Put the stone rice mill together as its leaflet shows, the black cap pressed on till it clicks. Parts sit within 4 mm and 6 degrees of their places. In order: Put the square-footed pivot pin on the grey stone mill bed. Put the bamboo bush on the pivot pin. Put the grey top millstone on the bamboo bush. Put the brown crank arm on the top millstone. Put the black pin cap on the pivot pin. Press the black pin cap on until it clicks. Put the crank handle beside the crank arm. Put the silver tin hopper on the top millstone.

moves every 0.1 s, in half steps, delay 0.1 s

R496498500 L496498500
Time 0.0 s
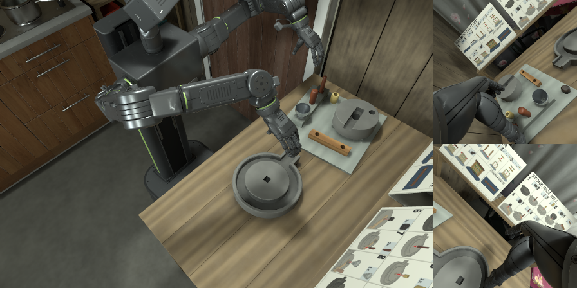C554 R536677381500600500572500431081t513490603i518589604m503590605r489590602l476588586e445628375 L570688483500600500428500569081t513510603i518411604m503410605r489410602l476412586e524675560

R496494500 L496494500
R496486500e502488502 L498484500e502486500
R498472500e502474500 L498470500e502472500
R498454500e502458500 L498454498e500454500
R496440500e502448502 L496442498e502446498
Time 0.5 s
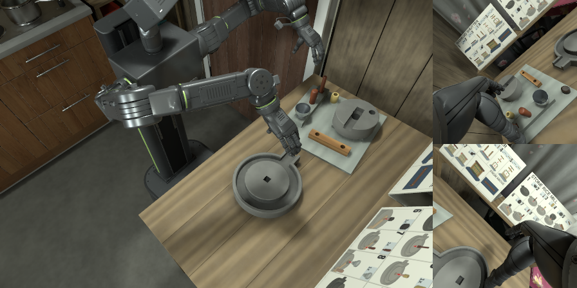C554 R536674381500600500572500431081t513490603i518589604m503590605r489590602l476588586e445624375 L570685483500600500428500569081t513510603i518411604m503410605r489410602l476412586e524672560

R496434500e500444502 L496434500e504444498
R496434498e500444502 L496434500e504442498
R498438498e502446502 L496438500e504442498
R498444500e502448502 L498444500e502446500
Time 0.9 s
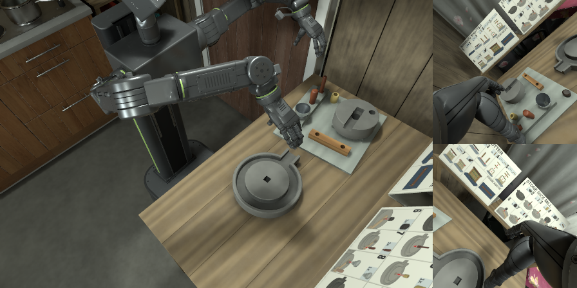C554 R536664381500600500572500431081t513490603i518589604m503590605r489590602l476588586e445615376 L570675483500600500428500569081t513510603i518411604m503410605r489410602l476412586e524662560

R496446500e502448502 L498446500e502446500
R496450500e502450500 L498448500e500448500
R496448500e502448500 L496446500e500448500
R496444500e502446500 L496444498e502446500
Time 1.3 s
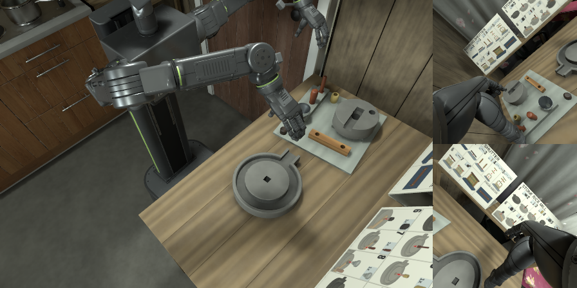C554 R536656381500600500572500431081t513490603i518589604m503590605r489590602l476588586e445608376 L570667483500600500428500569081t513510603i518411604m503410605r489410602l476412586e524656560

R496442498e502444500 L496440498e502444500
R496442498e502444500 L496442500e500442500
R496442498e502444500 L496442500e500442500
R496444500e504446502 L496444500e500442500
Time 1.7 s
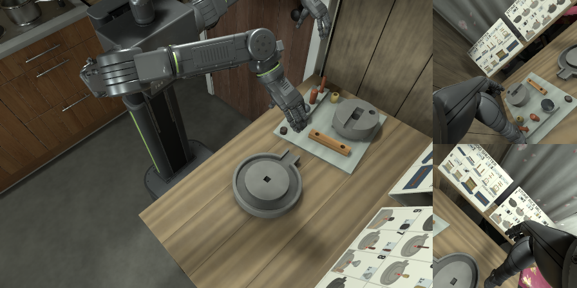C554 R536646381500600500572500431081t513490603i518589604m503590605r489590602l476588586e445597376 L570657483500600500428500569081t513510603i518411604m503410605r489410602l476412586e524645560

R496450500e504448500 L498450500e498446500
R498462500e504456500 L498462500e496454502
hold
hold
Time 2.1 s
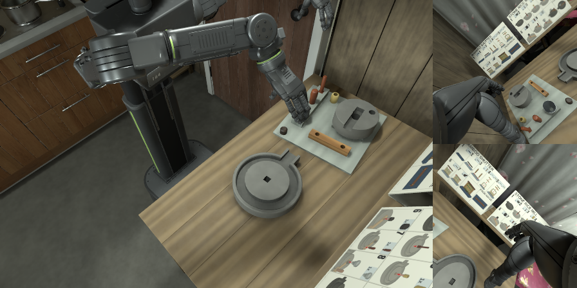C554 R536638381500600500572500431081t513490603i518589604m503590605r489590602l476588586e445589375 L570649483500600500428500569081t513510603i518411604m503410605r489410602l476412586e524637560

hold
L496496498
hold
hold
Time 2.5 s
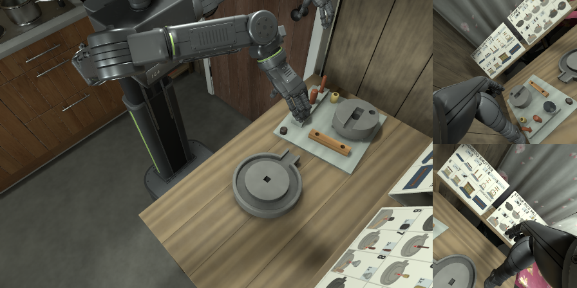C554 R536638381500600500572500431081t513490603i518589604m503590605r489590602l476588586e445589375 L570649483500600500428500569081t513510603i518411604m503410605r489410602l476412586e524637560

hold
hold
R496498500 Li501500500r500507501l500501501
Lm501500500r500532497l501517506
Li502500500m502500500r501553476l505544499
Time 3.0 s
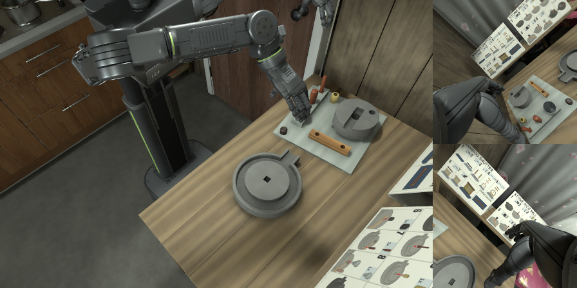C554 R536638381500600500572500431081t513490603i518589604m503590605r489590602l476588586e445589375 L570649483500600500428500569081t513510603i518411604m503410605r489415603l476413586e524637560

Lr502545460l506552476
Lr501522459l504534460
Lr501504477l501510469
Ll500499485
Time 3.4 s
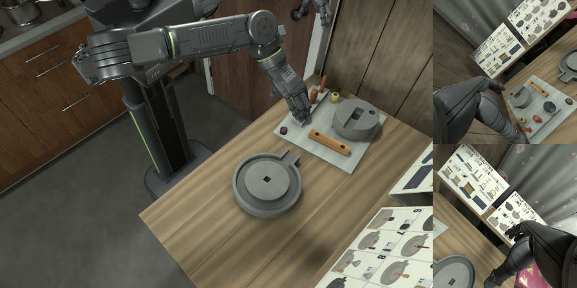C554 R536638381500600500572500431081t513490603i518589604m503590605r489590602l476588586e445589375 L570649483500600500428500569081t513511603i520411604m505410605r491467558l482468555e524637560

Lr500499497
L498498502
L507504505498496500500r500500499
L524516514496490500500l500500499
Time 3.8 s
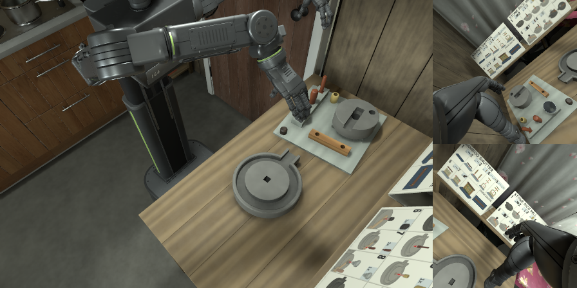C554 R536638381500600500572500431081t513490603i518589604m503590605r489590602l476588586e445589375 L570649483500600500428500569081t513511603i520411604m505410605r491466556l482467551e524637560

L545534525492484501500e490522505
L566556537488476501500e487538505
L580580548486472503500e483552506
L588606555486468503500e482560502
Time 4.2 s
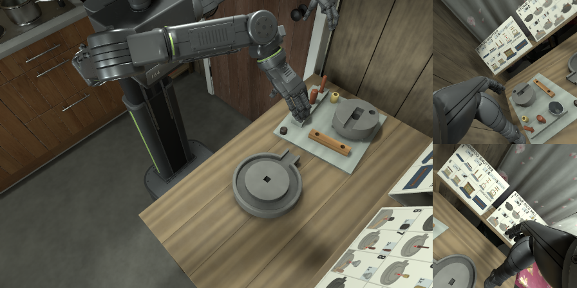C554 R536638381500600500572500431081t513490603i518589604m503590605r489590602l476588586e445589376 L580657488498600494420502560081t513511603i520411604m505410605r492466555l482467550e522642561

L587634557486468503500e480572498
L578658552488470503500e483582490
L565674541492474505500e486584483
L547680525496478504500e491584475
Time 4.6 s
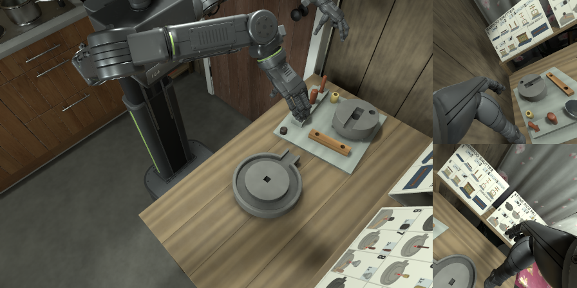C554 R536638381500600500572500431081t513490603i518589604m503590605r489590602l476588586e445589375 L594680496496599487411503546081t513511603i520411604m505410605r492466555l482467550e519653561

L529676507500486504500e493580471
L513660493502492502500e496572466
L504636483e499560468
L498602480502500500500e501544474
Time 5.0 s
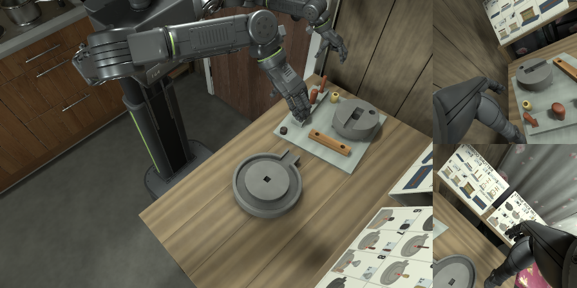C554 R536638381500600500572500431081t513490603i518589604m503590605r489590602l476588586e445589375 L598707496494599487408500540081t513511603i520411604m505410605r492466555l482467550e518665556

L496566484
L495534490
hold
hold
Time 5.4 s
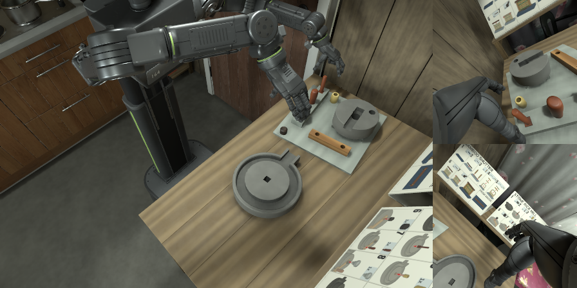C554 R536638381500600500572500431081t513490603i518589604m503590605r489590602l476588586e445589375 L598716494494599487409500540081t513511603i520411604m505410605r492466555l482467550e518669554

hold
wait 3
L494494501
hold
hold
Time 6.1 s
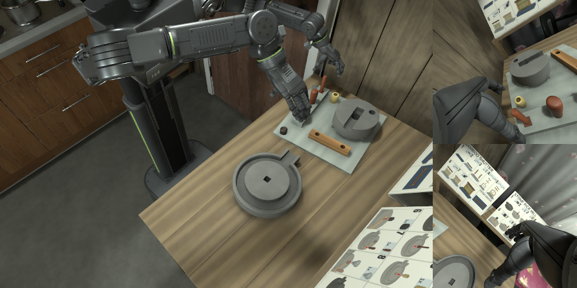C554 R536638381500600500572500431081t513490603i518589604m503590605r489590602l476588586e445589375 L597716494495599487409500540081t513511603i520411604m505410605r492466555l482467550e518669554

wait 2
Lt500495501i500508501m500506500
Lt500489501i500514501m500511500
Lt500489501i500513500m500512500
Lt500488500i500511500m500512500
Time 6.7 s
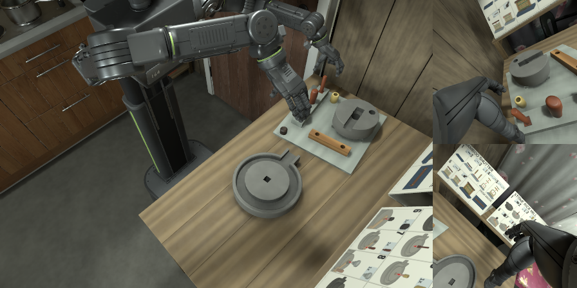C554 R536638381500600500572500431081t513490603i518589604m503590605r489590602l476588586e445589375 L597716494494599487409500540075t513505604i520420606m505416605r492466555l482467550e518669554

Lt500488500i500512500m500512500
Lt500488500i500512500m500512500
Lt500489500i500505500m500510500
Lt500496500i500503500m500505500
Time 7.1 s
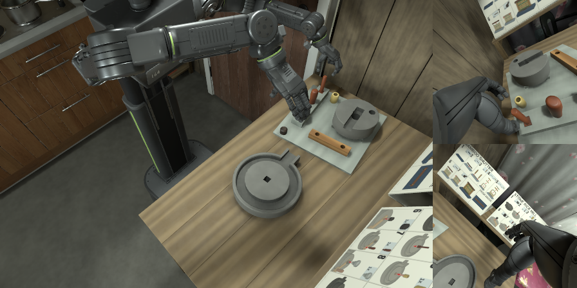C554 R536638381500600500572500431081t513490603i518589604m503590605r489590602l476588586e445589375 L597716494494599487409500540044t513490605i520435605m505432605r492466555l482467550e518669554

Lt500497500m500503500
Li500502500
Lt500494499i500504499m500504499r500500499l501500499
Lt500499500i500501500m500501500r501500500l501500500
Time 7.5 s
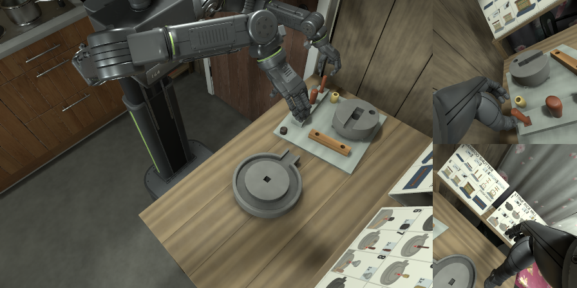C554 R536638381500600500572500431081t513490603i518589604m503590605r489590602l476588586e445589375 L597716494495599487409500540032t513483604i520439605m505439605r492466555l482467550e518669554

Li500499500r500500501
Lt500501500r500500501
Lm500499500
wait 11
L496508498
L496526498
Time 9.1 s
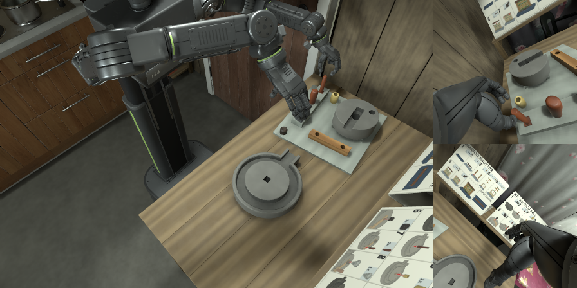C554 R536638381500600500572500431081t513490603i518589604m503590605r489590602l476588586e445589375 L597716494495599487409500540032t513483604i520438605m505438605r492466556l482467550e518669554

L494546499
L494558501
L496558500t500495500i500504500m500505500
L496550500
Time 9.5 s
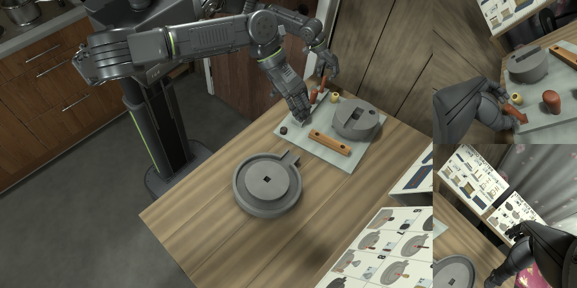C554 R536638381500600500572500431081t513490603i518589604m503590605r489590602l476588586e445589376 L597724494494599487409500540030t513482604i520439605m505439605r492466556l482467550e517672552

L496534500i500504500m500505500
Lt499500500i500501500m500501500
L498504500t500496499i500502499m500502499r500500499l500500499
Lt500499500i500502500m500501500l500501500
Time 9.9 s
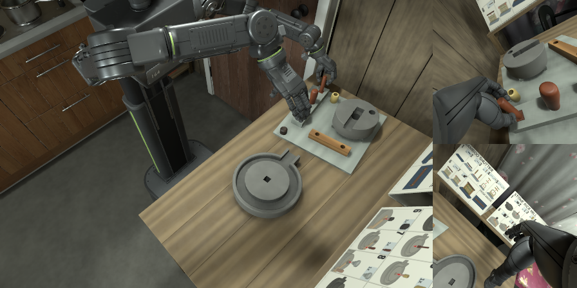C554 R536638381500600500572500431081t513490603i518589604m503590605r489590602l476588586e445589375 L597729494494599487409500540022t512478604i520443605m505444605r492466556l482467550e517674551

Lt500497500i500504500m500504500
Lt500497501
Li500504500m500505500r500500501
Lt500496500i500504500m500505500l500499500
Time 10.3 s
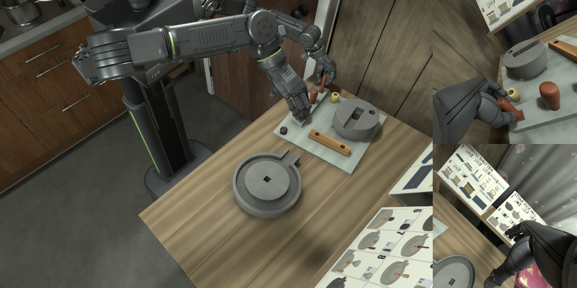C554 R536638381500600500572500431081t513490603i518589604m503590605r489590602l476588586e445589375 L597729494494599487409500540014t513474605i520447605m505448605r492466555l482468550e517674551

Lt500495500i500504500m500505500
Lt500499500i500504500m500499500
Lm500499500
Lt500493498i500501499m500504498r500500499
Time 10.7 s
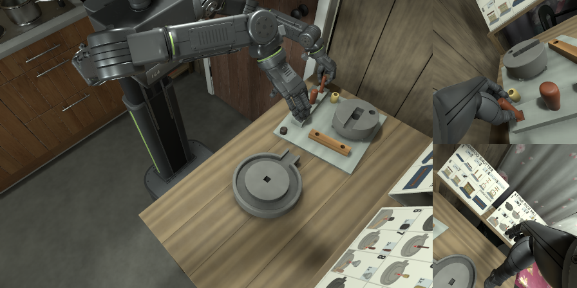C554 R536638381500600500572500431081t513490603i518589604m503590605r489590602l476588586e445589376 L597729494495599487409500540012t513474605i520450605m505449605r492466556l482467550e517674551

Lt501488497i499503499m500506498r500500497l500500498
Lt501490497i499502499
L496494500t501490497i499504499r500500497l501500498
L496484500r500500498l501500498
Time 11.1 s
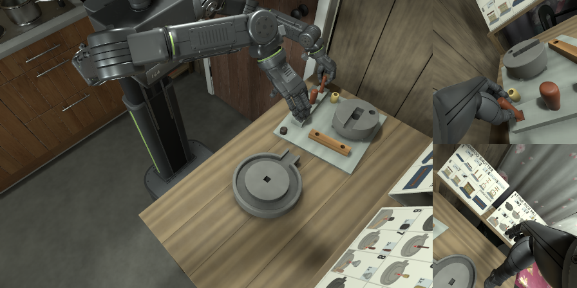C554 R536638381500600500572500431081t513490603i518589604m503590605r489590602l476588586e445589376 L597729494494599487409500540009t513472605i520449605m505450605r492466553l482467548e517674551

L496468500r500500498
L498452500r500500498l500500498
L498446500
L498446500r500500498l500500498
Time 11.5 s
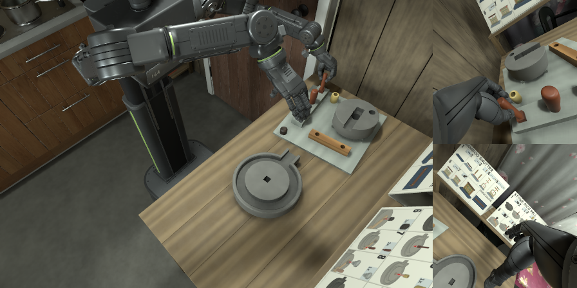C554 R536638381500600500572500431081t513490603i518589604m503590605r489590602l476588586e445589375 L597723494495599487408500540009t513472605i520450605m505450605r492467551l482467546e517672552

L496458498
L498472498
Li499505498r500499498l500499499
hold
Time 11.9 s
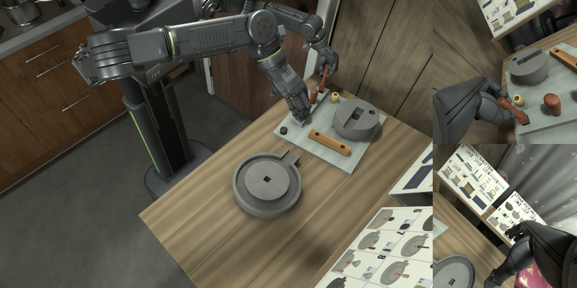C554 R536638381500600500572500431081t513490603i518589604m503590605r489590602l476588586e445589375 L597718494495599487409500540009t513472605i520450605m505450605r492466549l482466544e517670553

hold
hold
L494472497500502500500t500491497r499499499l500499499
L489444489500504500500
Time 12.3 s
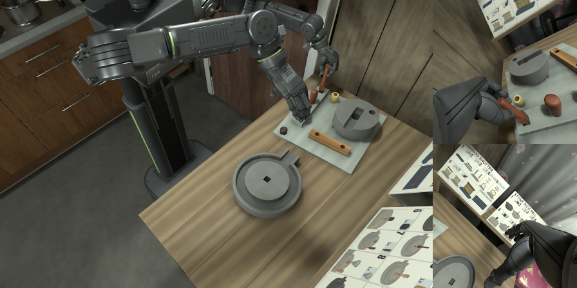C554 R536638381500600500572500431081t513490603i518589604m503590605r489590602l476588586e445589375 L597717494494599487409500541009t513472605i520450605m505450605r492466548l482465544e517670554

L476414468500514500500
L464402446500524500500
L449404421500536500500t501489497m499506498r500499500
L439418402500544500500t501488496i499505498m499507497
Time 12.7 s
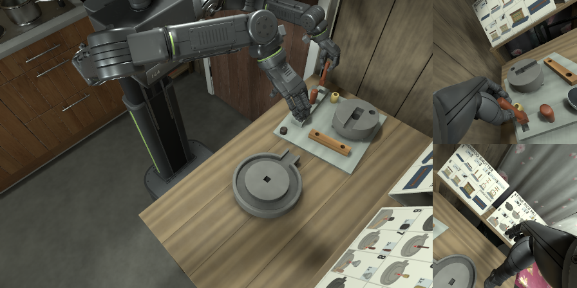C554 R536638381500600500572500431081t513490603i518589604m503590605r489590602l476588586e445589375 L592703487493599488413500550009t513472604i520450605m505450605r491465547l482465543e520665555

L432436393498548500500t501487496i499506498
L429450387498552500500m500507497e552446480
L427462387498552500500e556444474
L426472387498552500500e557452466
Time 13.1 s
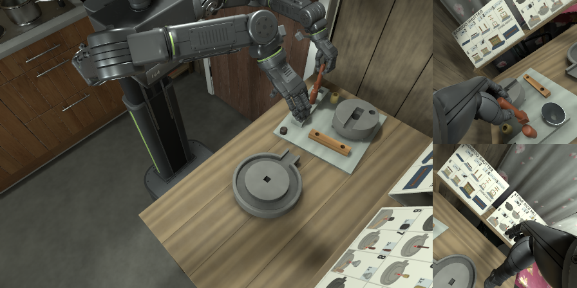C554 R536638381500600500572500431081t513490603i518589604m503590605r489590602l476588586e445589376 L582694469491599490431500572009t513472604i520450605m505451605r491464547l482465543e528657552

L426480389498550500500e549492450
L428486391498550502500
L427490387496552500500
L427494385496554500500
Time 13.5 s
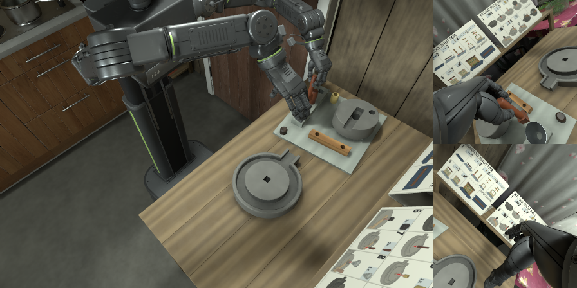C554 R536638381500600500572500431081t513490603i518589604m503590605r489590602l476588586e445589376 L570692452488599494453500588009t513472604i520450605m505451605r491464547l482465543e535658543

L427498381496554500500
L425502383498552500500e533550394
L425506383498552500500e535528396
L425510385498552498500e535512394
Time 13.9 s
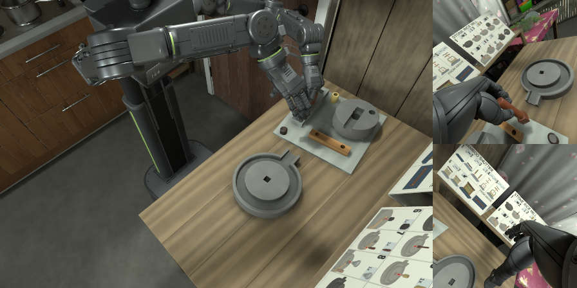C554 R536638381500600500572500431081t513490603i518589604m503590605r489590602l476588586e445589376 L559693433486599497481501598009t513472604i520450605m505451605r491464547l482465543e540668526

L427514385498552498500e531506394
L427518387498550498500e524508387
L427522387498550500500e520502385
L427526387498550500500e509506378
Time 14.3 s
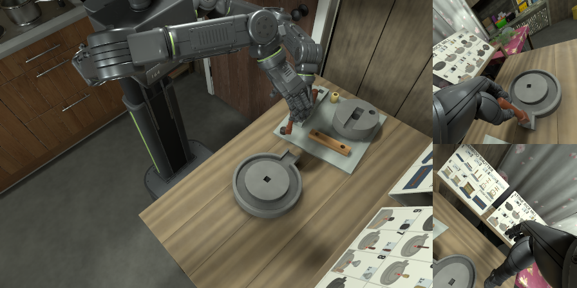C554 R536638381500600500572500431081t513490603i518589604m503590605r489590602l476588586e445589376 L547696415486599500510501600009t513472604i520450605m505451605r491464547l482465543e544669509

L425532385498552500500e498508373
L425540385498550498500e492502370
L427550387498550498500e482502369
L432560395496546498500t499487496
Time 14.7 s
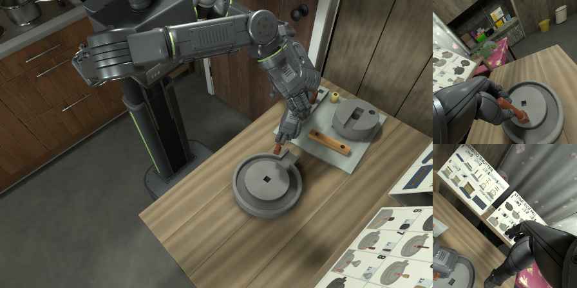C554 R536638381500600500572500431081t513490603i518589604m503590605r489590602l476588586e445589376 L535702396486599504538502593009t513472604i520450605m505451605r491464547l482465543e544669488

L447564419498536498500
L462560446498524498500
L479542472498514498500
L489522489
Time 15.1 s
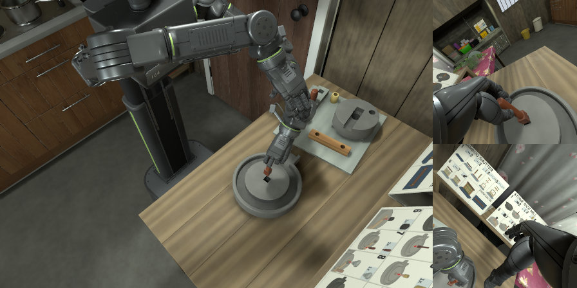C554 R536638381500600500572500431081t513490603i518589604m503590605r489590602l476588586e445589376 L528712385487599506553502585009t512472605i520450605m505450605r491464547l482465543e539671475

hold
hold
L498500500
hold
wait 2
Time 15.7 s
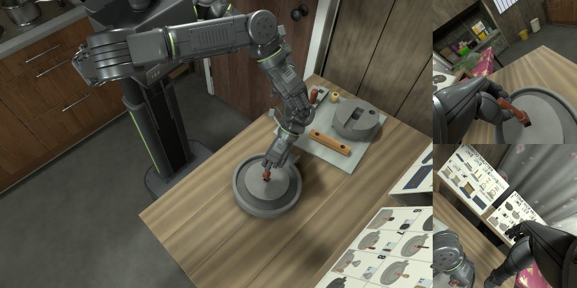C554 R536638381500600500572500431081t513490603i518589604m503590605r489590602l476588586e445589376 L528713385487599505554503584009t512472605i520450605m505450605r491464547l482465543e538672474

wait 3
L498498502
hold
hold
L498508502498498498500
L498516504497498494500t501487495m500508496
L498522504497496492500
L498522504
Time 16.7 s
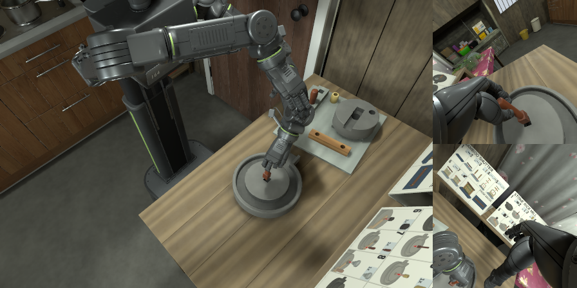C554 R536638381500600500572500431081t513490603i518589604m503590605r489590602l476588586e445589376 L528714385489599504553503584009t513472604i520450605m505450605r491464547l482465543e538673475

L498520502498498496500
L498518502
hold
hold
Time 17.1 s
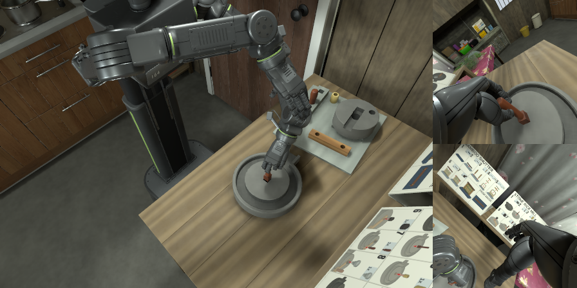C554 R536638381500600500572500431081t513490603i518589604m503590605r489590602l476588586e445589376 L528717385491600503553502585008t513472604i520450605m505451605r491464547l482465543e537674476

hold
hold
hold
L498492502
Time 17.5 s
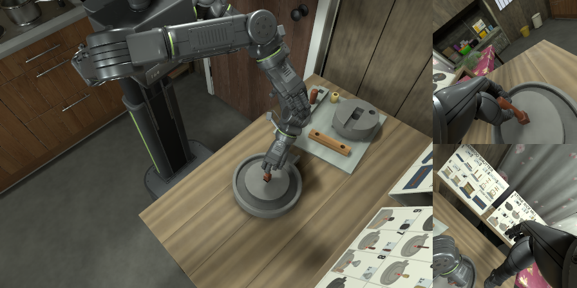C554 R536638381500600500572500431081t513490603i518589604m503590605r489590602l476588586e445589376 L528717385491600502553503585008t513471604i520450605m505450605r491464547l482465543e537674476

L498482502
L498480500
Lt500492498i499504499m500506498
hold
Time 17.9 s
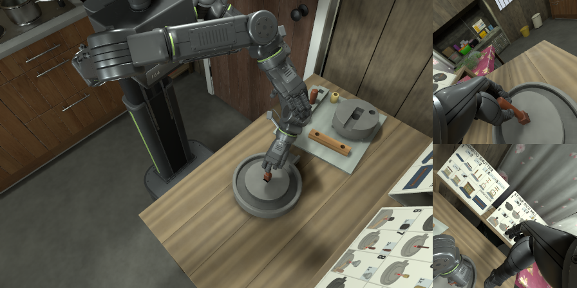C554 R536638381500600500572500431081t513490603i518589604m503590605r489590602l476588586e445589376 L529716385491600503552502585009t513471604i520450605m505450605r491464547l482465543e538673476

hold
hold
hold
hold
L498504502498502500500
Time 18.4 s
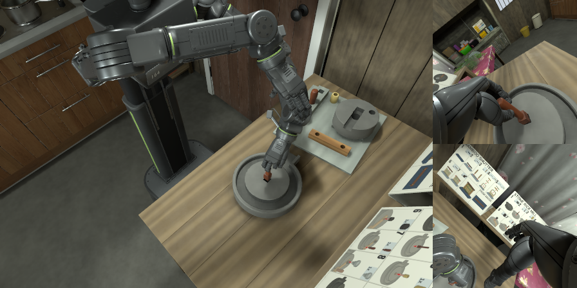C554 R536638381500600500572500431081t513490603i518589604m503590605r489590602l476588586e445589376 L528715385491600503553502585009t513473604i520450605m505451605r491464547l482465543e538673476

L496510500498504500500
L498516500
L496516500
L498512502
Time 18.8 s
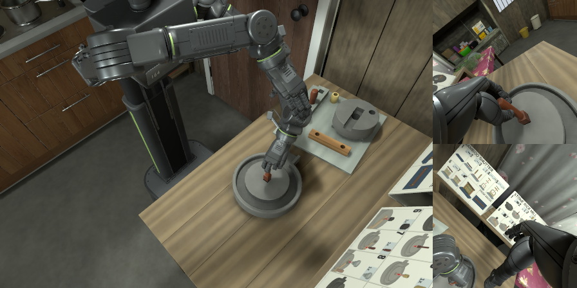C554 R536638381500600500572500431081t513490603i518589604m503590605r489590602l476588586e445589376 L528717385491600502554503584009t513473604i520450605m505451605r491464547l482465543e537674476

hold
hold
hold
hold
L498514500
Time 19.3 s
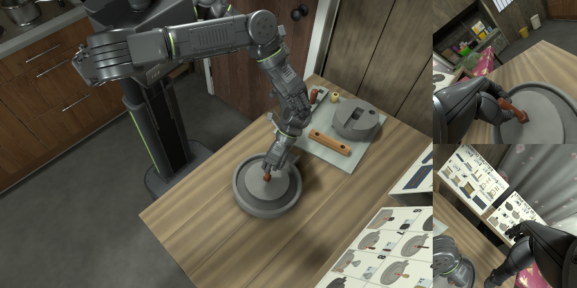C554 R536638381500600500572500431081t513490603i518589604m503590605r489590602l476588586e445589376 L528718385491600502554503584009t513473604i520450605m505451605r491464547l482465543e537675476

L498530500
L498538500
L498532500t500493498i500503499m500504498
L498520502t500498500i500501500m500501500
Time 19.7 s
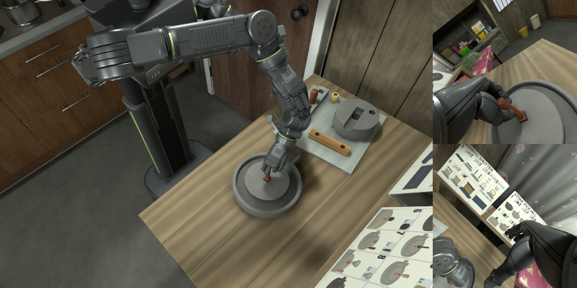C554 R536638381500600500572500431081t513490603i518589604m503590605r489590602l476588586e445589376 L528723385491600502554503584009t513473604i520450605m505451605r491464547l482465543e536676475

Lt500501500i500499500m500499500
Lt500501500i500498500m500499500
Lt500502500i500498500m500498500
Lt500502500i500497500m500497500
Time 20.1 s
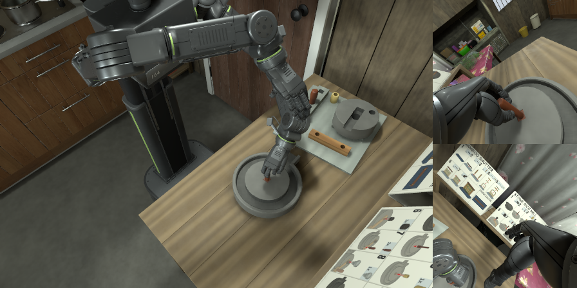C554 R536638381500600500572500431081t513490603i518589604m503590605r489590602l476588586e445589376 L528725385491600502554503584013t513474605i520449605m506449606r491464547l482465543e535677475

Lt500505500i500495500m500493500r500501501l500501501
Lt500506500i500493500m500492500r500502503l500500502
L496498500r500501505l500501503
hold
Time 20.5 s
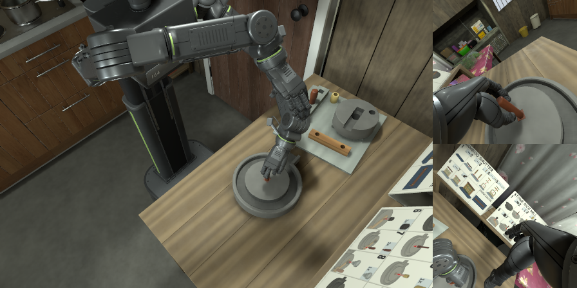C554 R536638381500600500572500431081t513490603i518589604m503590605r489590602l476588586e445589376 L528725385491600502554503584025t513480605i520443605m506442606r492466549l481465544e535677475

Lr500500502l501502504
Lr500500502
Ll501501503
Lr500500502
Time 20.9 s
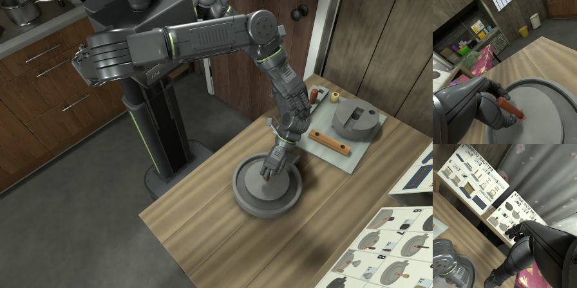C554 R536638381500600500572500431081t513490603i518589604m503590605r489590602l476588586e445589376 L528725385491600502554503584028t512481605i520441605m506440606r492466553l482467549e535677475

Lr500500502l500500501
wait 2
L498472500
L502444504t500502499i500498500m500498499
L516420522500494500500t500507499i500492500m500493499
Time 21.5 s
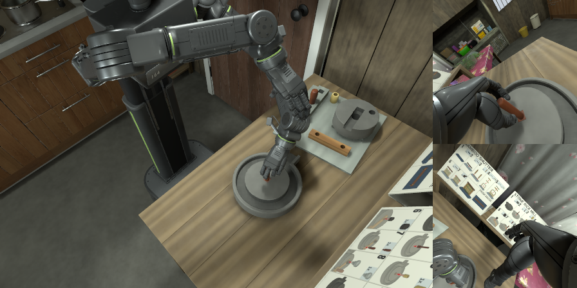C554 R536638381500600500572500431081t513490603i518589604m503590605r489590602l476588586e445589376 L528721385491600502554503584029t512481605i520440605m506440605r492466555l482467550e536676476

L535418547500486502500t500510500i500490500m500491500e538468552
L558436576500474502500
L577462598500466502500t500504500
L587484613502462502500
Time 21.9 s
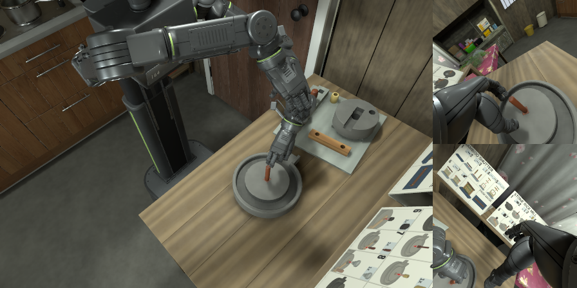C554 R536638381500600500572500431081t513490603i518589604m503590605r489590602l476588586e445589376 L536710395490600501544504590047t512491604i520431605m506431605r492466555l482467550e542672488

L591496617502460502500
L591502619502460504500
L591506617502460504500
L591508617502462502500
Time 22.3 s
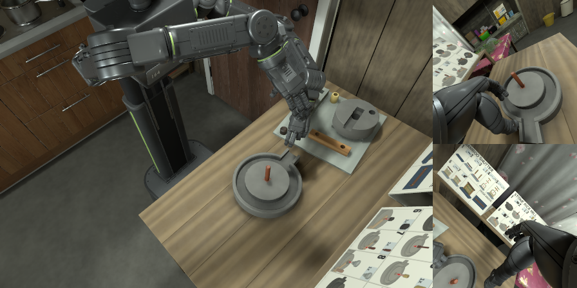C554 R536638381500600500572500431081t513490603i518589604m503590605r489590602l476588586e445589376 L552710414489599499522504597047t512491604i520431605m506431605r492466555l482467550e544669508

L591510617502462502500
L591512617502460502500e492464591
L591514617502460502500e491462581
L591516615502460502500e488462574
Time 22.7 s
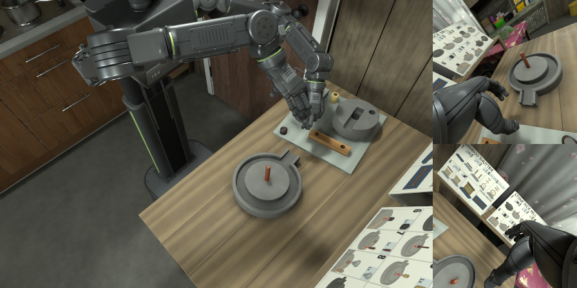C554 R536638381500600500572500431081t513490603i518589604m503590605r489590602l476588586e445589376 L565712430488599497503503600047t512491604i520430605m506431605r492466555l482467550e543665520

L589518615502460502500
L591520615502460500500
L589522615502460500500
L589526615502462500500
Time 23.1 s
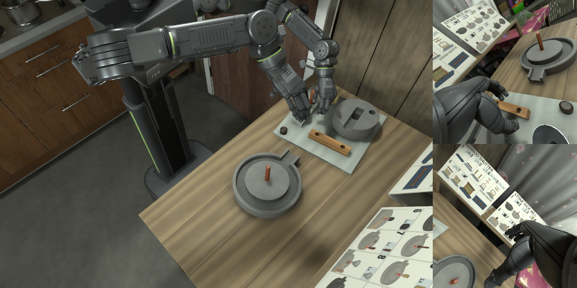C554 R536638381500600500572500431081t513490603i518589604m503590605r489590602l476588586e445589375 L583716451488599495477502597047t512491604i520430605m506431605r492466555l482467550e541658534

L589530615502462502500
L589534613502462502500
L586540611502460502500
L584550608502462500500
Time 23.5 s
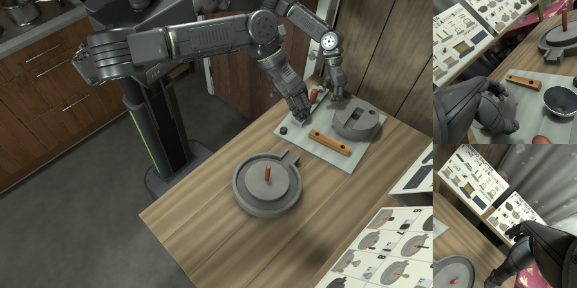C554 R536638381500600500572500431081t513490603i518589604m503590605r489590602l476588586e445589375 L598721470487599493457501590047t512491604i520430605m506431605r492466555l482467550e539657538

L577558600502464500500
L559562578502474500500
L538560552502482500500
L519544526
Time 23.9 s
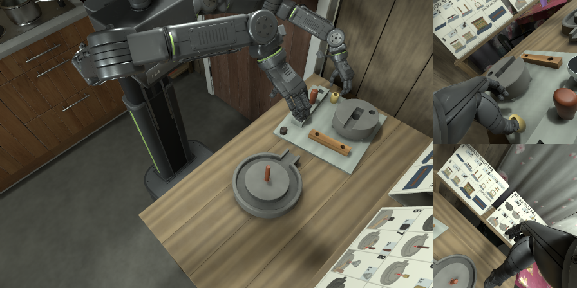C554 R536638381500600500572500431081t513490603i518589604m503590605r489590602l476588586e445589375 L609731484488599491442500582047t512491604i520430605m506431605r492466555l482467550e539663534

hold
L498506502502498498500
hold
hold
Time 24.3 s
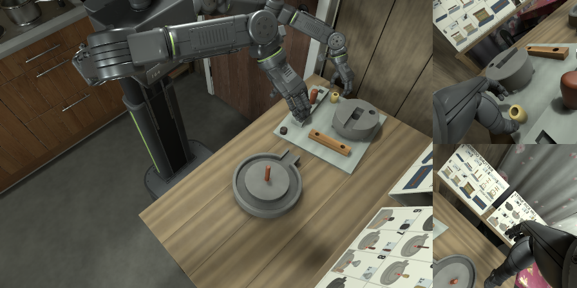C554 R536638381500600500572500431081t513490603i518589604m503590605r489590602l476588586e445589375 L611734485489599491441500581047t512491604i520430605m506431605r492466555l482467550e538664533

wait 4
L496496498
hold
L496496498
hold
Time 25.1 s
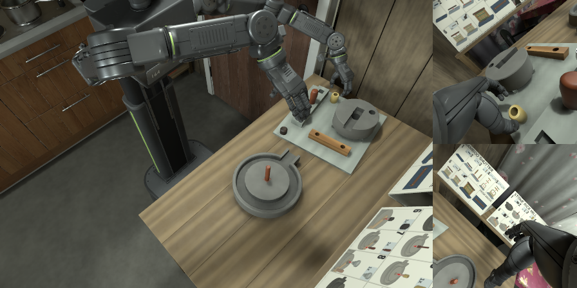C554 R536638381500600500572500431081t513490603i518589604m503590605r489590602l476588586e445589375 L610734485489599492441500581047t512491604i520430605m506431605r492466555l482467550e538664533

hold
L496518498
L494536499t500496500i500503500m500503500
L494548499t500494500i500505500m500505500
L496542500i500505500m500505500
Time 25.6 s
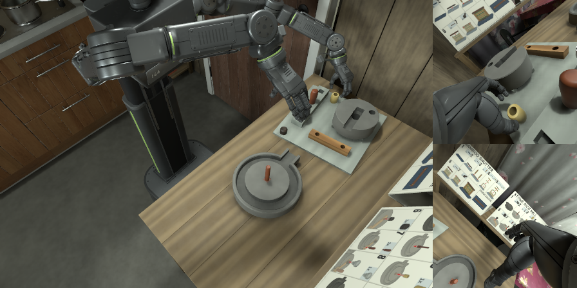C554 R536638381500600500572500431081t513490603i518589604m503590605r489590602l476588586e445589375 L610738485489599492441500581044t512489604i520432605m506432605r492466555l482467550e538667531

L496528500i500501500m500501500
Lt501493499i499503500m500503499r500500499l500500499
Lt501500500i500501500m500501500r500500501l500500501
L496498500t500495500i500504500m500504500r500500499l500500499
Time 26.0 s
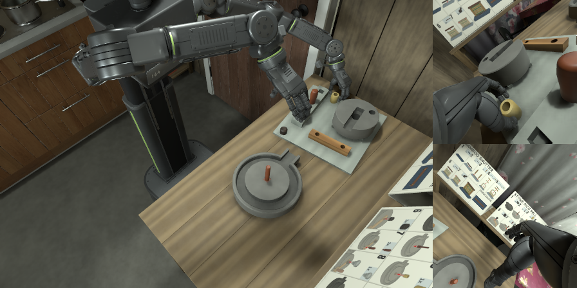C554 R536638381500600500572500431081t513490603i518589604m503590605r489590602l476588586e445589375 L610743485489599491441500581034t513483604i520436605m506437605r492466555l482467549e538669528

Lt500500501i500502500m500502500r500500501l500500501
Lt500497500i500505500m500505500
Lt500497500i500505500m500505500
Lt500496500i500505500m500505500
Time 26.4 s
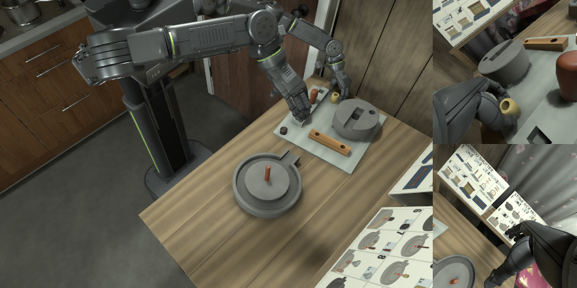C554 R536638381500600500572500431081t513490603i518589604m503590605r489590602l476588586e445589375 L610743485489599492441500581029t513481604i520440605m506440605r492466555l482467550e538669528

Lt500499500i500501500m500501500
Lt500493499i500502500m500502499r500500499l501500499
Lt501487497i499505499m499505498r500500497l501500498
L498496500t501484496i499506498m499507497
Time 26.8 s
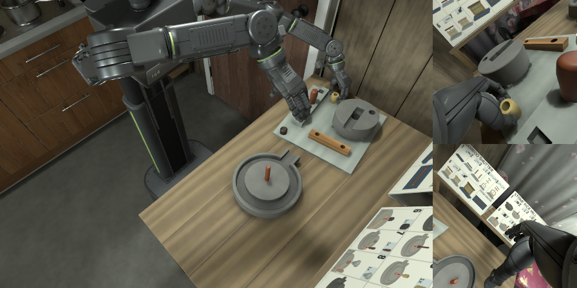C554 R536638381500600500572500431081t513490603i518589604m503590605r489590602l476588586e445589375 L610743485489599492441500581026t513480605i520442606m505442605r492466554l482467550e538669528

L498488500t501486496i499507498l501500498
L496478498t501485496i499508498m500509497r500500498l501500498e507484509
L496464500r500500498
L496454500m500508498r500500498l500500498
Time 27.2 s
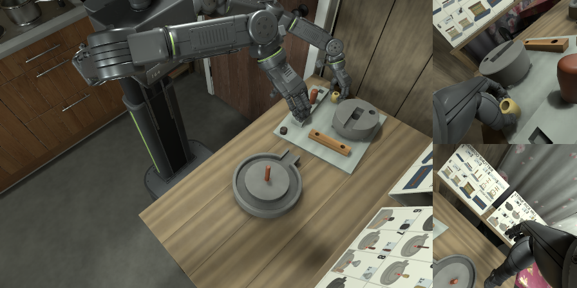C554 R536638381500600500572500431081t513490603i518589604m503590605r489590602l476588586e445589375 L610741485489599492441500581025t513479604i520442605m505442605r492466552l483467547e538669529

L498450500
L496454500r500500498l500500498
L496468498
hold
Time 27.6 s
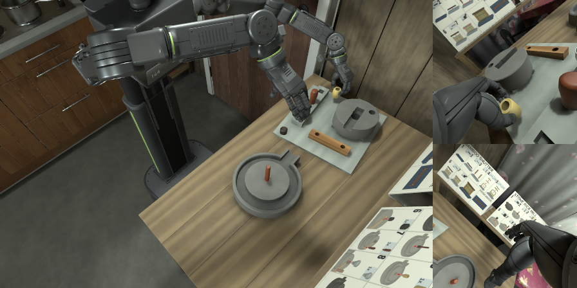C554 R536638381500600500572500431081t513490603i518589604m503590605r489590602l476588586e445589375 L610734485489599492441500580025t513480604i520442605m505442605r492466550l482467545e539664533

Li499508498r500499498l500499499
hold
hold
L482484484500502500500
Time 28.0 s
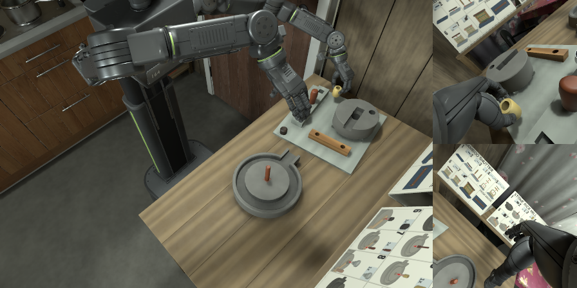C554 R536638381500600500572500431081t513490603i518589604m503590605r489590602l476588586e445589375 L610733485489599492441500581025t513480604i520442605m505442605r492465548l482466544e539662534

L466472461500504500500t500485496r499499499l500499499
L443460434500506500500
L426456411500508500500
L414456397500508500500
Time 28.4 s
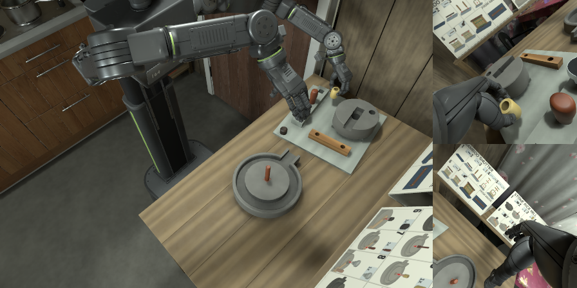C554 R536638381500600500572500431081t513490603i518589604m503590605r489590602l476588586e445589375 L603728476489599493443500582025t512479604i520442605m505442605r491465547l482465543e538658538

L408458389500510500500
L405460387498510500500
L405462387498510500500
L405462387498510500500
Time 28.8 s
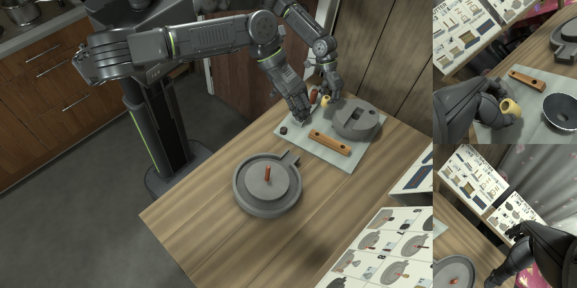C554 R536638381500600500572500431081t513490603i518589604m503590605r489590602l476588586e445589375 L589722458489599493447500585025t512479604i520442605m505442605r491465547l482465543e539656538

L405464387500510500500
L407466387500510500500e515528454
L407468387500510498500
L405468387498510498500
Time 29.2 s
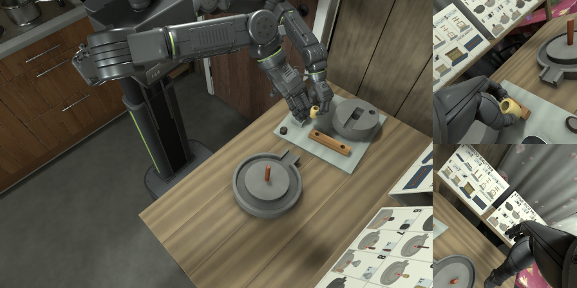C554 R536638381500600500572500431081t513490603i518589604m503590605r489590602l476588586e445589376 L574716440489599494452500588025t512479604i520442605m505442605r491465547l482465543e541660532

L405468385498510500500
L405468385498510500500
L405470385500510500500
L405472387500510498500
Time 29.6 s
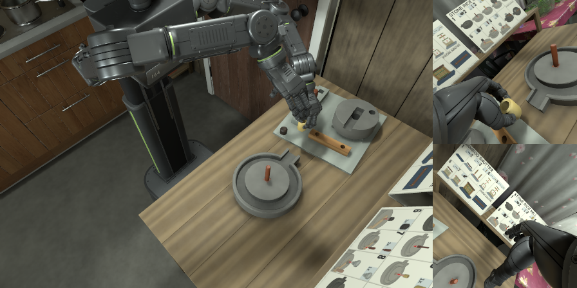C554 R536638381500600500572500431081t513490603i518589604m503590605r489590602l476588586e445589376 L559712422489599494457500590025t512479604i520442605m505442605r491465547l482465543e543667520

L405472387500510498500
L405472387498510498500
L405474387498510500500
L405480387500510500500e487520379
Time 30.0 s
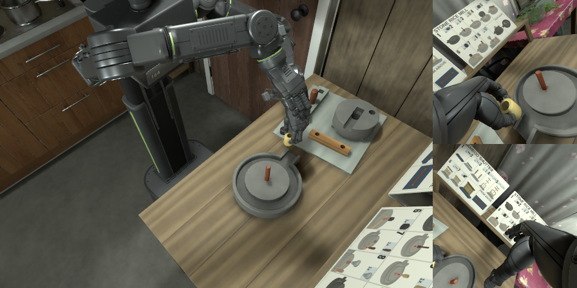C554 R536638381500600500572500431081t513490603i518589604m503590605r489590602l476588586e445589376 L543708403489599495462501593025t512479604i520442605m505442605r491465547l482465543e542674502

L408484391500510500500e483512379
L419490406500510498500
L438498428
L461502458
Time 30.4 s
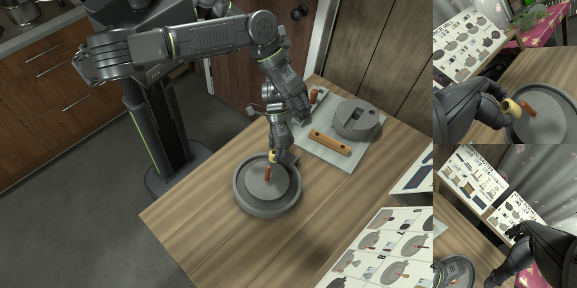C554 R536638381500600500572500431081t513490603i518589604m503590605r489590602l476588586e445589376 L530706387489599496467500594025t512479604i520442605m505442605r491465547l482465543e539676485

hold
hold
hold
hold
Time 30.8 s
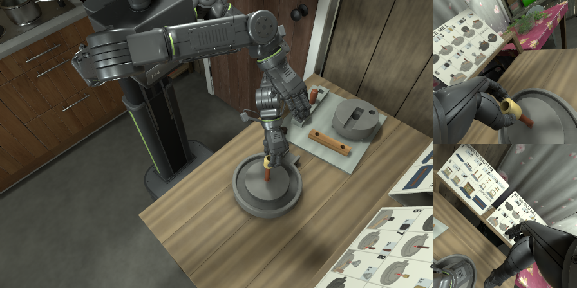C554 R536638381500600500572500431081t513490603i518589604m503590605r489590602l476588586e445589376 L528706385489599495467501595025t512479604i520442605m505442605r491465547l482465543e538676482

L498498500
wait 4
L500500502t502485496
hold
hold
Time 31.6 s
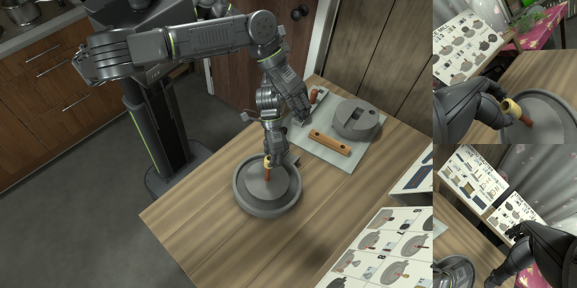C554 R536638381500600500572500431081t513490603i518589604m503590605r489590602l476588586e445589376 L528706385489599495467501595025t513479604i520442605m505442605r491465547l482465543e538676482

hold
L496508502500500498500
L496518502502500496500
L496524502
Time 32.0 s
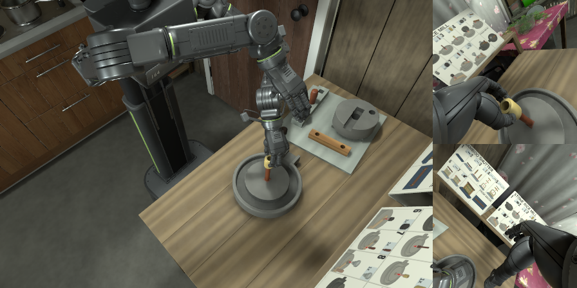C554 R536638381500600500572500431081t513490603i518589604m503590605r489590602l476588586e445589376 L528708385490599496467501595025t513479604i520442605m505442605r491465547l482465543e538677483

L498522502
L498514500
hold
hold
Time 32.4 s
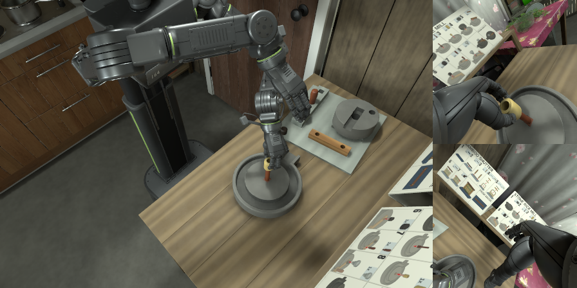C554 R536638381500600500572500431081t513490603i518589604m503590605r489590602l476588586e445589376 L528711385491600496467501595025t513479604i520442605m505442605r491465547l482465543e537678483

hold
hold
L498518502
L498540502
L498560502
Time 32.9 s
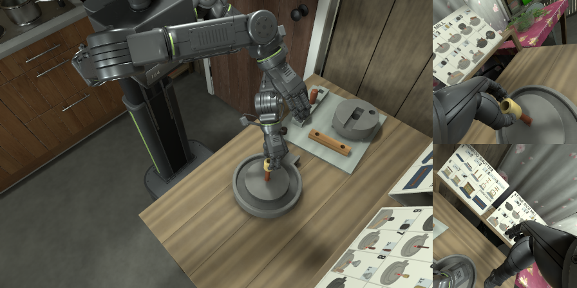C554 R536638381500600500572500431081t513490603i518589604m503590605r489590602l476588586e445589376 L528712385491600496467501595025t513479604i520442605m505442605r491465547l482465543e537678483

L498568500
L498572500
L496572502
L498560502
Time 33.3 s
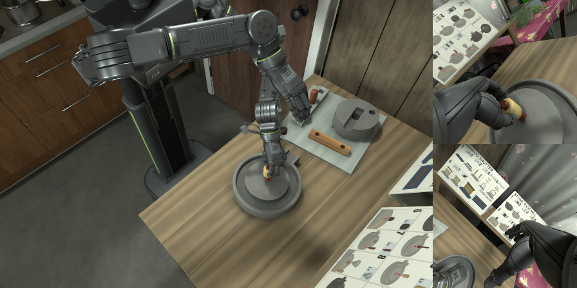C554 R536638381500600500572500431081t513490603i518589604m503590605r489590602l476588586e445589376 L528725385491600496467501595025t513479604i520442605m505442605r491465547l482465543e533683484

L498544502t500489498i499507499m501506498
L498524502t500496499i500502499m500502499
Lt500501500i500499500m500499500
Lt500501500i500498500
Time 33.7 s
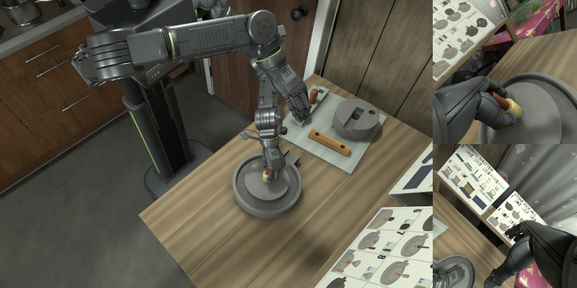C554 R536638381500600500572500431081t513490603i518589604m503590605r489590602l476588586e445589376 L528731385491600496467501595027t513481604i520441605m505441605r491465547l482465543e532685484

L498500500t500501500i500498500m500498500
Lt500502500i500498500m500498500
Lt500506500i500495500m500493500r500500501l500500501
Lt500507500i500493500m500492500r500502503l500501503
Lm500494500r500501505
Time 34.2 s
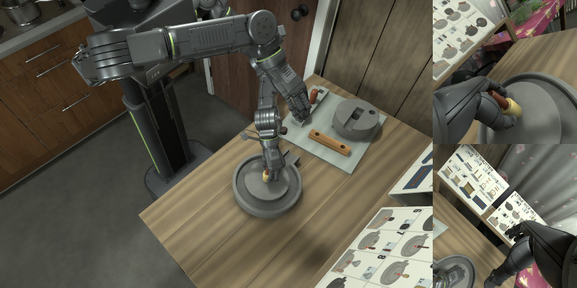C554 R536638381500600500572500431081t513490603i518589604m503590605r489590602l476588586e445589376 L528731385491600496467501595036t513485604i520437605m505436606r491465548l482465544e532685484

Lm500498500r500501503l501501504
Ll501501503
Lr500500502l501501503
hold
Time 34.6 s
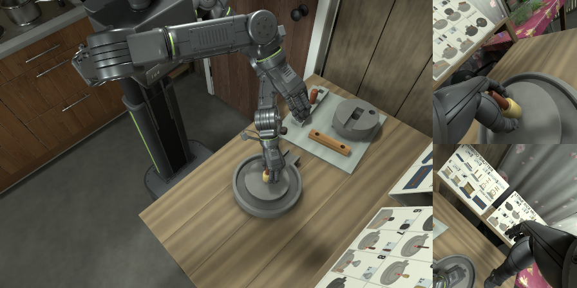C554 R536638381500600500572500431081t513490603i518589604m503590605r489590602l476588586e445589376 L528731385491600496467501595044t513489604i520433605m505432606r491466553l482467549e532685484

hold
Lr500500502l500500501
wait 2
L498476500
L498452500
L498418500
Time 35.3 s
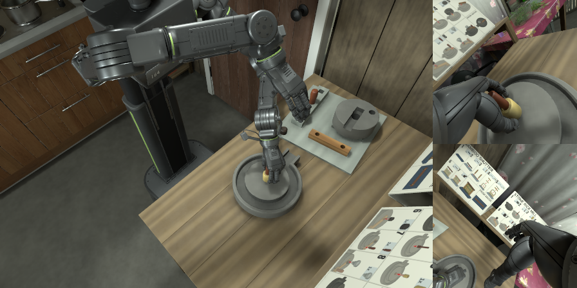C554 R536638381500600500572500431081t513490603i518589604m503590605r489590602l476588586e445589376 L528729385491600496467501595044t513489604i520433605m505432606r491466555l482468550e532684484

L498400500e527464493
L498402500
L498422502
L498452502
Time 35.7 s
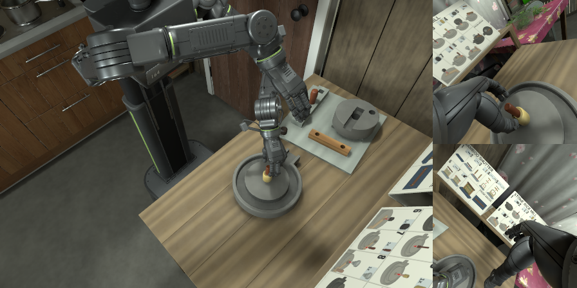C554 R536638381500600500572500431081t513490603i518589604m503590605r489590602l476588586e445588376 L528716385491600496467501594044t513489604i520433605m505432606r491466555l482468550e535680483

hold
hold
hold
hold
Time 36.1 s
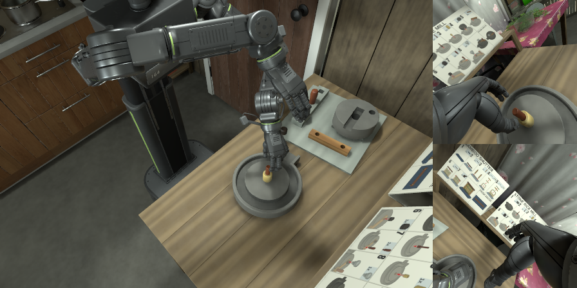C554 R536638381500600500572500431081t513490603i518589604m503590605r489590602l476588586e445588376 L528710385491600496467501595044t513489604i520433605m505432606r491466555l482468550e537678483

B500503501
B501512504
L498498502 B503525508
B505538511
B506549514
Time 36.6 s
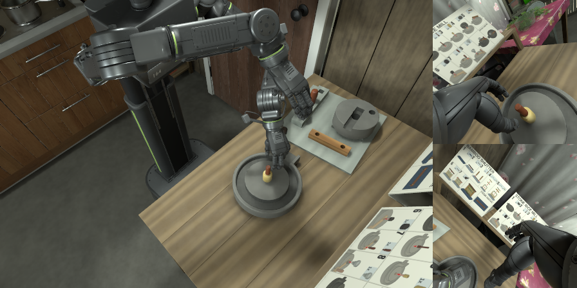C554 R539638384500600501573500432081t513490603i518589604m503590605r489590602l476588586e450588379 L532710388492600496466500594044t513489604i520433605m505432606r491466555l482468550e540678487

B506557517
B506561519
B506561519
B506557517
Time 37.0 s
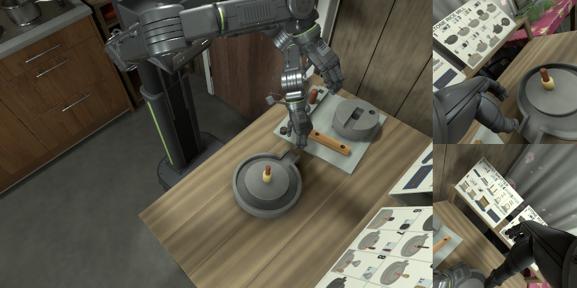C554 R564638408500600500576500436081t513490603i518589604m503590605r489590602l476588586e477588399 L557710411491600495461501592044t513489604i520433605m505432606r491466555l482468550e561678512

B506550515
B505540512
B503528509
B502515505
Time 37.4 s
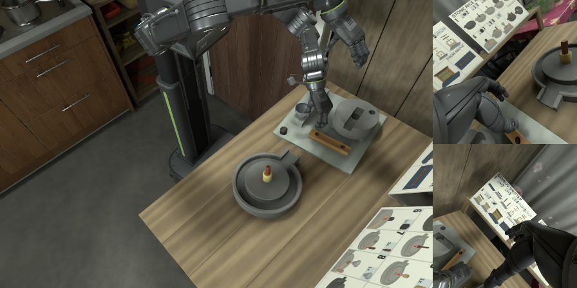C554 R582638426499600500579500439081t513490603i518589604m503590605r489590602l476588586e492588411 L574710429491599495458501591044t513489604i520433605m505432606r491466555l482468550e572678528

hold
hold
hold
hold
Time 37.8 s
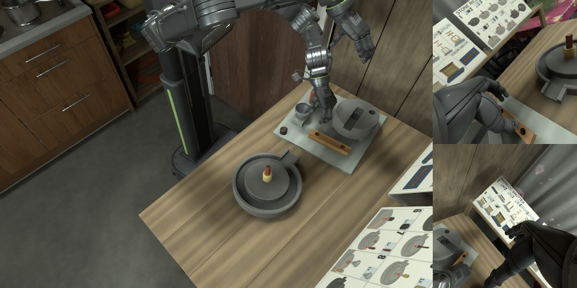C554 R583638427500600500579500439081t513490603i518589604m503590605r489590602l476588586e494588412 L575710430492600495457501590044t513489604i520433605m505432606r491466555l482468550e573678529

hold
Lt501500500i500498500
R496498500 Lt513493501i501487499m500494501r500501503
L496498498t534476495i504467492m500474500r500499519l501501507
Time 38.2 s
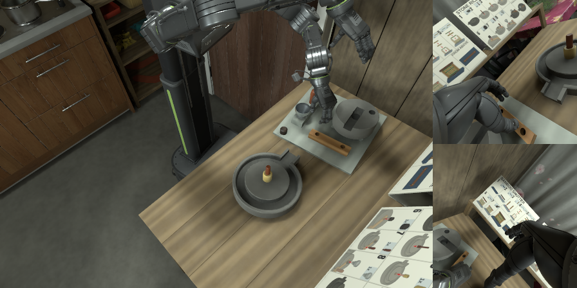C554 R584638428500600500579500439081t513490603i518589604m503590605r489590602l476588586e494588413 L576710431491599495457501590045t514489605i520431605m505432606r491466555l482468550e573678529

Lt542457482i507455481m500451490r496473543l495488530
Lt530448470i506464479m500449480r491429535l483455535
Lt512460474i504481484m500468482r490416505l476434514
Lt501478484i502491489m500483484r494440482l479443489
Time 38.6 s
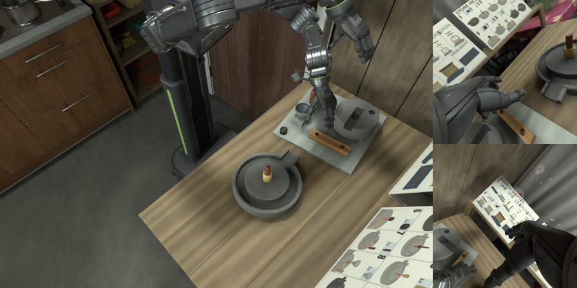C554 R583638428500600500579500439081t513490603i518589604m503590605r489590602l476588586e494588412 L575710431491600495457501590048t560442584i527385587m505378593r485420603l472441588e573678529

Lt498491493r498474481l492471481
Lt498496498r499490490l499490489
Ri500501500 Lt498498499
Rt512508502i502507497m500504500r500501500
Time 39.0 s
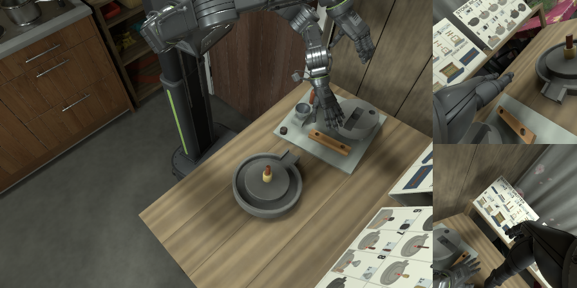C554 R583638428500600500579500439081t513490603i518589604m503590605r489590602l476588586e494588412 L575710431491600495457501590040t559427573i528380582m505369583r481376579l459398572e573678529

Rt537532499i505517491m500516496r499508497l498502499
Rt547559484i509528480m501530488r496520490l493507495
Rt531572469i509526478m501534480r493525485l488511491
Rt509554471m501523483r493522483l486513486
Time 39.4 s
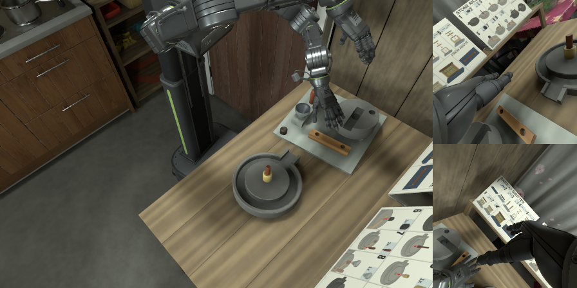C554 R583638428500600500579500439068t558531597i524610592m504614598r487604596l472592583e494588412 L575710431491600495457501590040t557426573i528380582m505369583r481377580l459398572e573678529

Rt496529483i503509489m501512488r495515485l489509489
Rt494510495l494505492
Rt497504499
Rt499502498l499502497
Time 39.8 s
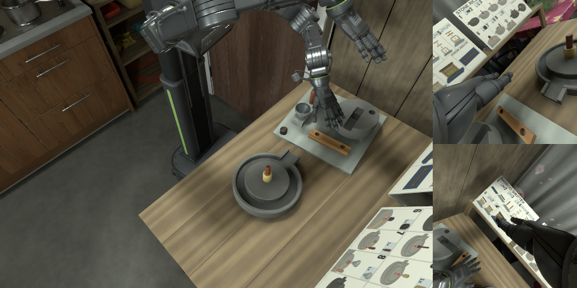C554 R583638428500600500579500439041t558572574i528620582m505631583r481624579l459602571e494588412 L575710431491600495457501590040t557426573i528380582m505369583r481377580l459398572e573678529

Rt500501498 L500496498498498502500
L508490495495492507500e483520494
L519484494490482515500e467540491
L534484498486472524500e447560492
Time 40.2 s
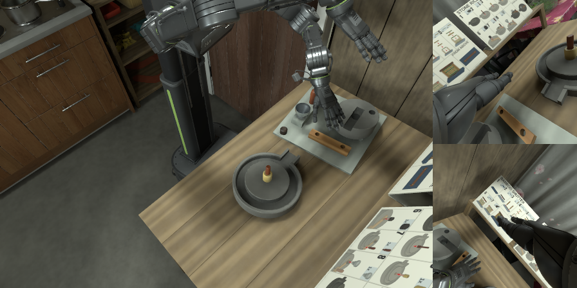C554 R583638428500600500579500439040t558574572i528620581m505632582r481624578l459604569e494588412 L576709430489599493455501589040t557426573i528380581m505369583r481377580l459398572e571680528

L550494513485462532500e435568493
L560512532486456536500e425572496
L559528548490456537500e426566502
L550538553493462531500e434554503
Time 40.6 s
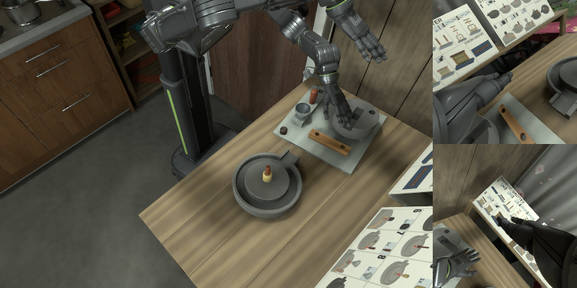C554 R583638428500600500579500439040t558573572i528620581m505632582r481624578l459604569e494588412 L582708431476596484441499580040t557426573i528380581m505369583r481377580l459398572e564688528

L533534545498474522500e454536501
L517520526
L505508512500494504500
hold
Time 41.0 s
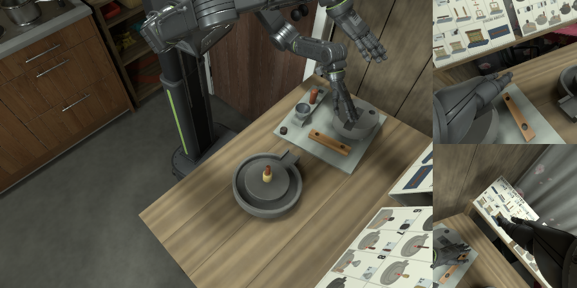C554 R583638428500600500579500439040t558573572i529620581m505632582r481624578l459604569e494589412 L589713438465591476428491569040t557426573i528380581m505369583r481377580l459398572e555696529

hold
hold
R502514502506506497500i500500499m500498503r500497504l500499502 L498498502498492500500i500500499m499502502r500501501l500500499
R506530501513512495500i499496504m500493508r501492509l501495506 L500500504494484503500i500504504m499506507r501506506l501503503e499502510
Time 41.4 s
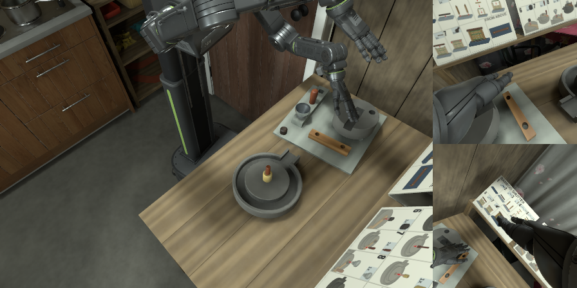C554 R583638428500600500579500439040t558573572i528620582m505632582r481624578l459604569e494589412 L589714438466591476428491569040t557426573i528380582m505369583r481377580l459398572e554696529

R512552503521522490500i499493506m500490511r502489512l502493508 L507500507491476507500i499507506m500509509r501508509l501505506e500502520
R516566502527528487500i499495505m500490509r502489510l502493507 L513498511487470509500i499505505m500506506l501505504e498504520
R519576504531532487500i499495503m500488510r502486511l502492507 L522498514485464514500i499505503m500505504r501505504l501505504e490508515
R519580504535534486500i500496502m500484510r502483510l503489508 L528498519486462516500i500504502m500504503r501506504l502508505
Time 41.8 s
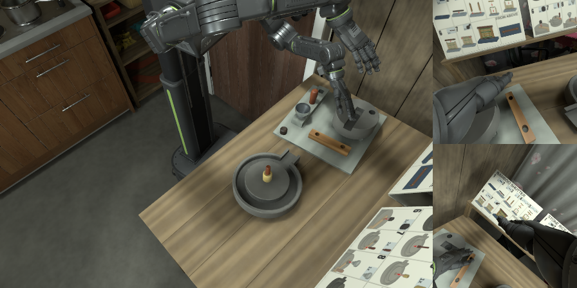C554 R586646428506599511571504430030t558573572i527611591m505620594r483611592l461596578e496592411 L591714439466588466420491559029t557426573i527389591m505381596r482385590l461405578e554696531

R519580506535534484500i500496502m500482510r501492505l504486508 L535496522488462517500i500504502m500505502r501505503l504514508
R519580506535534484500i499495502m500491505r501492503l502494503 L537494524488462517500i499505502m500505502r500505503l502507504
R519582506533534484500i499494502m500494503r500495502l501494502 L541494528488462519500i499506502m500510504r501506502l502507503
R519582506535534484500i499494502 L543494530488462519500i499506502m500508504r501507502
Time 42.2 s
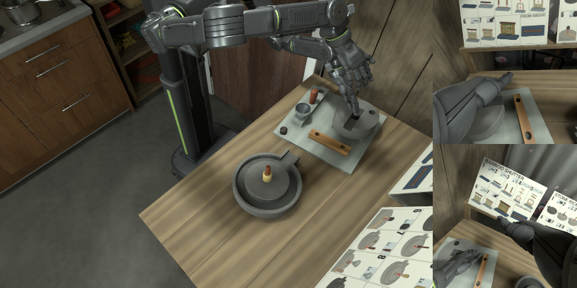C554 R591661430519593530556515418016t558573572i526602598m505603605r484596600l464583586e499601408 L598713443466580451409485539020t557426573i526398598m505390601r483397598l464416585e551698533

R519582506535534484500i501507494m500499500l500499501 L548496531488464521500i500499498m500501500r500500498l500501501
R519582506535534484500t499501500i500499500m500496501r501496502l501496502 L548496531486464522500i500498498m500502501r500499499l501502501
R517582506533534484500t500500501i499494502m500499500r501500500l500499500 L550498531486464522500t498498499i500502500m500504502r500503502l501503502
R517582506533534484500i499491504r500501499 L550498533486464524500t496497499i499505502m500506503r501506503l501504502
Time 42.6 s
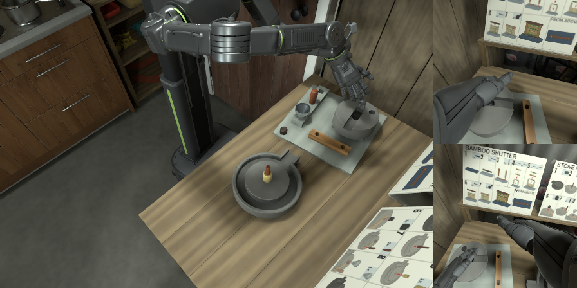C554 R595674431534584542541527413013t558574573i525599598m505599606r485593602l465579588e502610406 L606712447468572439405476521016t557426573i526400597m505395604r484399598l465420587e550699534

R517582506533534484500m500502500 L552498535486466524500t495496498m500505502
R519582506535534484500m500501500l500501500e518564500 L552498535486466524500i499505502m500505502r500503501
R519582508535534484500t500500499 L554502534486468524500t504503501i500502501m500501500l499497499
R519582508535534484500 L554504534487468526500m500499500
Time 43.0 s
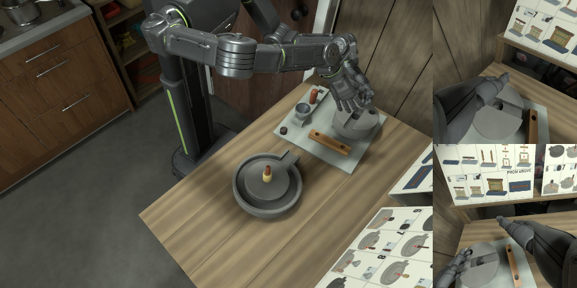C554 R599688433550572549527541413012t558574573i525595599m505601606r484595600l465581587e505621405 L615712452472563428407463505007t553423571i525406600m505401606r484405601l465422588e550699533

R517584508533534484500 L552506535485468528500m500498499
R517584508533534484500 L550508533485470528500
R517584508533534484500 L550512533485470530500
R519582508535534484500 L548516531485474530500
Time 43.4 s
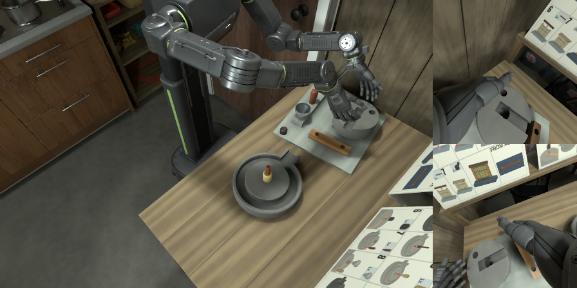C554 R603701434565557550515555418012t558573572i525595599m505601606r484595600l465581587e507633406 L624713457475552418414449493012t558427573i525405600m505399605r484405601l465419587e552698532

R519582510535534484500 L545524529485476532500
R519582510535534484500 L539532526486480534500
R517584510533534484500 L532538521486484536500
R517580510533534486500 L524544518486490536500
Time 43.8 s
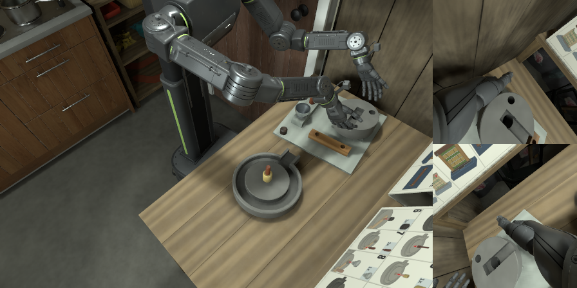C554 R607714435578542546506569428012t558573572i525595599m505601606r484595600l465581587e507649410 L631718461477540411427432489012t558427573i525405600m505399605r484405601l465419587e556695530

R513568509527528487500 L513544511489496531500
R511552505521524490500 L504538504490502523500
R504530504 L498524500496502515500
L496510498
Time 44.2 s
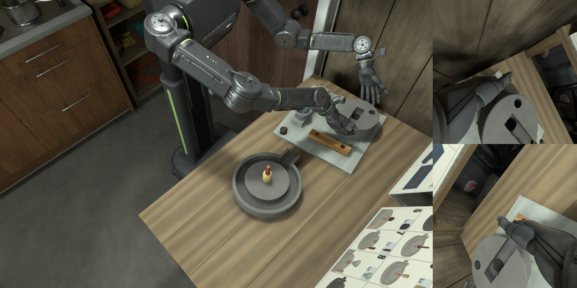C554 R610724436586531540500578438012t558573572i525595599m505601606r484595600l465581587e507660415 L634724463472530409439421493012t558427573i525405600m505399605r484405601l465419587e559692528

R498502500502502498500 L496502500500500502500
hold
hold
hold
hold
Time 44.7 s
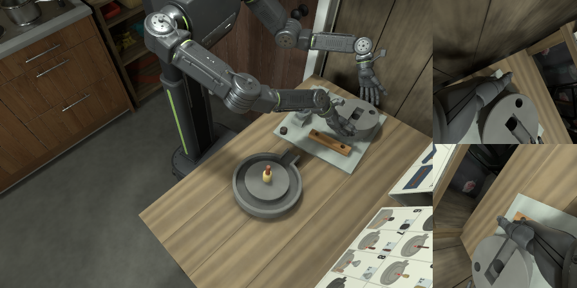C554 R610725436587530539501579438012t558573572i525595599m505601606r484595600l465581587e507661416 L633725463472530409439421493012t558427573i525405600m505399605r484405601l465419587e560692528

R496498500
hold
R494496501 L494498499
R492496501
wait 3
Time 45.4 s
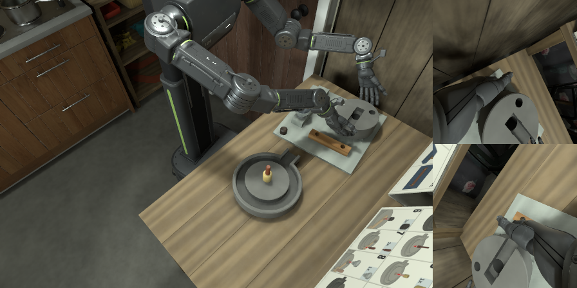C554 R609724436587530539500579438012t558573572i525595599m505601606r484595600l465581587e507661415 L633725462472530409439421493012t558427573i525405600m505399605r484405601l465419587e559692528

hold
Re496510502
Re486530503
Re479550508
Re473560513
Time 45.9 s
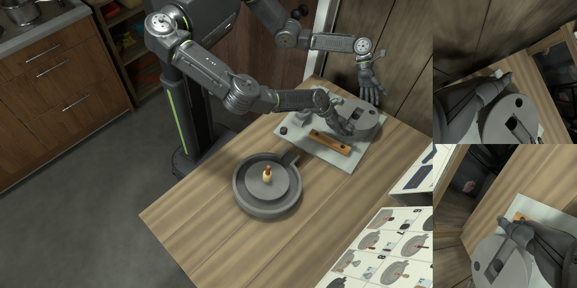C554 R609724437587530539500579438012t558573572i525595599m505601606r484595600l465581587e505664415 L633725462472530409439421493012t558427573i525405600m505399605r484405601l465419587e559692528

Re474562519
Re475562525
Re479554526
hold
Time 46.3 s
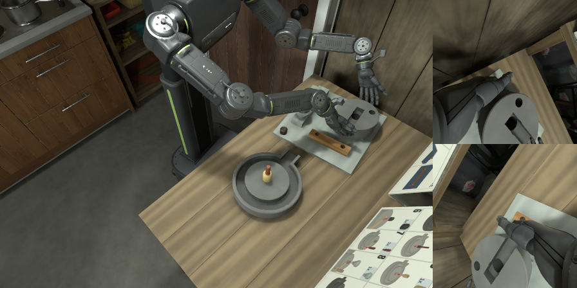C554 R609724436587531539500579438012t558573572i525595599m505601606r484595600l465581587e501674418 L633725462472530409439421493012t558427573i525405600m505399605r484405601l465419587e559692528

hold
hold
hold
hold
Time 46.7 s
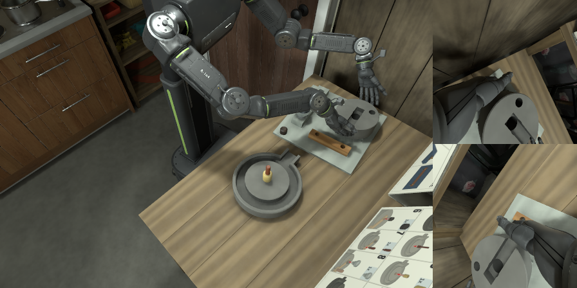C554 R609724436587530539500579438012t558573572i525595599m505601606r484595600l465581587e500676419 L633725462472530409439421493012t558427573i525405600m505399605r484405601l465419587e559692528

R498508498502502500500 L496506496
R498518496 L496514496
R498532496502502500500 L495530494
R498542498 L496538496
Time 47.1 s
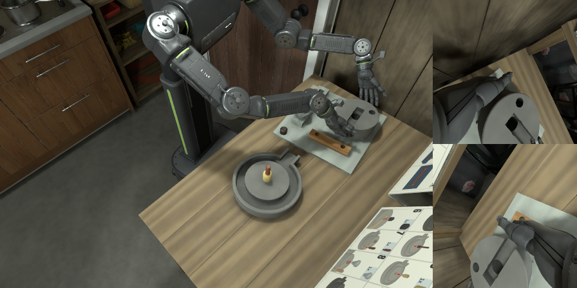C554 R610727436587530539500579439012t558573572i525595599m505601606r484595600l465581587e500677421 L633727462471530409439421493012t558427573i525405600m505399605r484405601l465419587e559692528

R498540500 L496540496500500498500
R500534502 L496532496
R500526504 L491526495
R503522510 L489520491
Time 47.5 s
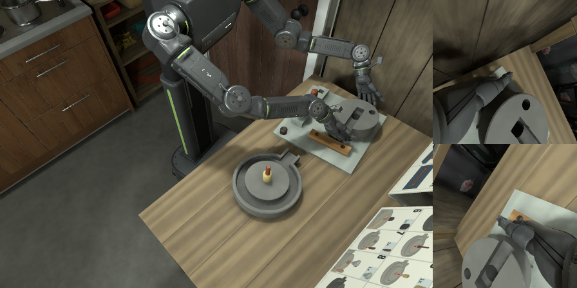C554 R610733436587530539500579439012t558573572i525595599m505601606r484595600l465581587e501678425 L633733461472530409439421493012t558427573i525405600m505399605r484405601l465419587e559692526

R505516513 L485516488
R510510515e523488526 L484510486
R512504519e527484525 L482504484
R512500517e527482525 L482500482e498504500
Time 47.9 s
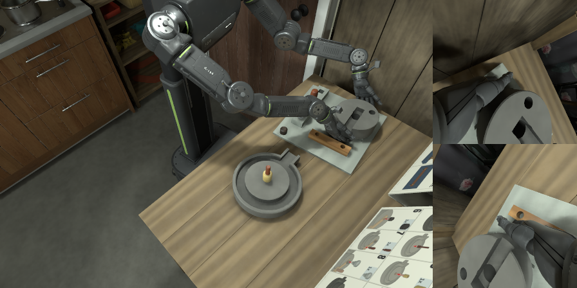C554 R612736438587530539500579439012t558573572i525595599m505601606r485594601l465581587e504677429 L631735459472530409439421493012t558427573i525405600m505399605r484406601l465419587e558693526

R509498513e520486520 L484500486l500500499e501500506
R505496508e513488511 L489496491m500502501e505498508
R501492506r498502500 L491492493l501502500e504498504
R500486504m500497501r498502500 L493488493m500504502e504498502
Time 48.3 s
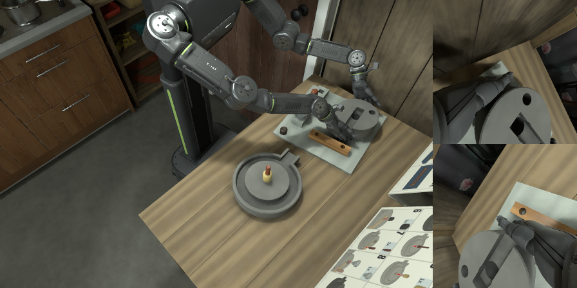C554 R613736440587531538499579438013t558573572i525595599m505603605r486594600l464582587e506675430 L629735458472531409438422493013t558427573i525405600m505396604r486404600l464417586e558693527

R500478504r498502500 L493480495l501503501
R498470504m501496502r498502500l501498501 L493472495m500506503r498502501l501504502
R498460504m501495502l501497501 L494462497m500507503
R497454506m502493503r500499501l502495502 L492454497m501509504l502506503
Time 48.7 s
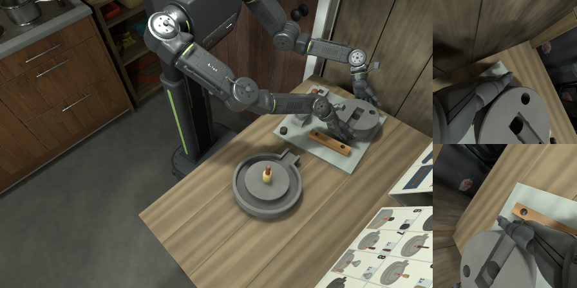C554 R614734439587531538499579439015t558573572i525595599m503606603r482600599l463584585e506675427 L630734458472531409439421492015t558427573i525405600m503393603r483401599l463416585e557694528

R495450507m503491504r501496502 L492450497m502511504r501506502l503507503
R495452509m504489504r501494503l503494503e506480485 L492452499m503512505r501506503
R497462506m504488505r502493503l503493503e509478489 L494462497m504514505r502507503l504507503
R499470506m504487505r502492503e512478495 L496472496m504514505l504507503
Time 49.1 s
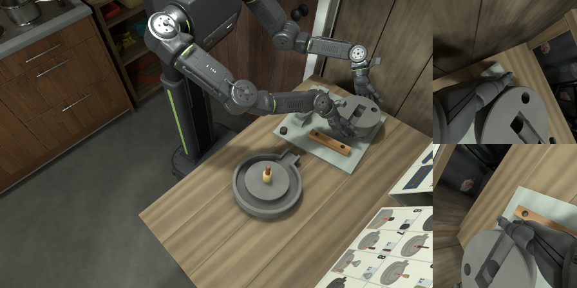C554 R613729439587531538499579439014t558573572i525595599m503606603r483599599l463583586e505673423 L629729458472530409439421493014t558427573i525405600m503394604r483403600l463418586e557694529

Rm504487505r502492503l503493503e510484501 Lm503514505r502507503
Rm504486504l503493503 L493482495m503515505l503507503
Rm504486504r502493503l503493503
Rl503493503 Lm503515505r501506502
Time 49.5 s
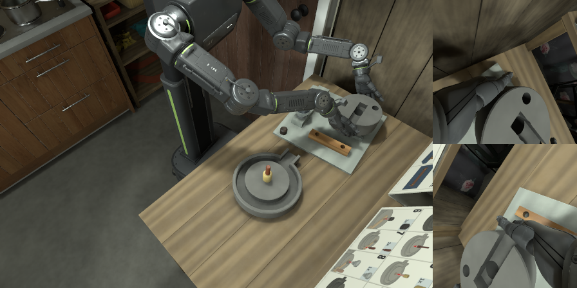C554 R613728439587531538499579439013t558573572i525595599m504602604r484595601l464581587e505671422 L630728458472530409439421493013t558427573i525405600m505397604r485405601l464419587e557694529

Rm503487504r501494502 Lm502515505l503507502
hold
Rl503493502 Lm501515505r500505502
Rm502488504
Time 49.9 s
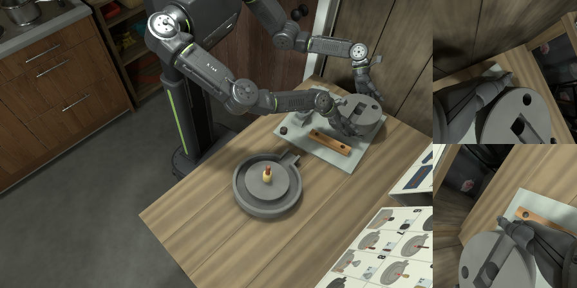C554 R613728439587531538499579439012t558573572i525595599m505601605r485594601l465581587e505671422 L630728458472531409439421493012t558427573i525405600m505398605r485406601l465420587e557694529

R499480510 L491482495l503506502
R497468510m502488505r500496502e507480509 L491470495r500504502e507478491
R497450510e507462509 L491452495m501516505e507458491
R499432508r500496501e507444507 L491432495e507442491
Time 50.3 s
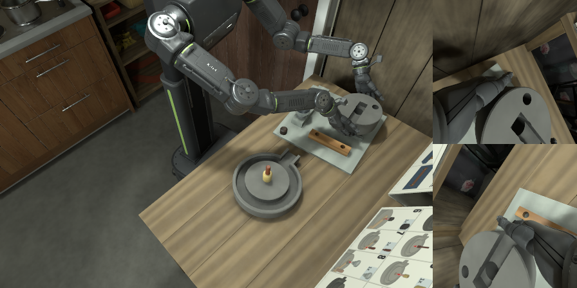C554 R613726439587531538499579439013t558573572i525595599m505602605r485594601l465580587e505669422 L630726458472531409439421492013t558427573i525405600m505398605r484405601l465420587e557692530

R497418508m502486504r500496501e506436503 L491418495e509436491
R497418508l502495502e506436503 L491418495m502517505r500504501e509436491
R499420508e507436505 L491420493e509436491
R499426510r500498501e509440509 L491426493e509436491
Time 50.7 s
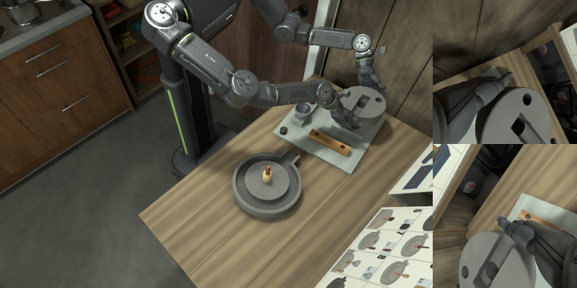C554 R613715439587531538499579439012t558573572i525595599m505601605r484594601l465580587e505659421 L630715458472531409439421492012t558427573i525405600m505399605r484406601l465420587e557683530

R499428510m502487504e509440511 L491430495l503505502e507436491
R499438510e510442515 L491440495e507436489
R499452510e510456517 L491454495m501517504e507448489
Lr499502501
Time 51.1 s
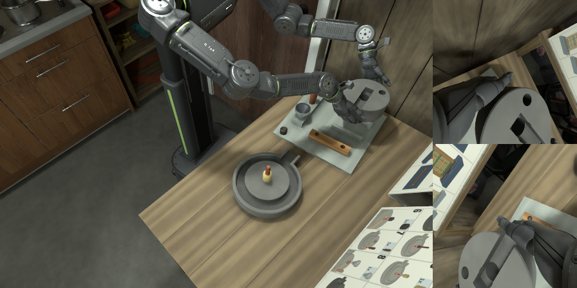C554 R613707439587531538499579439012t558573572i525595599m505601605r484594601l465581587e505650422 L630707458472531409439421492012t558427573i525405600m505399605r484406601l465420587e557674530

Rm502486504
hold
Lr500502501
Rr500498502
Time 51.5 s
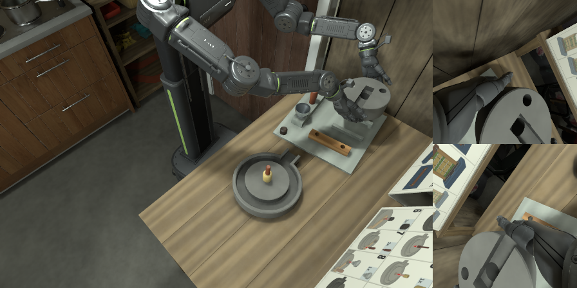C554 R613707439587531538499579439012t558573572i525595599m505601605r484594601l465581587e505650422 L630707458472531409439421492012t558427573i525405600m505399605r484406601l465419587e557673530

Lm501516505
R493482507m502487504 L487482491
R482474500 L476476482498502500500r501502501
R466466488502500498500r500496501 L461468472
R445462472l502494502 L439462456e479514494
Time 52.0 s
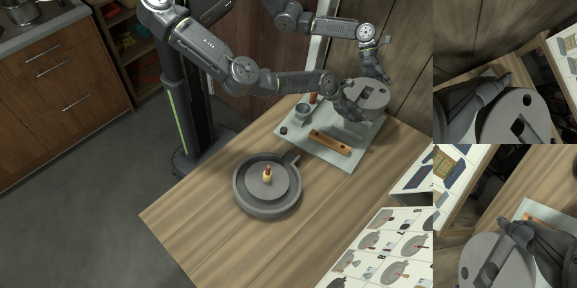C554 R612706438587531538499579438012t558573572i525595599m505601605r484596601l465581587e503650419 L629706458472531409439421493012t558427573i525405600m505399605r484405601l465419587e556673529

R425462460 L420462444498502500500m500517505r500502501e476518501
R414464451502502496500 L409464435498504500500e476516505
R410466447 L402468432e481514506
R410468447 L402470432498504500500e477512496
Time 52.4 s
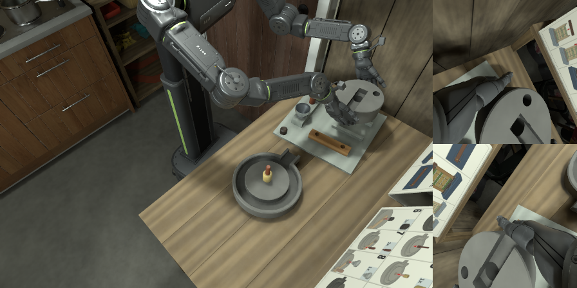C554 R601702431588531537498579439012t558573572i525595599m505601605r484595601l464580587e492650406 L618702450471531410439421493012t558427573i525405600m505399605r484405601l465419587e551677531

R410470447502500498500r501497500 L402472432r501502500e481510496
R410472445502500498500 L402474432498504500500e485508492
R407474444 L400474430e493504493
R407474444502502498500 L400474430496504500500e495502488
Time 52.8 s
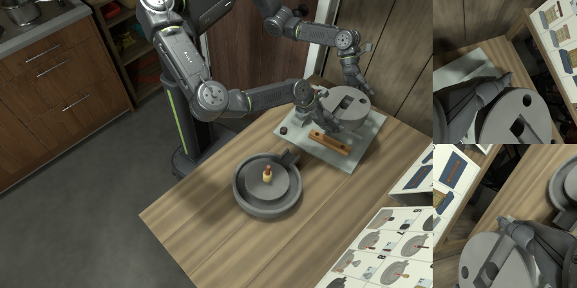C554 R586700421588531536497579439012t558573572i525595599m505601605r485593600l464580587e478648395 L603700439470531410439421493012t558427573i525405600m505399605r484406601l465419587e547679532

R408476446r500499501 L400476430496504500500e499498486
R410476445 L400476432e498498480
R410478445500500498500m501487504r500499501 L402478432498504500500m501516505e503494475
R410480445l503494502 L402478432498504500500r500501501e509492473
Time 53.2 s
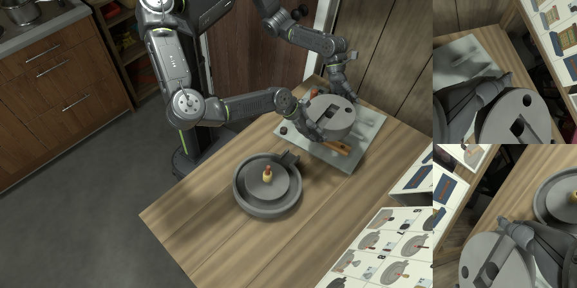C554 R572699412589531534496579439012t558573572i525595599m505601605r484594601l464580587e466646389 L590699430469531410439421494012t558427573i525405600m505399605r484406601l465419587e546679531

R410480445500502496500r500499501 L402480432498504500500e515488470
R410482447l503495502 L402480432498504500500r500501501e519484468
R412482447 L400482434498504500500e520482462
R412482447502500498500 L402482434496504500500e511484455
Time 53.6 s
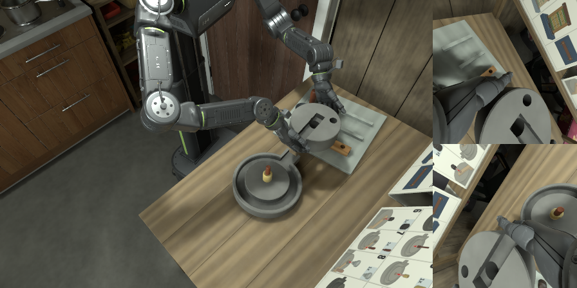C554 R555698400589530533495579439012t558573572i525595599m504601605r484595601l465581587e447640384 L573697418467532411438421495012t558427573i525405600m505399606r484405601l465419587e548678527

R412484447502502498500m502486505 L402484434496504502500e492492445
R412484447r501497501 L402486434496504502500m501517504e475498436
R412488447500502498500 L400488434498504502500l502506502
R412490447 L400488434498504500500
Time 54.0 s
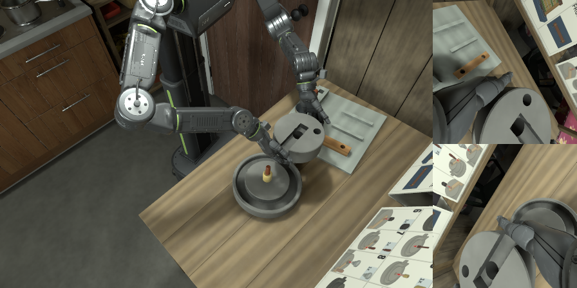C554 R540697390590530532495580440013t558573572i525595599m505602605r484595601l465581587e433634383 L559697408466531411439421496012t558427573i525405600m505399605r484405601l465419587e545678519

R412494449 L402490434498504500500
R414498449500502498500 L405496436e463488434
R423506454m501485504l502494502 L413506441496504500500e481480440
R444522470 L433522457l503506502e499478454
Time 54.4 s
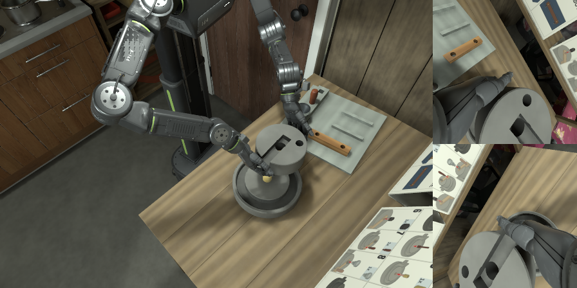C554 R525699380590530531494579440012t558573572i525595599m505602605r485595601l465581587e422628385 L544699397464531412439421497012t558427573i525405600m504399605r484405601l464420587e539677509

R468538487 L457536474r501502500e509480469
R488548501r500497501 L477544488m501516505e514484480
R501550508 L488548497e516484484
R503546512l503493502e515544506 L494542499e516486484
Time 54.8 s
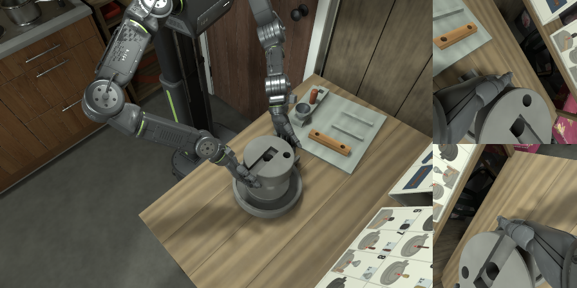C554 R519707375590530530494579440012t558573572i525595599m505601605r484595601l465581587e421631386 L537707393463531412438421498012t558427573i525405600m505399605r484406600l464420587e541675507

R505534512e511540509 L494532501e508488485
R503518512r500498501 L494514499r501501501
Ll503506502
Rl502495502 Lr500501501
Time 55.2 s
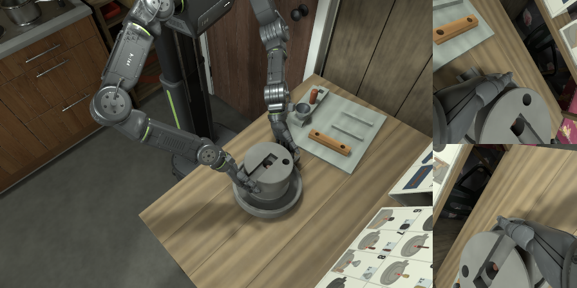C554 R519714375590530530494579440012t558573572i525595599m504601605r484594601l465580587e422636388 L537714393463531412438421498012t558427573i525405600m504399605r485405601l464420587e542674506

Lr500501501
hold
hold
Ll503505502
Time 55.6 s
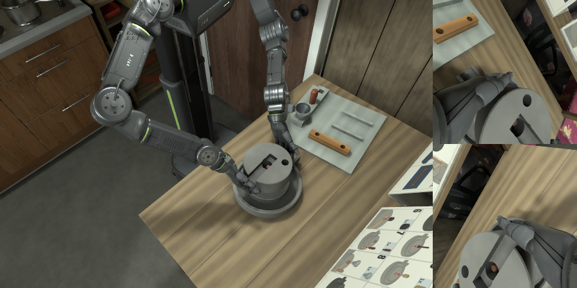C554 R518714375590530530493579440012t558573572i525595599m504601605r484595601l464580587e422636388 L537714393463531412438421498012t558427573i525405600m504399606r484405601l464420587e542674506

hold
Rr501499501l503495502
hold
Lm502516504
Rm502486505 Lr501502500
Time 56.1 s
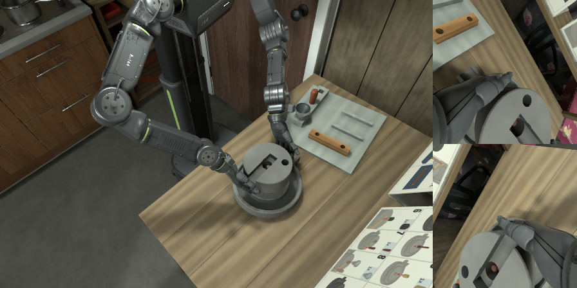C554 R518714375590530530493579440012t558573572i525595599m505601605r484596601l465581587e422636388 L537714393463531412438421498012t558427573i525405600m505399606r484405601l464419587e542674506

R509490511500498498500r501497501 L496490500498500500500l504506502
R513494513500496498500 L498494502498498500500
R515502512 L498502502r500501500
R513508513500496498500 L498506502498498500500e501496490
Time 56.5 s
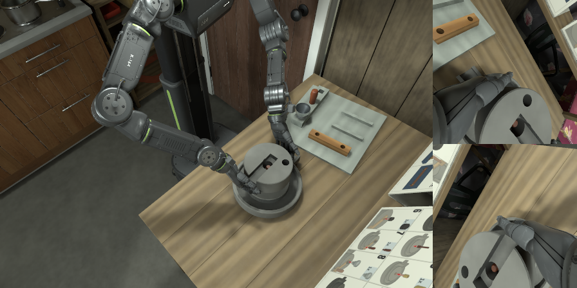C554 R519715375590530531494580440012t558573572i525595599m505601606r485595601l465581587e423637387 L538715393464531412438421497012t558427573i525405600m505399605r485406601l465420587e541674506

R509512511m501485504 L496510500e504492485
R507514511e513522505 L496512500r500500501e506490485
R507516511r500497500e511524507 L494514499l502505502e504488483
R505516512e511524507 L494514499e504488481
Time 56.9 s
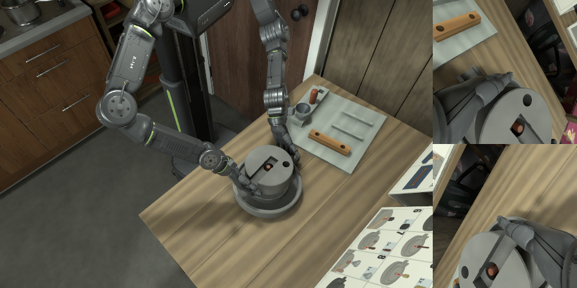C554 R520719376590530532495580440012t558573572i525595599m505601606r485594601l465581587e425640388 L538720393465531412438421497012t558427573i525405600m505399605r485405601l465419587e542674506

R505508512e511516505 L494506499m500516504r500501500e502490484
Rr500499501e508508501 Le502492486
R505492512l502494502 Ll503506503
Lm501515505r500501501
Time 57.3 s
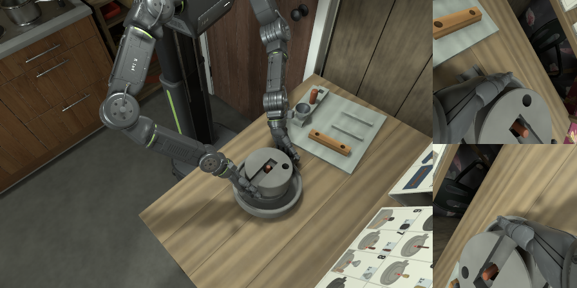C554 R520722376590530532495580440012t558573572i525595599m505600606r484594601l465581587e425643389 L538722393465531412438421497012t558427573i525405600m505400605r484405600l464419587e543673505

Rr500499501
Rm501487504
Ll503506502
hold
Lr500502500l503506502
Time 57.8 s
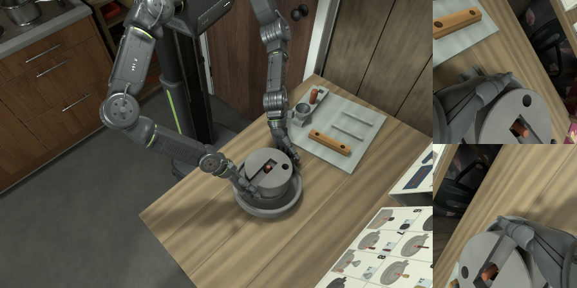C554 R520722376590530532495579440012t558573572i525595599m505601606r484595601l464581587e425643389 L538722393465531412438421497012t558427573i525405600m505399606r484404601l464419587e543673505

Lm501516504l503507502
Rr500498500 L494486499r500502500
R507488511 L494488499
R505490510m501487504r501499500 L494490499m501515504e505490487
R503490508 L496490500e507490489
R500490504 L500488504e509490493
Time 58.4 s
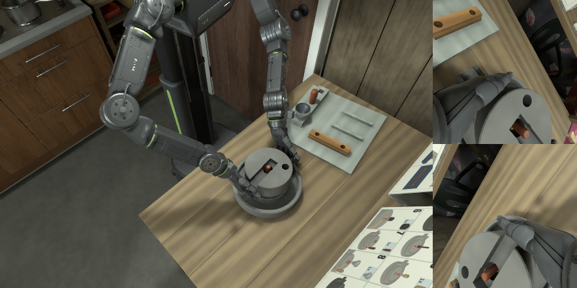C554 R520723376590530532495579440012t558573572i525595599m504601606r484594601l464580587e425643389 L538723393465531412438421497011t558427573i525405600m504400606r484406601l464420587e543673505

R496490500 L505488508
R494490499 L507490511m501514504r500500501
R489492495l503495501 L510492515498500500500r500499500l504505501
R485494494m502489503r500501500 L512494517m502512503
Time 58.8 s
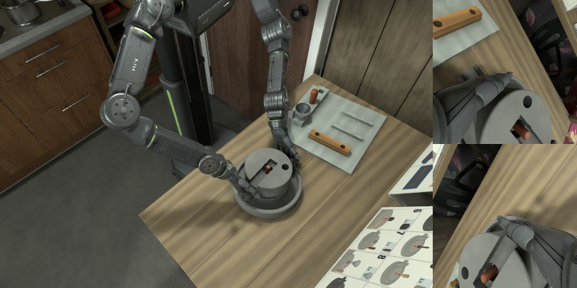C554 R519723375590529532496580440011t558573572i525595599m504599606r485594601l464580587e425643389 L539723394465530411439421498010t558427573i525405600m504402607r484406601l464421587e544672506

R483494494 L512494519
R485496494m502493502 L512498519m501506501l499499500
R483494490m504492502l503497501 L514502519l497496499
R483494488 L514500519m499492498l497495499
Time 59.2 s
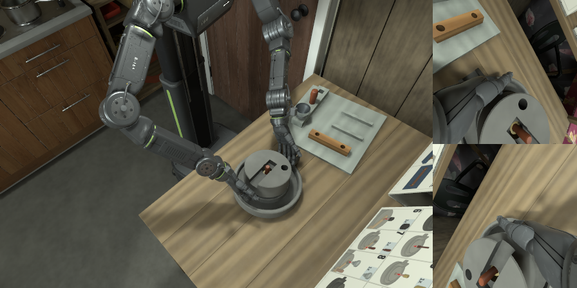C554 R517723373590529532496580440010t558573572i525595599m505596607r484597600l466577587e425641388 L541722396465530411439421498005t558427573i525405600m506412609r484405601l467423588e546673508

R483496490m501499500r500498501l499503500 L514498519m499488497
R485496490m499507498l497504499 L516494516m499489497
R487492491m498509497 L514492515
R489492493m498507498 L511490511
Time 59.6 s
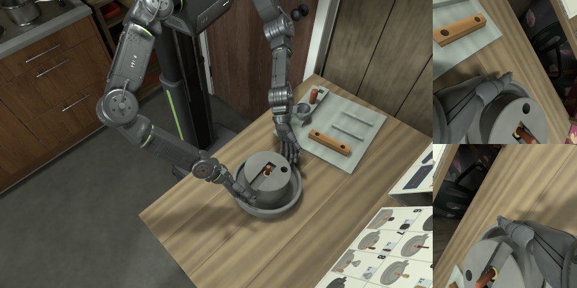C554 R515722371590529532496580440009t558573572i525595599m506595607r484595601l465579587e425639387 L544722399465530411439421498011t558427573i525405600m505400606r484405601l465419587e548673510

Rm499504499
Rl500501500
L500496504
hold
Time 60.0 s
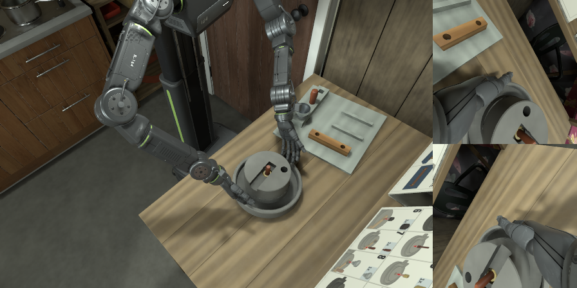C554 R513722370590530532495580440012t558573572i525595599m505601606r484595601l465581587e425638387 L545721400465530411439421498012t558427573i525405600m505399606r484405601l465419587e548673511

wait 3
L500498504
R501496508 L501498506
hold
hold
L500498504
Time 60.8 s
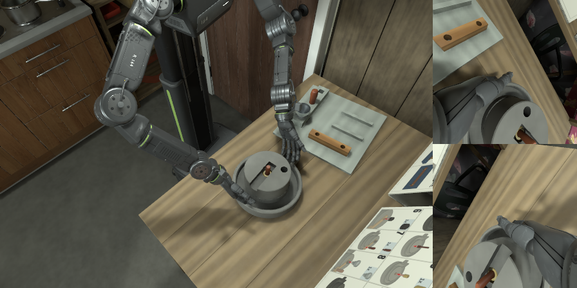C554 R514721370590530532495580440012t558573572i525595599m505601606r484595601l465581587e425638387 L545721400465530411439421498012t558427573i525405600m505399606r484405601l465419587e549673511

R500498504
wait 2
R498480502 L500480504e512492501
R496456500 L500458504e521490504
R494426497 L503430506e531484509
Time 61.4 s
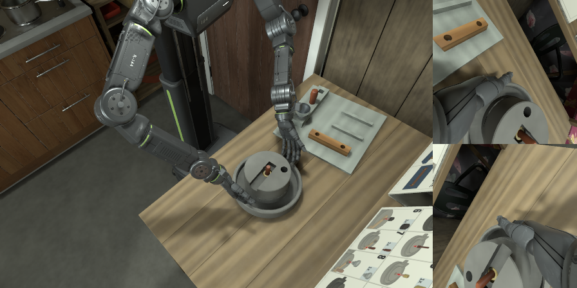C554 R514720370590530532495580440012t558573572i525595599m505601606r484595601l465581587e424636387 L545720400465530411439421498012t558427573i525405600m505399606r484405601l465419587e550672512

R494406497 L503408508e535482510
R492410497 L505396510e537478508
R492428499 L505394510e535476506
R494456503 L503410508e528478501
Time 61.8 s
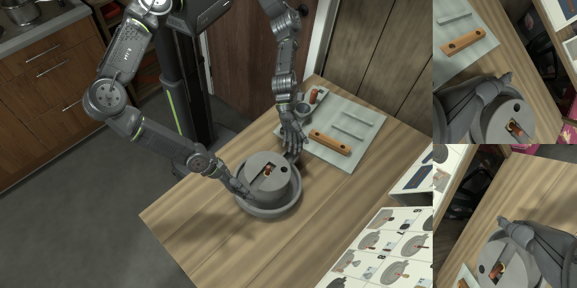C554 R513707369590530532495579439012t558573572i525595599m505601606r484595601l465581587e421624385 L546706401465530411439421497012t558427573i525405600m505399606r484405601l465419587e556669514

R498478504 L503430506
L500458504
hold
L500492502
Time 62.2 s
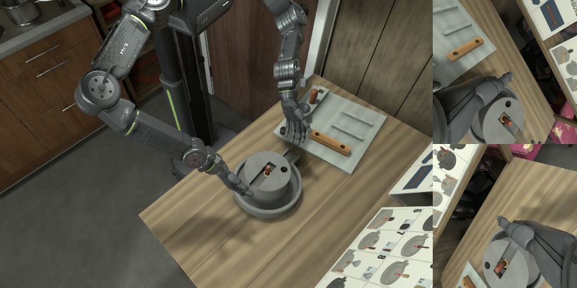C554 R512703368590530532495580440012t558573572i525595599m505601606r484595601l465581587e420622385 L546695402465530411439421497012t558427573i525405600m505399606r484405601l465419587e558667514

hold
hold
hold
B500498497
B500491490
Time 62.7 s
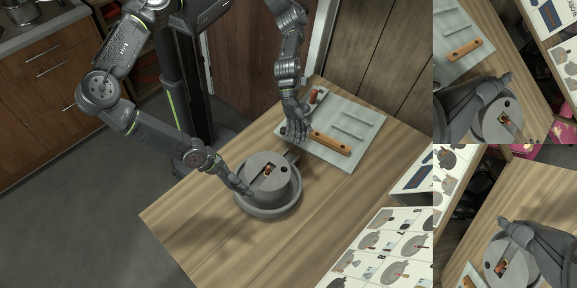C554 R512703368590530532495580440012t558573572i525595599m505601606r484595601l465581587e420622385 L546695401464530411439421498012t558427573i525405600m505399606r484405601l465419587e558667513

B500480479
B500470467
B499461456
B499453448
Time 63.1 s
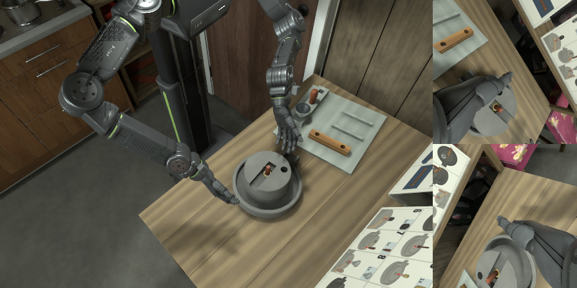C554 R494703357592530524490579440012t558573572i525595599m505601606r484595601l465581587e403622381 L530695387457530415439421503012t558427573i525405600m505399606r484405601l465419587e552667497

B498446441
B498442436
B498439433
B498439433
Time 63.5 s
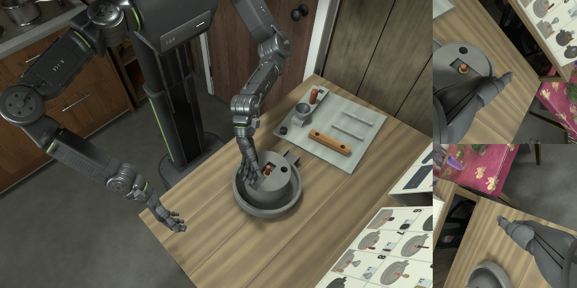C554 R451703337595530508480580443012t558573572i525595599m505601606r484595601l465581587e366622376 L492695360443530424440421514012t558427573i525405600m505399606r484405601l465419587e533667465

B498441435
B498445439
B498450445
B498457453
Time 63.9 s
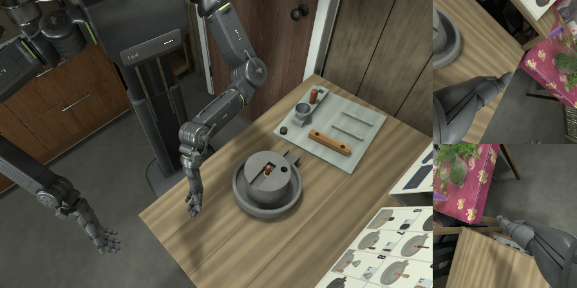C554 R406703324595529491470580447012t558573572i525595599m505601606r484595601l465581587e329622379 L450695340430530435443421524012t558427573i525405600m505399606r484405601l465419587e510667437

B499466463
B500476473
B500487485
hold
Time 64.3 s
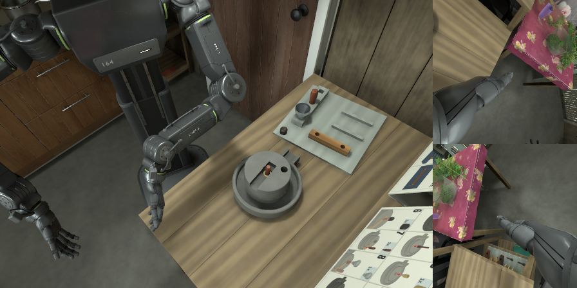C554 R384703322594529483466580450012t558573572i525595599m505601606r484595601l465581587e312622382 L430695334425530441445421528012t558427573i525405600m505399606r484405601l465419587e497667425

hold
hold
hold
hold
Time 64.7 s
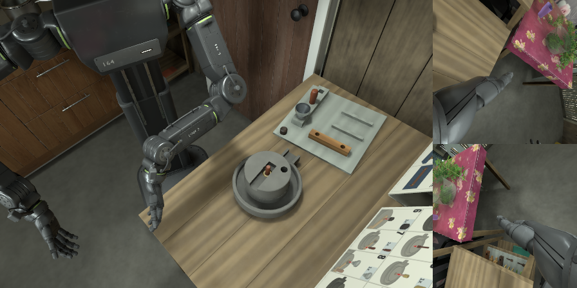C554 R385703322594530483466579450012t558573572i525595599m505601606r484595601l465581587e312622382 L431695334425530441446421529012t558427573i525405600m505399606r484405601l465419587e497667425

hold
hold
hold
hold
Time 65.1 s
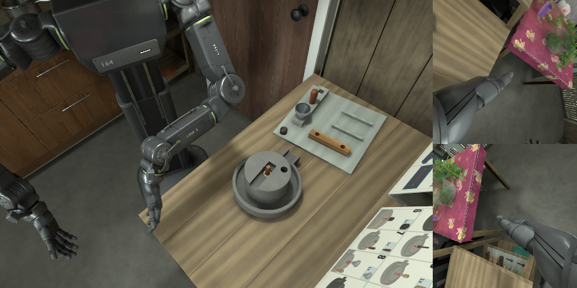C554 R384703322594530483466580450012t558573572i525595599m505601606r484595601l465581587e312622382 L430695334425530441446421529012t558427573i525405600m505399606r484405601l465419587e497667425

hold
hold
hold
Lt501502502
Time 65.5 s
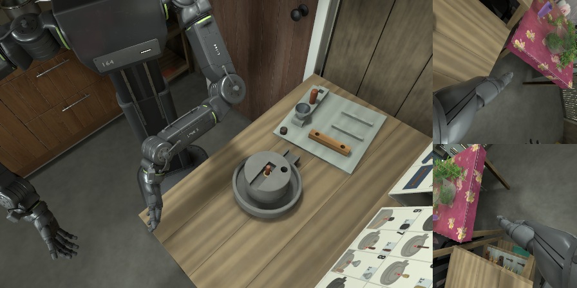C554 R384703322594530483466580450012t558573572i525595599m505601606r484595601l465581587e312622382 L430695334425530441446421528012t558427573i525405600m505399606r484405601l465419587e497667425

Lt505518512i498502502m500502500r501507502l500501500
Lt495546527i497505504m500505500r504535499l505516502
Lt468568529i496505504m500508500r507557478l513538492
Lt452565518i497502502r506549456l516544471
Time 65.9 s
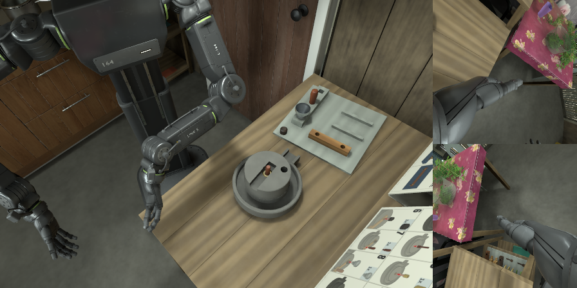C554 R384703322594530483466580450012t558573572i525595599m505601606r484595601l465581587e312622382 L430695334425530441446421529049t553469599i522409603m505405606r488443598l473438588e497667425

Li498502501m501505499l509529463
Lt484518498l506509473
Lt493507498r500501494l503500489
Lr500499496l501500496
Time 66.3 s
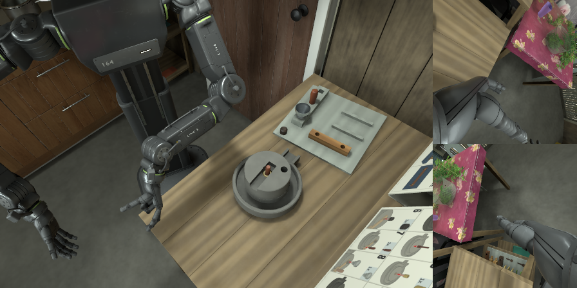C554 R384703322594530483466580450012t558573572i525595599m505601606r484595601l465581587e312622382 L430695334425530441446421529081t516509604i520411604m506410605r492467559l482468552e497667425

Le505492493
Lr500499498e516476482
Le525462473
Le527458471
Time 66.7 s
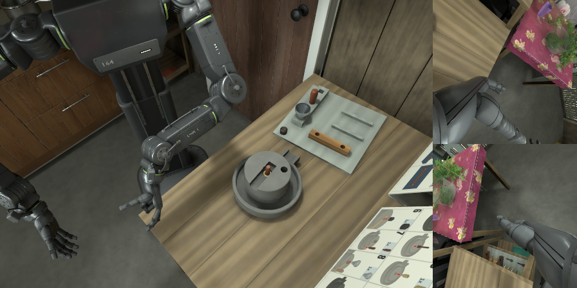C554 R384703322594530483466580450012t558573572i525595599m505601606r484595601l465581587e312622382 L430695334425530441446421529081t513510603i520411604m506410605r492466556l482468550e499664423

hold
hold
hold
hold
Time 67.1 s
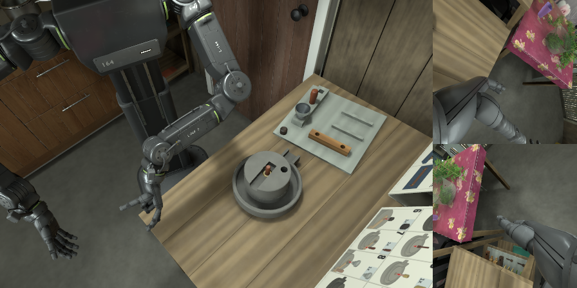C554 R384703322594530483466580450012t558573572i525595599m505601606r484595601l465581587e312622382 L430695334425530441446421529081t513510603i520411604m506410605r492466556l482468550e501661421

L522494516504498498500t500496501i500508501m500505500
L545490529508494495500t500491501i500514501m500510500
L577490546513490491500t500489501i500515501m500513501
L599492560517486488500t500488500i500512500m500513500
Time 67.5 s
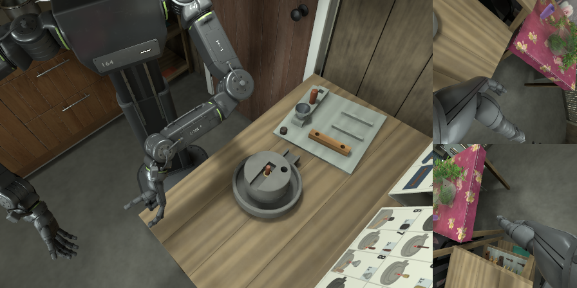C554 R384703322594530483466580450012t558573572i525595599m505601606r484595601l465581587e312622382 L434694336427533440444421526072t513504605i520422605m506417605r492466556l482468550e503660422

L614498568521484488500t499489500i500506500m500512500
L620502572523482485500t499496500i500504500m500505500
L620506572523482485500t500495500m500504500e570472555
L622508571523482485500t500496500i500503500m500501500r500500499e568468555
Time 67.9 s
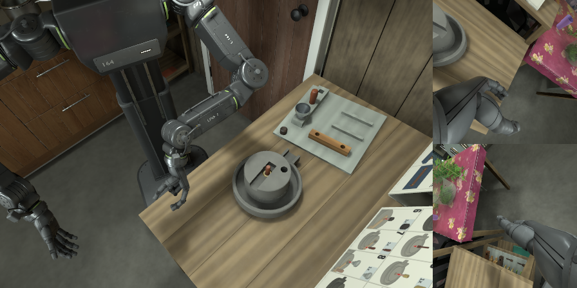C554 R384703322594530483466580450012t558573572i525595599m505601606r484595601l465581587e312622382 L455695348437546438435424509050t512493605i520431605m506430605r492466556l482468550e517658433

L622510571523484485500t500499500i500501500m500502500e567464557
L622510571525484485500t500498500i500501500m500502500e561466560
L622512571525484485500t500499500i500499500m500501500e555464560
L622512571525482485500t500499500e551464561
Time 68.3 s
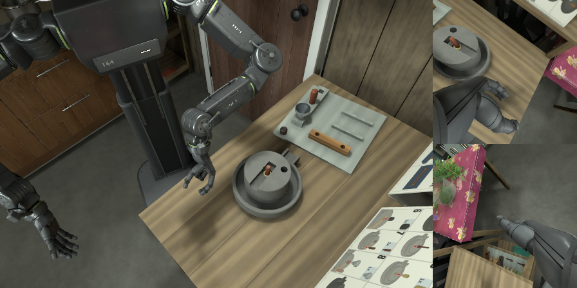C554 R384703322594530483466580450012t558573572i525595599m505601606r484595601l465581587e312622382 L475697359447559439429429494045t513490605i520432605m506432605r492466555l482468550e528652443

L622514571523482485500e547462561
L622516571523482485500
L622516569523482485500
L622518569523482485500
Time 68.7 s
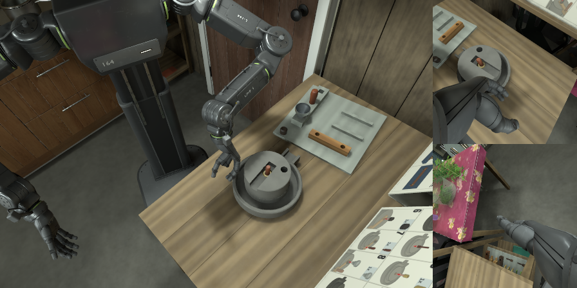C554 R384703322594530483466580450012t558573572i525595599m505601606r484595601l465581587e312622382 L496700370458570442425437478045t513490605i520431605m506432605r492466555l482468550e535646453

L620518570523484485500
L620520570523484485500
L620520570525484485500e521464546
L620522570522482484500e518464540
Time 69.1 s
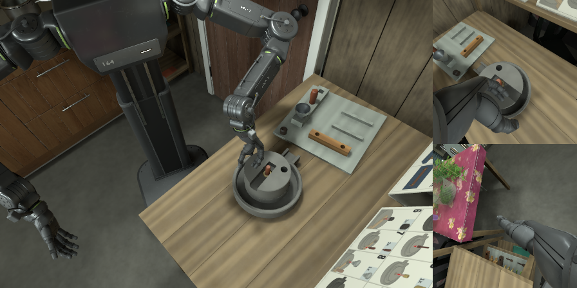C554 R384703322594530483466580450012t558573572i525595599m505601606r484595601l465581587e312622382 L516703381469580449424447464046t513490605i520431605m506432605r492466555l482468550e540641462

L618522570522482484500
L618524570522482484500
L618526568523482485500
L618528568523482485500
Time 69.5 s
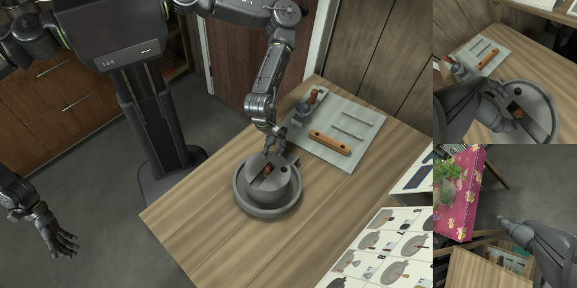C554 R385703322594530483466580450012t558573572i525595599m505601606r484595601l465581587e312622382 L536708392481588457424459450046t513490605i520431605m506432605r492466555l482468550e542636469

L618530568523482485500
L618532568523484485500
L616534566523484485500
L616536566523484485500
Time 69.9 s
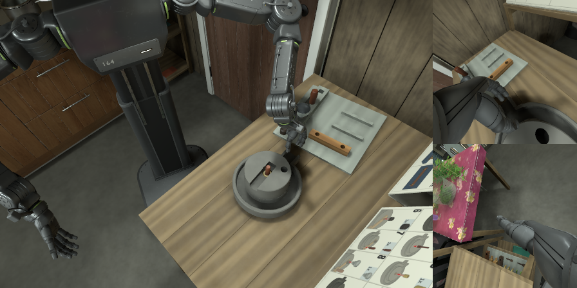C554 R385703322594530483466579450012t558573572i525595599m505601606r484595601l465581587e312622382 L555713403491594467426472439046t513490605i520431605m506432605r492466555l482468550e542635472

L614540566522482484500
L614544564520482484500e496514480
L611550562520484484500
L609554561521484486500
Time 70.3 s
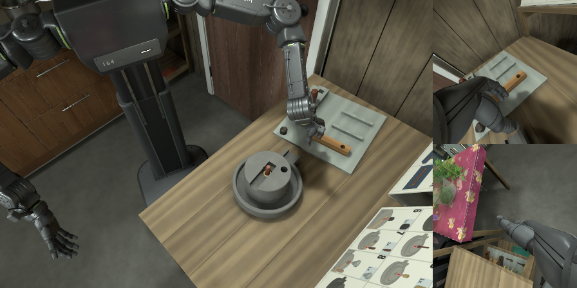C554 R385703322594530483466579450012t558573572i525595599m505601606r484595601l465581587e312622382 L575721414502598478431485429046t513490605i520431605m506432605r492466555l482468550e541637470

L603564557519486486500
L592572552517486488500
L569574539513490489500
L543566526
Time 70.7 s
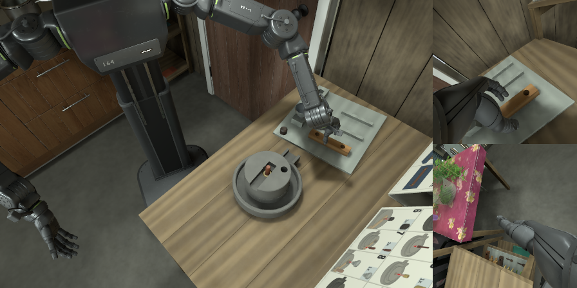C554 R385703322594530483466579450012t558573572i525595599m505601606r484595601l465581587e312622382 L591732422509599488436497423045t513490605i520431605m506432605r492466555l482468550e538645461

L519544512505498493500
L505522506
hold
hold
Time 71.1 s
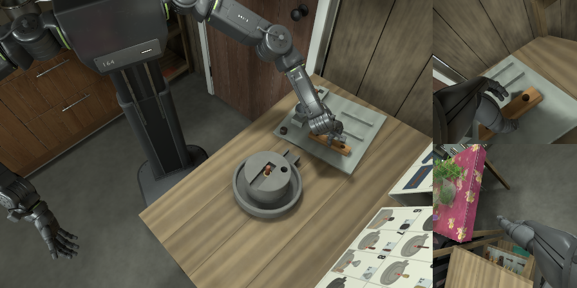C554 R385703322594530483466579450012t558573572i525595599m505601606r484595601l465581587e312622382 L594737424511599491437500422045t513490605i520431605m506432605r492466555l482468550e534649456

L498500500
hold
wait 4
L496500500
hold
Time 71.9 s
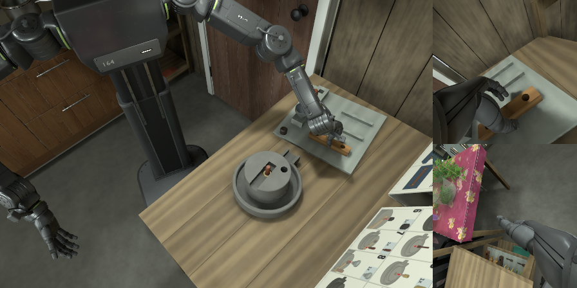C554 R385703322594530483466579450012t558573572i525595599m505601606r484595601l465581587e312622382 L594738424512599491437500422045t513490605i520431605m506432605r492466555l482468550e534650456

hold
hold
hold
L496498517500498500500
L493498529
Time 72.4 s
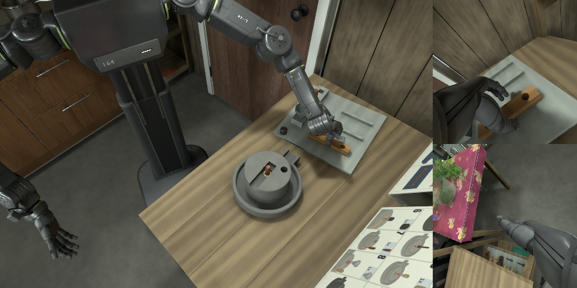C554 R385703322594530483466580450012t558573572i525595599m505601606r484595601l465581587e312622382 L593738424512599491437500422045t513490605i520431605m506432605r492466555l482468550e534650456

L493498529
L496498521
hold
hold
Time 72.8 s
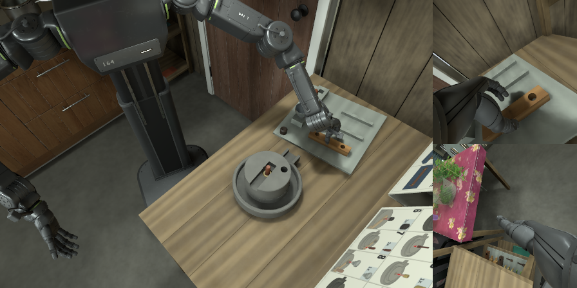C554 R385703323594530483466579450012t558573572i525595599m505601606r484595601l465581587e312622382 L593738428512599491438500422045t513490605i520431605m506432605r492466555l482468550e535649460

hold
L500514504500498502500
L501530506t500498500i500503500m500503500
L501540506t500495500i500505500m500505500
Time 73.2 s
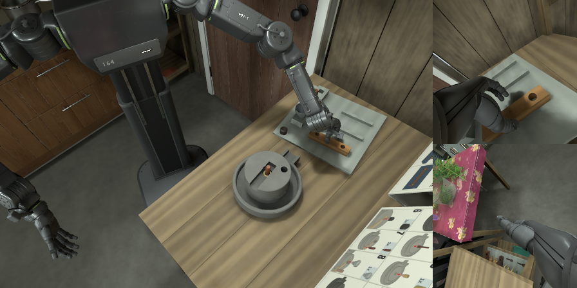C554 R385703322594530483466579450012t558573572i525595599m505601606r484595601l465581587e312622382 L593740428511599491438500421045t513489605i520432605m506432605r492466555l482468550e534650459

L498536504500500502500i500505500
L498522502i500501500m500502500
Lt501490499i500505500m500505499r500500499l500499499
L498502502t500498500i500502500m500502500r500500501l500499500
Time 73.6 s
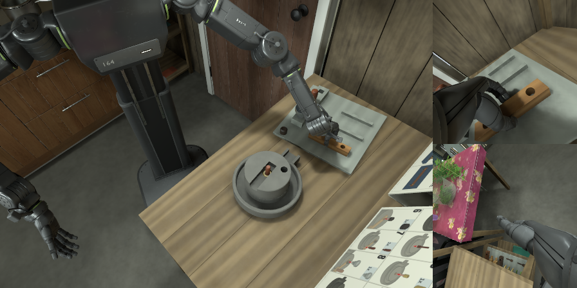C554 R385703322594530483466580450012t558573572i525595599m505601606r484595601l465581587e312622382 L593744428510599491438499421034t513483605i520437605m506437605r492466555l482467549e531654455

Lt500492498i500505499m500505499r500500499l501500499
Lt501486496i499508498m499508498r500500497l501500498
Lt501481494i499511498m499510497r500500497
L498490502t501483495r500500498l501500498
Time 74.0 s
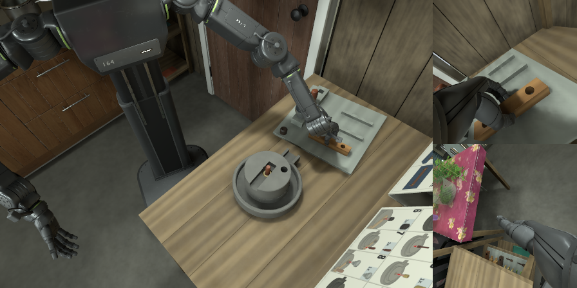C554 R385703322594530483466579450012t558573572i525595599m505601606r484595601l465581587e312622382 L593745428510599491438499421025t513478604i520441605m505441605r492466553l482467548e531654454

L498478502t501483495m500510497r500500498l500500498
L498464502r500500498
L500454502t502482495r500500498l500500498
L500452502r500500498
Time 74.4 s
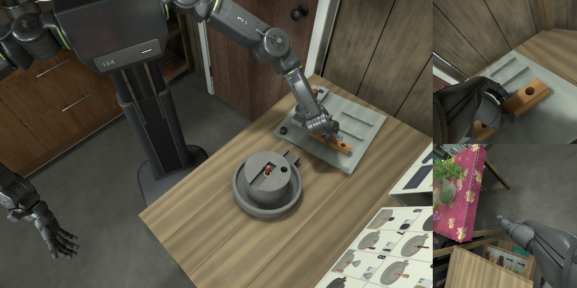C554 R385703322594530483466580450012t558573572i525595599m505601606r484595601l465581587e312622382 L593741428510599491438500421025t513479604i520442605m505441605r492467551l482467546e533652457

L500456502
L498468502
Lr500499498l500499499
hold
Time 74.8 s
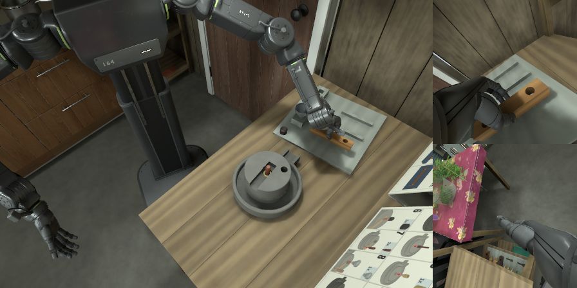C554 R385703322594530483466579450012t558573572i525595599m505601606r484595601l465581587e312622382 L593735428510599491438500421024t513479604i520441605m505441605r492467549l482467544e536647462

hold
hold
L489480493500506500500
L476460484500514500500
L457444470500528500500
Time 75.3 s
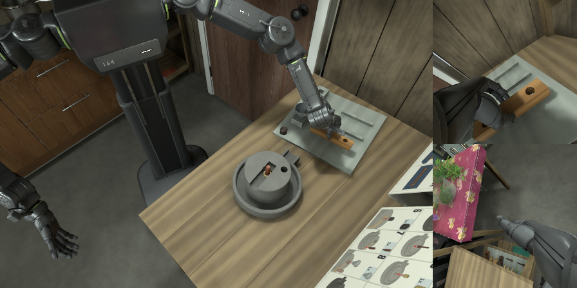C554 R385703322594530483466579450012t558573572i525595599m505601606r484595601l465581587e312622382 L592734427510599491437500422024t513479604i520441605m505441605r492466548l482466543e538645464

L439440460498538500500
L428444451498544500500
L424450448498548500500
L424454448500548500500e510470519
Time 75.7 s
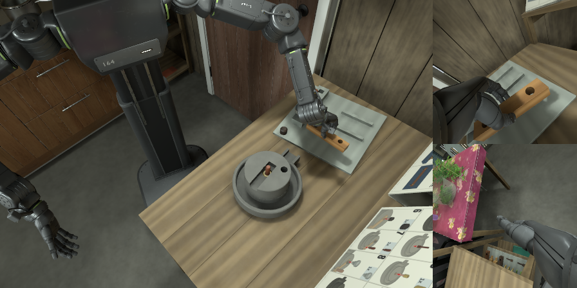C554 R385703322594530483466579450012t558573572i525595599m505601606r484595601l465581587e312622382 L583724421509599489423500436024t513479604i520441605m505441605r492466548l482466543e541639471

L424458446500550500500e509474511
L424460446500548502500
L422464446500548502500
L422466446498548502500
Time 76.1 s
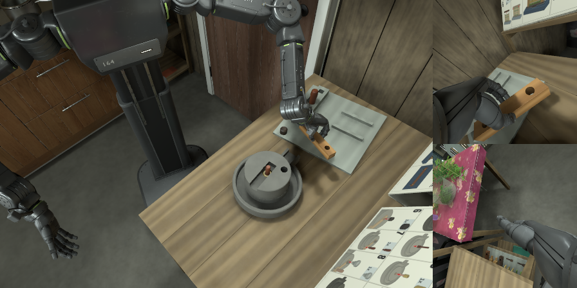C554 R385703322594530483466579450012t558573572i525595599m505601606r484595601l465581587e312622382 L571718412505599487408500460024t513479604i520441605m505441605r492466548l482466543e542635473

L422468446498550500500
L424468446498550500500
L424470446498550500500
L424472446500548500500
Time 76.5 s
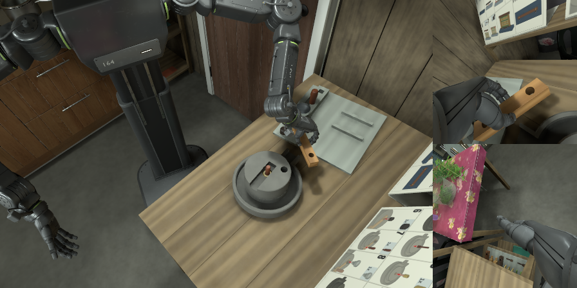C554 R385703322594530483466579450012t558573572i525595599m505601606r484595601l465581587e312622382 L558712403502599486401500487024t513479604i520441605m505441605r492466548l482466543e542634473

L424474446500548500500
L424474446500548500500
L426476448498548502500e500500478
L424478448498548502500e499500474
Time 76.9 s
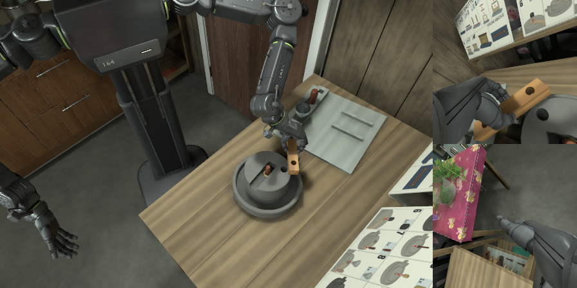C554 R385703322594530483466580450012t558573572i525595599m505601606r484595601l465581587e312622382 L545708394498599486401500514024t513479604i520441605m505441605r492466548l482466543e542635470

L424480446498548502500
L424482446498548500500
L426486446498548500500
L426492448498548500500
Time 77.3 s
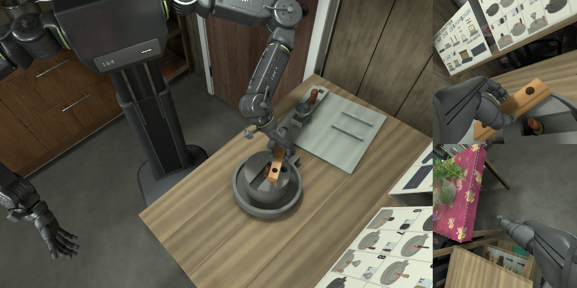C554 R385703322594530483466580450012t558573572i525595599m505601606r484595601l465581587e312622382 L533705385494599487408499540024t513479604i520441605m505441605r492466548l482466543e542636465

L428498449498546500500
L439510458498538500500
L454518469500528500500
L474518483500518500500
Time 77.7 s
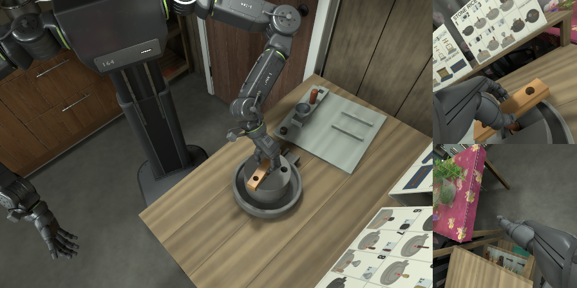C554 R384703322594530483466580450012t558573572i525595599m505601606r484595601l465581587e312622382 L522706376491599488421500561024t513479604i520441605m505441605r492466548l482466543e540639460

hold
hold
hold
hold
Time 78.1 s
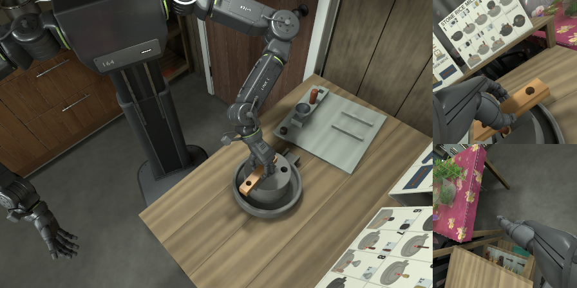C554 R384703322594530483466580450012t558573572i525595599m505601606r484595601l465581587e312622382 L519708375490599489425500566024t513479604i520441605m505441605r492466548l482466543e540640459

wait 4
L500498504
hold
hold
hold
L500508502
L502516504e497502494
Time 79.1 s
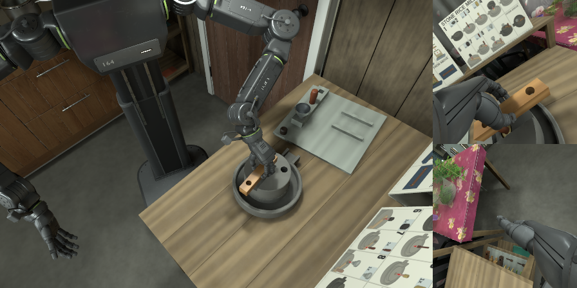C554 R384703322594530483466580450012t558573572i525595599m505601606r484595601l465581587e312622382 L519708375490599489425500566024t513479604i520441605m505441605r492466548l482466543e540640459

L500522504e497504492
L500520504
L500518504
L500516502
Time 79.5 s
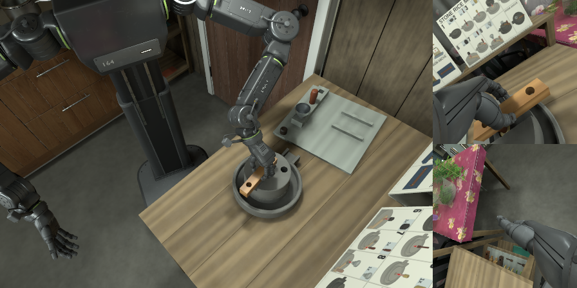C554 R385703322594530483466580450012t558573572i525595599m505601606r484595601l465581587e312622382 L519711375490599489425500566024t513479604i520441605m505441605r492466548l482466543e539640459

hold
L500506502
hold
hold
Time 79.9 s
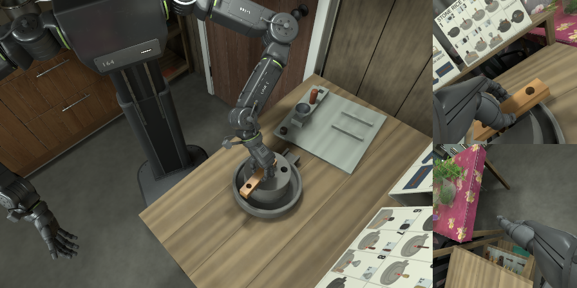C554 R384703322594530483466580450012t558573572i525595599m505601606r484595601l465581587e312622382 L519713375490599489425500566024t513479604i520441605m505441605r492466548l482466543e539641458

hold
L498510504
L496520504
L496528504
L498526502
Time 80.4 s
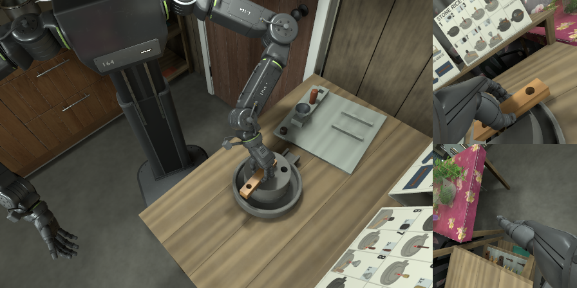C554 R384703322594530483466580450012t558573572i525595599m505601606r484595601l465581587e312622382 L519715375490599489424500566024t513479604i520441605m505441605r492466548l482466543e538643458

L498524502
L500522502
L498516504
hold
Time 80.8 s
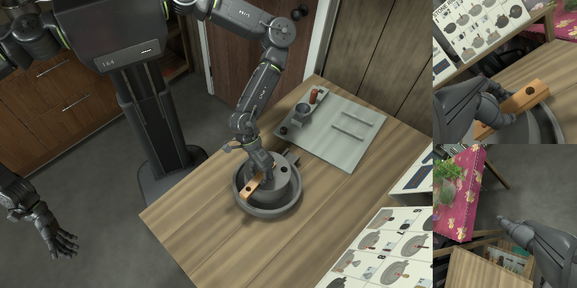C554 R384703322594530483466580450012t558573572i525595599m505601606r484595601l465581587e312622382 L519719375490599489425500566024t513479604i520441605m505441605r492466548l482466543e537644458

L500502502
hold
hold
hold
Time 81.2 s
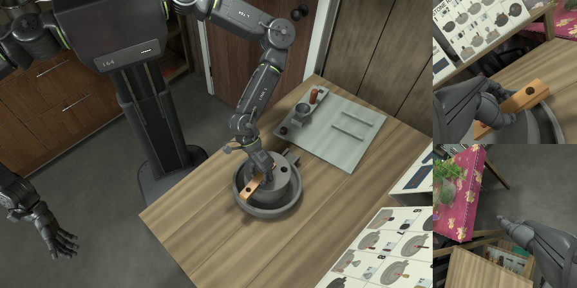C554 R384703322594530483466580450012t558573572i525595599m505601606r484595601l465581587e312622382 L519720375490599489425500566024t513479604i520441605m505442605r492466548l482466543e537645458

Lt500491498i499505499m500505499r500499500
Lt499500500i500501500m500501500r500500499
Lt500501500i500499500m500499500r500501500
Lt500501500i500498500m500498500r500501500
Lt500501500i500497500m500497500
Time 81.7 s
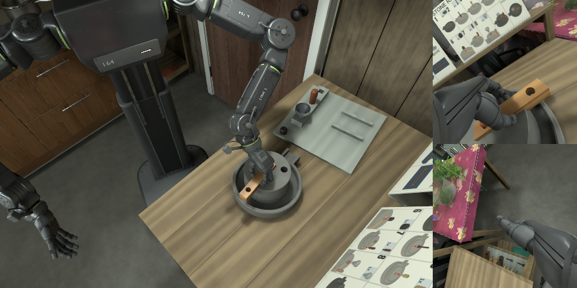C554 R384703322594530483466580450012t558573572i525595599m505601606r484595601l465581587e312622382 L519720375490599489424500566028t513481604i520441605m505441605r492466548l482466543e537645458

Lt500502500i500497500m500497500
Lt500507500i500494500m500492500r500500502l500500501
Lr500499504l500501504
Lr500500504
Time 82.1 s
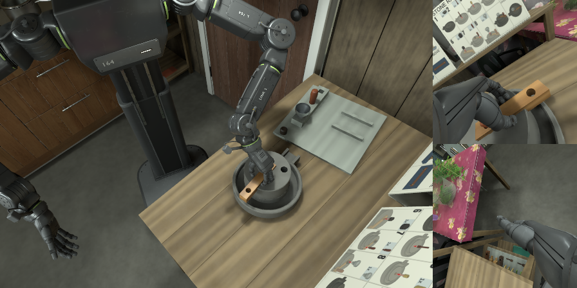C554 R384703322594530483466580450012t558573572i525595599m505601606r484595601l465581587e312622382 L519720375490599489425500566037t513485604i520435605m505435605r492466549l482466544e537645458

Lm500497501
Li500499500r500500502l500500501
Lr500500502l500500501
Ll500500501
Lr500500502l500500501
Ll501500502
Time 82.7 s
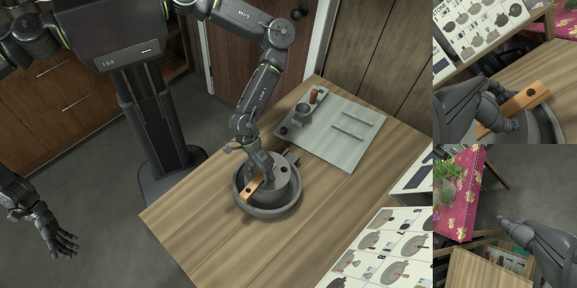C554 R384703322594530483466580450012t558573572i525595599m505601606r484595601l465581587e312622382 L519720375490599489424500566043t513488604i520433605m505432605r492466555l482467549e537645458

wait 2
L482500482502500500500
L466498461m499499500
L450500443
L447504437t500497500i500503500m500502500e467522433
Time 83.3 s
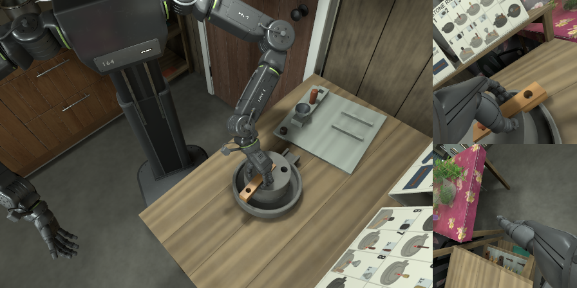C554 R385703322594530483466579450012t558573572i525595599m505601606r484595601l465581587e312622382 L516720372490599490424499566043t513488604i520433605m505432605r492466555l482467550e535647453

L452512445t500495500i500505500m501505500e467522437
L461516458i500505500
L477512476500502498500t500496500i500505500m500505500
L489506491t500496500i500505500m500505500
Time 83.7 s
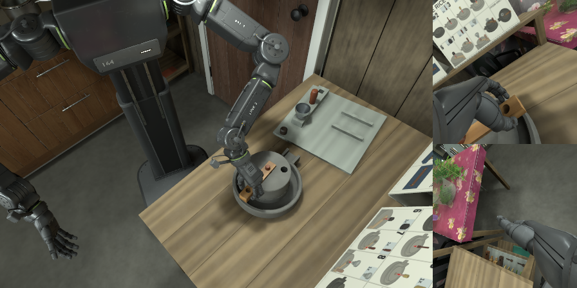C554 R384703322594530483466580450012t558573572i525595599m505601606r484595601l465581587e312622382 L508722363490599490424499566035t513484604i520438605m505436605r492466555l482467550e530650444

Lt500496500i500505500m500505500
Lt500496500i500505500m500505500
L495500507t500501500i500499500m500505500
L487500513t500499500i500501500m500501500
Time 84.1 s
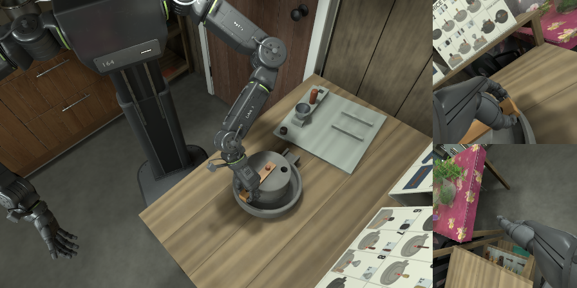C554 R384703322594530483466580450012t558573572i525595599m505601606r484595601l465581587e312622382 L508723362491599490425500566027t513482605i520442606m505442605r492466555l482467550e529650443

L482500518t501490498i499506498m500504498l500500499
L480500520t501482495i499511497m499510496r500500498l500500498
L484500518t502478493i498515496m499514495
Lr500500498l500500498
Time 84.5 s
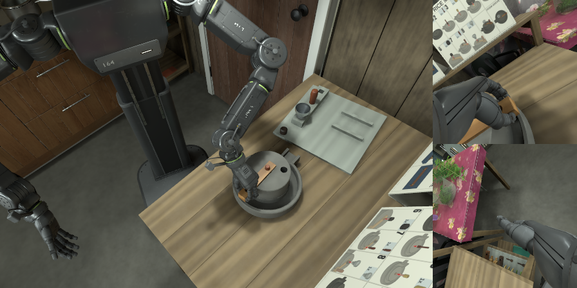C554 R385703322594530483466580450012t558573572i525595599m505601606r484595601l465581587e312622382 L506723364491599490425500566025t512477604i520440605m505439606r492466554l482467549e530651445

Lt503481494r500500498l501500498
Lr500500498
Lr500500498l500500498
Lr499500498l500500498
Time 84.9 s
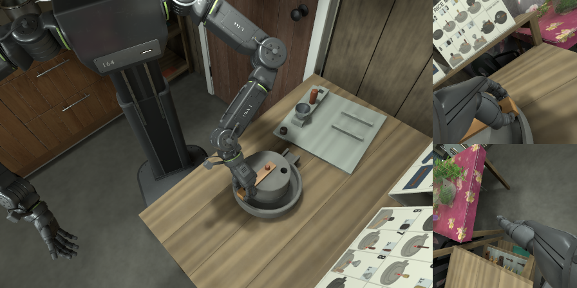C554 R384703322594530483466580450012t558573572i525595599m505601606r484595601l465581587e312622382 L505723364491599490425500566024t512477604i520441605m505439606r492466551l482467545e530651445

hold
Lr500500498l500499498
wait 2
L504500500t504481494r500499499l500499499
L511500493
L519498486
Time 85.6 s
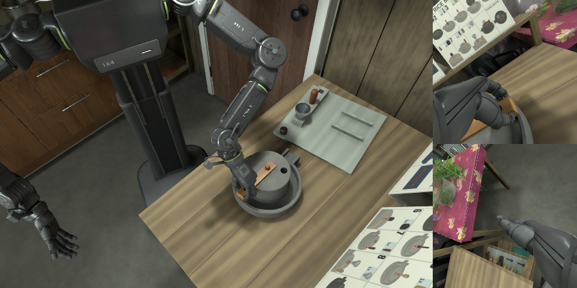C554 R384703322594530483466580450012t558573572i525595599m505601606r484595601l465581587e312622382 L505723364491599490425500566024t512478604i520442605m505441605r492466548l482465543e529651444

L522498484
L519498486t504478493i499512497m500511496r499499499
hold
hold
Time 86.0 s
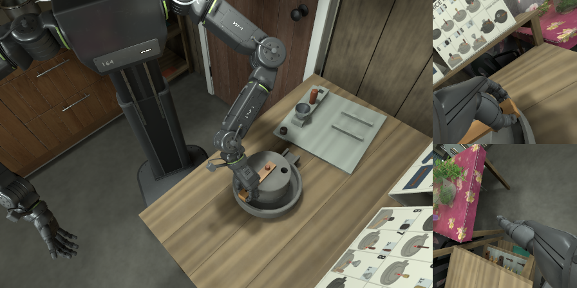C554 R384703322594530483466580450012t558573572i525595599m505601606r484595601l465581587e312622382 L508723362490599491425499566024t513481605i520444605m505444605r491465547l482465543e529651444

Li499509497m499508497r500499499
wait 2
L497498506
L489498513t502475492m500507497
L482498520
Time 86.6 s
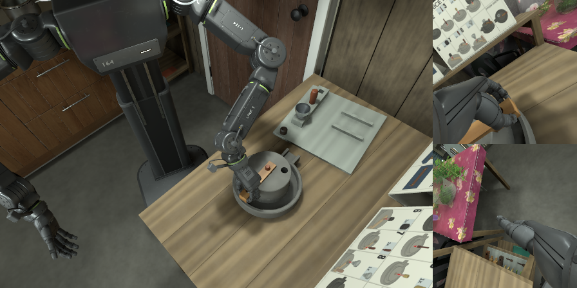C554 R384703322594530483466580450012t558573572i525595599m505601606r484595601l465581587e312622382 L508723362491599490425499566024t514480605i520443605m505443605r491464547l482465543e529651444

L478500522
Lt502478492i498512497m500511496
Lt502481493i498515496m499514495
hold
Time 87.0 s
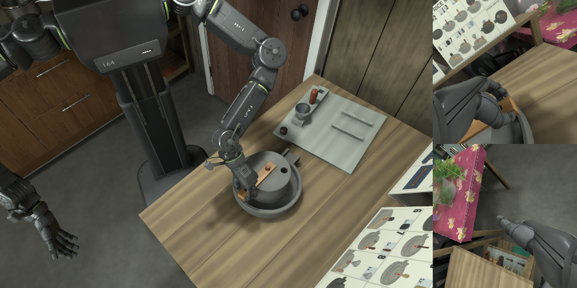C554 R385703322594530483466580450012t558573572i525595599m505601606r484595601l465581587e312622382 L505723364491599490425500566024t512476604i520440606m506439606r491464547l482465543e529652445

hold
L497500506
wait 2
L504500500
L511500493
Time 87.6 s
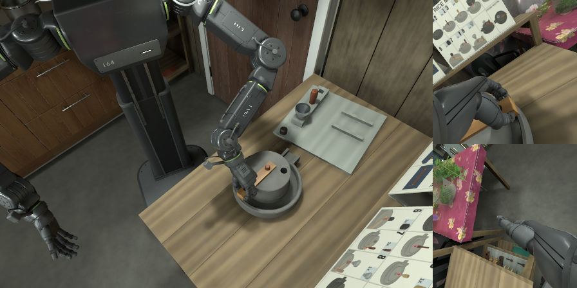C554 R384703322594530483466580450012t558573572i525595599m505601606r484595601l465581587e312622382 L505723364491599490425500566024t512477604i521441605m505439606r491464547l482465543e529652445

L519498488e499492488
L523498485t505479493i498513497m500512496e499490486
L517498488
Li498509497m500508497
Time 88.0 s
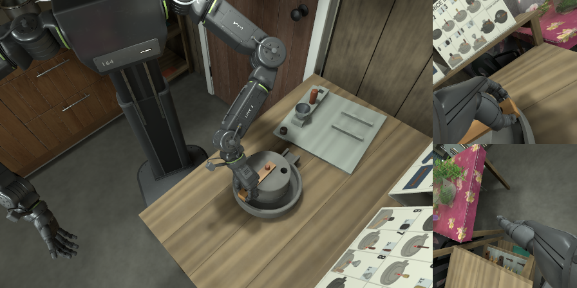C554 R384703323594529483466580450012t558573572i525595599m505601606r484595601l465581587e312622382 L507723362491599490425499566024t513481604i520444605m505444605r491464547l482465543e529650444

hold
hold
Lt502475492
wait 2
L498500504
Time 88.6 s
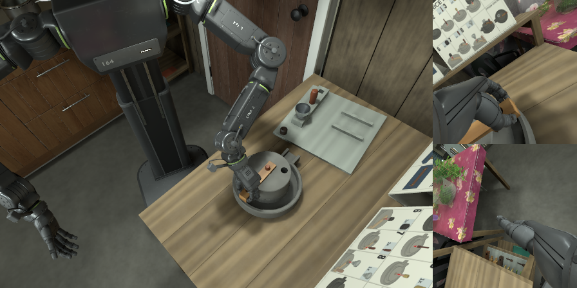C554 R384703322594530483466580450012t558573572i525595599m505601606r484595601l465581587e313622382 L508723362491599490425499566024t513481604i519444605m505443605r491464547l482465543e529650443

L495500509
L489498513
L488498515
hold
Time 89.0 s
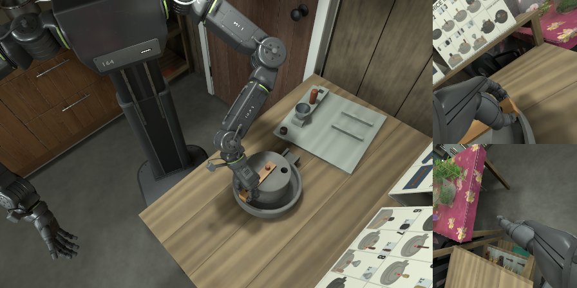C554 R385703322594530483466580450012t558573572i525595599m505601606r484595601l465581587e313622382 L507723363491599490425500566024t513478604i519442605m505441605r491464547l482465543e529651444

Lt502479493i499513497m500511496
hold
Li499515496m499513495
hold
hold
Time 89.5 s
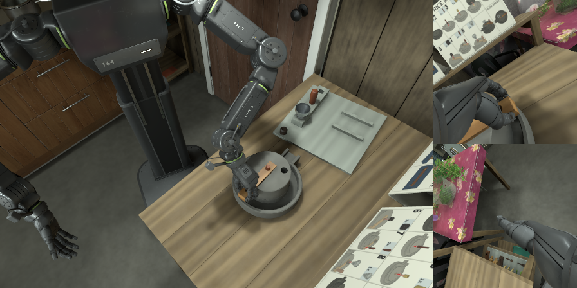C554 R384703322594530483466580450012t558573572i525595599m505601606r484595601l465581587e312622382 L506723363491599490425500566024t513477604i520441606m505440605r491464547l482465543e529651444

L500500502
L504500498t502485495i499511497m500510497
L506500497t501495499i500504499m500503499
Lt500499500i500499500m500499500
Lt500500499i500498500m500498500
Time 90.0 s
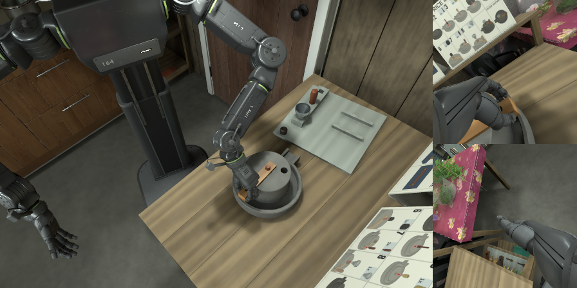C554 R384703322594530483466580450012t558573572i525595599m505601606r484595601l465581587e312622382 L507723363491599490425500566026t513479604i520441605m505440605r491464547l482465543e529651444

Lt500500499i500497500m500497500
Lt500501500i500497500m500497500
Lt500507500i500495500m500495500r500501501l500500501
Lt500509501i500494500m500494500l501502502
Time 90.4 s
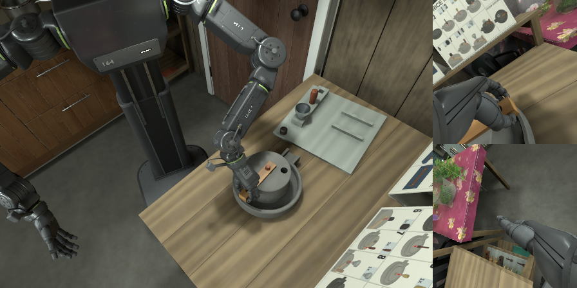C554 R384703322594530483466580450012t558573572i525595599m505601606r484595601l465581587e313622382 L507723363491599490425500566031t513480604i520437605m505437605r491464547l482465543e529651444

Li500496500m500497500r500502505l500502504
Lr500501504l500501503
Lt500501500
Lr500500502l501500501
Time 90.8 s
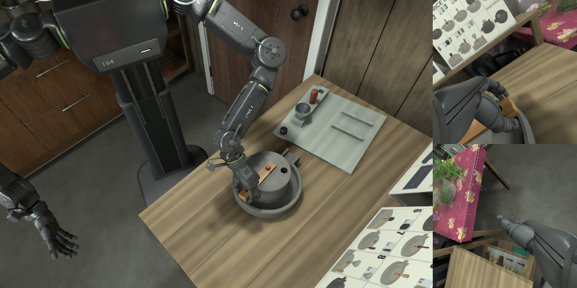C554 R384703322594530483466580450012t558573572i525595599m505601606r484595601l465581587e312622382 L507723363491599490425500566043t513488604i520433605m505433605r492466552l482467547e529651444

Ll500500501
Lr500500502l500500501
Lr500500502l500500501
Ll501500501
Lr500500502l501500501
Ll500500501
Li499500500l500500502
L500486504
L500462504
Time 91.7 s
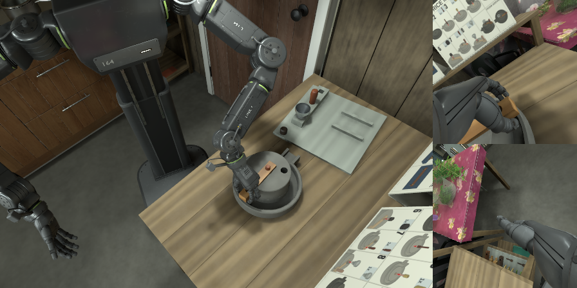C554 R384703322594530483466580450012t558573572i525595599m505601606r484595601l465581587e312622382 L507723363491599490425500566043t513488604i520433605m505433605r492466555l482467550e529651444

L508438517500496500500t500502500i500499500m500499500
L523422542500494500500
L538428572502490500500e547452559
L551446599502486500500
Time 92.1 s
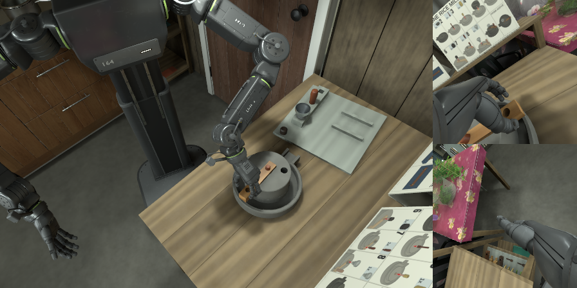C554 R384703322594530483466580450012t558573572i525595599m505601606r484595601l465581587e312622382 L509713366491599490424500565045t512490604i520432605m505432605r492466556l482467550e534645449

L559472614502484500500
L563490622504482500500
L566504626504482500500
L566514626504482500500
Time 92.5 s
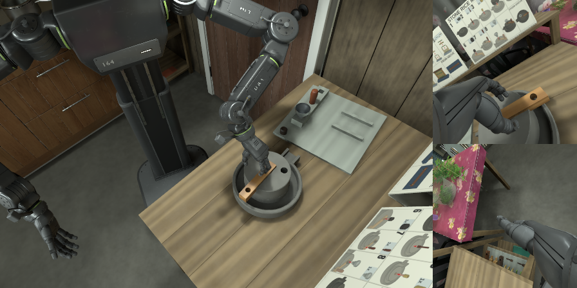C554 R384703322594530483466579450012t558573572i525595599m505601606r484595601l465581587e312622382 L518708384492599490418500558046t512490604i520432605m505432605r492466556l482467550e541639465

L564522626504482498500
L564526624504484498500
L563532622504484498500
L561536620502484500500
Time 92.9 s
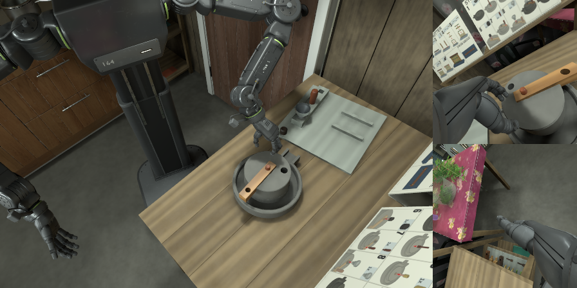C554 R385703322594530483466580450012t558573572i525595599m505601606r484595601l465581587e313622382 L529712404494599491413499549046t512490604i520432605m505432605r492466556l482467550e542631480

L561540620502482500500
L561544618502482500500
L559550616504484498500
L559556614504484498500
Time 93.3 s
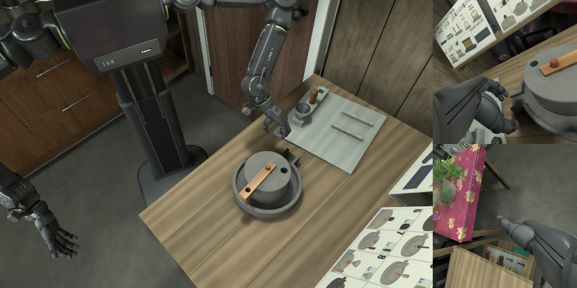C554 R385703322594530483466580450012t558573572i525595599m505601606r484595601l465581587e313622382 L539719423495600491409499541046t512490604i520432605m505432605r492466556l482467550e542625490

L554564609504486498500
L551574603502486500500
L541576584502488500500
L529572559
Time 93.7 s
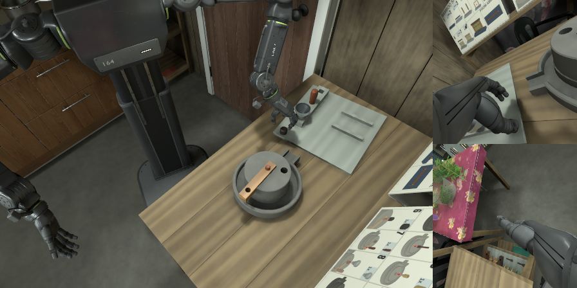C554 R385703322594530483466579450012t558573572i525595599m505601606r484595601l465581587e313622382 L548730440497600492406499533046t512490604i520432605m505432605r492466556l482467550e541625493

L516554533502494498500
L506532515
hold
hold
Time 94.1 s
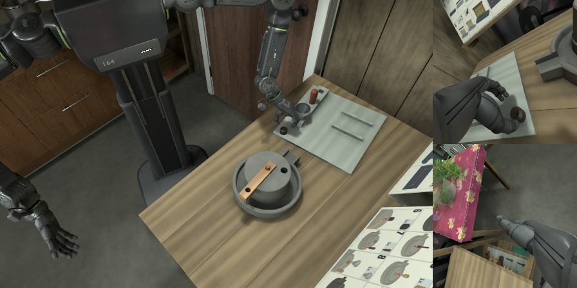C554 R385703322594530483466579450012t558573572i525595599m505601606r484595601l465581587e313622382 L551738446497600493405499530046t512490604i520432605m505432605r492466556l482467550e541630492

hold
hold
L498522502e500516484
L496542502t500497500i500503500m500503500
L496552500t500494500i500505500m500505500
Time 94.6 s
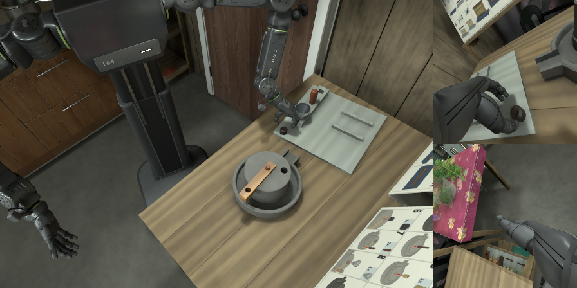C554 R385703322594530483466579450012t558573572i525595599m505601606r484595601l465581587e313622382 L551740446498600493405500530046t512490604i520432605m505432605r492466556l482467550e540632490

L496546500i500505500m500505500
L498530500t500497500i500501500m500502500
Lt501492499i500504499m500504499r500500498l500500498
Lt500499500i500501500m500501500r500501500l501500500
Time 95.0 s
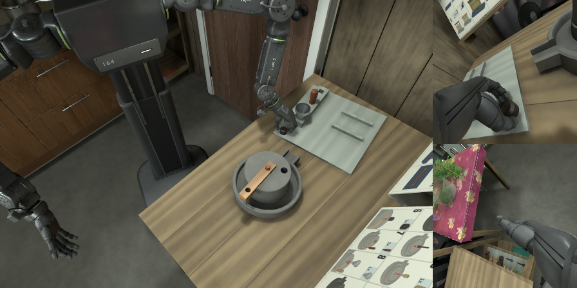C554 R385703322594530483466579450012t558573572i525595599m505601606r484595601l465581587e313622382 L551747446498600493405500530035t513485604i520436605m505437605r492466555l482467550e540637487

Lt500495499i500504499m500504499r500500499l500500499
L498500502t500500501i500501500m500501500r500500501l500500501
Lt500497500i500504500m500504500
Lt500497501m500504501
Lt500496500i500503500m500504500
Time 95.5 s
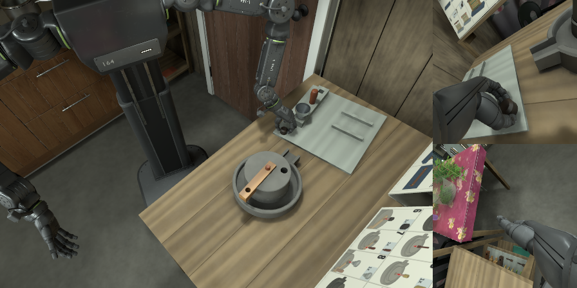C554 R385703322594530483466579450012t558573572i525595599m505601606r484595601l465581587e313622382 L551747446498600493405500530027t513480604i520441605m505441605r492466555l482467550e539637487

Lt500498500i500499500m500501500
Lt500492498i500502500m500502499r500500499l500500499
Lt501487496i499505499m500505498r500500497l501500498
L500498502t501486496i499507498m500507497
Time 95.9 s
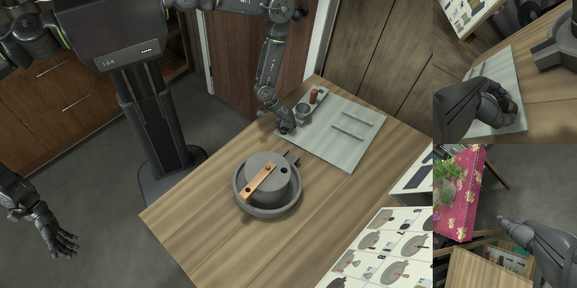C554 R385703322594530483466579450012t558573572i525595599m505601606r484595601l465581587e313622382 L551747446498600493405500530024t513477604i520441605m505442605r492466554l482467549e539637487

L500490502t501487496i499509498m500509497l501500498
L500480502r500500498l501500498
L500466500r500500498
L500456502m500507498r500500498l500500498
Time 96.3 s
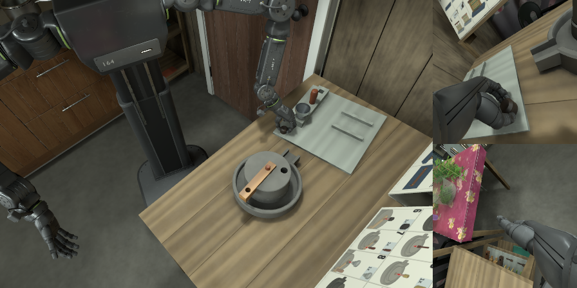C554 R385703322594530483466579450012t558573572i525595599m505601606r484595601l465581587e313622382 L551745446498600493405500530022t513478604i520442605m505443605r492466552l483467547e540635488

L498452500
L500456502t501486497i499507499r500500498l500500498
L498470500
hold
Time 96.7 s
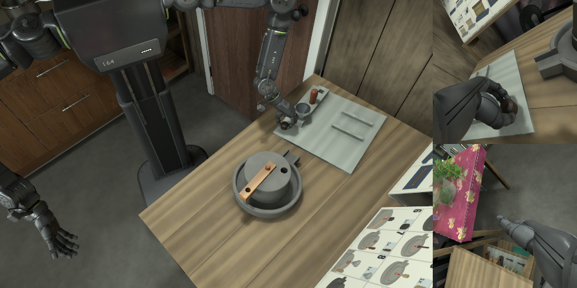C554 R385703322594530483466579450012t558573572i525595599m505601606r484595601l465581587e313622382 L551738446498600493405500530022t513478604i520442605m506443605r492467550l482467545e541629491

Lt501486496i499507498r500499498l500499499
hold
hold
L495478488500502500500
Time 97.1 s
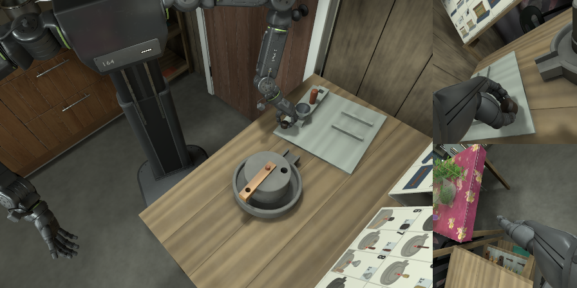C554 R385703322594530483466579450012t558573572i525595599m505601606r484595601l465581587e313622382 L551737446498600493405500530022t513477604i520442605m506443605r492466548l482466544e541629491

L489454473500506498500
L478432442498510498500
L465424415498514498500r499499499l500499499
L456426392498516500500
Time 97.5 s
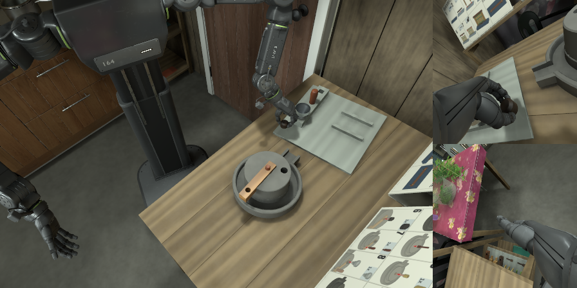C554 R385703322594530483466579450012t558573572i525595599m505601606r484595601l465581587e313622382 L548729438498600493406501534022t513477604i520442605m506443605r492465548l482466543e541625492

L453432380498516500500
L450440375498518500500
L448444373496518498500
L448448371496520498500e505532437
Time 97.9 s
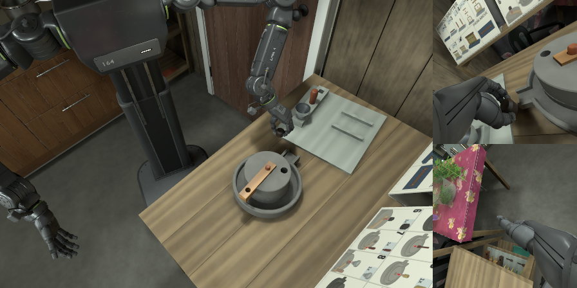C554 R385703322594530483466579450012t558573572i525595599m505601606r484595601l465581587e313622382 L540718418498600492410501543022t513477604i520442605m506443605r491465547l482465543e542628487

L448452371496520498500
L448458371498520498500
L450466373498520498500
L456480392498516498500
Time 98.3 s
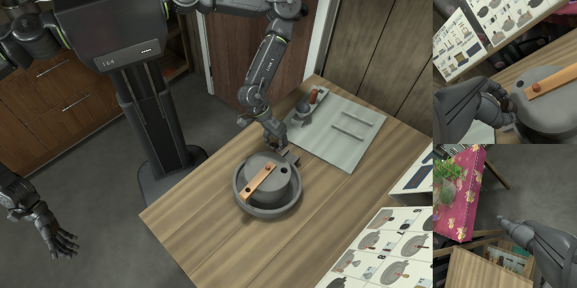C554 R385703322594530483466579450012t558573572i525595599m505601606r484595601l465581587e313622382 L532711397498600491415503553022t513477604i520442605m506443605r491465547l482465543e542634474

L465494417498512500500
L479500452
L489502477498504500500
hold
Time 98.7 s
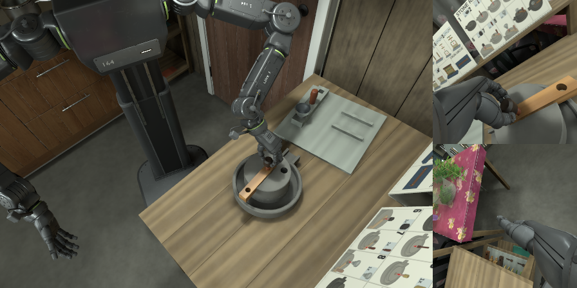C554 R384703322594530483466580450012t558573572i525595599m505601606r484595601l465581587e312622382 L527711386498600491418503557022t513477604i520442605m506443605r491465547l482465543e541638467

hold
hold
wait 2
L502510502502500500500
L502520502504500498500
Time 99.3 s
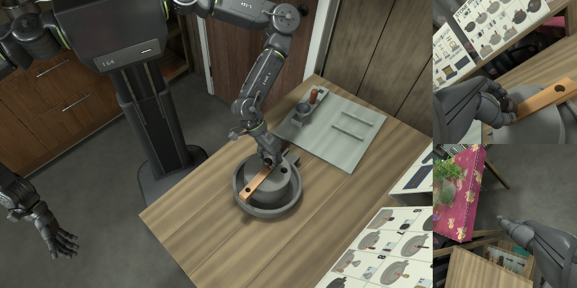C554 R384703322594530483466580450012t558573572i525595599m505601606r484595601l465581587e312622382 L527711385498600491418503558022t513477604i520442605m506443605r491465547l482465543e541638466

L502526502
L500524502
L500516502
hold
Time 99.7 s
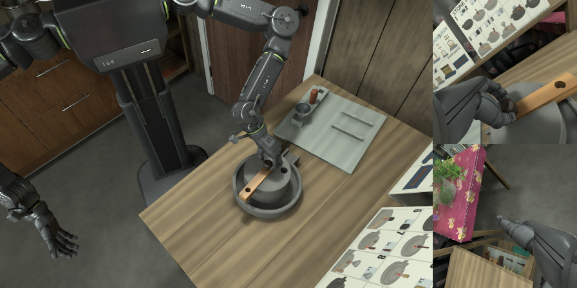C554 R385703322594530483466580450012t558573572i525595599m505601606r484595601l465581587e312622382 L527715385499600492418503558022t513477604i520442605m506443605r491465547l482465543e540640465

hold
hold
hold
L500504502
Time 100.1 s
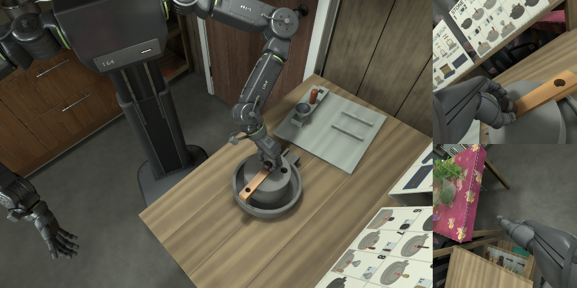C554 R384703322594530483466580450012t558573572i525595599m505601606r484595601l465581587e312622382 L527716385499600492418503558022t513477604i520442605m506443605r491465547l482465543e540641464

L500510502t501490498i499506499m499506498r500499500
Lt500497499i500502499m500502499
Lt500501500i500499500m500499500r500501500
Lt500501500m501498500r500501500
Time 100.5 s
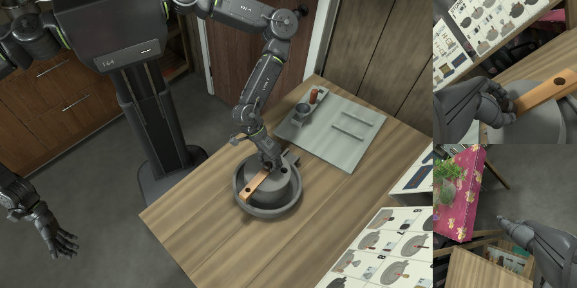C554 R384703322594530483466580450012t558573572i525595599m505601606r484595601l465581587e312622382 L528717385499600492418503558024t513479604i520442605m505442605r491465547l482465543e539641464

L498500502t500501500i500498500m500498500
Lt500502500i500497500m500498500
Lt500506500i500494500m500495500r500500501l500500501
Lt500507500m500494500r500500503
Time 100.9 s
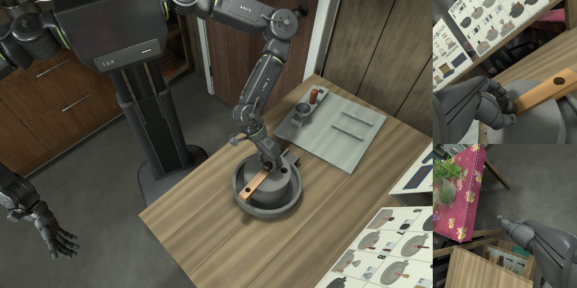C554 R384703322594530483466580450012t558573572i525595599m505601606r484595601l465581587e312622382 L527717385499600492418503558031t513482604i520438605m505439605r491465547l482465543e539641464

Lr500501503l500502504
Lr500501506l500501503
Ll501501504
Ll501501503
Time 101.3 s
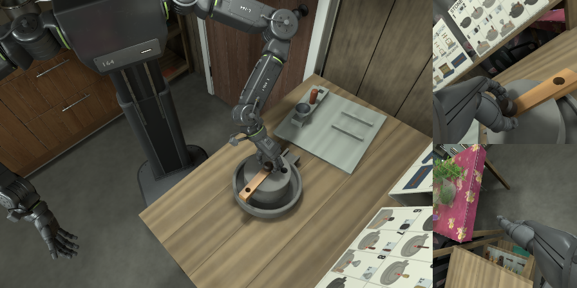C554 R384703322594530483466580450012t558573572i525595599m505601606r484595601l465581587e312622382 L527717385499600492418503558040t513487604i520435605m505434605r492467553l482466547e539641464

Lr500500502
hold
Ll500500501
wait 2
L500486502502500502500e503488494
L500474500506498501500t500497500i500503500m500503500
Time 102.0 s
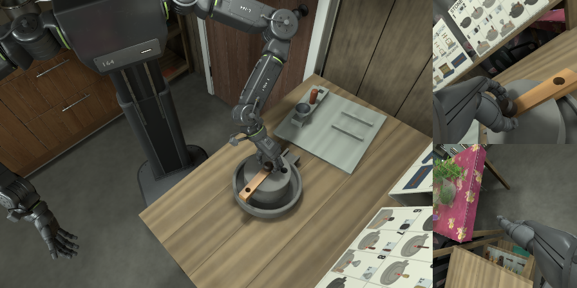C554 R384703322594530483466580450012t558573572i525595599m505601606r484595601l465581587e312622382 L527717385498600493418503558040t513487604i520435605m505434605r492467555l482467550e540641464

L500464500508498501500t500495500i500505500m500505500
L500464500508498501500t500495500i500505500m500505500
L500474502t500496500i500505500m500505500
L500484502t500496500i500505500m500505500
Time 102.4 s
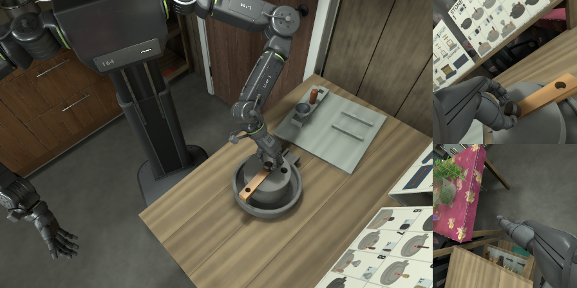C554 R385703322594530483466580450012t558573572i525595599m505601606r484595601l465581587e313622382 L527711385498600497418500557029t513482604i520440605m505440605r492467555l482467550e541638463

Lt500496500i500504500m500504500
Lt500496500i500505500m500505500
Lt500496500i500505500m500505500
Lt500496500i500505500m500505500
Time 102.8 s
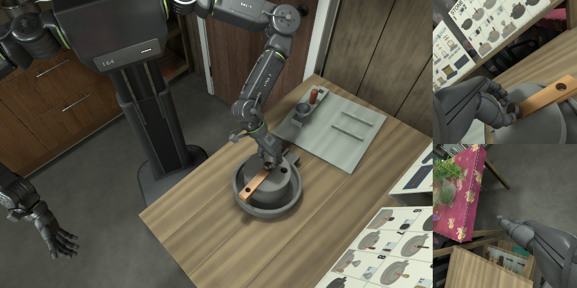C554 R385703322594530483466580450012t558573572i525595599m505601606r484595601l465581587e313622382 L527711385498600497418500557020t513478605i520445605m505445605r492467555l482467550e541638463

Lt500496500i500505500m500505500
Lt500495500i500505500m500505500
Lt500495500i500505500m500505500
Lt500495500i500506500m500505500
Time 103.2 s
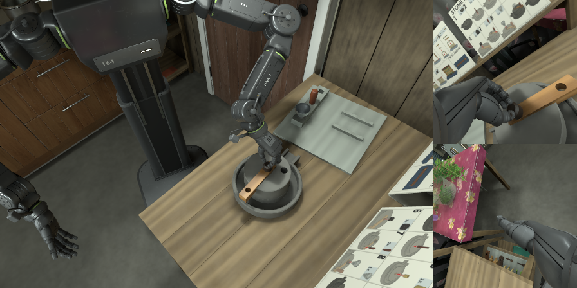C554 R384703322594530483466580450012t558573572i525595599m505601606r484595601l465581587e313622382 L527711385498600497418500557007t513472605i520452606m505452605r492467555l482467550e541638463

Lt500495500i500506500m500505500
Lt500495500m500505500
Lt500495500
Lt500498499i499502499m500501499
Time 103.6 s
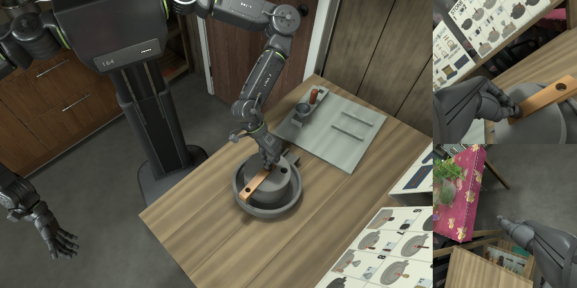C554 R384703322594530483466580450012t558573572i525595599m505601606r484595601l465581587e313622382 L527711385498600497418500557000t513467605i520458606m505458606r492467555l482467550e541638463

L500502502t500494498i499504499m499503498
L500508502t501488496i498506498m499506497r500500498l500499498
L498514502t500495499i499502499m500502499l501500498
L498516502r500500497l501500498
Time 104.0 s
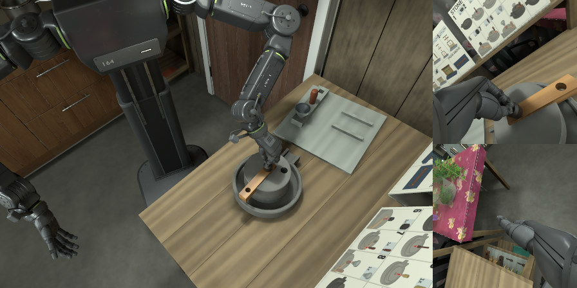C554 R384703322594530483466580450012t558573572i525595599m505601606r484595601l465581587e313622382 L527712385498600497418500557000t513465604i520459605m505459605r492466554l482467548e540638463

L498518502t500497499l500500498
L500522502t501492497i499503499m500503499r500499498
L500524502t502487494i498506497m499506497r500499498
L500526502t502486494r500500498l501499498
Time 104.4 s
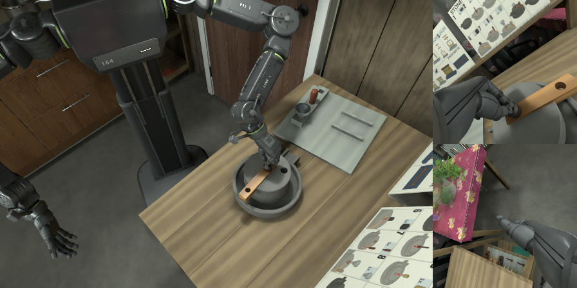C554 R384703323594529483466580450012t558573572i525595599m505601606r484595601l465581587e313622382 L527712385498600496418500557000t512464604i519459605m505459604r492466551l482467546e540639463

L502526504502500500500r500500498
L502526504r500500498
Lr500499498l500500498
hold
Ll500499499
Lr500499499
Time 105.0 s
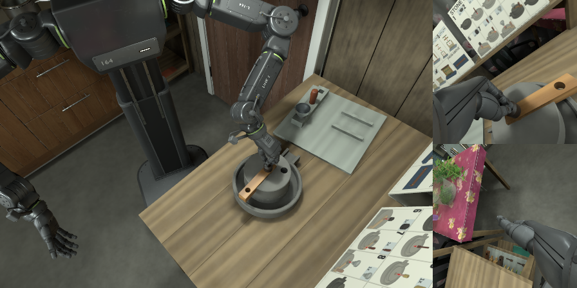C554 R384703323594529483466580450012t558573572i525595599m505601606r484595601l465581587e313622382 L527712385498600496418501557000t511463603i519460605m504460604r492465548l482465543e540639463

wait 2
L505502506
L510480515502504502500t503489496i499505498
L529468545500512500500t502497499i501497500m501498500r500500501l500501501
L549462579500522500500t501513501i503482503m501483502r500502503l500501502
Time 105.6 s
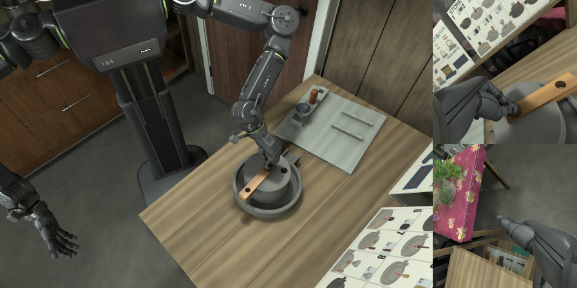C554 R385703322594530483466580450012t558573572i525595599m505601606r484595601l465581587e313622382 L528712386498600497418499558000t512464604i519460605m504460604r492464548l482465543e540639463

L562470612498530500500t501525501i501474501m501475501r500501504l500501504
L568482625498534502500t500525501m500477501l500501503
L572494627498534502500i499485498r500500502
L576502623500534502500m500494500r500500502l500500501
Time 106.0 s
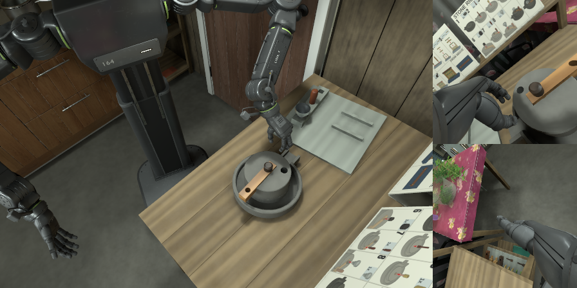C554 R384702323594530483466579450012t558573572i525595599m505601606r484595601l465581587e312622382 L539707405497600497431500572041t512488605i520435606m505433606r492466552l482467547e543624486

L575508621500534502500t500502500l500500501
L574510623500536502500r500500502l500500501
L574510625500536502500l500500501
L574510625498534500500r500500502l500500501
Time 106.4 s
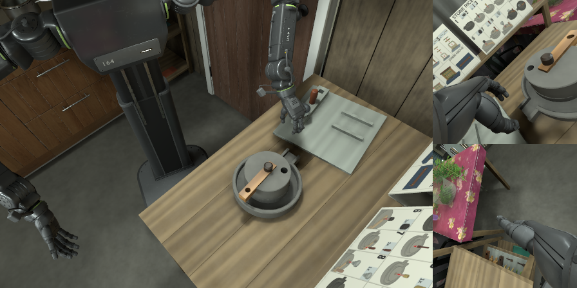C554 R385703322594530483466580450012t558573572i525595599m505601606r484595601l465581587e313622382 L552709424496600498446500584046t512490605i520432606m505431606r492466554l482467548e540612499

L574512625498534500500l501501502
L572514625500534502500
L570518625500534502500e482502536
L570520625500534504500e490510523
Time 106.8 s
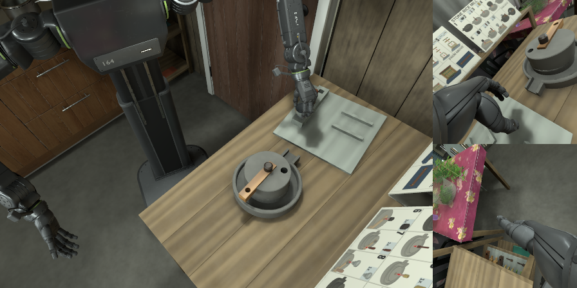C554 R385703322594530483466579450012t558573572i525595599m505601606r484595601l465581587e313622382 L564711444495600498464500593046t512490605i520432606m505431606r492466555l482468550e537608506

L572522623498534502500e499518506
L571522621498534502500e506526485
L569526621500534500500e516536464
L567528616500532500500e526546443
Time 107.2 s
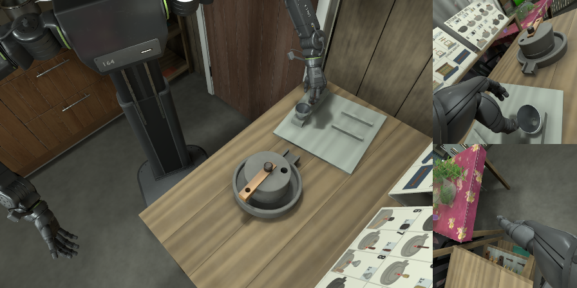C554 R385703322594530483466579450012t558573572i525595599m505601606r484595601l465581587e313622382 L576715464493600499482500598046t512490605i520432606m505431606r492466555l482468550e538612505

L557528596500528500500
L544526570500520500500
L524520540500512498500
hold
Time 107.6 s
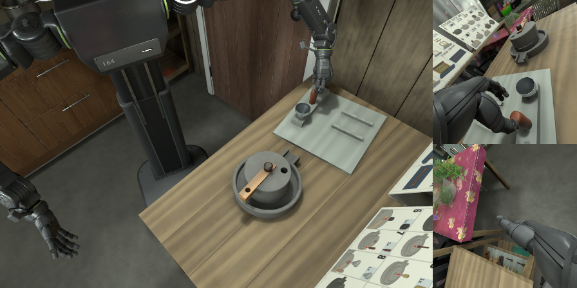C554 R385703322594530483466579450012t558573572i525595599m505601606r484595601l465581587e313622382 L584719477492600499495501600046t512490605i520432606m505431606r492466555l482468550e541619497

hold
hold
hold
hold
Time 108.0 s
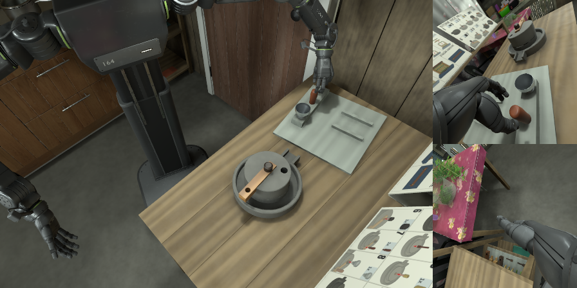C554 R385703323594530483466579450012t558573572i525595599m505601606r484595601l465581587e313622382 L585720478493600499496500600046t512490605i520432606m505431606r492466555l482468550e541622494

hold
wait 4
L496516500
L496532500502502500500
L496548500e497556476
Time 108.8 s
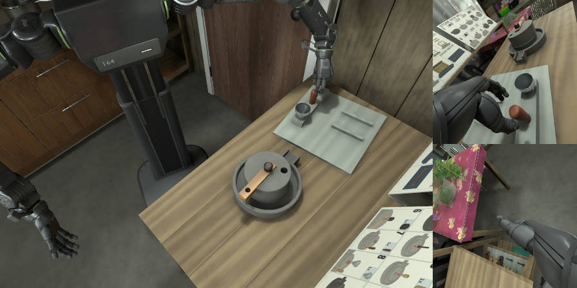C554 R385703323594530483466579450012t558573572i525595599m505601606r484595601l465581587e313622382 L585721478493600499496500600046t512490605i520432606m505431606r492466555l482468550e541622494

L498552502t500497500i500502500m500503500e492566479
L498548504t500495500i500505500m500505500
L498540504i500506500m500505500
L498524502t500495500m500505500
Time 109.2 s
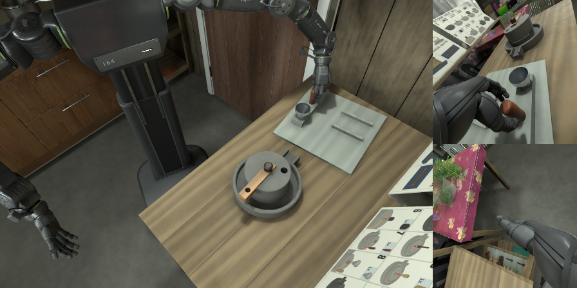C554 R385703322594530483466579450012t558573572i525595599m505601606r484595601l465581587e313622382 L584730478493600500497500600038t512486605i520436606m505435606r492466555l482468550e540634490

Lt500496499i500504499m500503499
L498502500t501490498i500506498m500505498r500500498l500499499
Lt500498500i500505500m500503500r500501500l500499500
Lt500497500i500504500m500504500
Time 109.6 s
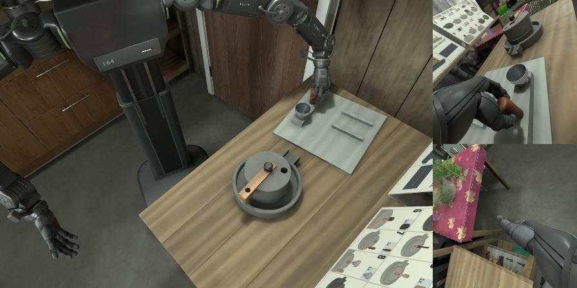C554 R385703322594530483466579450012t558573572i525595599m505601606r484595601l465581587e313622382 L584731478493600500497500600026t513480604i520442605m505440604r492466554l482467549e539636489

Lt500503501i500498501m500503501r500500501l500500501
Li500497500m500504500
Lt500496499i500503499m500501499
Lt500489498i499508499m500503499r500500498l500500498
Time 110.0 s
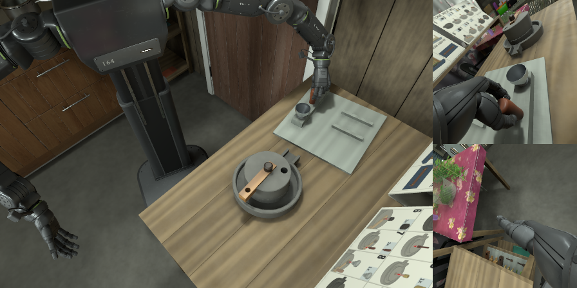C554 R385703322594530483466579450012t558573572i525595599m505601606r484595601l465581587e313622382 L584731478493600500497499600027t513482605i520441605m505443605r492466555l482467550e539636489

L498498502t500491498i499506499m500502499
L498490502i499505499m500504499r500500497
L498478502t501491498m500505498l501500498
L498462500t501489498i499506498m500506498r500500498
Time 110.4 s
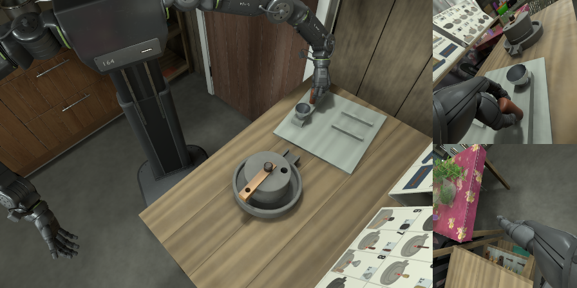C554 R385703322594530483466579450012t558573572i525595599m505601606r484595601l465581587e313622382 L584730478493600500497500600024t512480604i520444605m505443605r492466553l482467548e540635490

L498452500r500500498l501500498
L498448500t502487497i499507498m500506498r500500498l500500498
L498454502t502486497m500507498r500500498
L498468502t502485496i499508498r500500498l500500498
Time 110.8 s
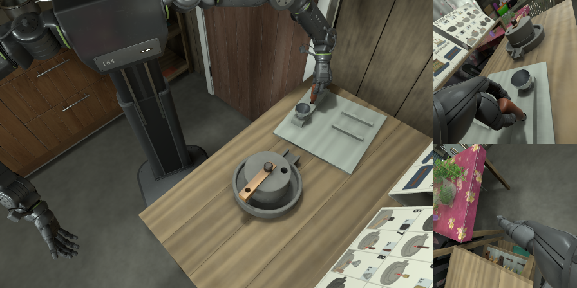C554 R385703322594530483466579450012t558573572i525595599m505601606r484595601l465581587e313622382 L584723478493600501497499600023t513480604i519444605m505443605r492466550l482467545e541625494

Lr499500498
Lt501484496r499499498l500499498
Lm499507497
Li499509498m499508497
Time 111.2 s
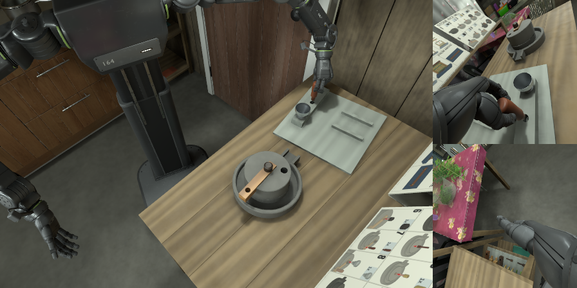C554 R385703322594530483466579450012t558573572i525595599m505601606r484595601l465581587e313622382 L584721478493600500497499600023t513479604i520444605m505443605r491466548l482466543e541623495

Lr500499499l500499499
L496486498t501483495
L491464493500502500500r500499499
L481438476500506500500r500499500
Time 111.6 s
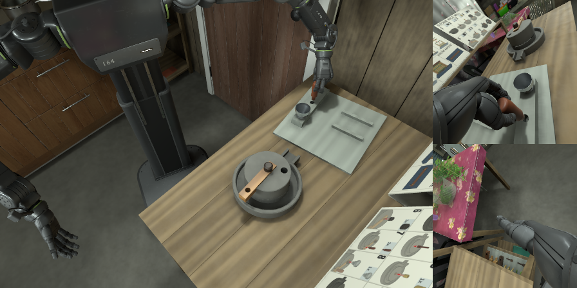C554 R385703322594530483466579450012t558573572i525595599m505601606r484595601l465581587e313622382 L584719478493600501497499600023t513479604i520444605m504444605r492465547l482465543e541621496

L465420452498514502500
L450414427498520500500
L440420410498526500500
L433430399500528500500
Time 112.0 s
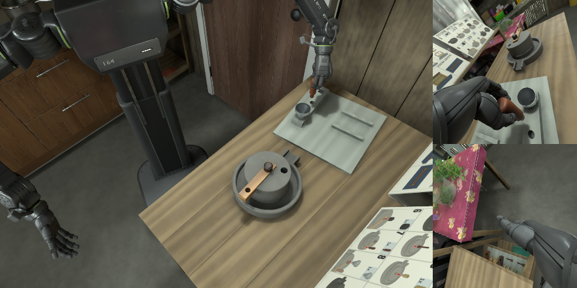C554 R385703323594530483466579450012t558573572i525595599m505601606r484595601l465581587e313622382 L577707468493600501506499600023t513479604i520444605m504443605r492464547l482465542e538609505

L428440393500532500500
L426448389500532500500
L426454387498532500500
L424460388498532502500
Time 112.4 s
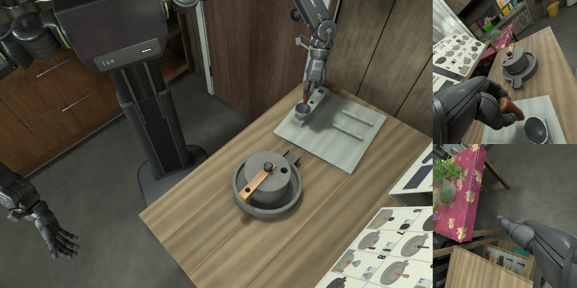C554 R385703322594530483466579450012t558573572i525595599m505601606r484595601l465581587e313622382 L566698451494600503523499597023t513479604i520444605m504443605r492464547l482465542e537603506

L422466388498532502500
L421470386498532502500
L421474386498532500500
L421476384498532500500
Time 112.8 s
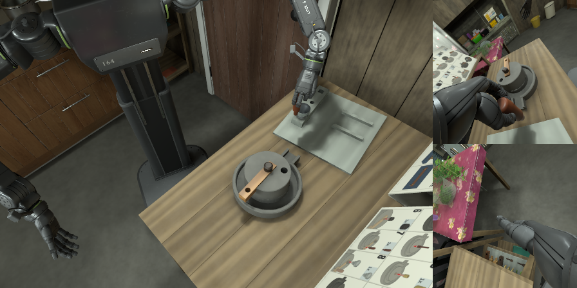C554 R385703322594530483466579450012t558573572i525595599m505601606r484595601l465581587e313622382 L553693432494600504541499591023t513479604i520444605m504443605r492464547l482465542e539605502

L421478386500534500500
L421482386500534500500
L421484386500534500500
L423488386498532500500
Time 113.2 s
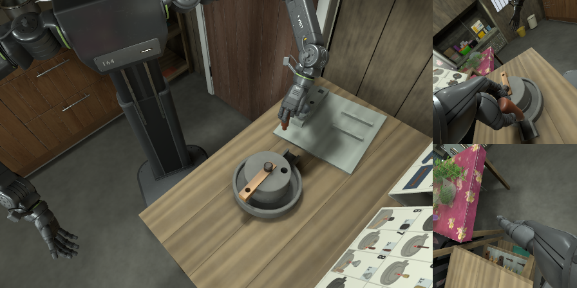C554 R385703322594530483466579450012t558573572i525595599m505601606r484595601l465581587e313622382 L541690413495600505558499582023t513479604i520444605m504443605r492464547l482465542e542615493

L423490384498532500500t500484496i499510497e514572406
L421494384498532500500
L421498384498532500500
L421502386498532498500
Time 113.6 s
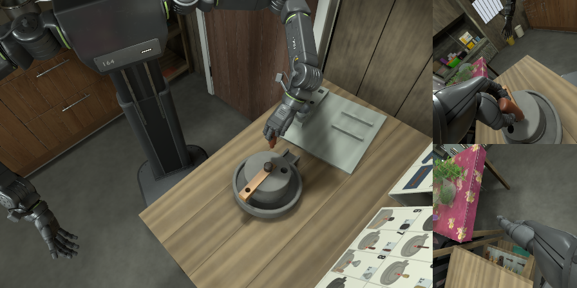C554 R385703322594530483466579450012t558573572i525595599m505601606r484595601l465581587e313622382 L528690394495600506572499570023t512480604i520445605m504444605r492464547l482465542e544627477

L421508386500532498500
L422516388500532498500
L424528392500532500500
L436538408498526500500
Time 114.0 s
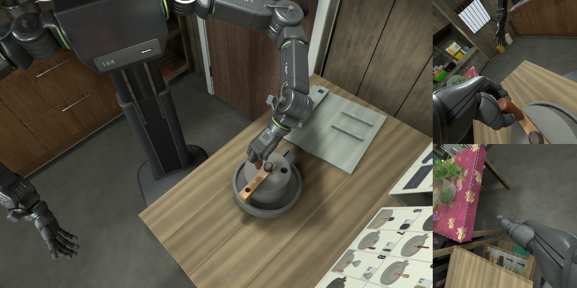C554 R385703322594530483466579450012t558573572i525595599m505601606r484595601l465581587e312622382 L515692375497600507583499556022t512480604i520445605m504444605r492464547l482465542e540636456

L453546433498520500500
L470540463t502483495
L486526485
L496510498498502498500
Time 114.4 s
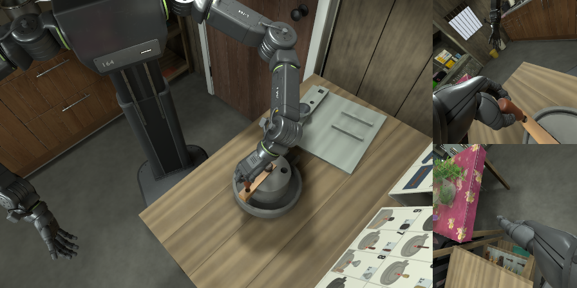C554 R384703322594530483466580450012t558573572i525595599m505601606r484595601l465581587e312622382 L509699366497600507588499548022t512479604i520445605m504443605r492464547l482465542e535641444

L500502502
hold
hold
hold
hold
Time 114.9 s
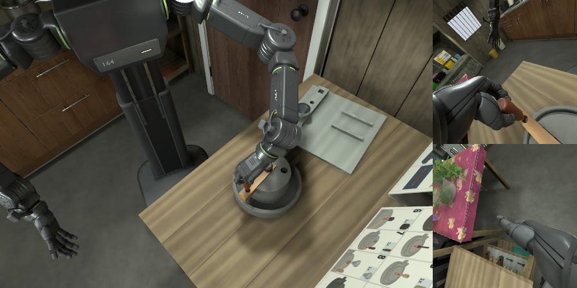C554 R384703322594530483466580450012t558573572i525595599m505601606r484595601l465581587e312622382 L509699366498600507588499547022t512479604i520445605m504443605r492464547l482465542e535641444

Lt503483496m501507498
hold
hold
L502500504
hold
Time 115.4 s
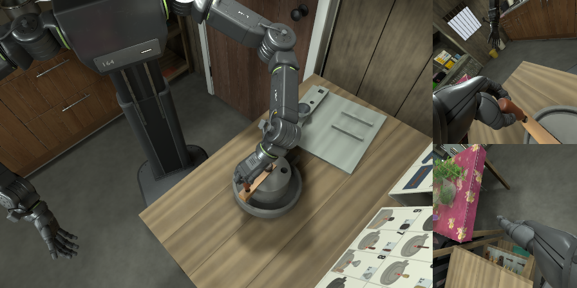C554 R384703322594530483466580450012t558573572i525595599m505601606r484595601l465581587e312622382 L509699366498600507588499547023t512480605i520445605m506443605r492464547l482465542e535641444

hold
hold
hold
L502508502502500500500
L502518500502500498500
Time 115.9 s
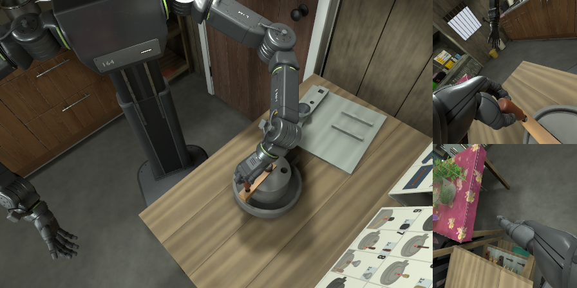C554 R384703322594530483466580450012t558573572i525595599m505601606r484595601l465581587e312622382 L509699366498600507588499548023t512480605i520445605m506443605r492464547l482465542e535641444

L502524500
L502524500
L500516502t503483495i498510497
hold
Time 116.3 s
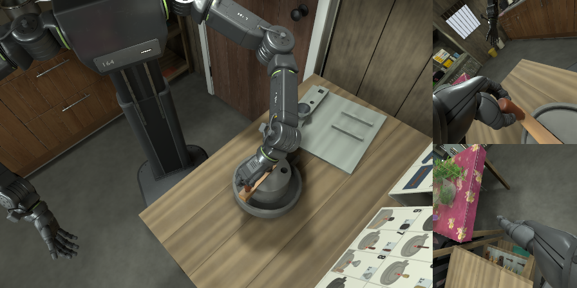C554 R384703322594530483466580450012t558573572i525595599m505601606r484595601l465581587e312622382 L510704366499600508588498548023t513480605i520445605m506443605r492464547l482465542e534642443

hold
hold
hold
L500510502
L502522502
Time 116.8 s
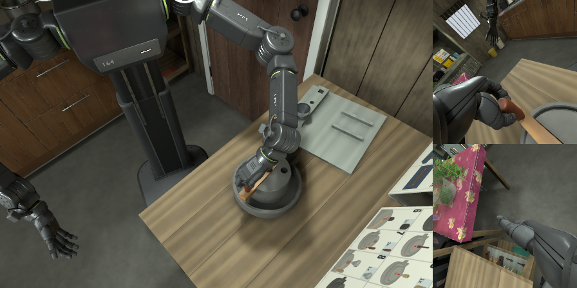C554 R384703322594530483466580450012t558573572i525595599m505601606r484595601l465581587e312622382 L510704366499600507588498547023t513479604i520445605m506443605r492464547l482465542e534643443

L500528502
L502524502t502487497i499508498m499505498
L500516502t501496499i499503499m500502499
Lt500501500i500499500m500499500
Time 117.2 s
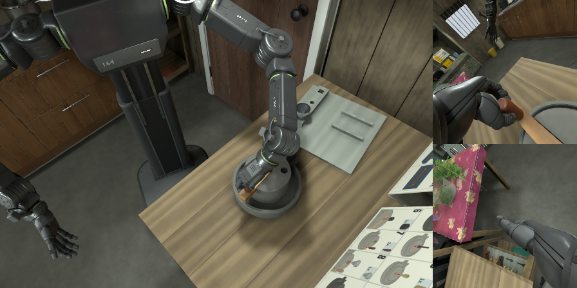C554 R384703322594530483466580450012t558573572i525595599m505601606r484595601l465581587e312622382 L510708366499600508588498548023t514480605i520445605m505443605r492464547l482465542e532645442

L500502502500500500500t500501500i500499500
Lt500501500i500498500m500498500
L500498502t500502500i500498500m500497500
Lt500505500i500493500m500494500r500501501l500501501
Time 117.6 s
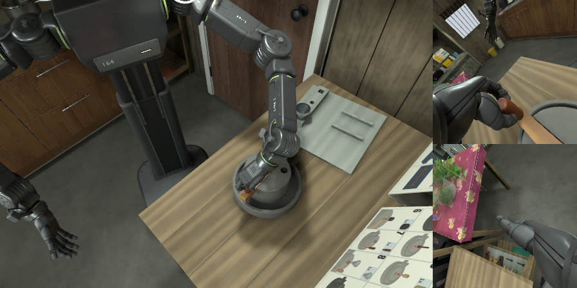C554 R384703322594530483466580450012t558573572i525595599m505601606r484595601l465581587e312622382 L510709366499600508588498548028t514482605i520442605m505441605r492464547l482465542e532645442

Lt499507500i500491500m500493500r500502503
Lt499505500r500501505l500501503
Lm500497500r500501504
Ll501501505
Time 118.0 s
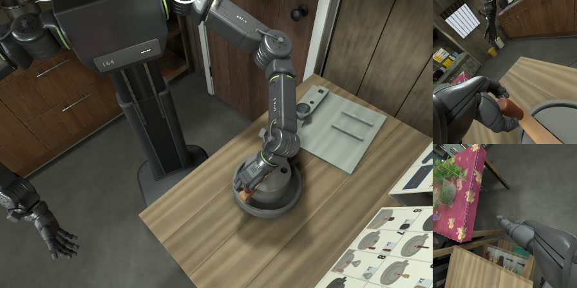C554 R384703322594530483466580450012t558573572i525595599m505601606r484595601l465581587e312622382 L510709365499600508588498548042t513488605i520434605m505434605r492466552l482466545e532645442

Lr500500502
Lr500500502l500500502
Ll500500502
Lr500500502
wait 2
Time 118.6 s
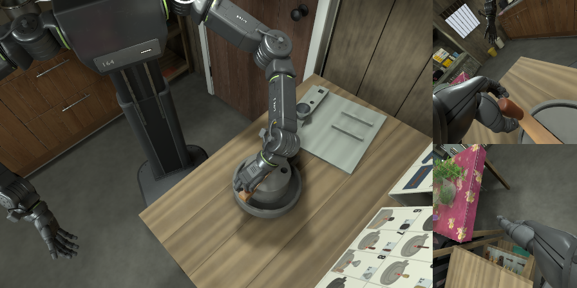C554 R384703322594530483466580450012t558573572i525595599m505601606r484595601l465581587e312622382 L510709365499600508588498548042t513489605i520433605m505434605r492466555l482467550e532645442

L500474504
L503448508t500502500i500497500m500497500
L515426527500498500500t500508500i500492500m500491500
L530424551500496500500t500513500i500487500m500486500
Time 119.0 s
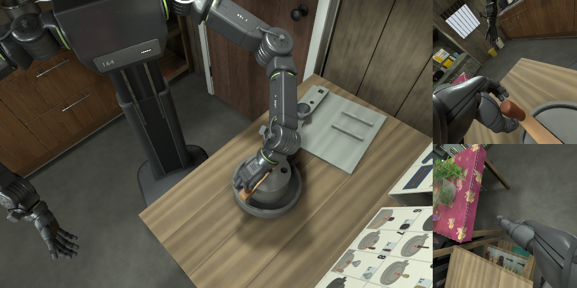C554 R384703322594530483466580450012t558573572i525595599m505601606r484595601l465581587e312622382 L510703366499600507588498548048t512491605i520430606m505430605r492466555l482467550e534642444

L549444581500494502500t500515500i500486500m500486500
L566474606500492502500
L575500619500492502500
L578516622500492502500
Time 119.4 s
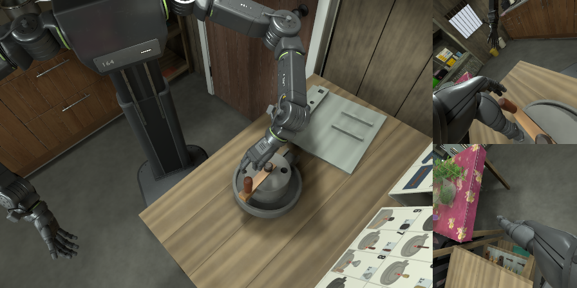C554 R384703322594530483466580450012t558573572i525595599m505601606r484595601l465581587e312622382 L520696381498600507586498551077t512506605i520416606m505416605r492466555l482467550e541636460

L576524623500492502500
L574528623500492502500
L574530623500492500500
L573532621500492500500
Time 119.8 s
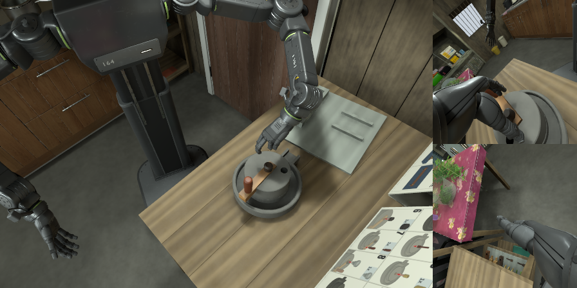C554 R385703322594530483466580450012t558573572i525595599m505601606r484595601l465581587e313622382 L530700398497600506584499555077t512506605i520416606m506416605r492466555l482467550e543632473

L575536621502492500500
L573538619502492500500
L573540619500492500500
L573540617500492500500
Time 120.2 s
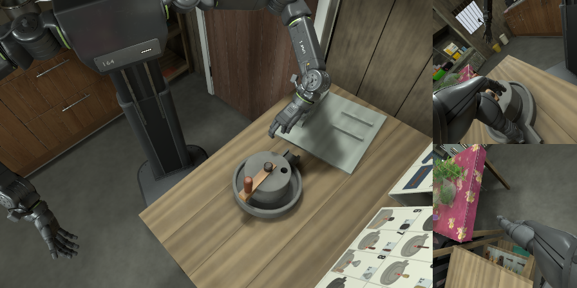C554 R385703322594530483466579450012t558573572i525595599m505601606r484595601l465581587e313622382 L544707419496600506581499559077t512506605i520416606m506416605r492466555l482467550e543625487

L573542619500492500500
L571544617500492500500
L571546617500492500500
L571548617500492500500
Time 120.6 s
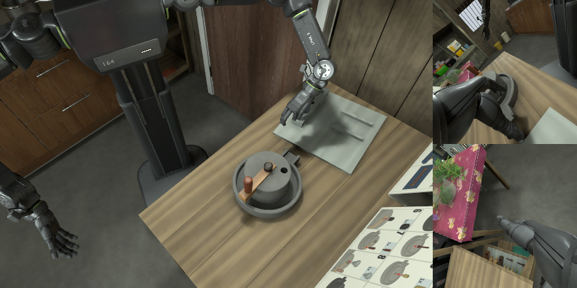C554 R385703322594530483466579450012t558573572i525595599m505601606r484595601l465581587e313622382 L556714438495600505578500563077t512506605i520416606m506416605r492466555l482467550e542623491

L571550615500492500500
L566552610500492500500
L554550589502494498500
L540544568502496498500
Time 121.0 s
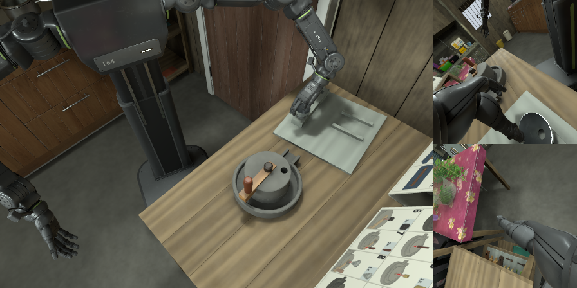C554 R385703322594530483466579450012t558573572i525595599m505601606r484595601l465581587e313622382 L568722456494600505575501566077t512506605i520416606m506416605r492466555l482467550e541629490

L522530540
hold
hold
hold
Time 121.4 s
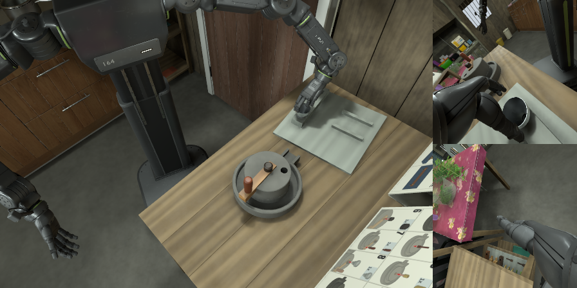C554 R385703322594530483466579450012t558573572i525595599m505601606r484595601l465581587e313622382 L571726461495600505574500567077t512506605i520416606m506416605r492466555l482467550e540634488

hold
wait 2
L496498500
L496498498
hold
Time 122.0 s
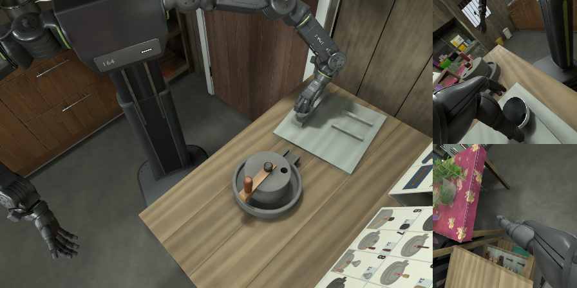C554 R385703322594530483466579450012t558573572i525595599m505601606r484595601l465581587e313622382 L571726461495600505575500567077t512506605i520416606m506416605r492466555l482467550e540634488

hold
hold
L498518500
L496534500t500498500i499502500m500503500
L496544500t500496500i499504500m500505500
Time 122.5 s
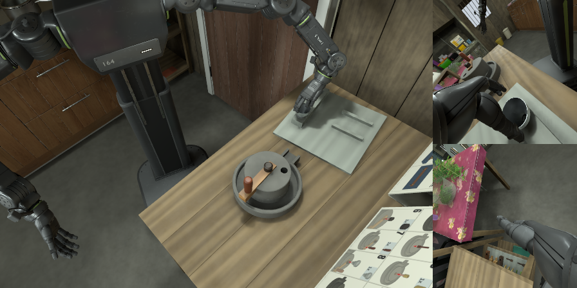C554 R385703322594530483466579450012t558573572i525595599m505601606r484595601l465581587e313622382 L571726460495600505574500567077t512506605i520416606m506416605r492466555l482467550e540634488

L498538500t500496500i500504500m500505500
L500524502t500496500i500504500m500504500
Lt500499500i500499500m500501500
L500504502t500494501i500502500m500503500r500500499l500500499
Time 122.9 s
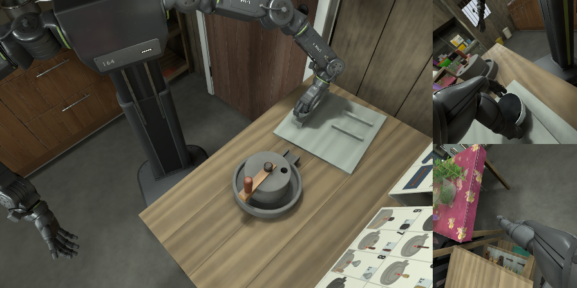C554 R385703322594530483466579450012t558573572i525595599m505601606r484595601l465581587e313622382 L570733460495600505574500567066t513501605i520421606m505422605r492466555l482467550e538642484

Lt500497500i500504500m500503500r500500501l501500500
L498500500i500504500m500505500
Lt500499499i500503500m500505500r500500501
Lt500498500i500504500m500505500
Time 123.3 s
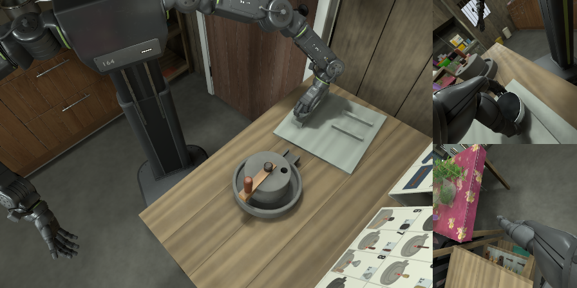C554 R385703322594530483466579450012t558573572i525595599m505601606r484595601l465581587e313622382 L570734460495600505575500567059t513497605i520424606m505426605r492466556l483467550e538643484

Lt500497500m500505500
Lt500501500i500503500m500499500
Li500504500m500499500
hold
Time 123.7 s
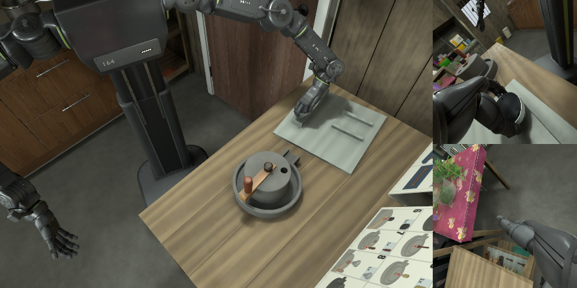C554 R385703322594530483466579450012t558573572i525595599m505601606r484595601l465581587e313622382 L570734460495600505574500567057t513497605i520428606m505428605r492466556l483467550e538642484

Li500499500
Lt500495500i500501500m500503500r500500499
Lt500490500i500503499m500505499r500500497l500500498
Lt500487500i500505500m500506499
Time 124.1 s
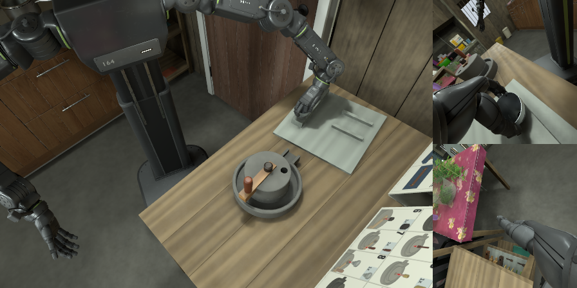C554 R385703322594530483466579450012t558573572i525595599m505601606r484595601l465581587e313622382 L570734460495600505574500567055t513496605i520429605m505429605r492466555l483467550e538642484

L498496502i500505500l500500498
L498488502t501487500i499507500m500507499r500500498l500500498
L498478502r500500498
L498466500r500500498l500500498
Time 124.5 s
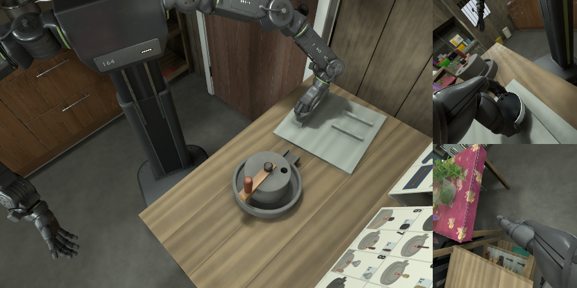C554 R385703322594530483466579450012t558573572i525595599m505601606r484595601l465581587e313622382 L570733460495600505574500567053t512495605i520430606m505429605r492466552l482467547e538641485

L498456500r500500498
L498452502
L498456502r500500498l500499498
L498468502
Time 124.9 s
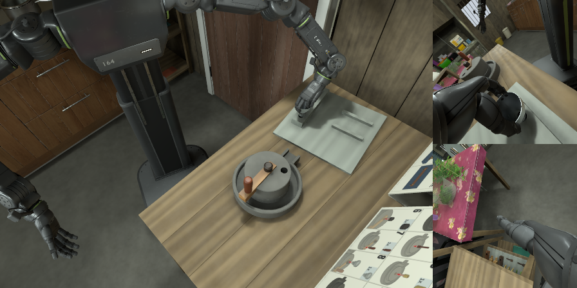C554 R385703322594530483466579450012t558573572i525595599m505601606r484595601l465581587e313622382 L570726460496600506575500567053t513495605i520430606m505429605r492467550l482467545e540633489

hold
Lr500499499l500499499
hold
hold
L490490481r499499499
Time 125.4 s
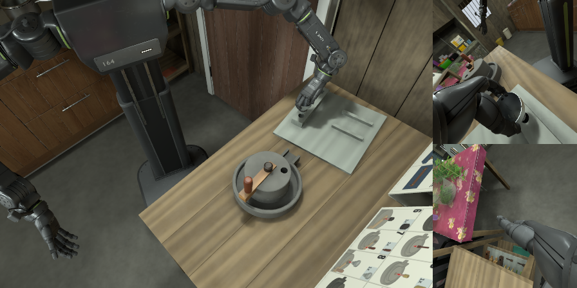C554 R385703322594530483466579450012t558573572i525595599m505601606r484595601l465581587e313622382 L570724460495600505574500567053t513495605i520430606m505429605r492466548l482465543e541631490

L481480458
L470468427500502500500
L464462405
L458456390498504500500
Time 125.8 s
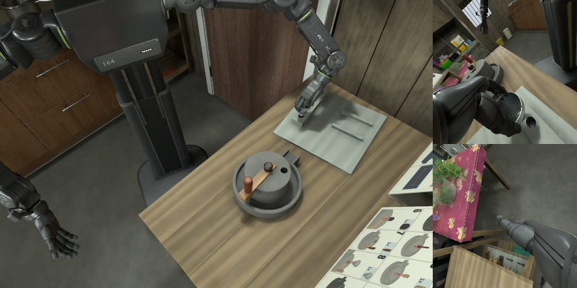C554 R385703323594530483466579450012t558573572i525595599m505601606r484595601l465581587e313622382 L568721453495600506575500566053t513495605i520430606m505429605r491465548l482465543e541628490

L455454384
L455454382498504502500
L455456382
L455456382
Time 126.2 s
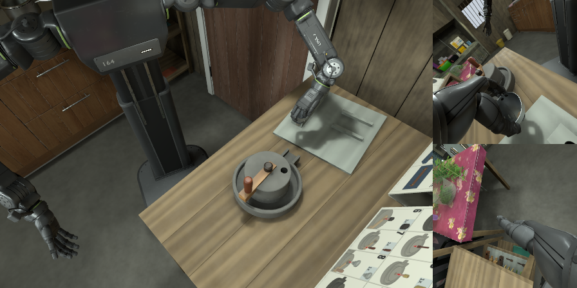C554 R385703322594530483466579450012t558573572i525595599m505601606r484595601l465581587e313622382 L561715437495600506576500565053t513495605i520430606m505429605r491465548l482465543e542626489

L455458382500504500500
L453460380
L453462380498504500500e504522439
L453464380498504500500e502520429
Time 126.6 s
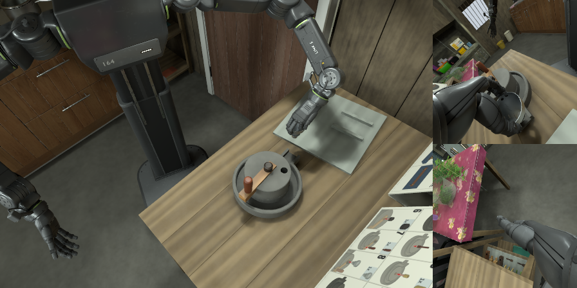C554 R385703322594530483466579450012t558573572i525595599m505601606r484595601l465581587e313622382 L553707415495600506577500563053t513495605i520430606m505430605r491465548l482465543e543630480

L455468380
L455476380500504500500
L455484384
L462500406
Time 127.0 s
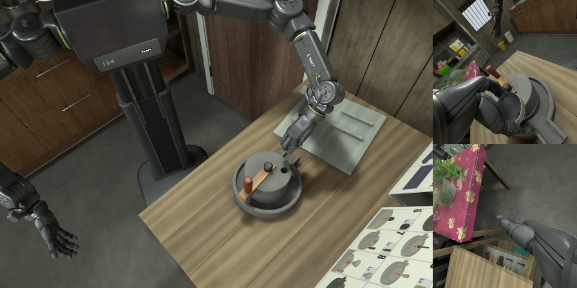C554 R385703322594530483466579450012t558573572i525595599m505601606r484595601l465581587e313622382 L546703395495600506579500562053t513495605i520430606m505430605r491465548l482465543e542634466

L473514433498502500500
L484516465
L493510487
hold
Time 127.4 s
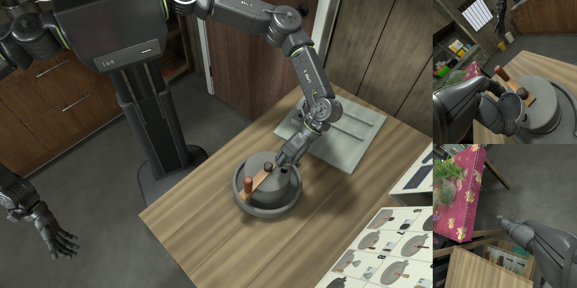C554 R385703322594530483466580450012t558573572i525595599m505601606r484595601l465581587e312622382 L542704384494600506579501561053t513495605i520430606m505430605r491465548l482465543e540637459

hold
hold
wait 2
L498510502500500498500
L498520502
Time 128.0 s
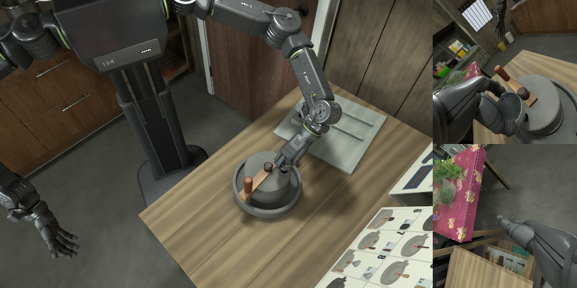C554 R385703322594530483466580450012t558573572i525595599m505601606r484595601l465581587e312622382 L541705383494600506579501561053t513495605i520430606m505430605r491465548l482465543e540637458

L498528502
L500526502
L500518502
L498508502
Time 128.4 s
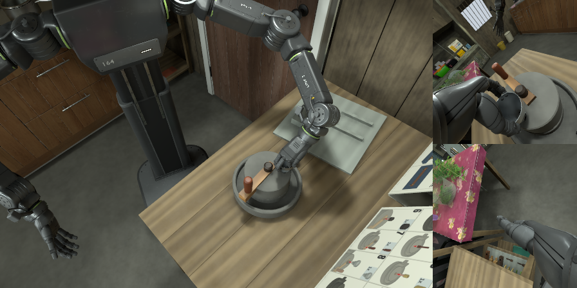C554 R385703322594530483466580450012t558573572i525595599m505601606r484595601l465581587e312622382 L541709383495600506579500561053t513495605i520430606m505430605r491465548l482465543e539639457

hold
hold
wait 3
L500506502
L502512502
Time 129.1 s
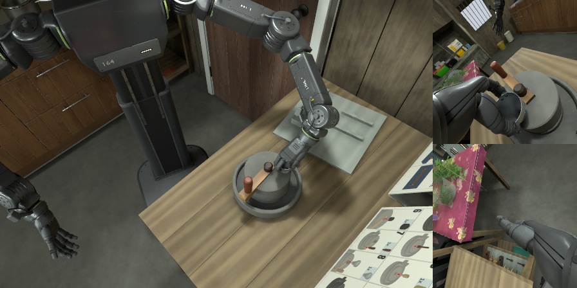C554 R385703322594530483466580450012t558573572i525595599m505601606r484595601l465581587e312622382 L541710383495600506579500561053t513495605i520430606m505430605r491465548l482465543e539640457

L502516502
L502516502t500491500i500505500m500505500r500499499
Lt500497500i500502500m500502500
Lt500501500i500499500m500499500r500501500
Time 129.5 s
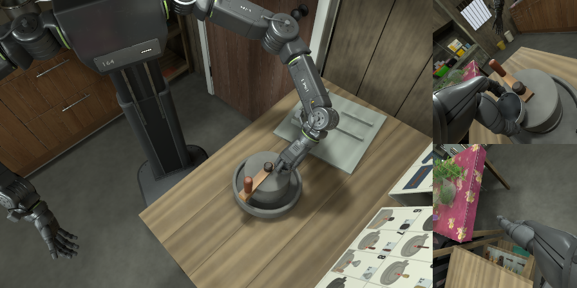C554 R385703322594530483466580450012t558573572i525595599m505601606r484595601l465581587e312622382 L542713383495600506579500561054t513496605i520430606m505429605r491464547l482465543e538641456

Lt500501500i500499500m500499500r500501500
Lt500502500i500498500m500498500
Lt500502500i500497500m500497500
Lt500505500i500493500m500493500r500500501l500500501
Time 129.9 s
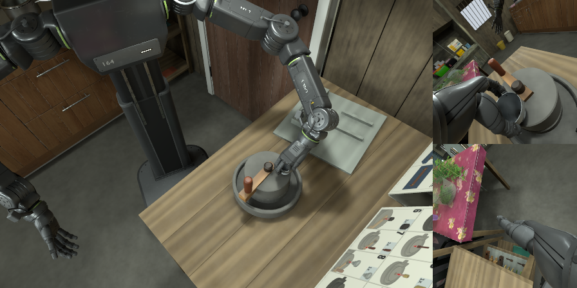C554 R384703322594530483466580450012t558573572i525595599m505601606r484595601l465581587e312622382 L542713383495600506579500561058t513498605i520428606m505427605r491465547l482465543e538641456

Lt500505500i500491500m500491500r500501503l500501503
Lt500503500
Lm500497500r500501505l501502503
Lr500500504l501501503
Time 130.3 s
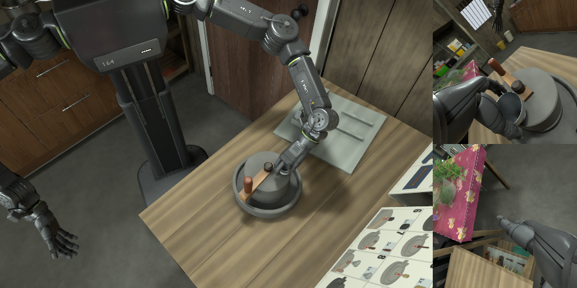C554 R385703322594530483466580450012t558573572i525595599m505601606r484595601l465581587e312622382 L542713383495600506579500561072t512503605i520419606m505419605r491466550l482466546e538641456

Ll501501502
Lr500500502
Lr500500502l500500502
hold
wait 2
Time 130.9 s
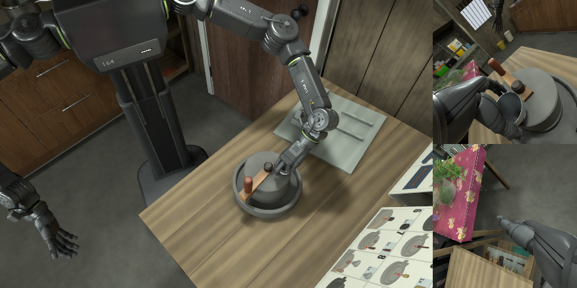C554 R385703322594530483466580450012t558573572i525595599m505601606r484595601l465581587e312622382 L542713383495600506579500561072t512503605i520418606m505418605r492466555l482467550e538641456

hold
hold
L500500504
hold
hold
L500498502
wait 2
L498476502
L496452504
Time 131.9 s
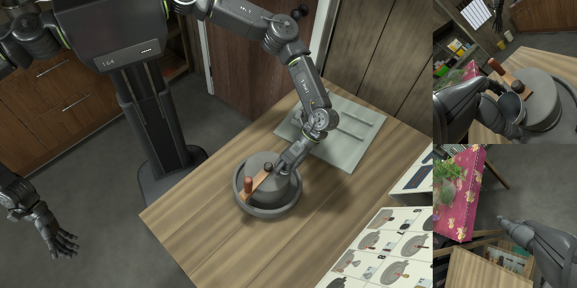C554 R385703322594530483466580450012t558573572i525595599m505601606r484595601l465581587e312622382 L542713383495600506579500561072t512503605i520418606m505418605r492466555l482467550e538641456

L490424517
L480408534
L462408558
L448416576
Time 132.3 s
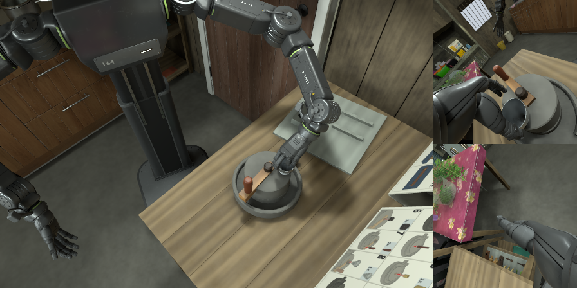C554 R385703322594530483466580450012t558573572i525595599m505601606r484595601l465581587e312622382 L540701386496600506579500561072t512503605i520418606m505418605r492466555l482467550e542634465

L439428591
L434438598
L433444602
L434450598
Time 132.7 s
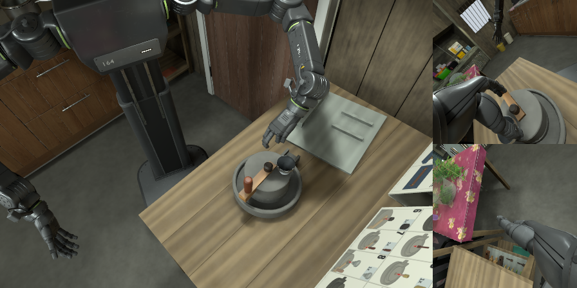C554 R385703322594530483466580450012t558573572i525595599m505601606r484595601l465581587e313622382 L531690400497600505579500561072t512503605i520418606m505418605r492466555l482467550e544623482

L443460585
L455472565
L472484541502500502500
hold
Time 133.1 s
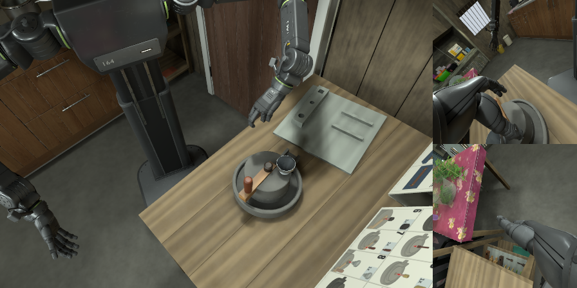C554 R385703323594530483466580450012t558573572i525595599m505601606r484595601l465581587e313622382 L522683413496600505579500561072t512503605i520418606m505418605r492466555l482467550e542614493

hold
hold
hold
hold
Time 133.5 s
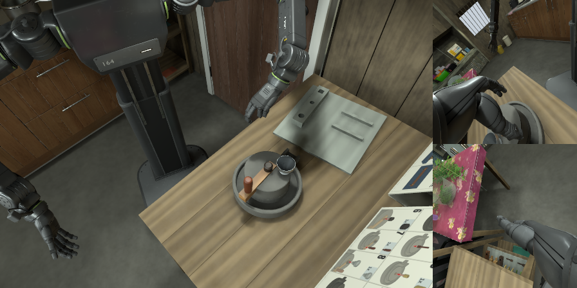C554 R385703322594530483466580450012t558573572i525595599m505601606r484595601l465581587e313622382 L521683415496600506579500561072t512503605i520418606m505418605r492466555l482467550e542614493

hold
hold
hold
hold
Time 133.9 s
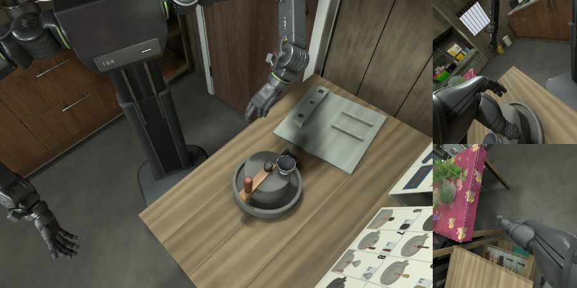C554 R385703322594530483466579450012t558573572i525595599m505601606r484595601l465581587e313622382 L521683415496600506579500561072t512503605i520418606m505418605r492466555l482467550e542614493

hold
hold
hold
hold
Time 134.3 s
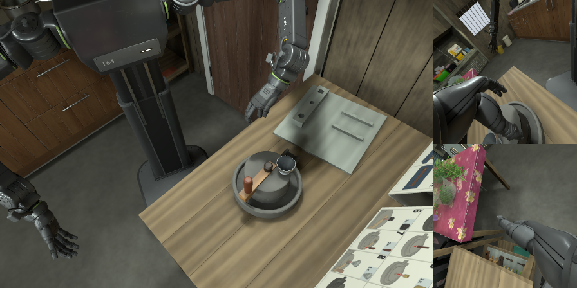C554 R385703322594530483466579450012t558573572i525595599m505601606r484595601l465581587e313622382 L521683415496600506579500561072t512503605i520418606m505418605r492466555l482467550e542614493

done
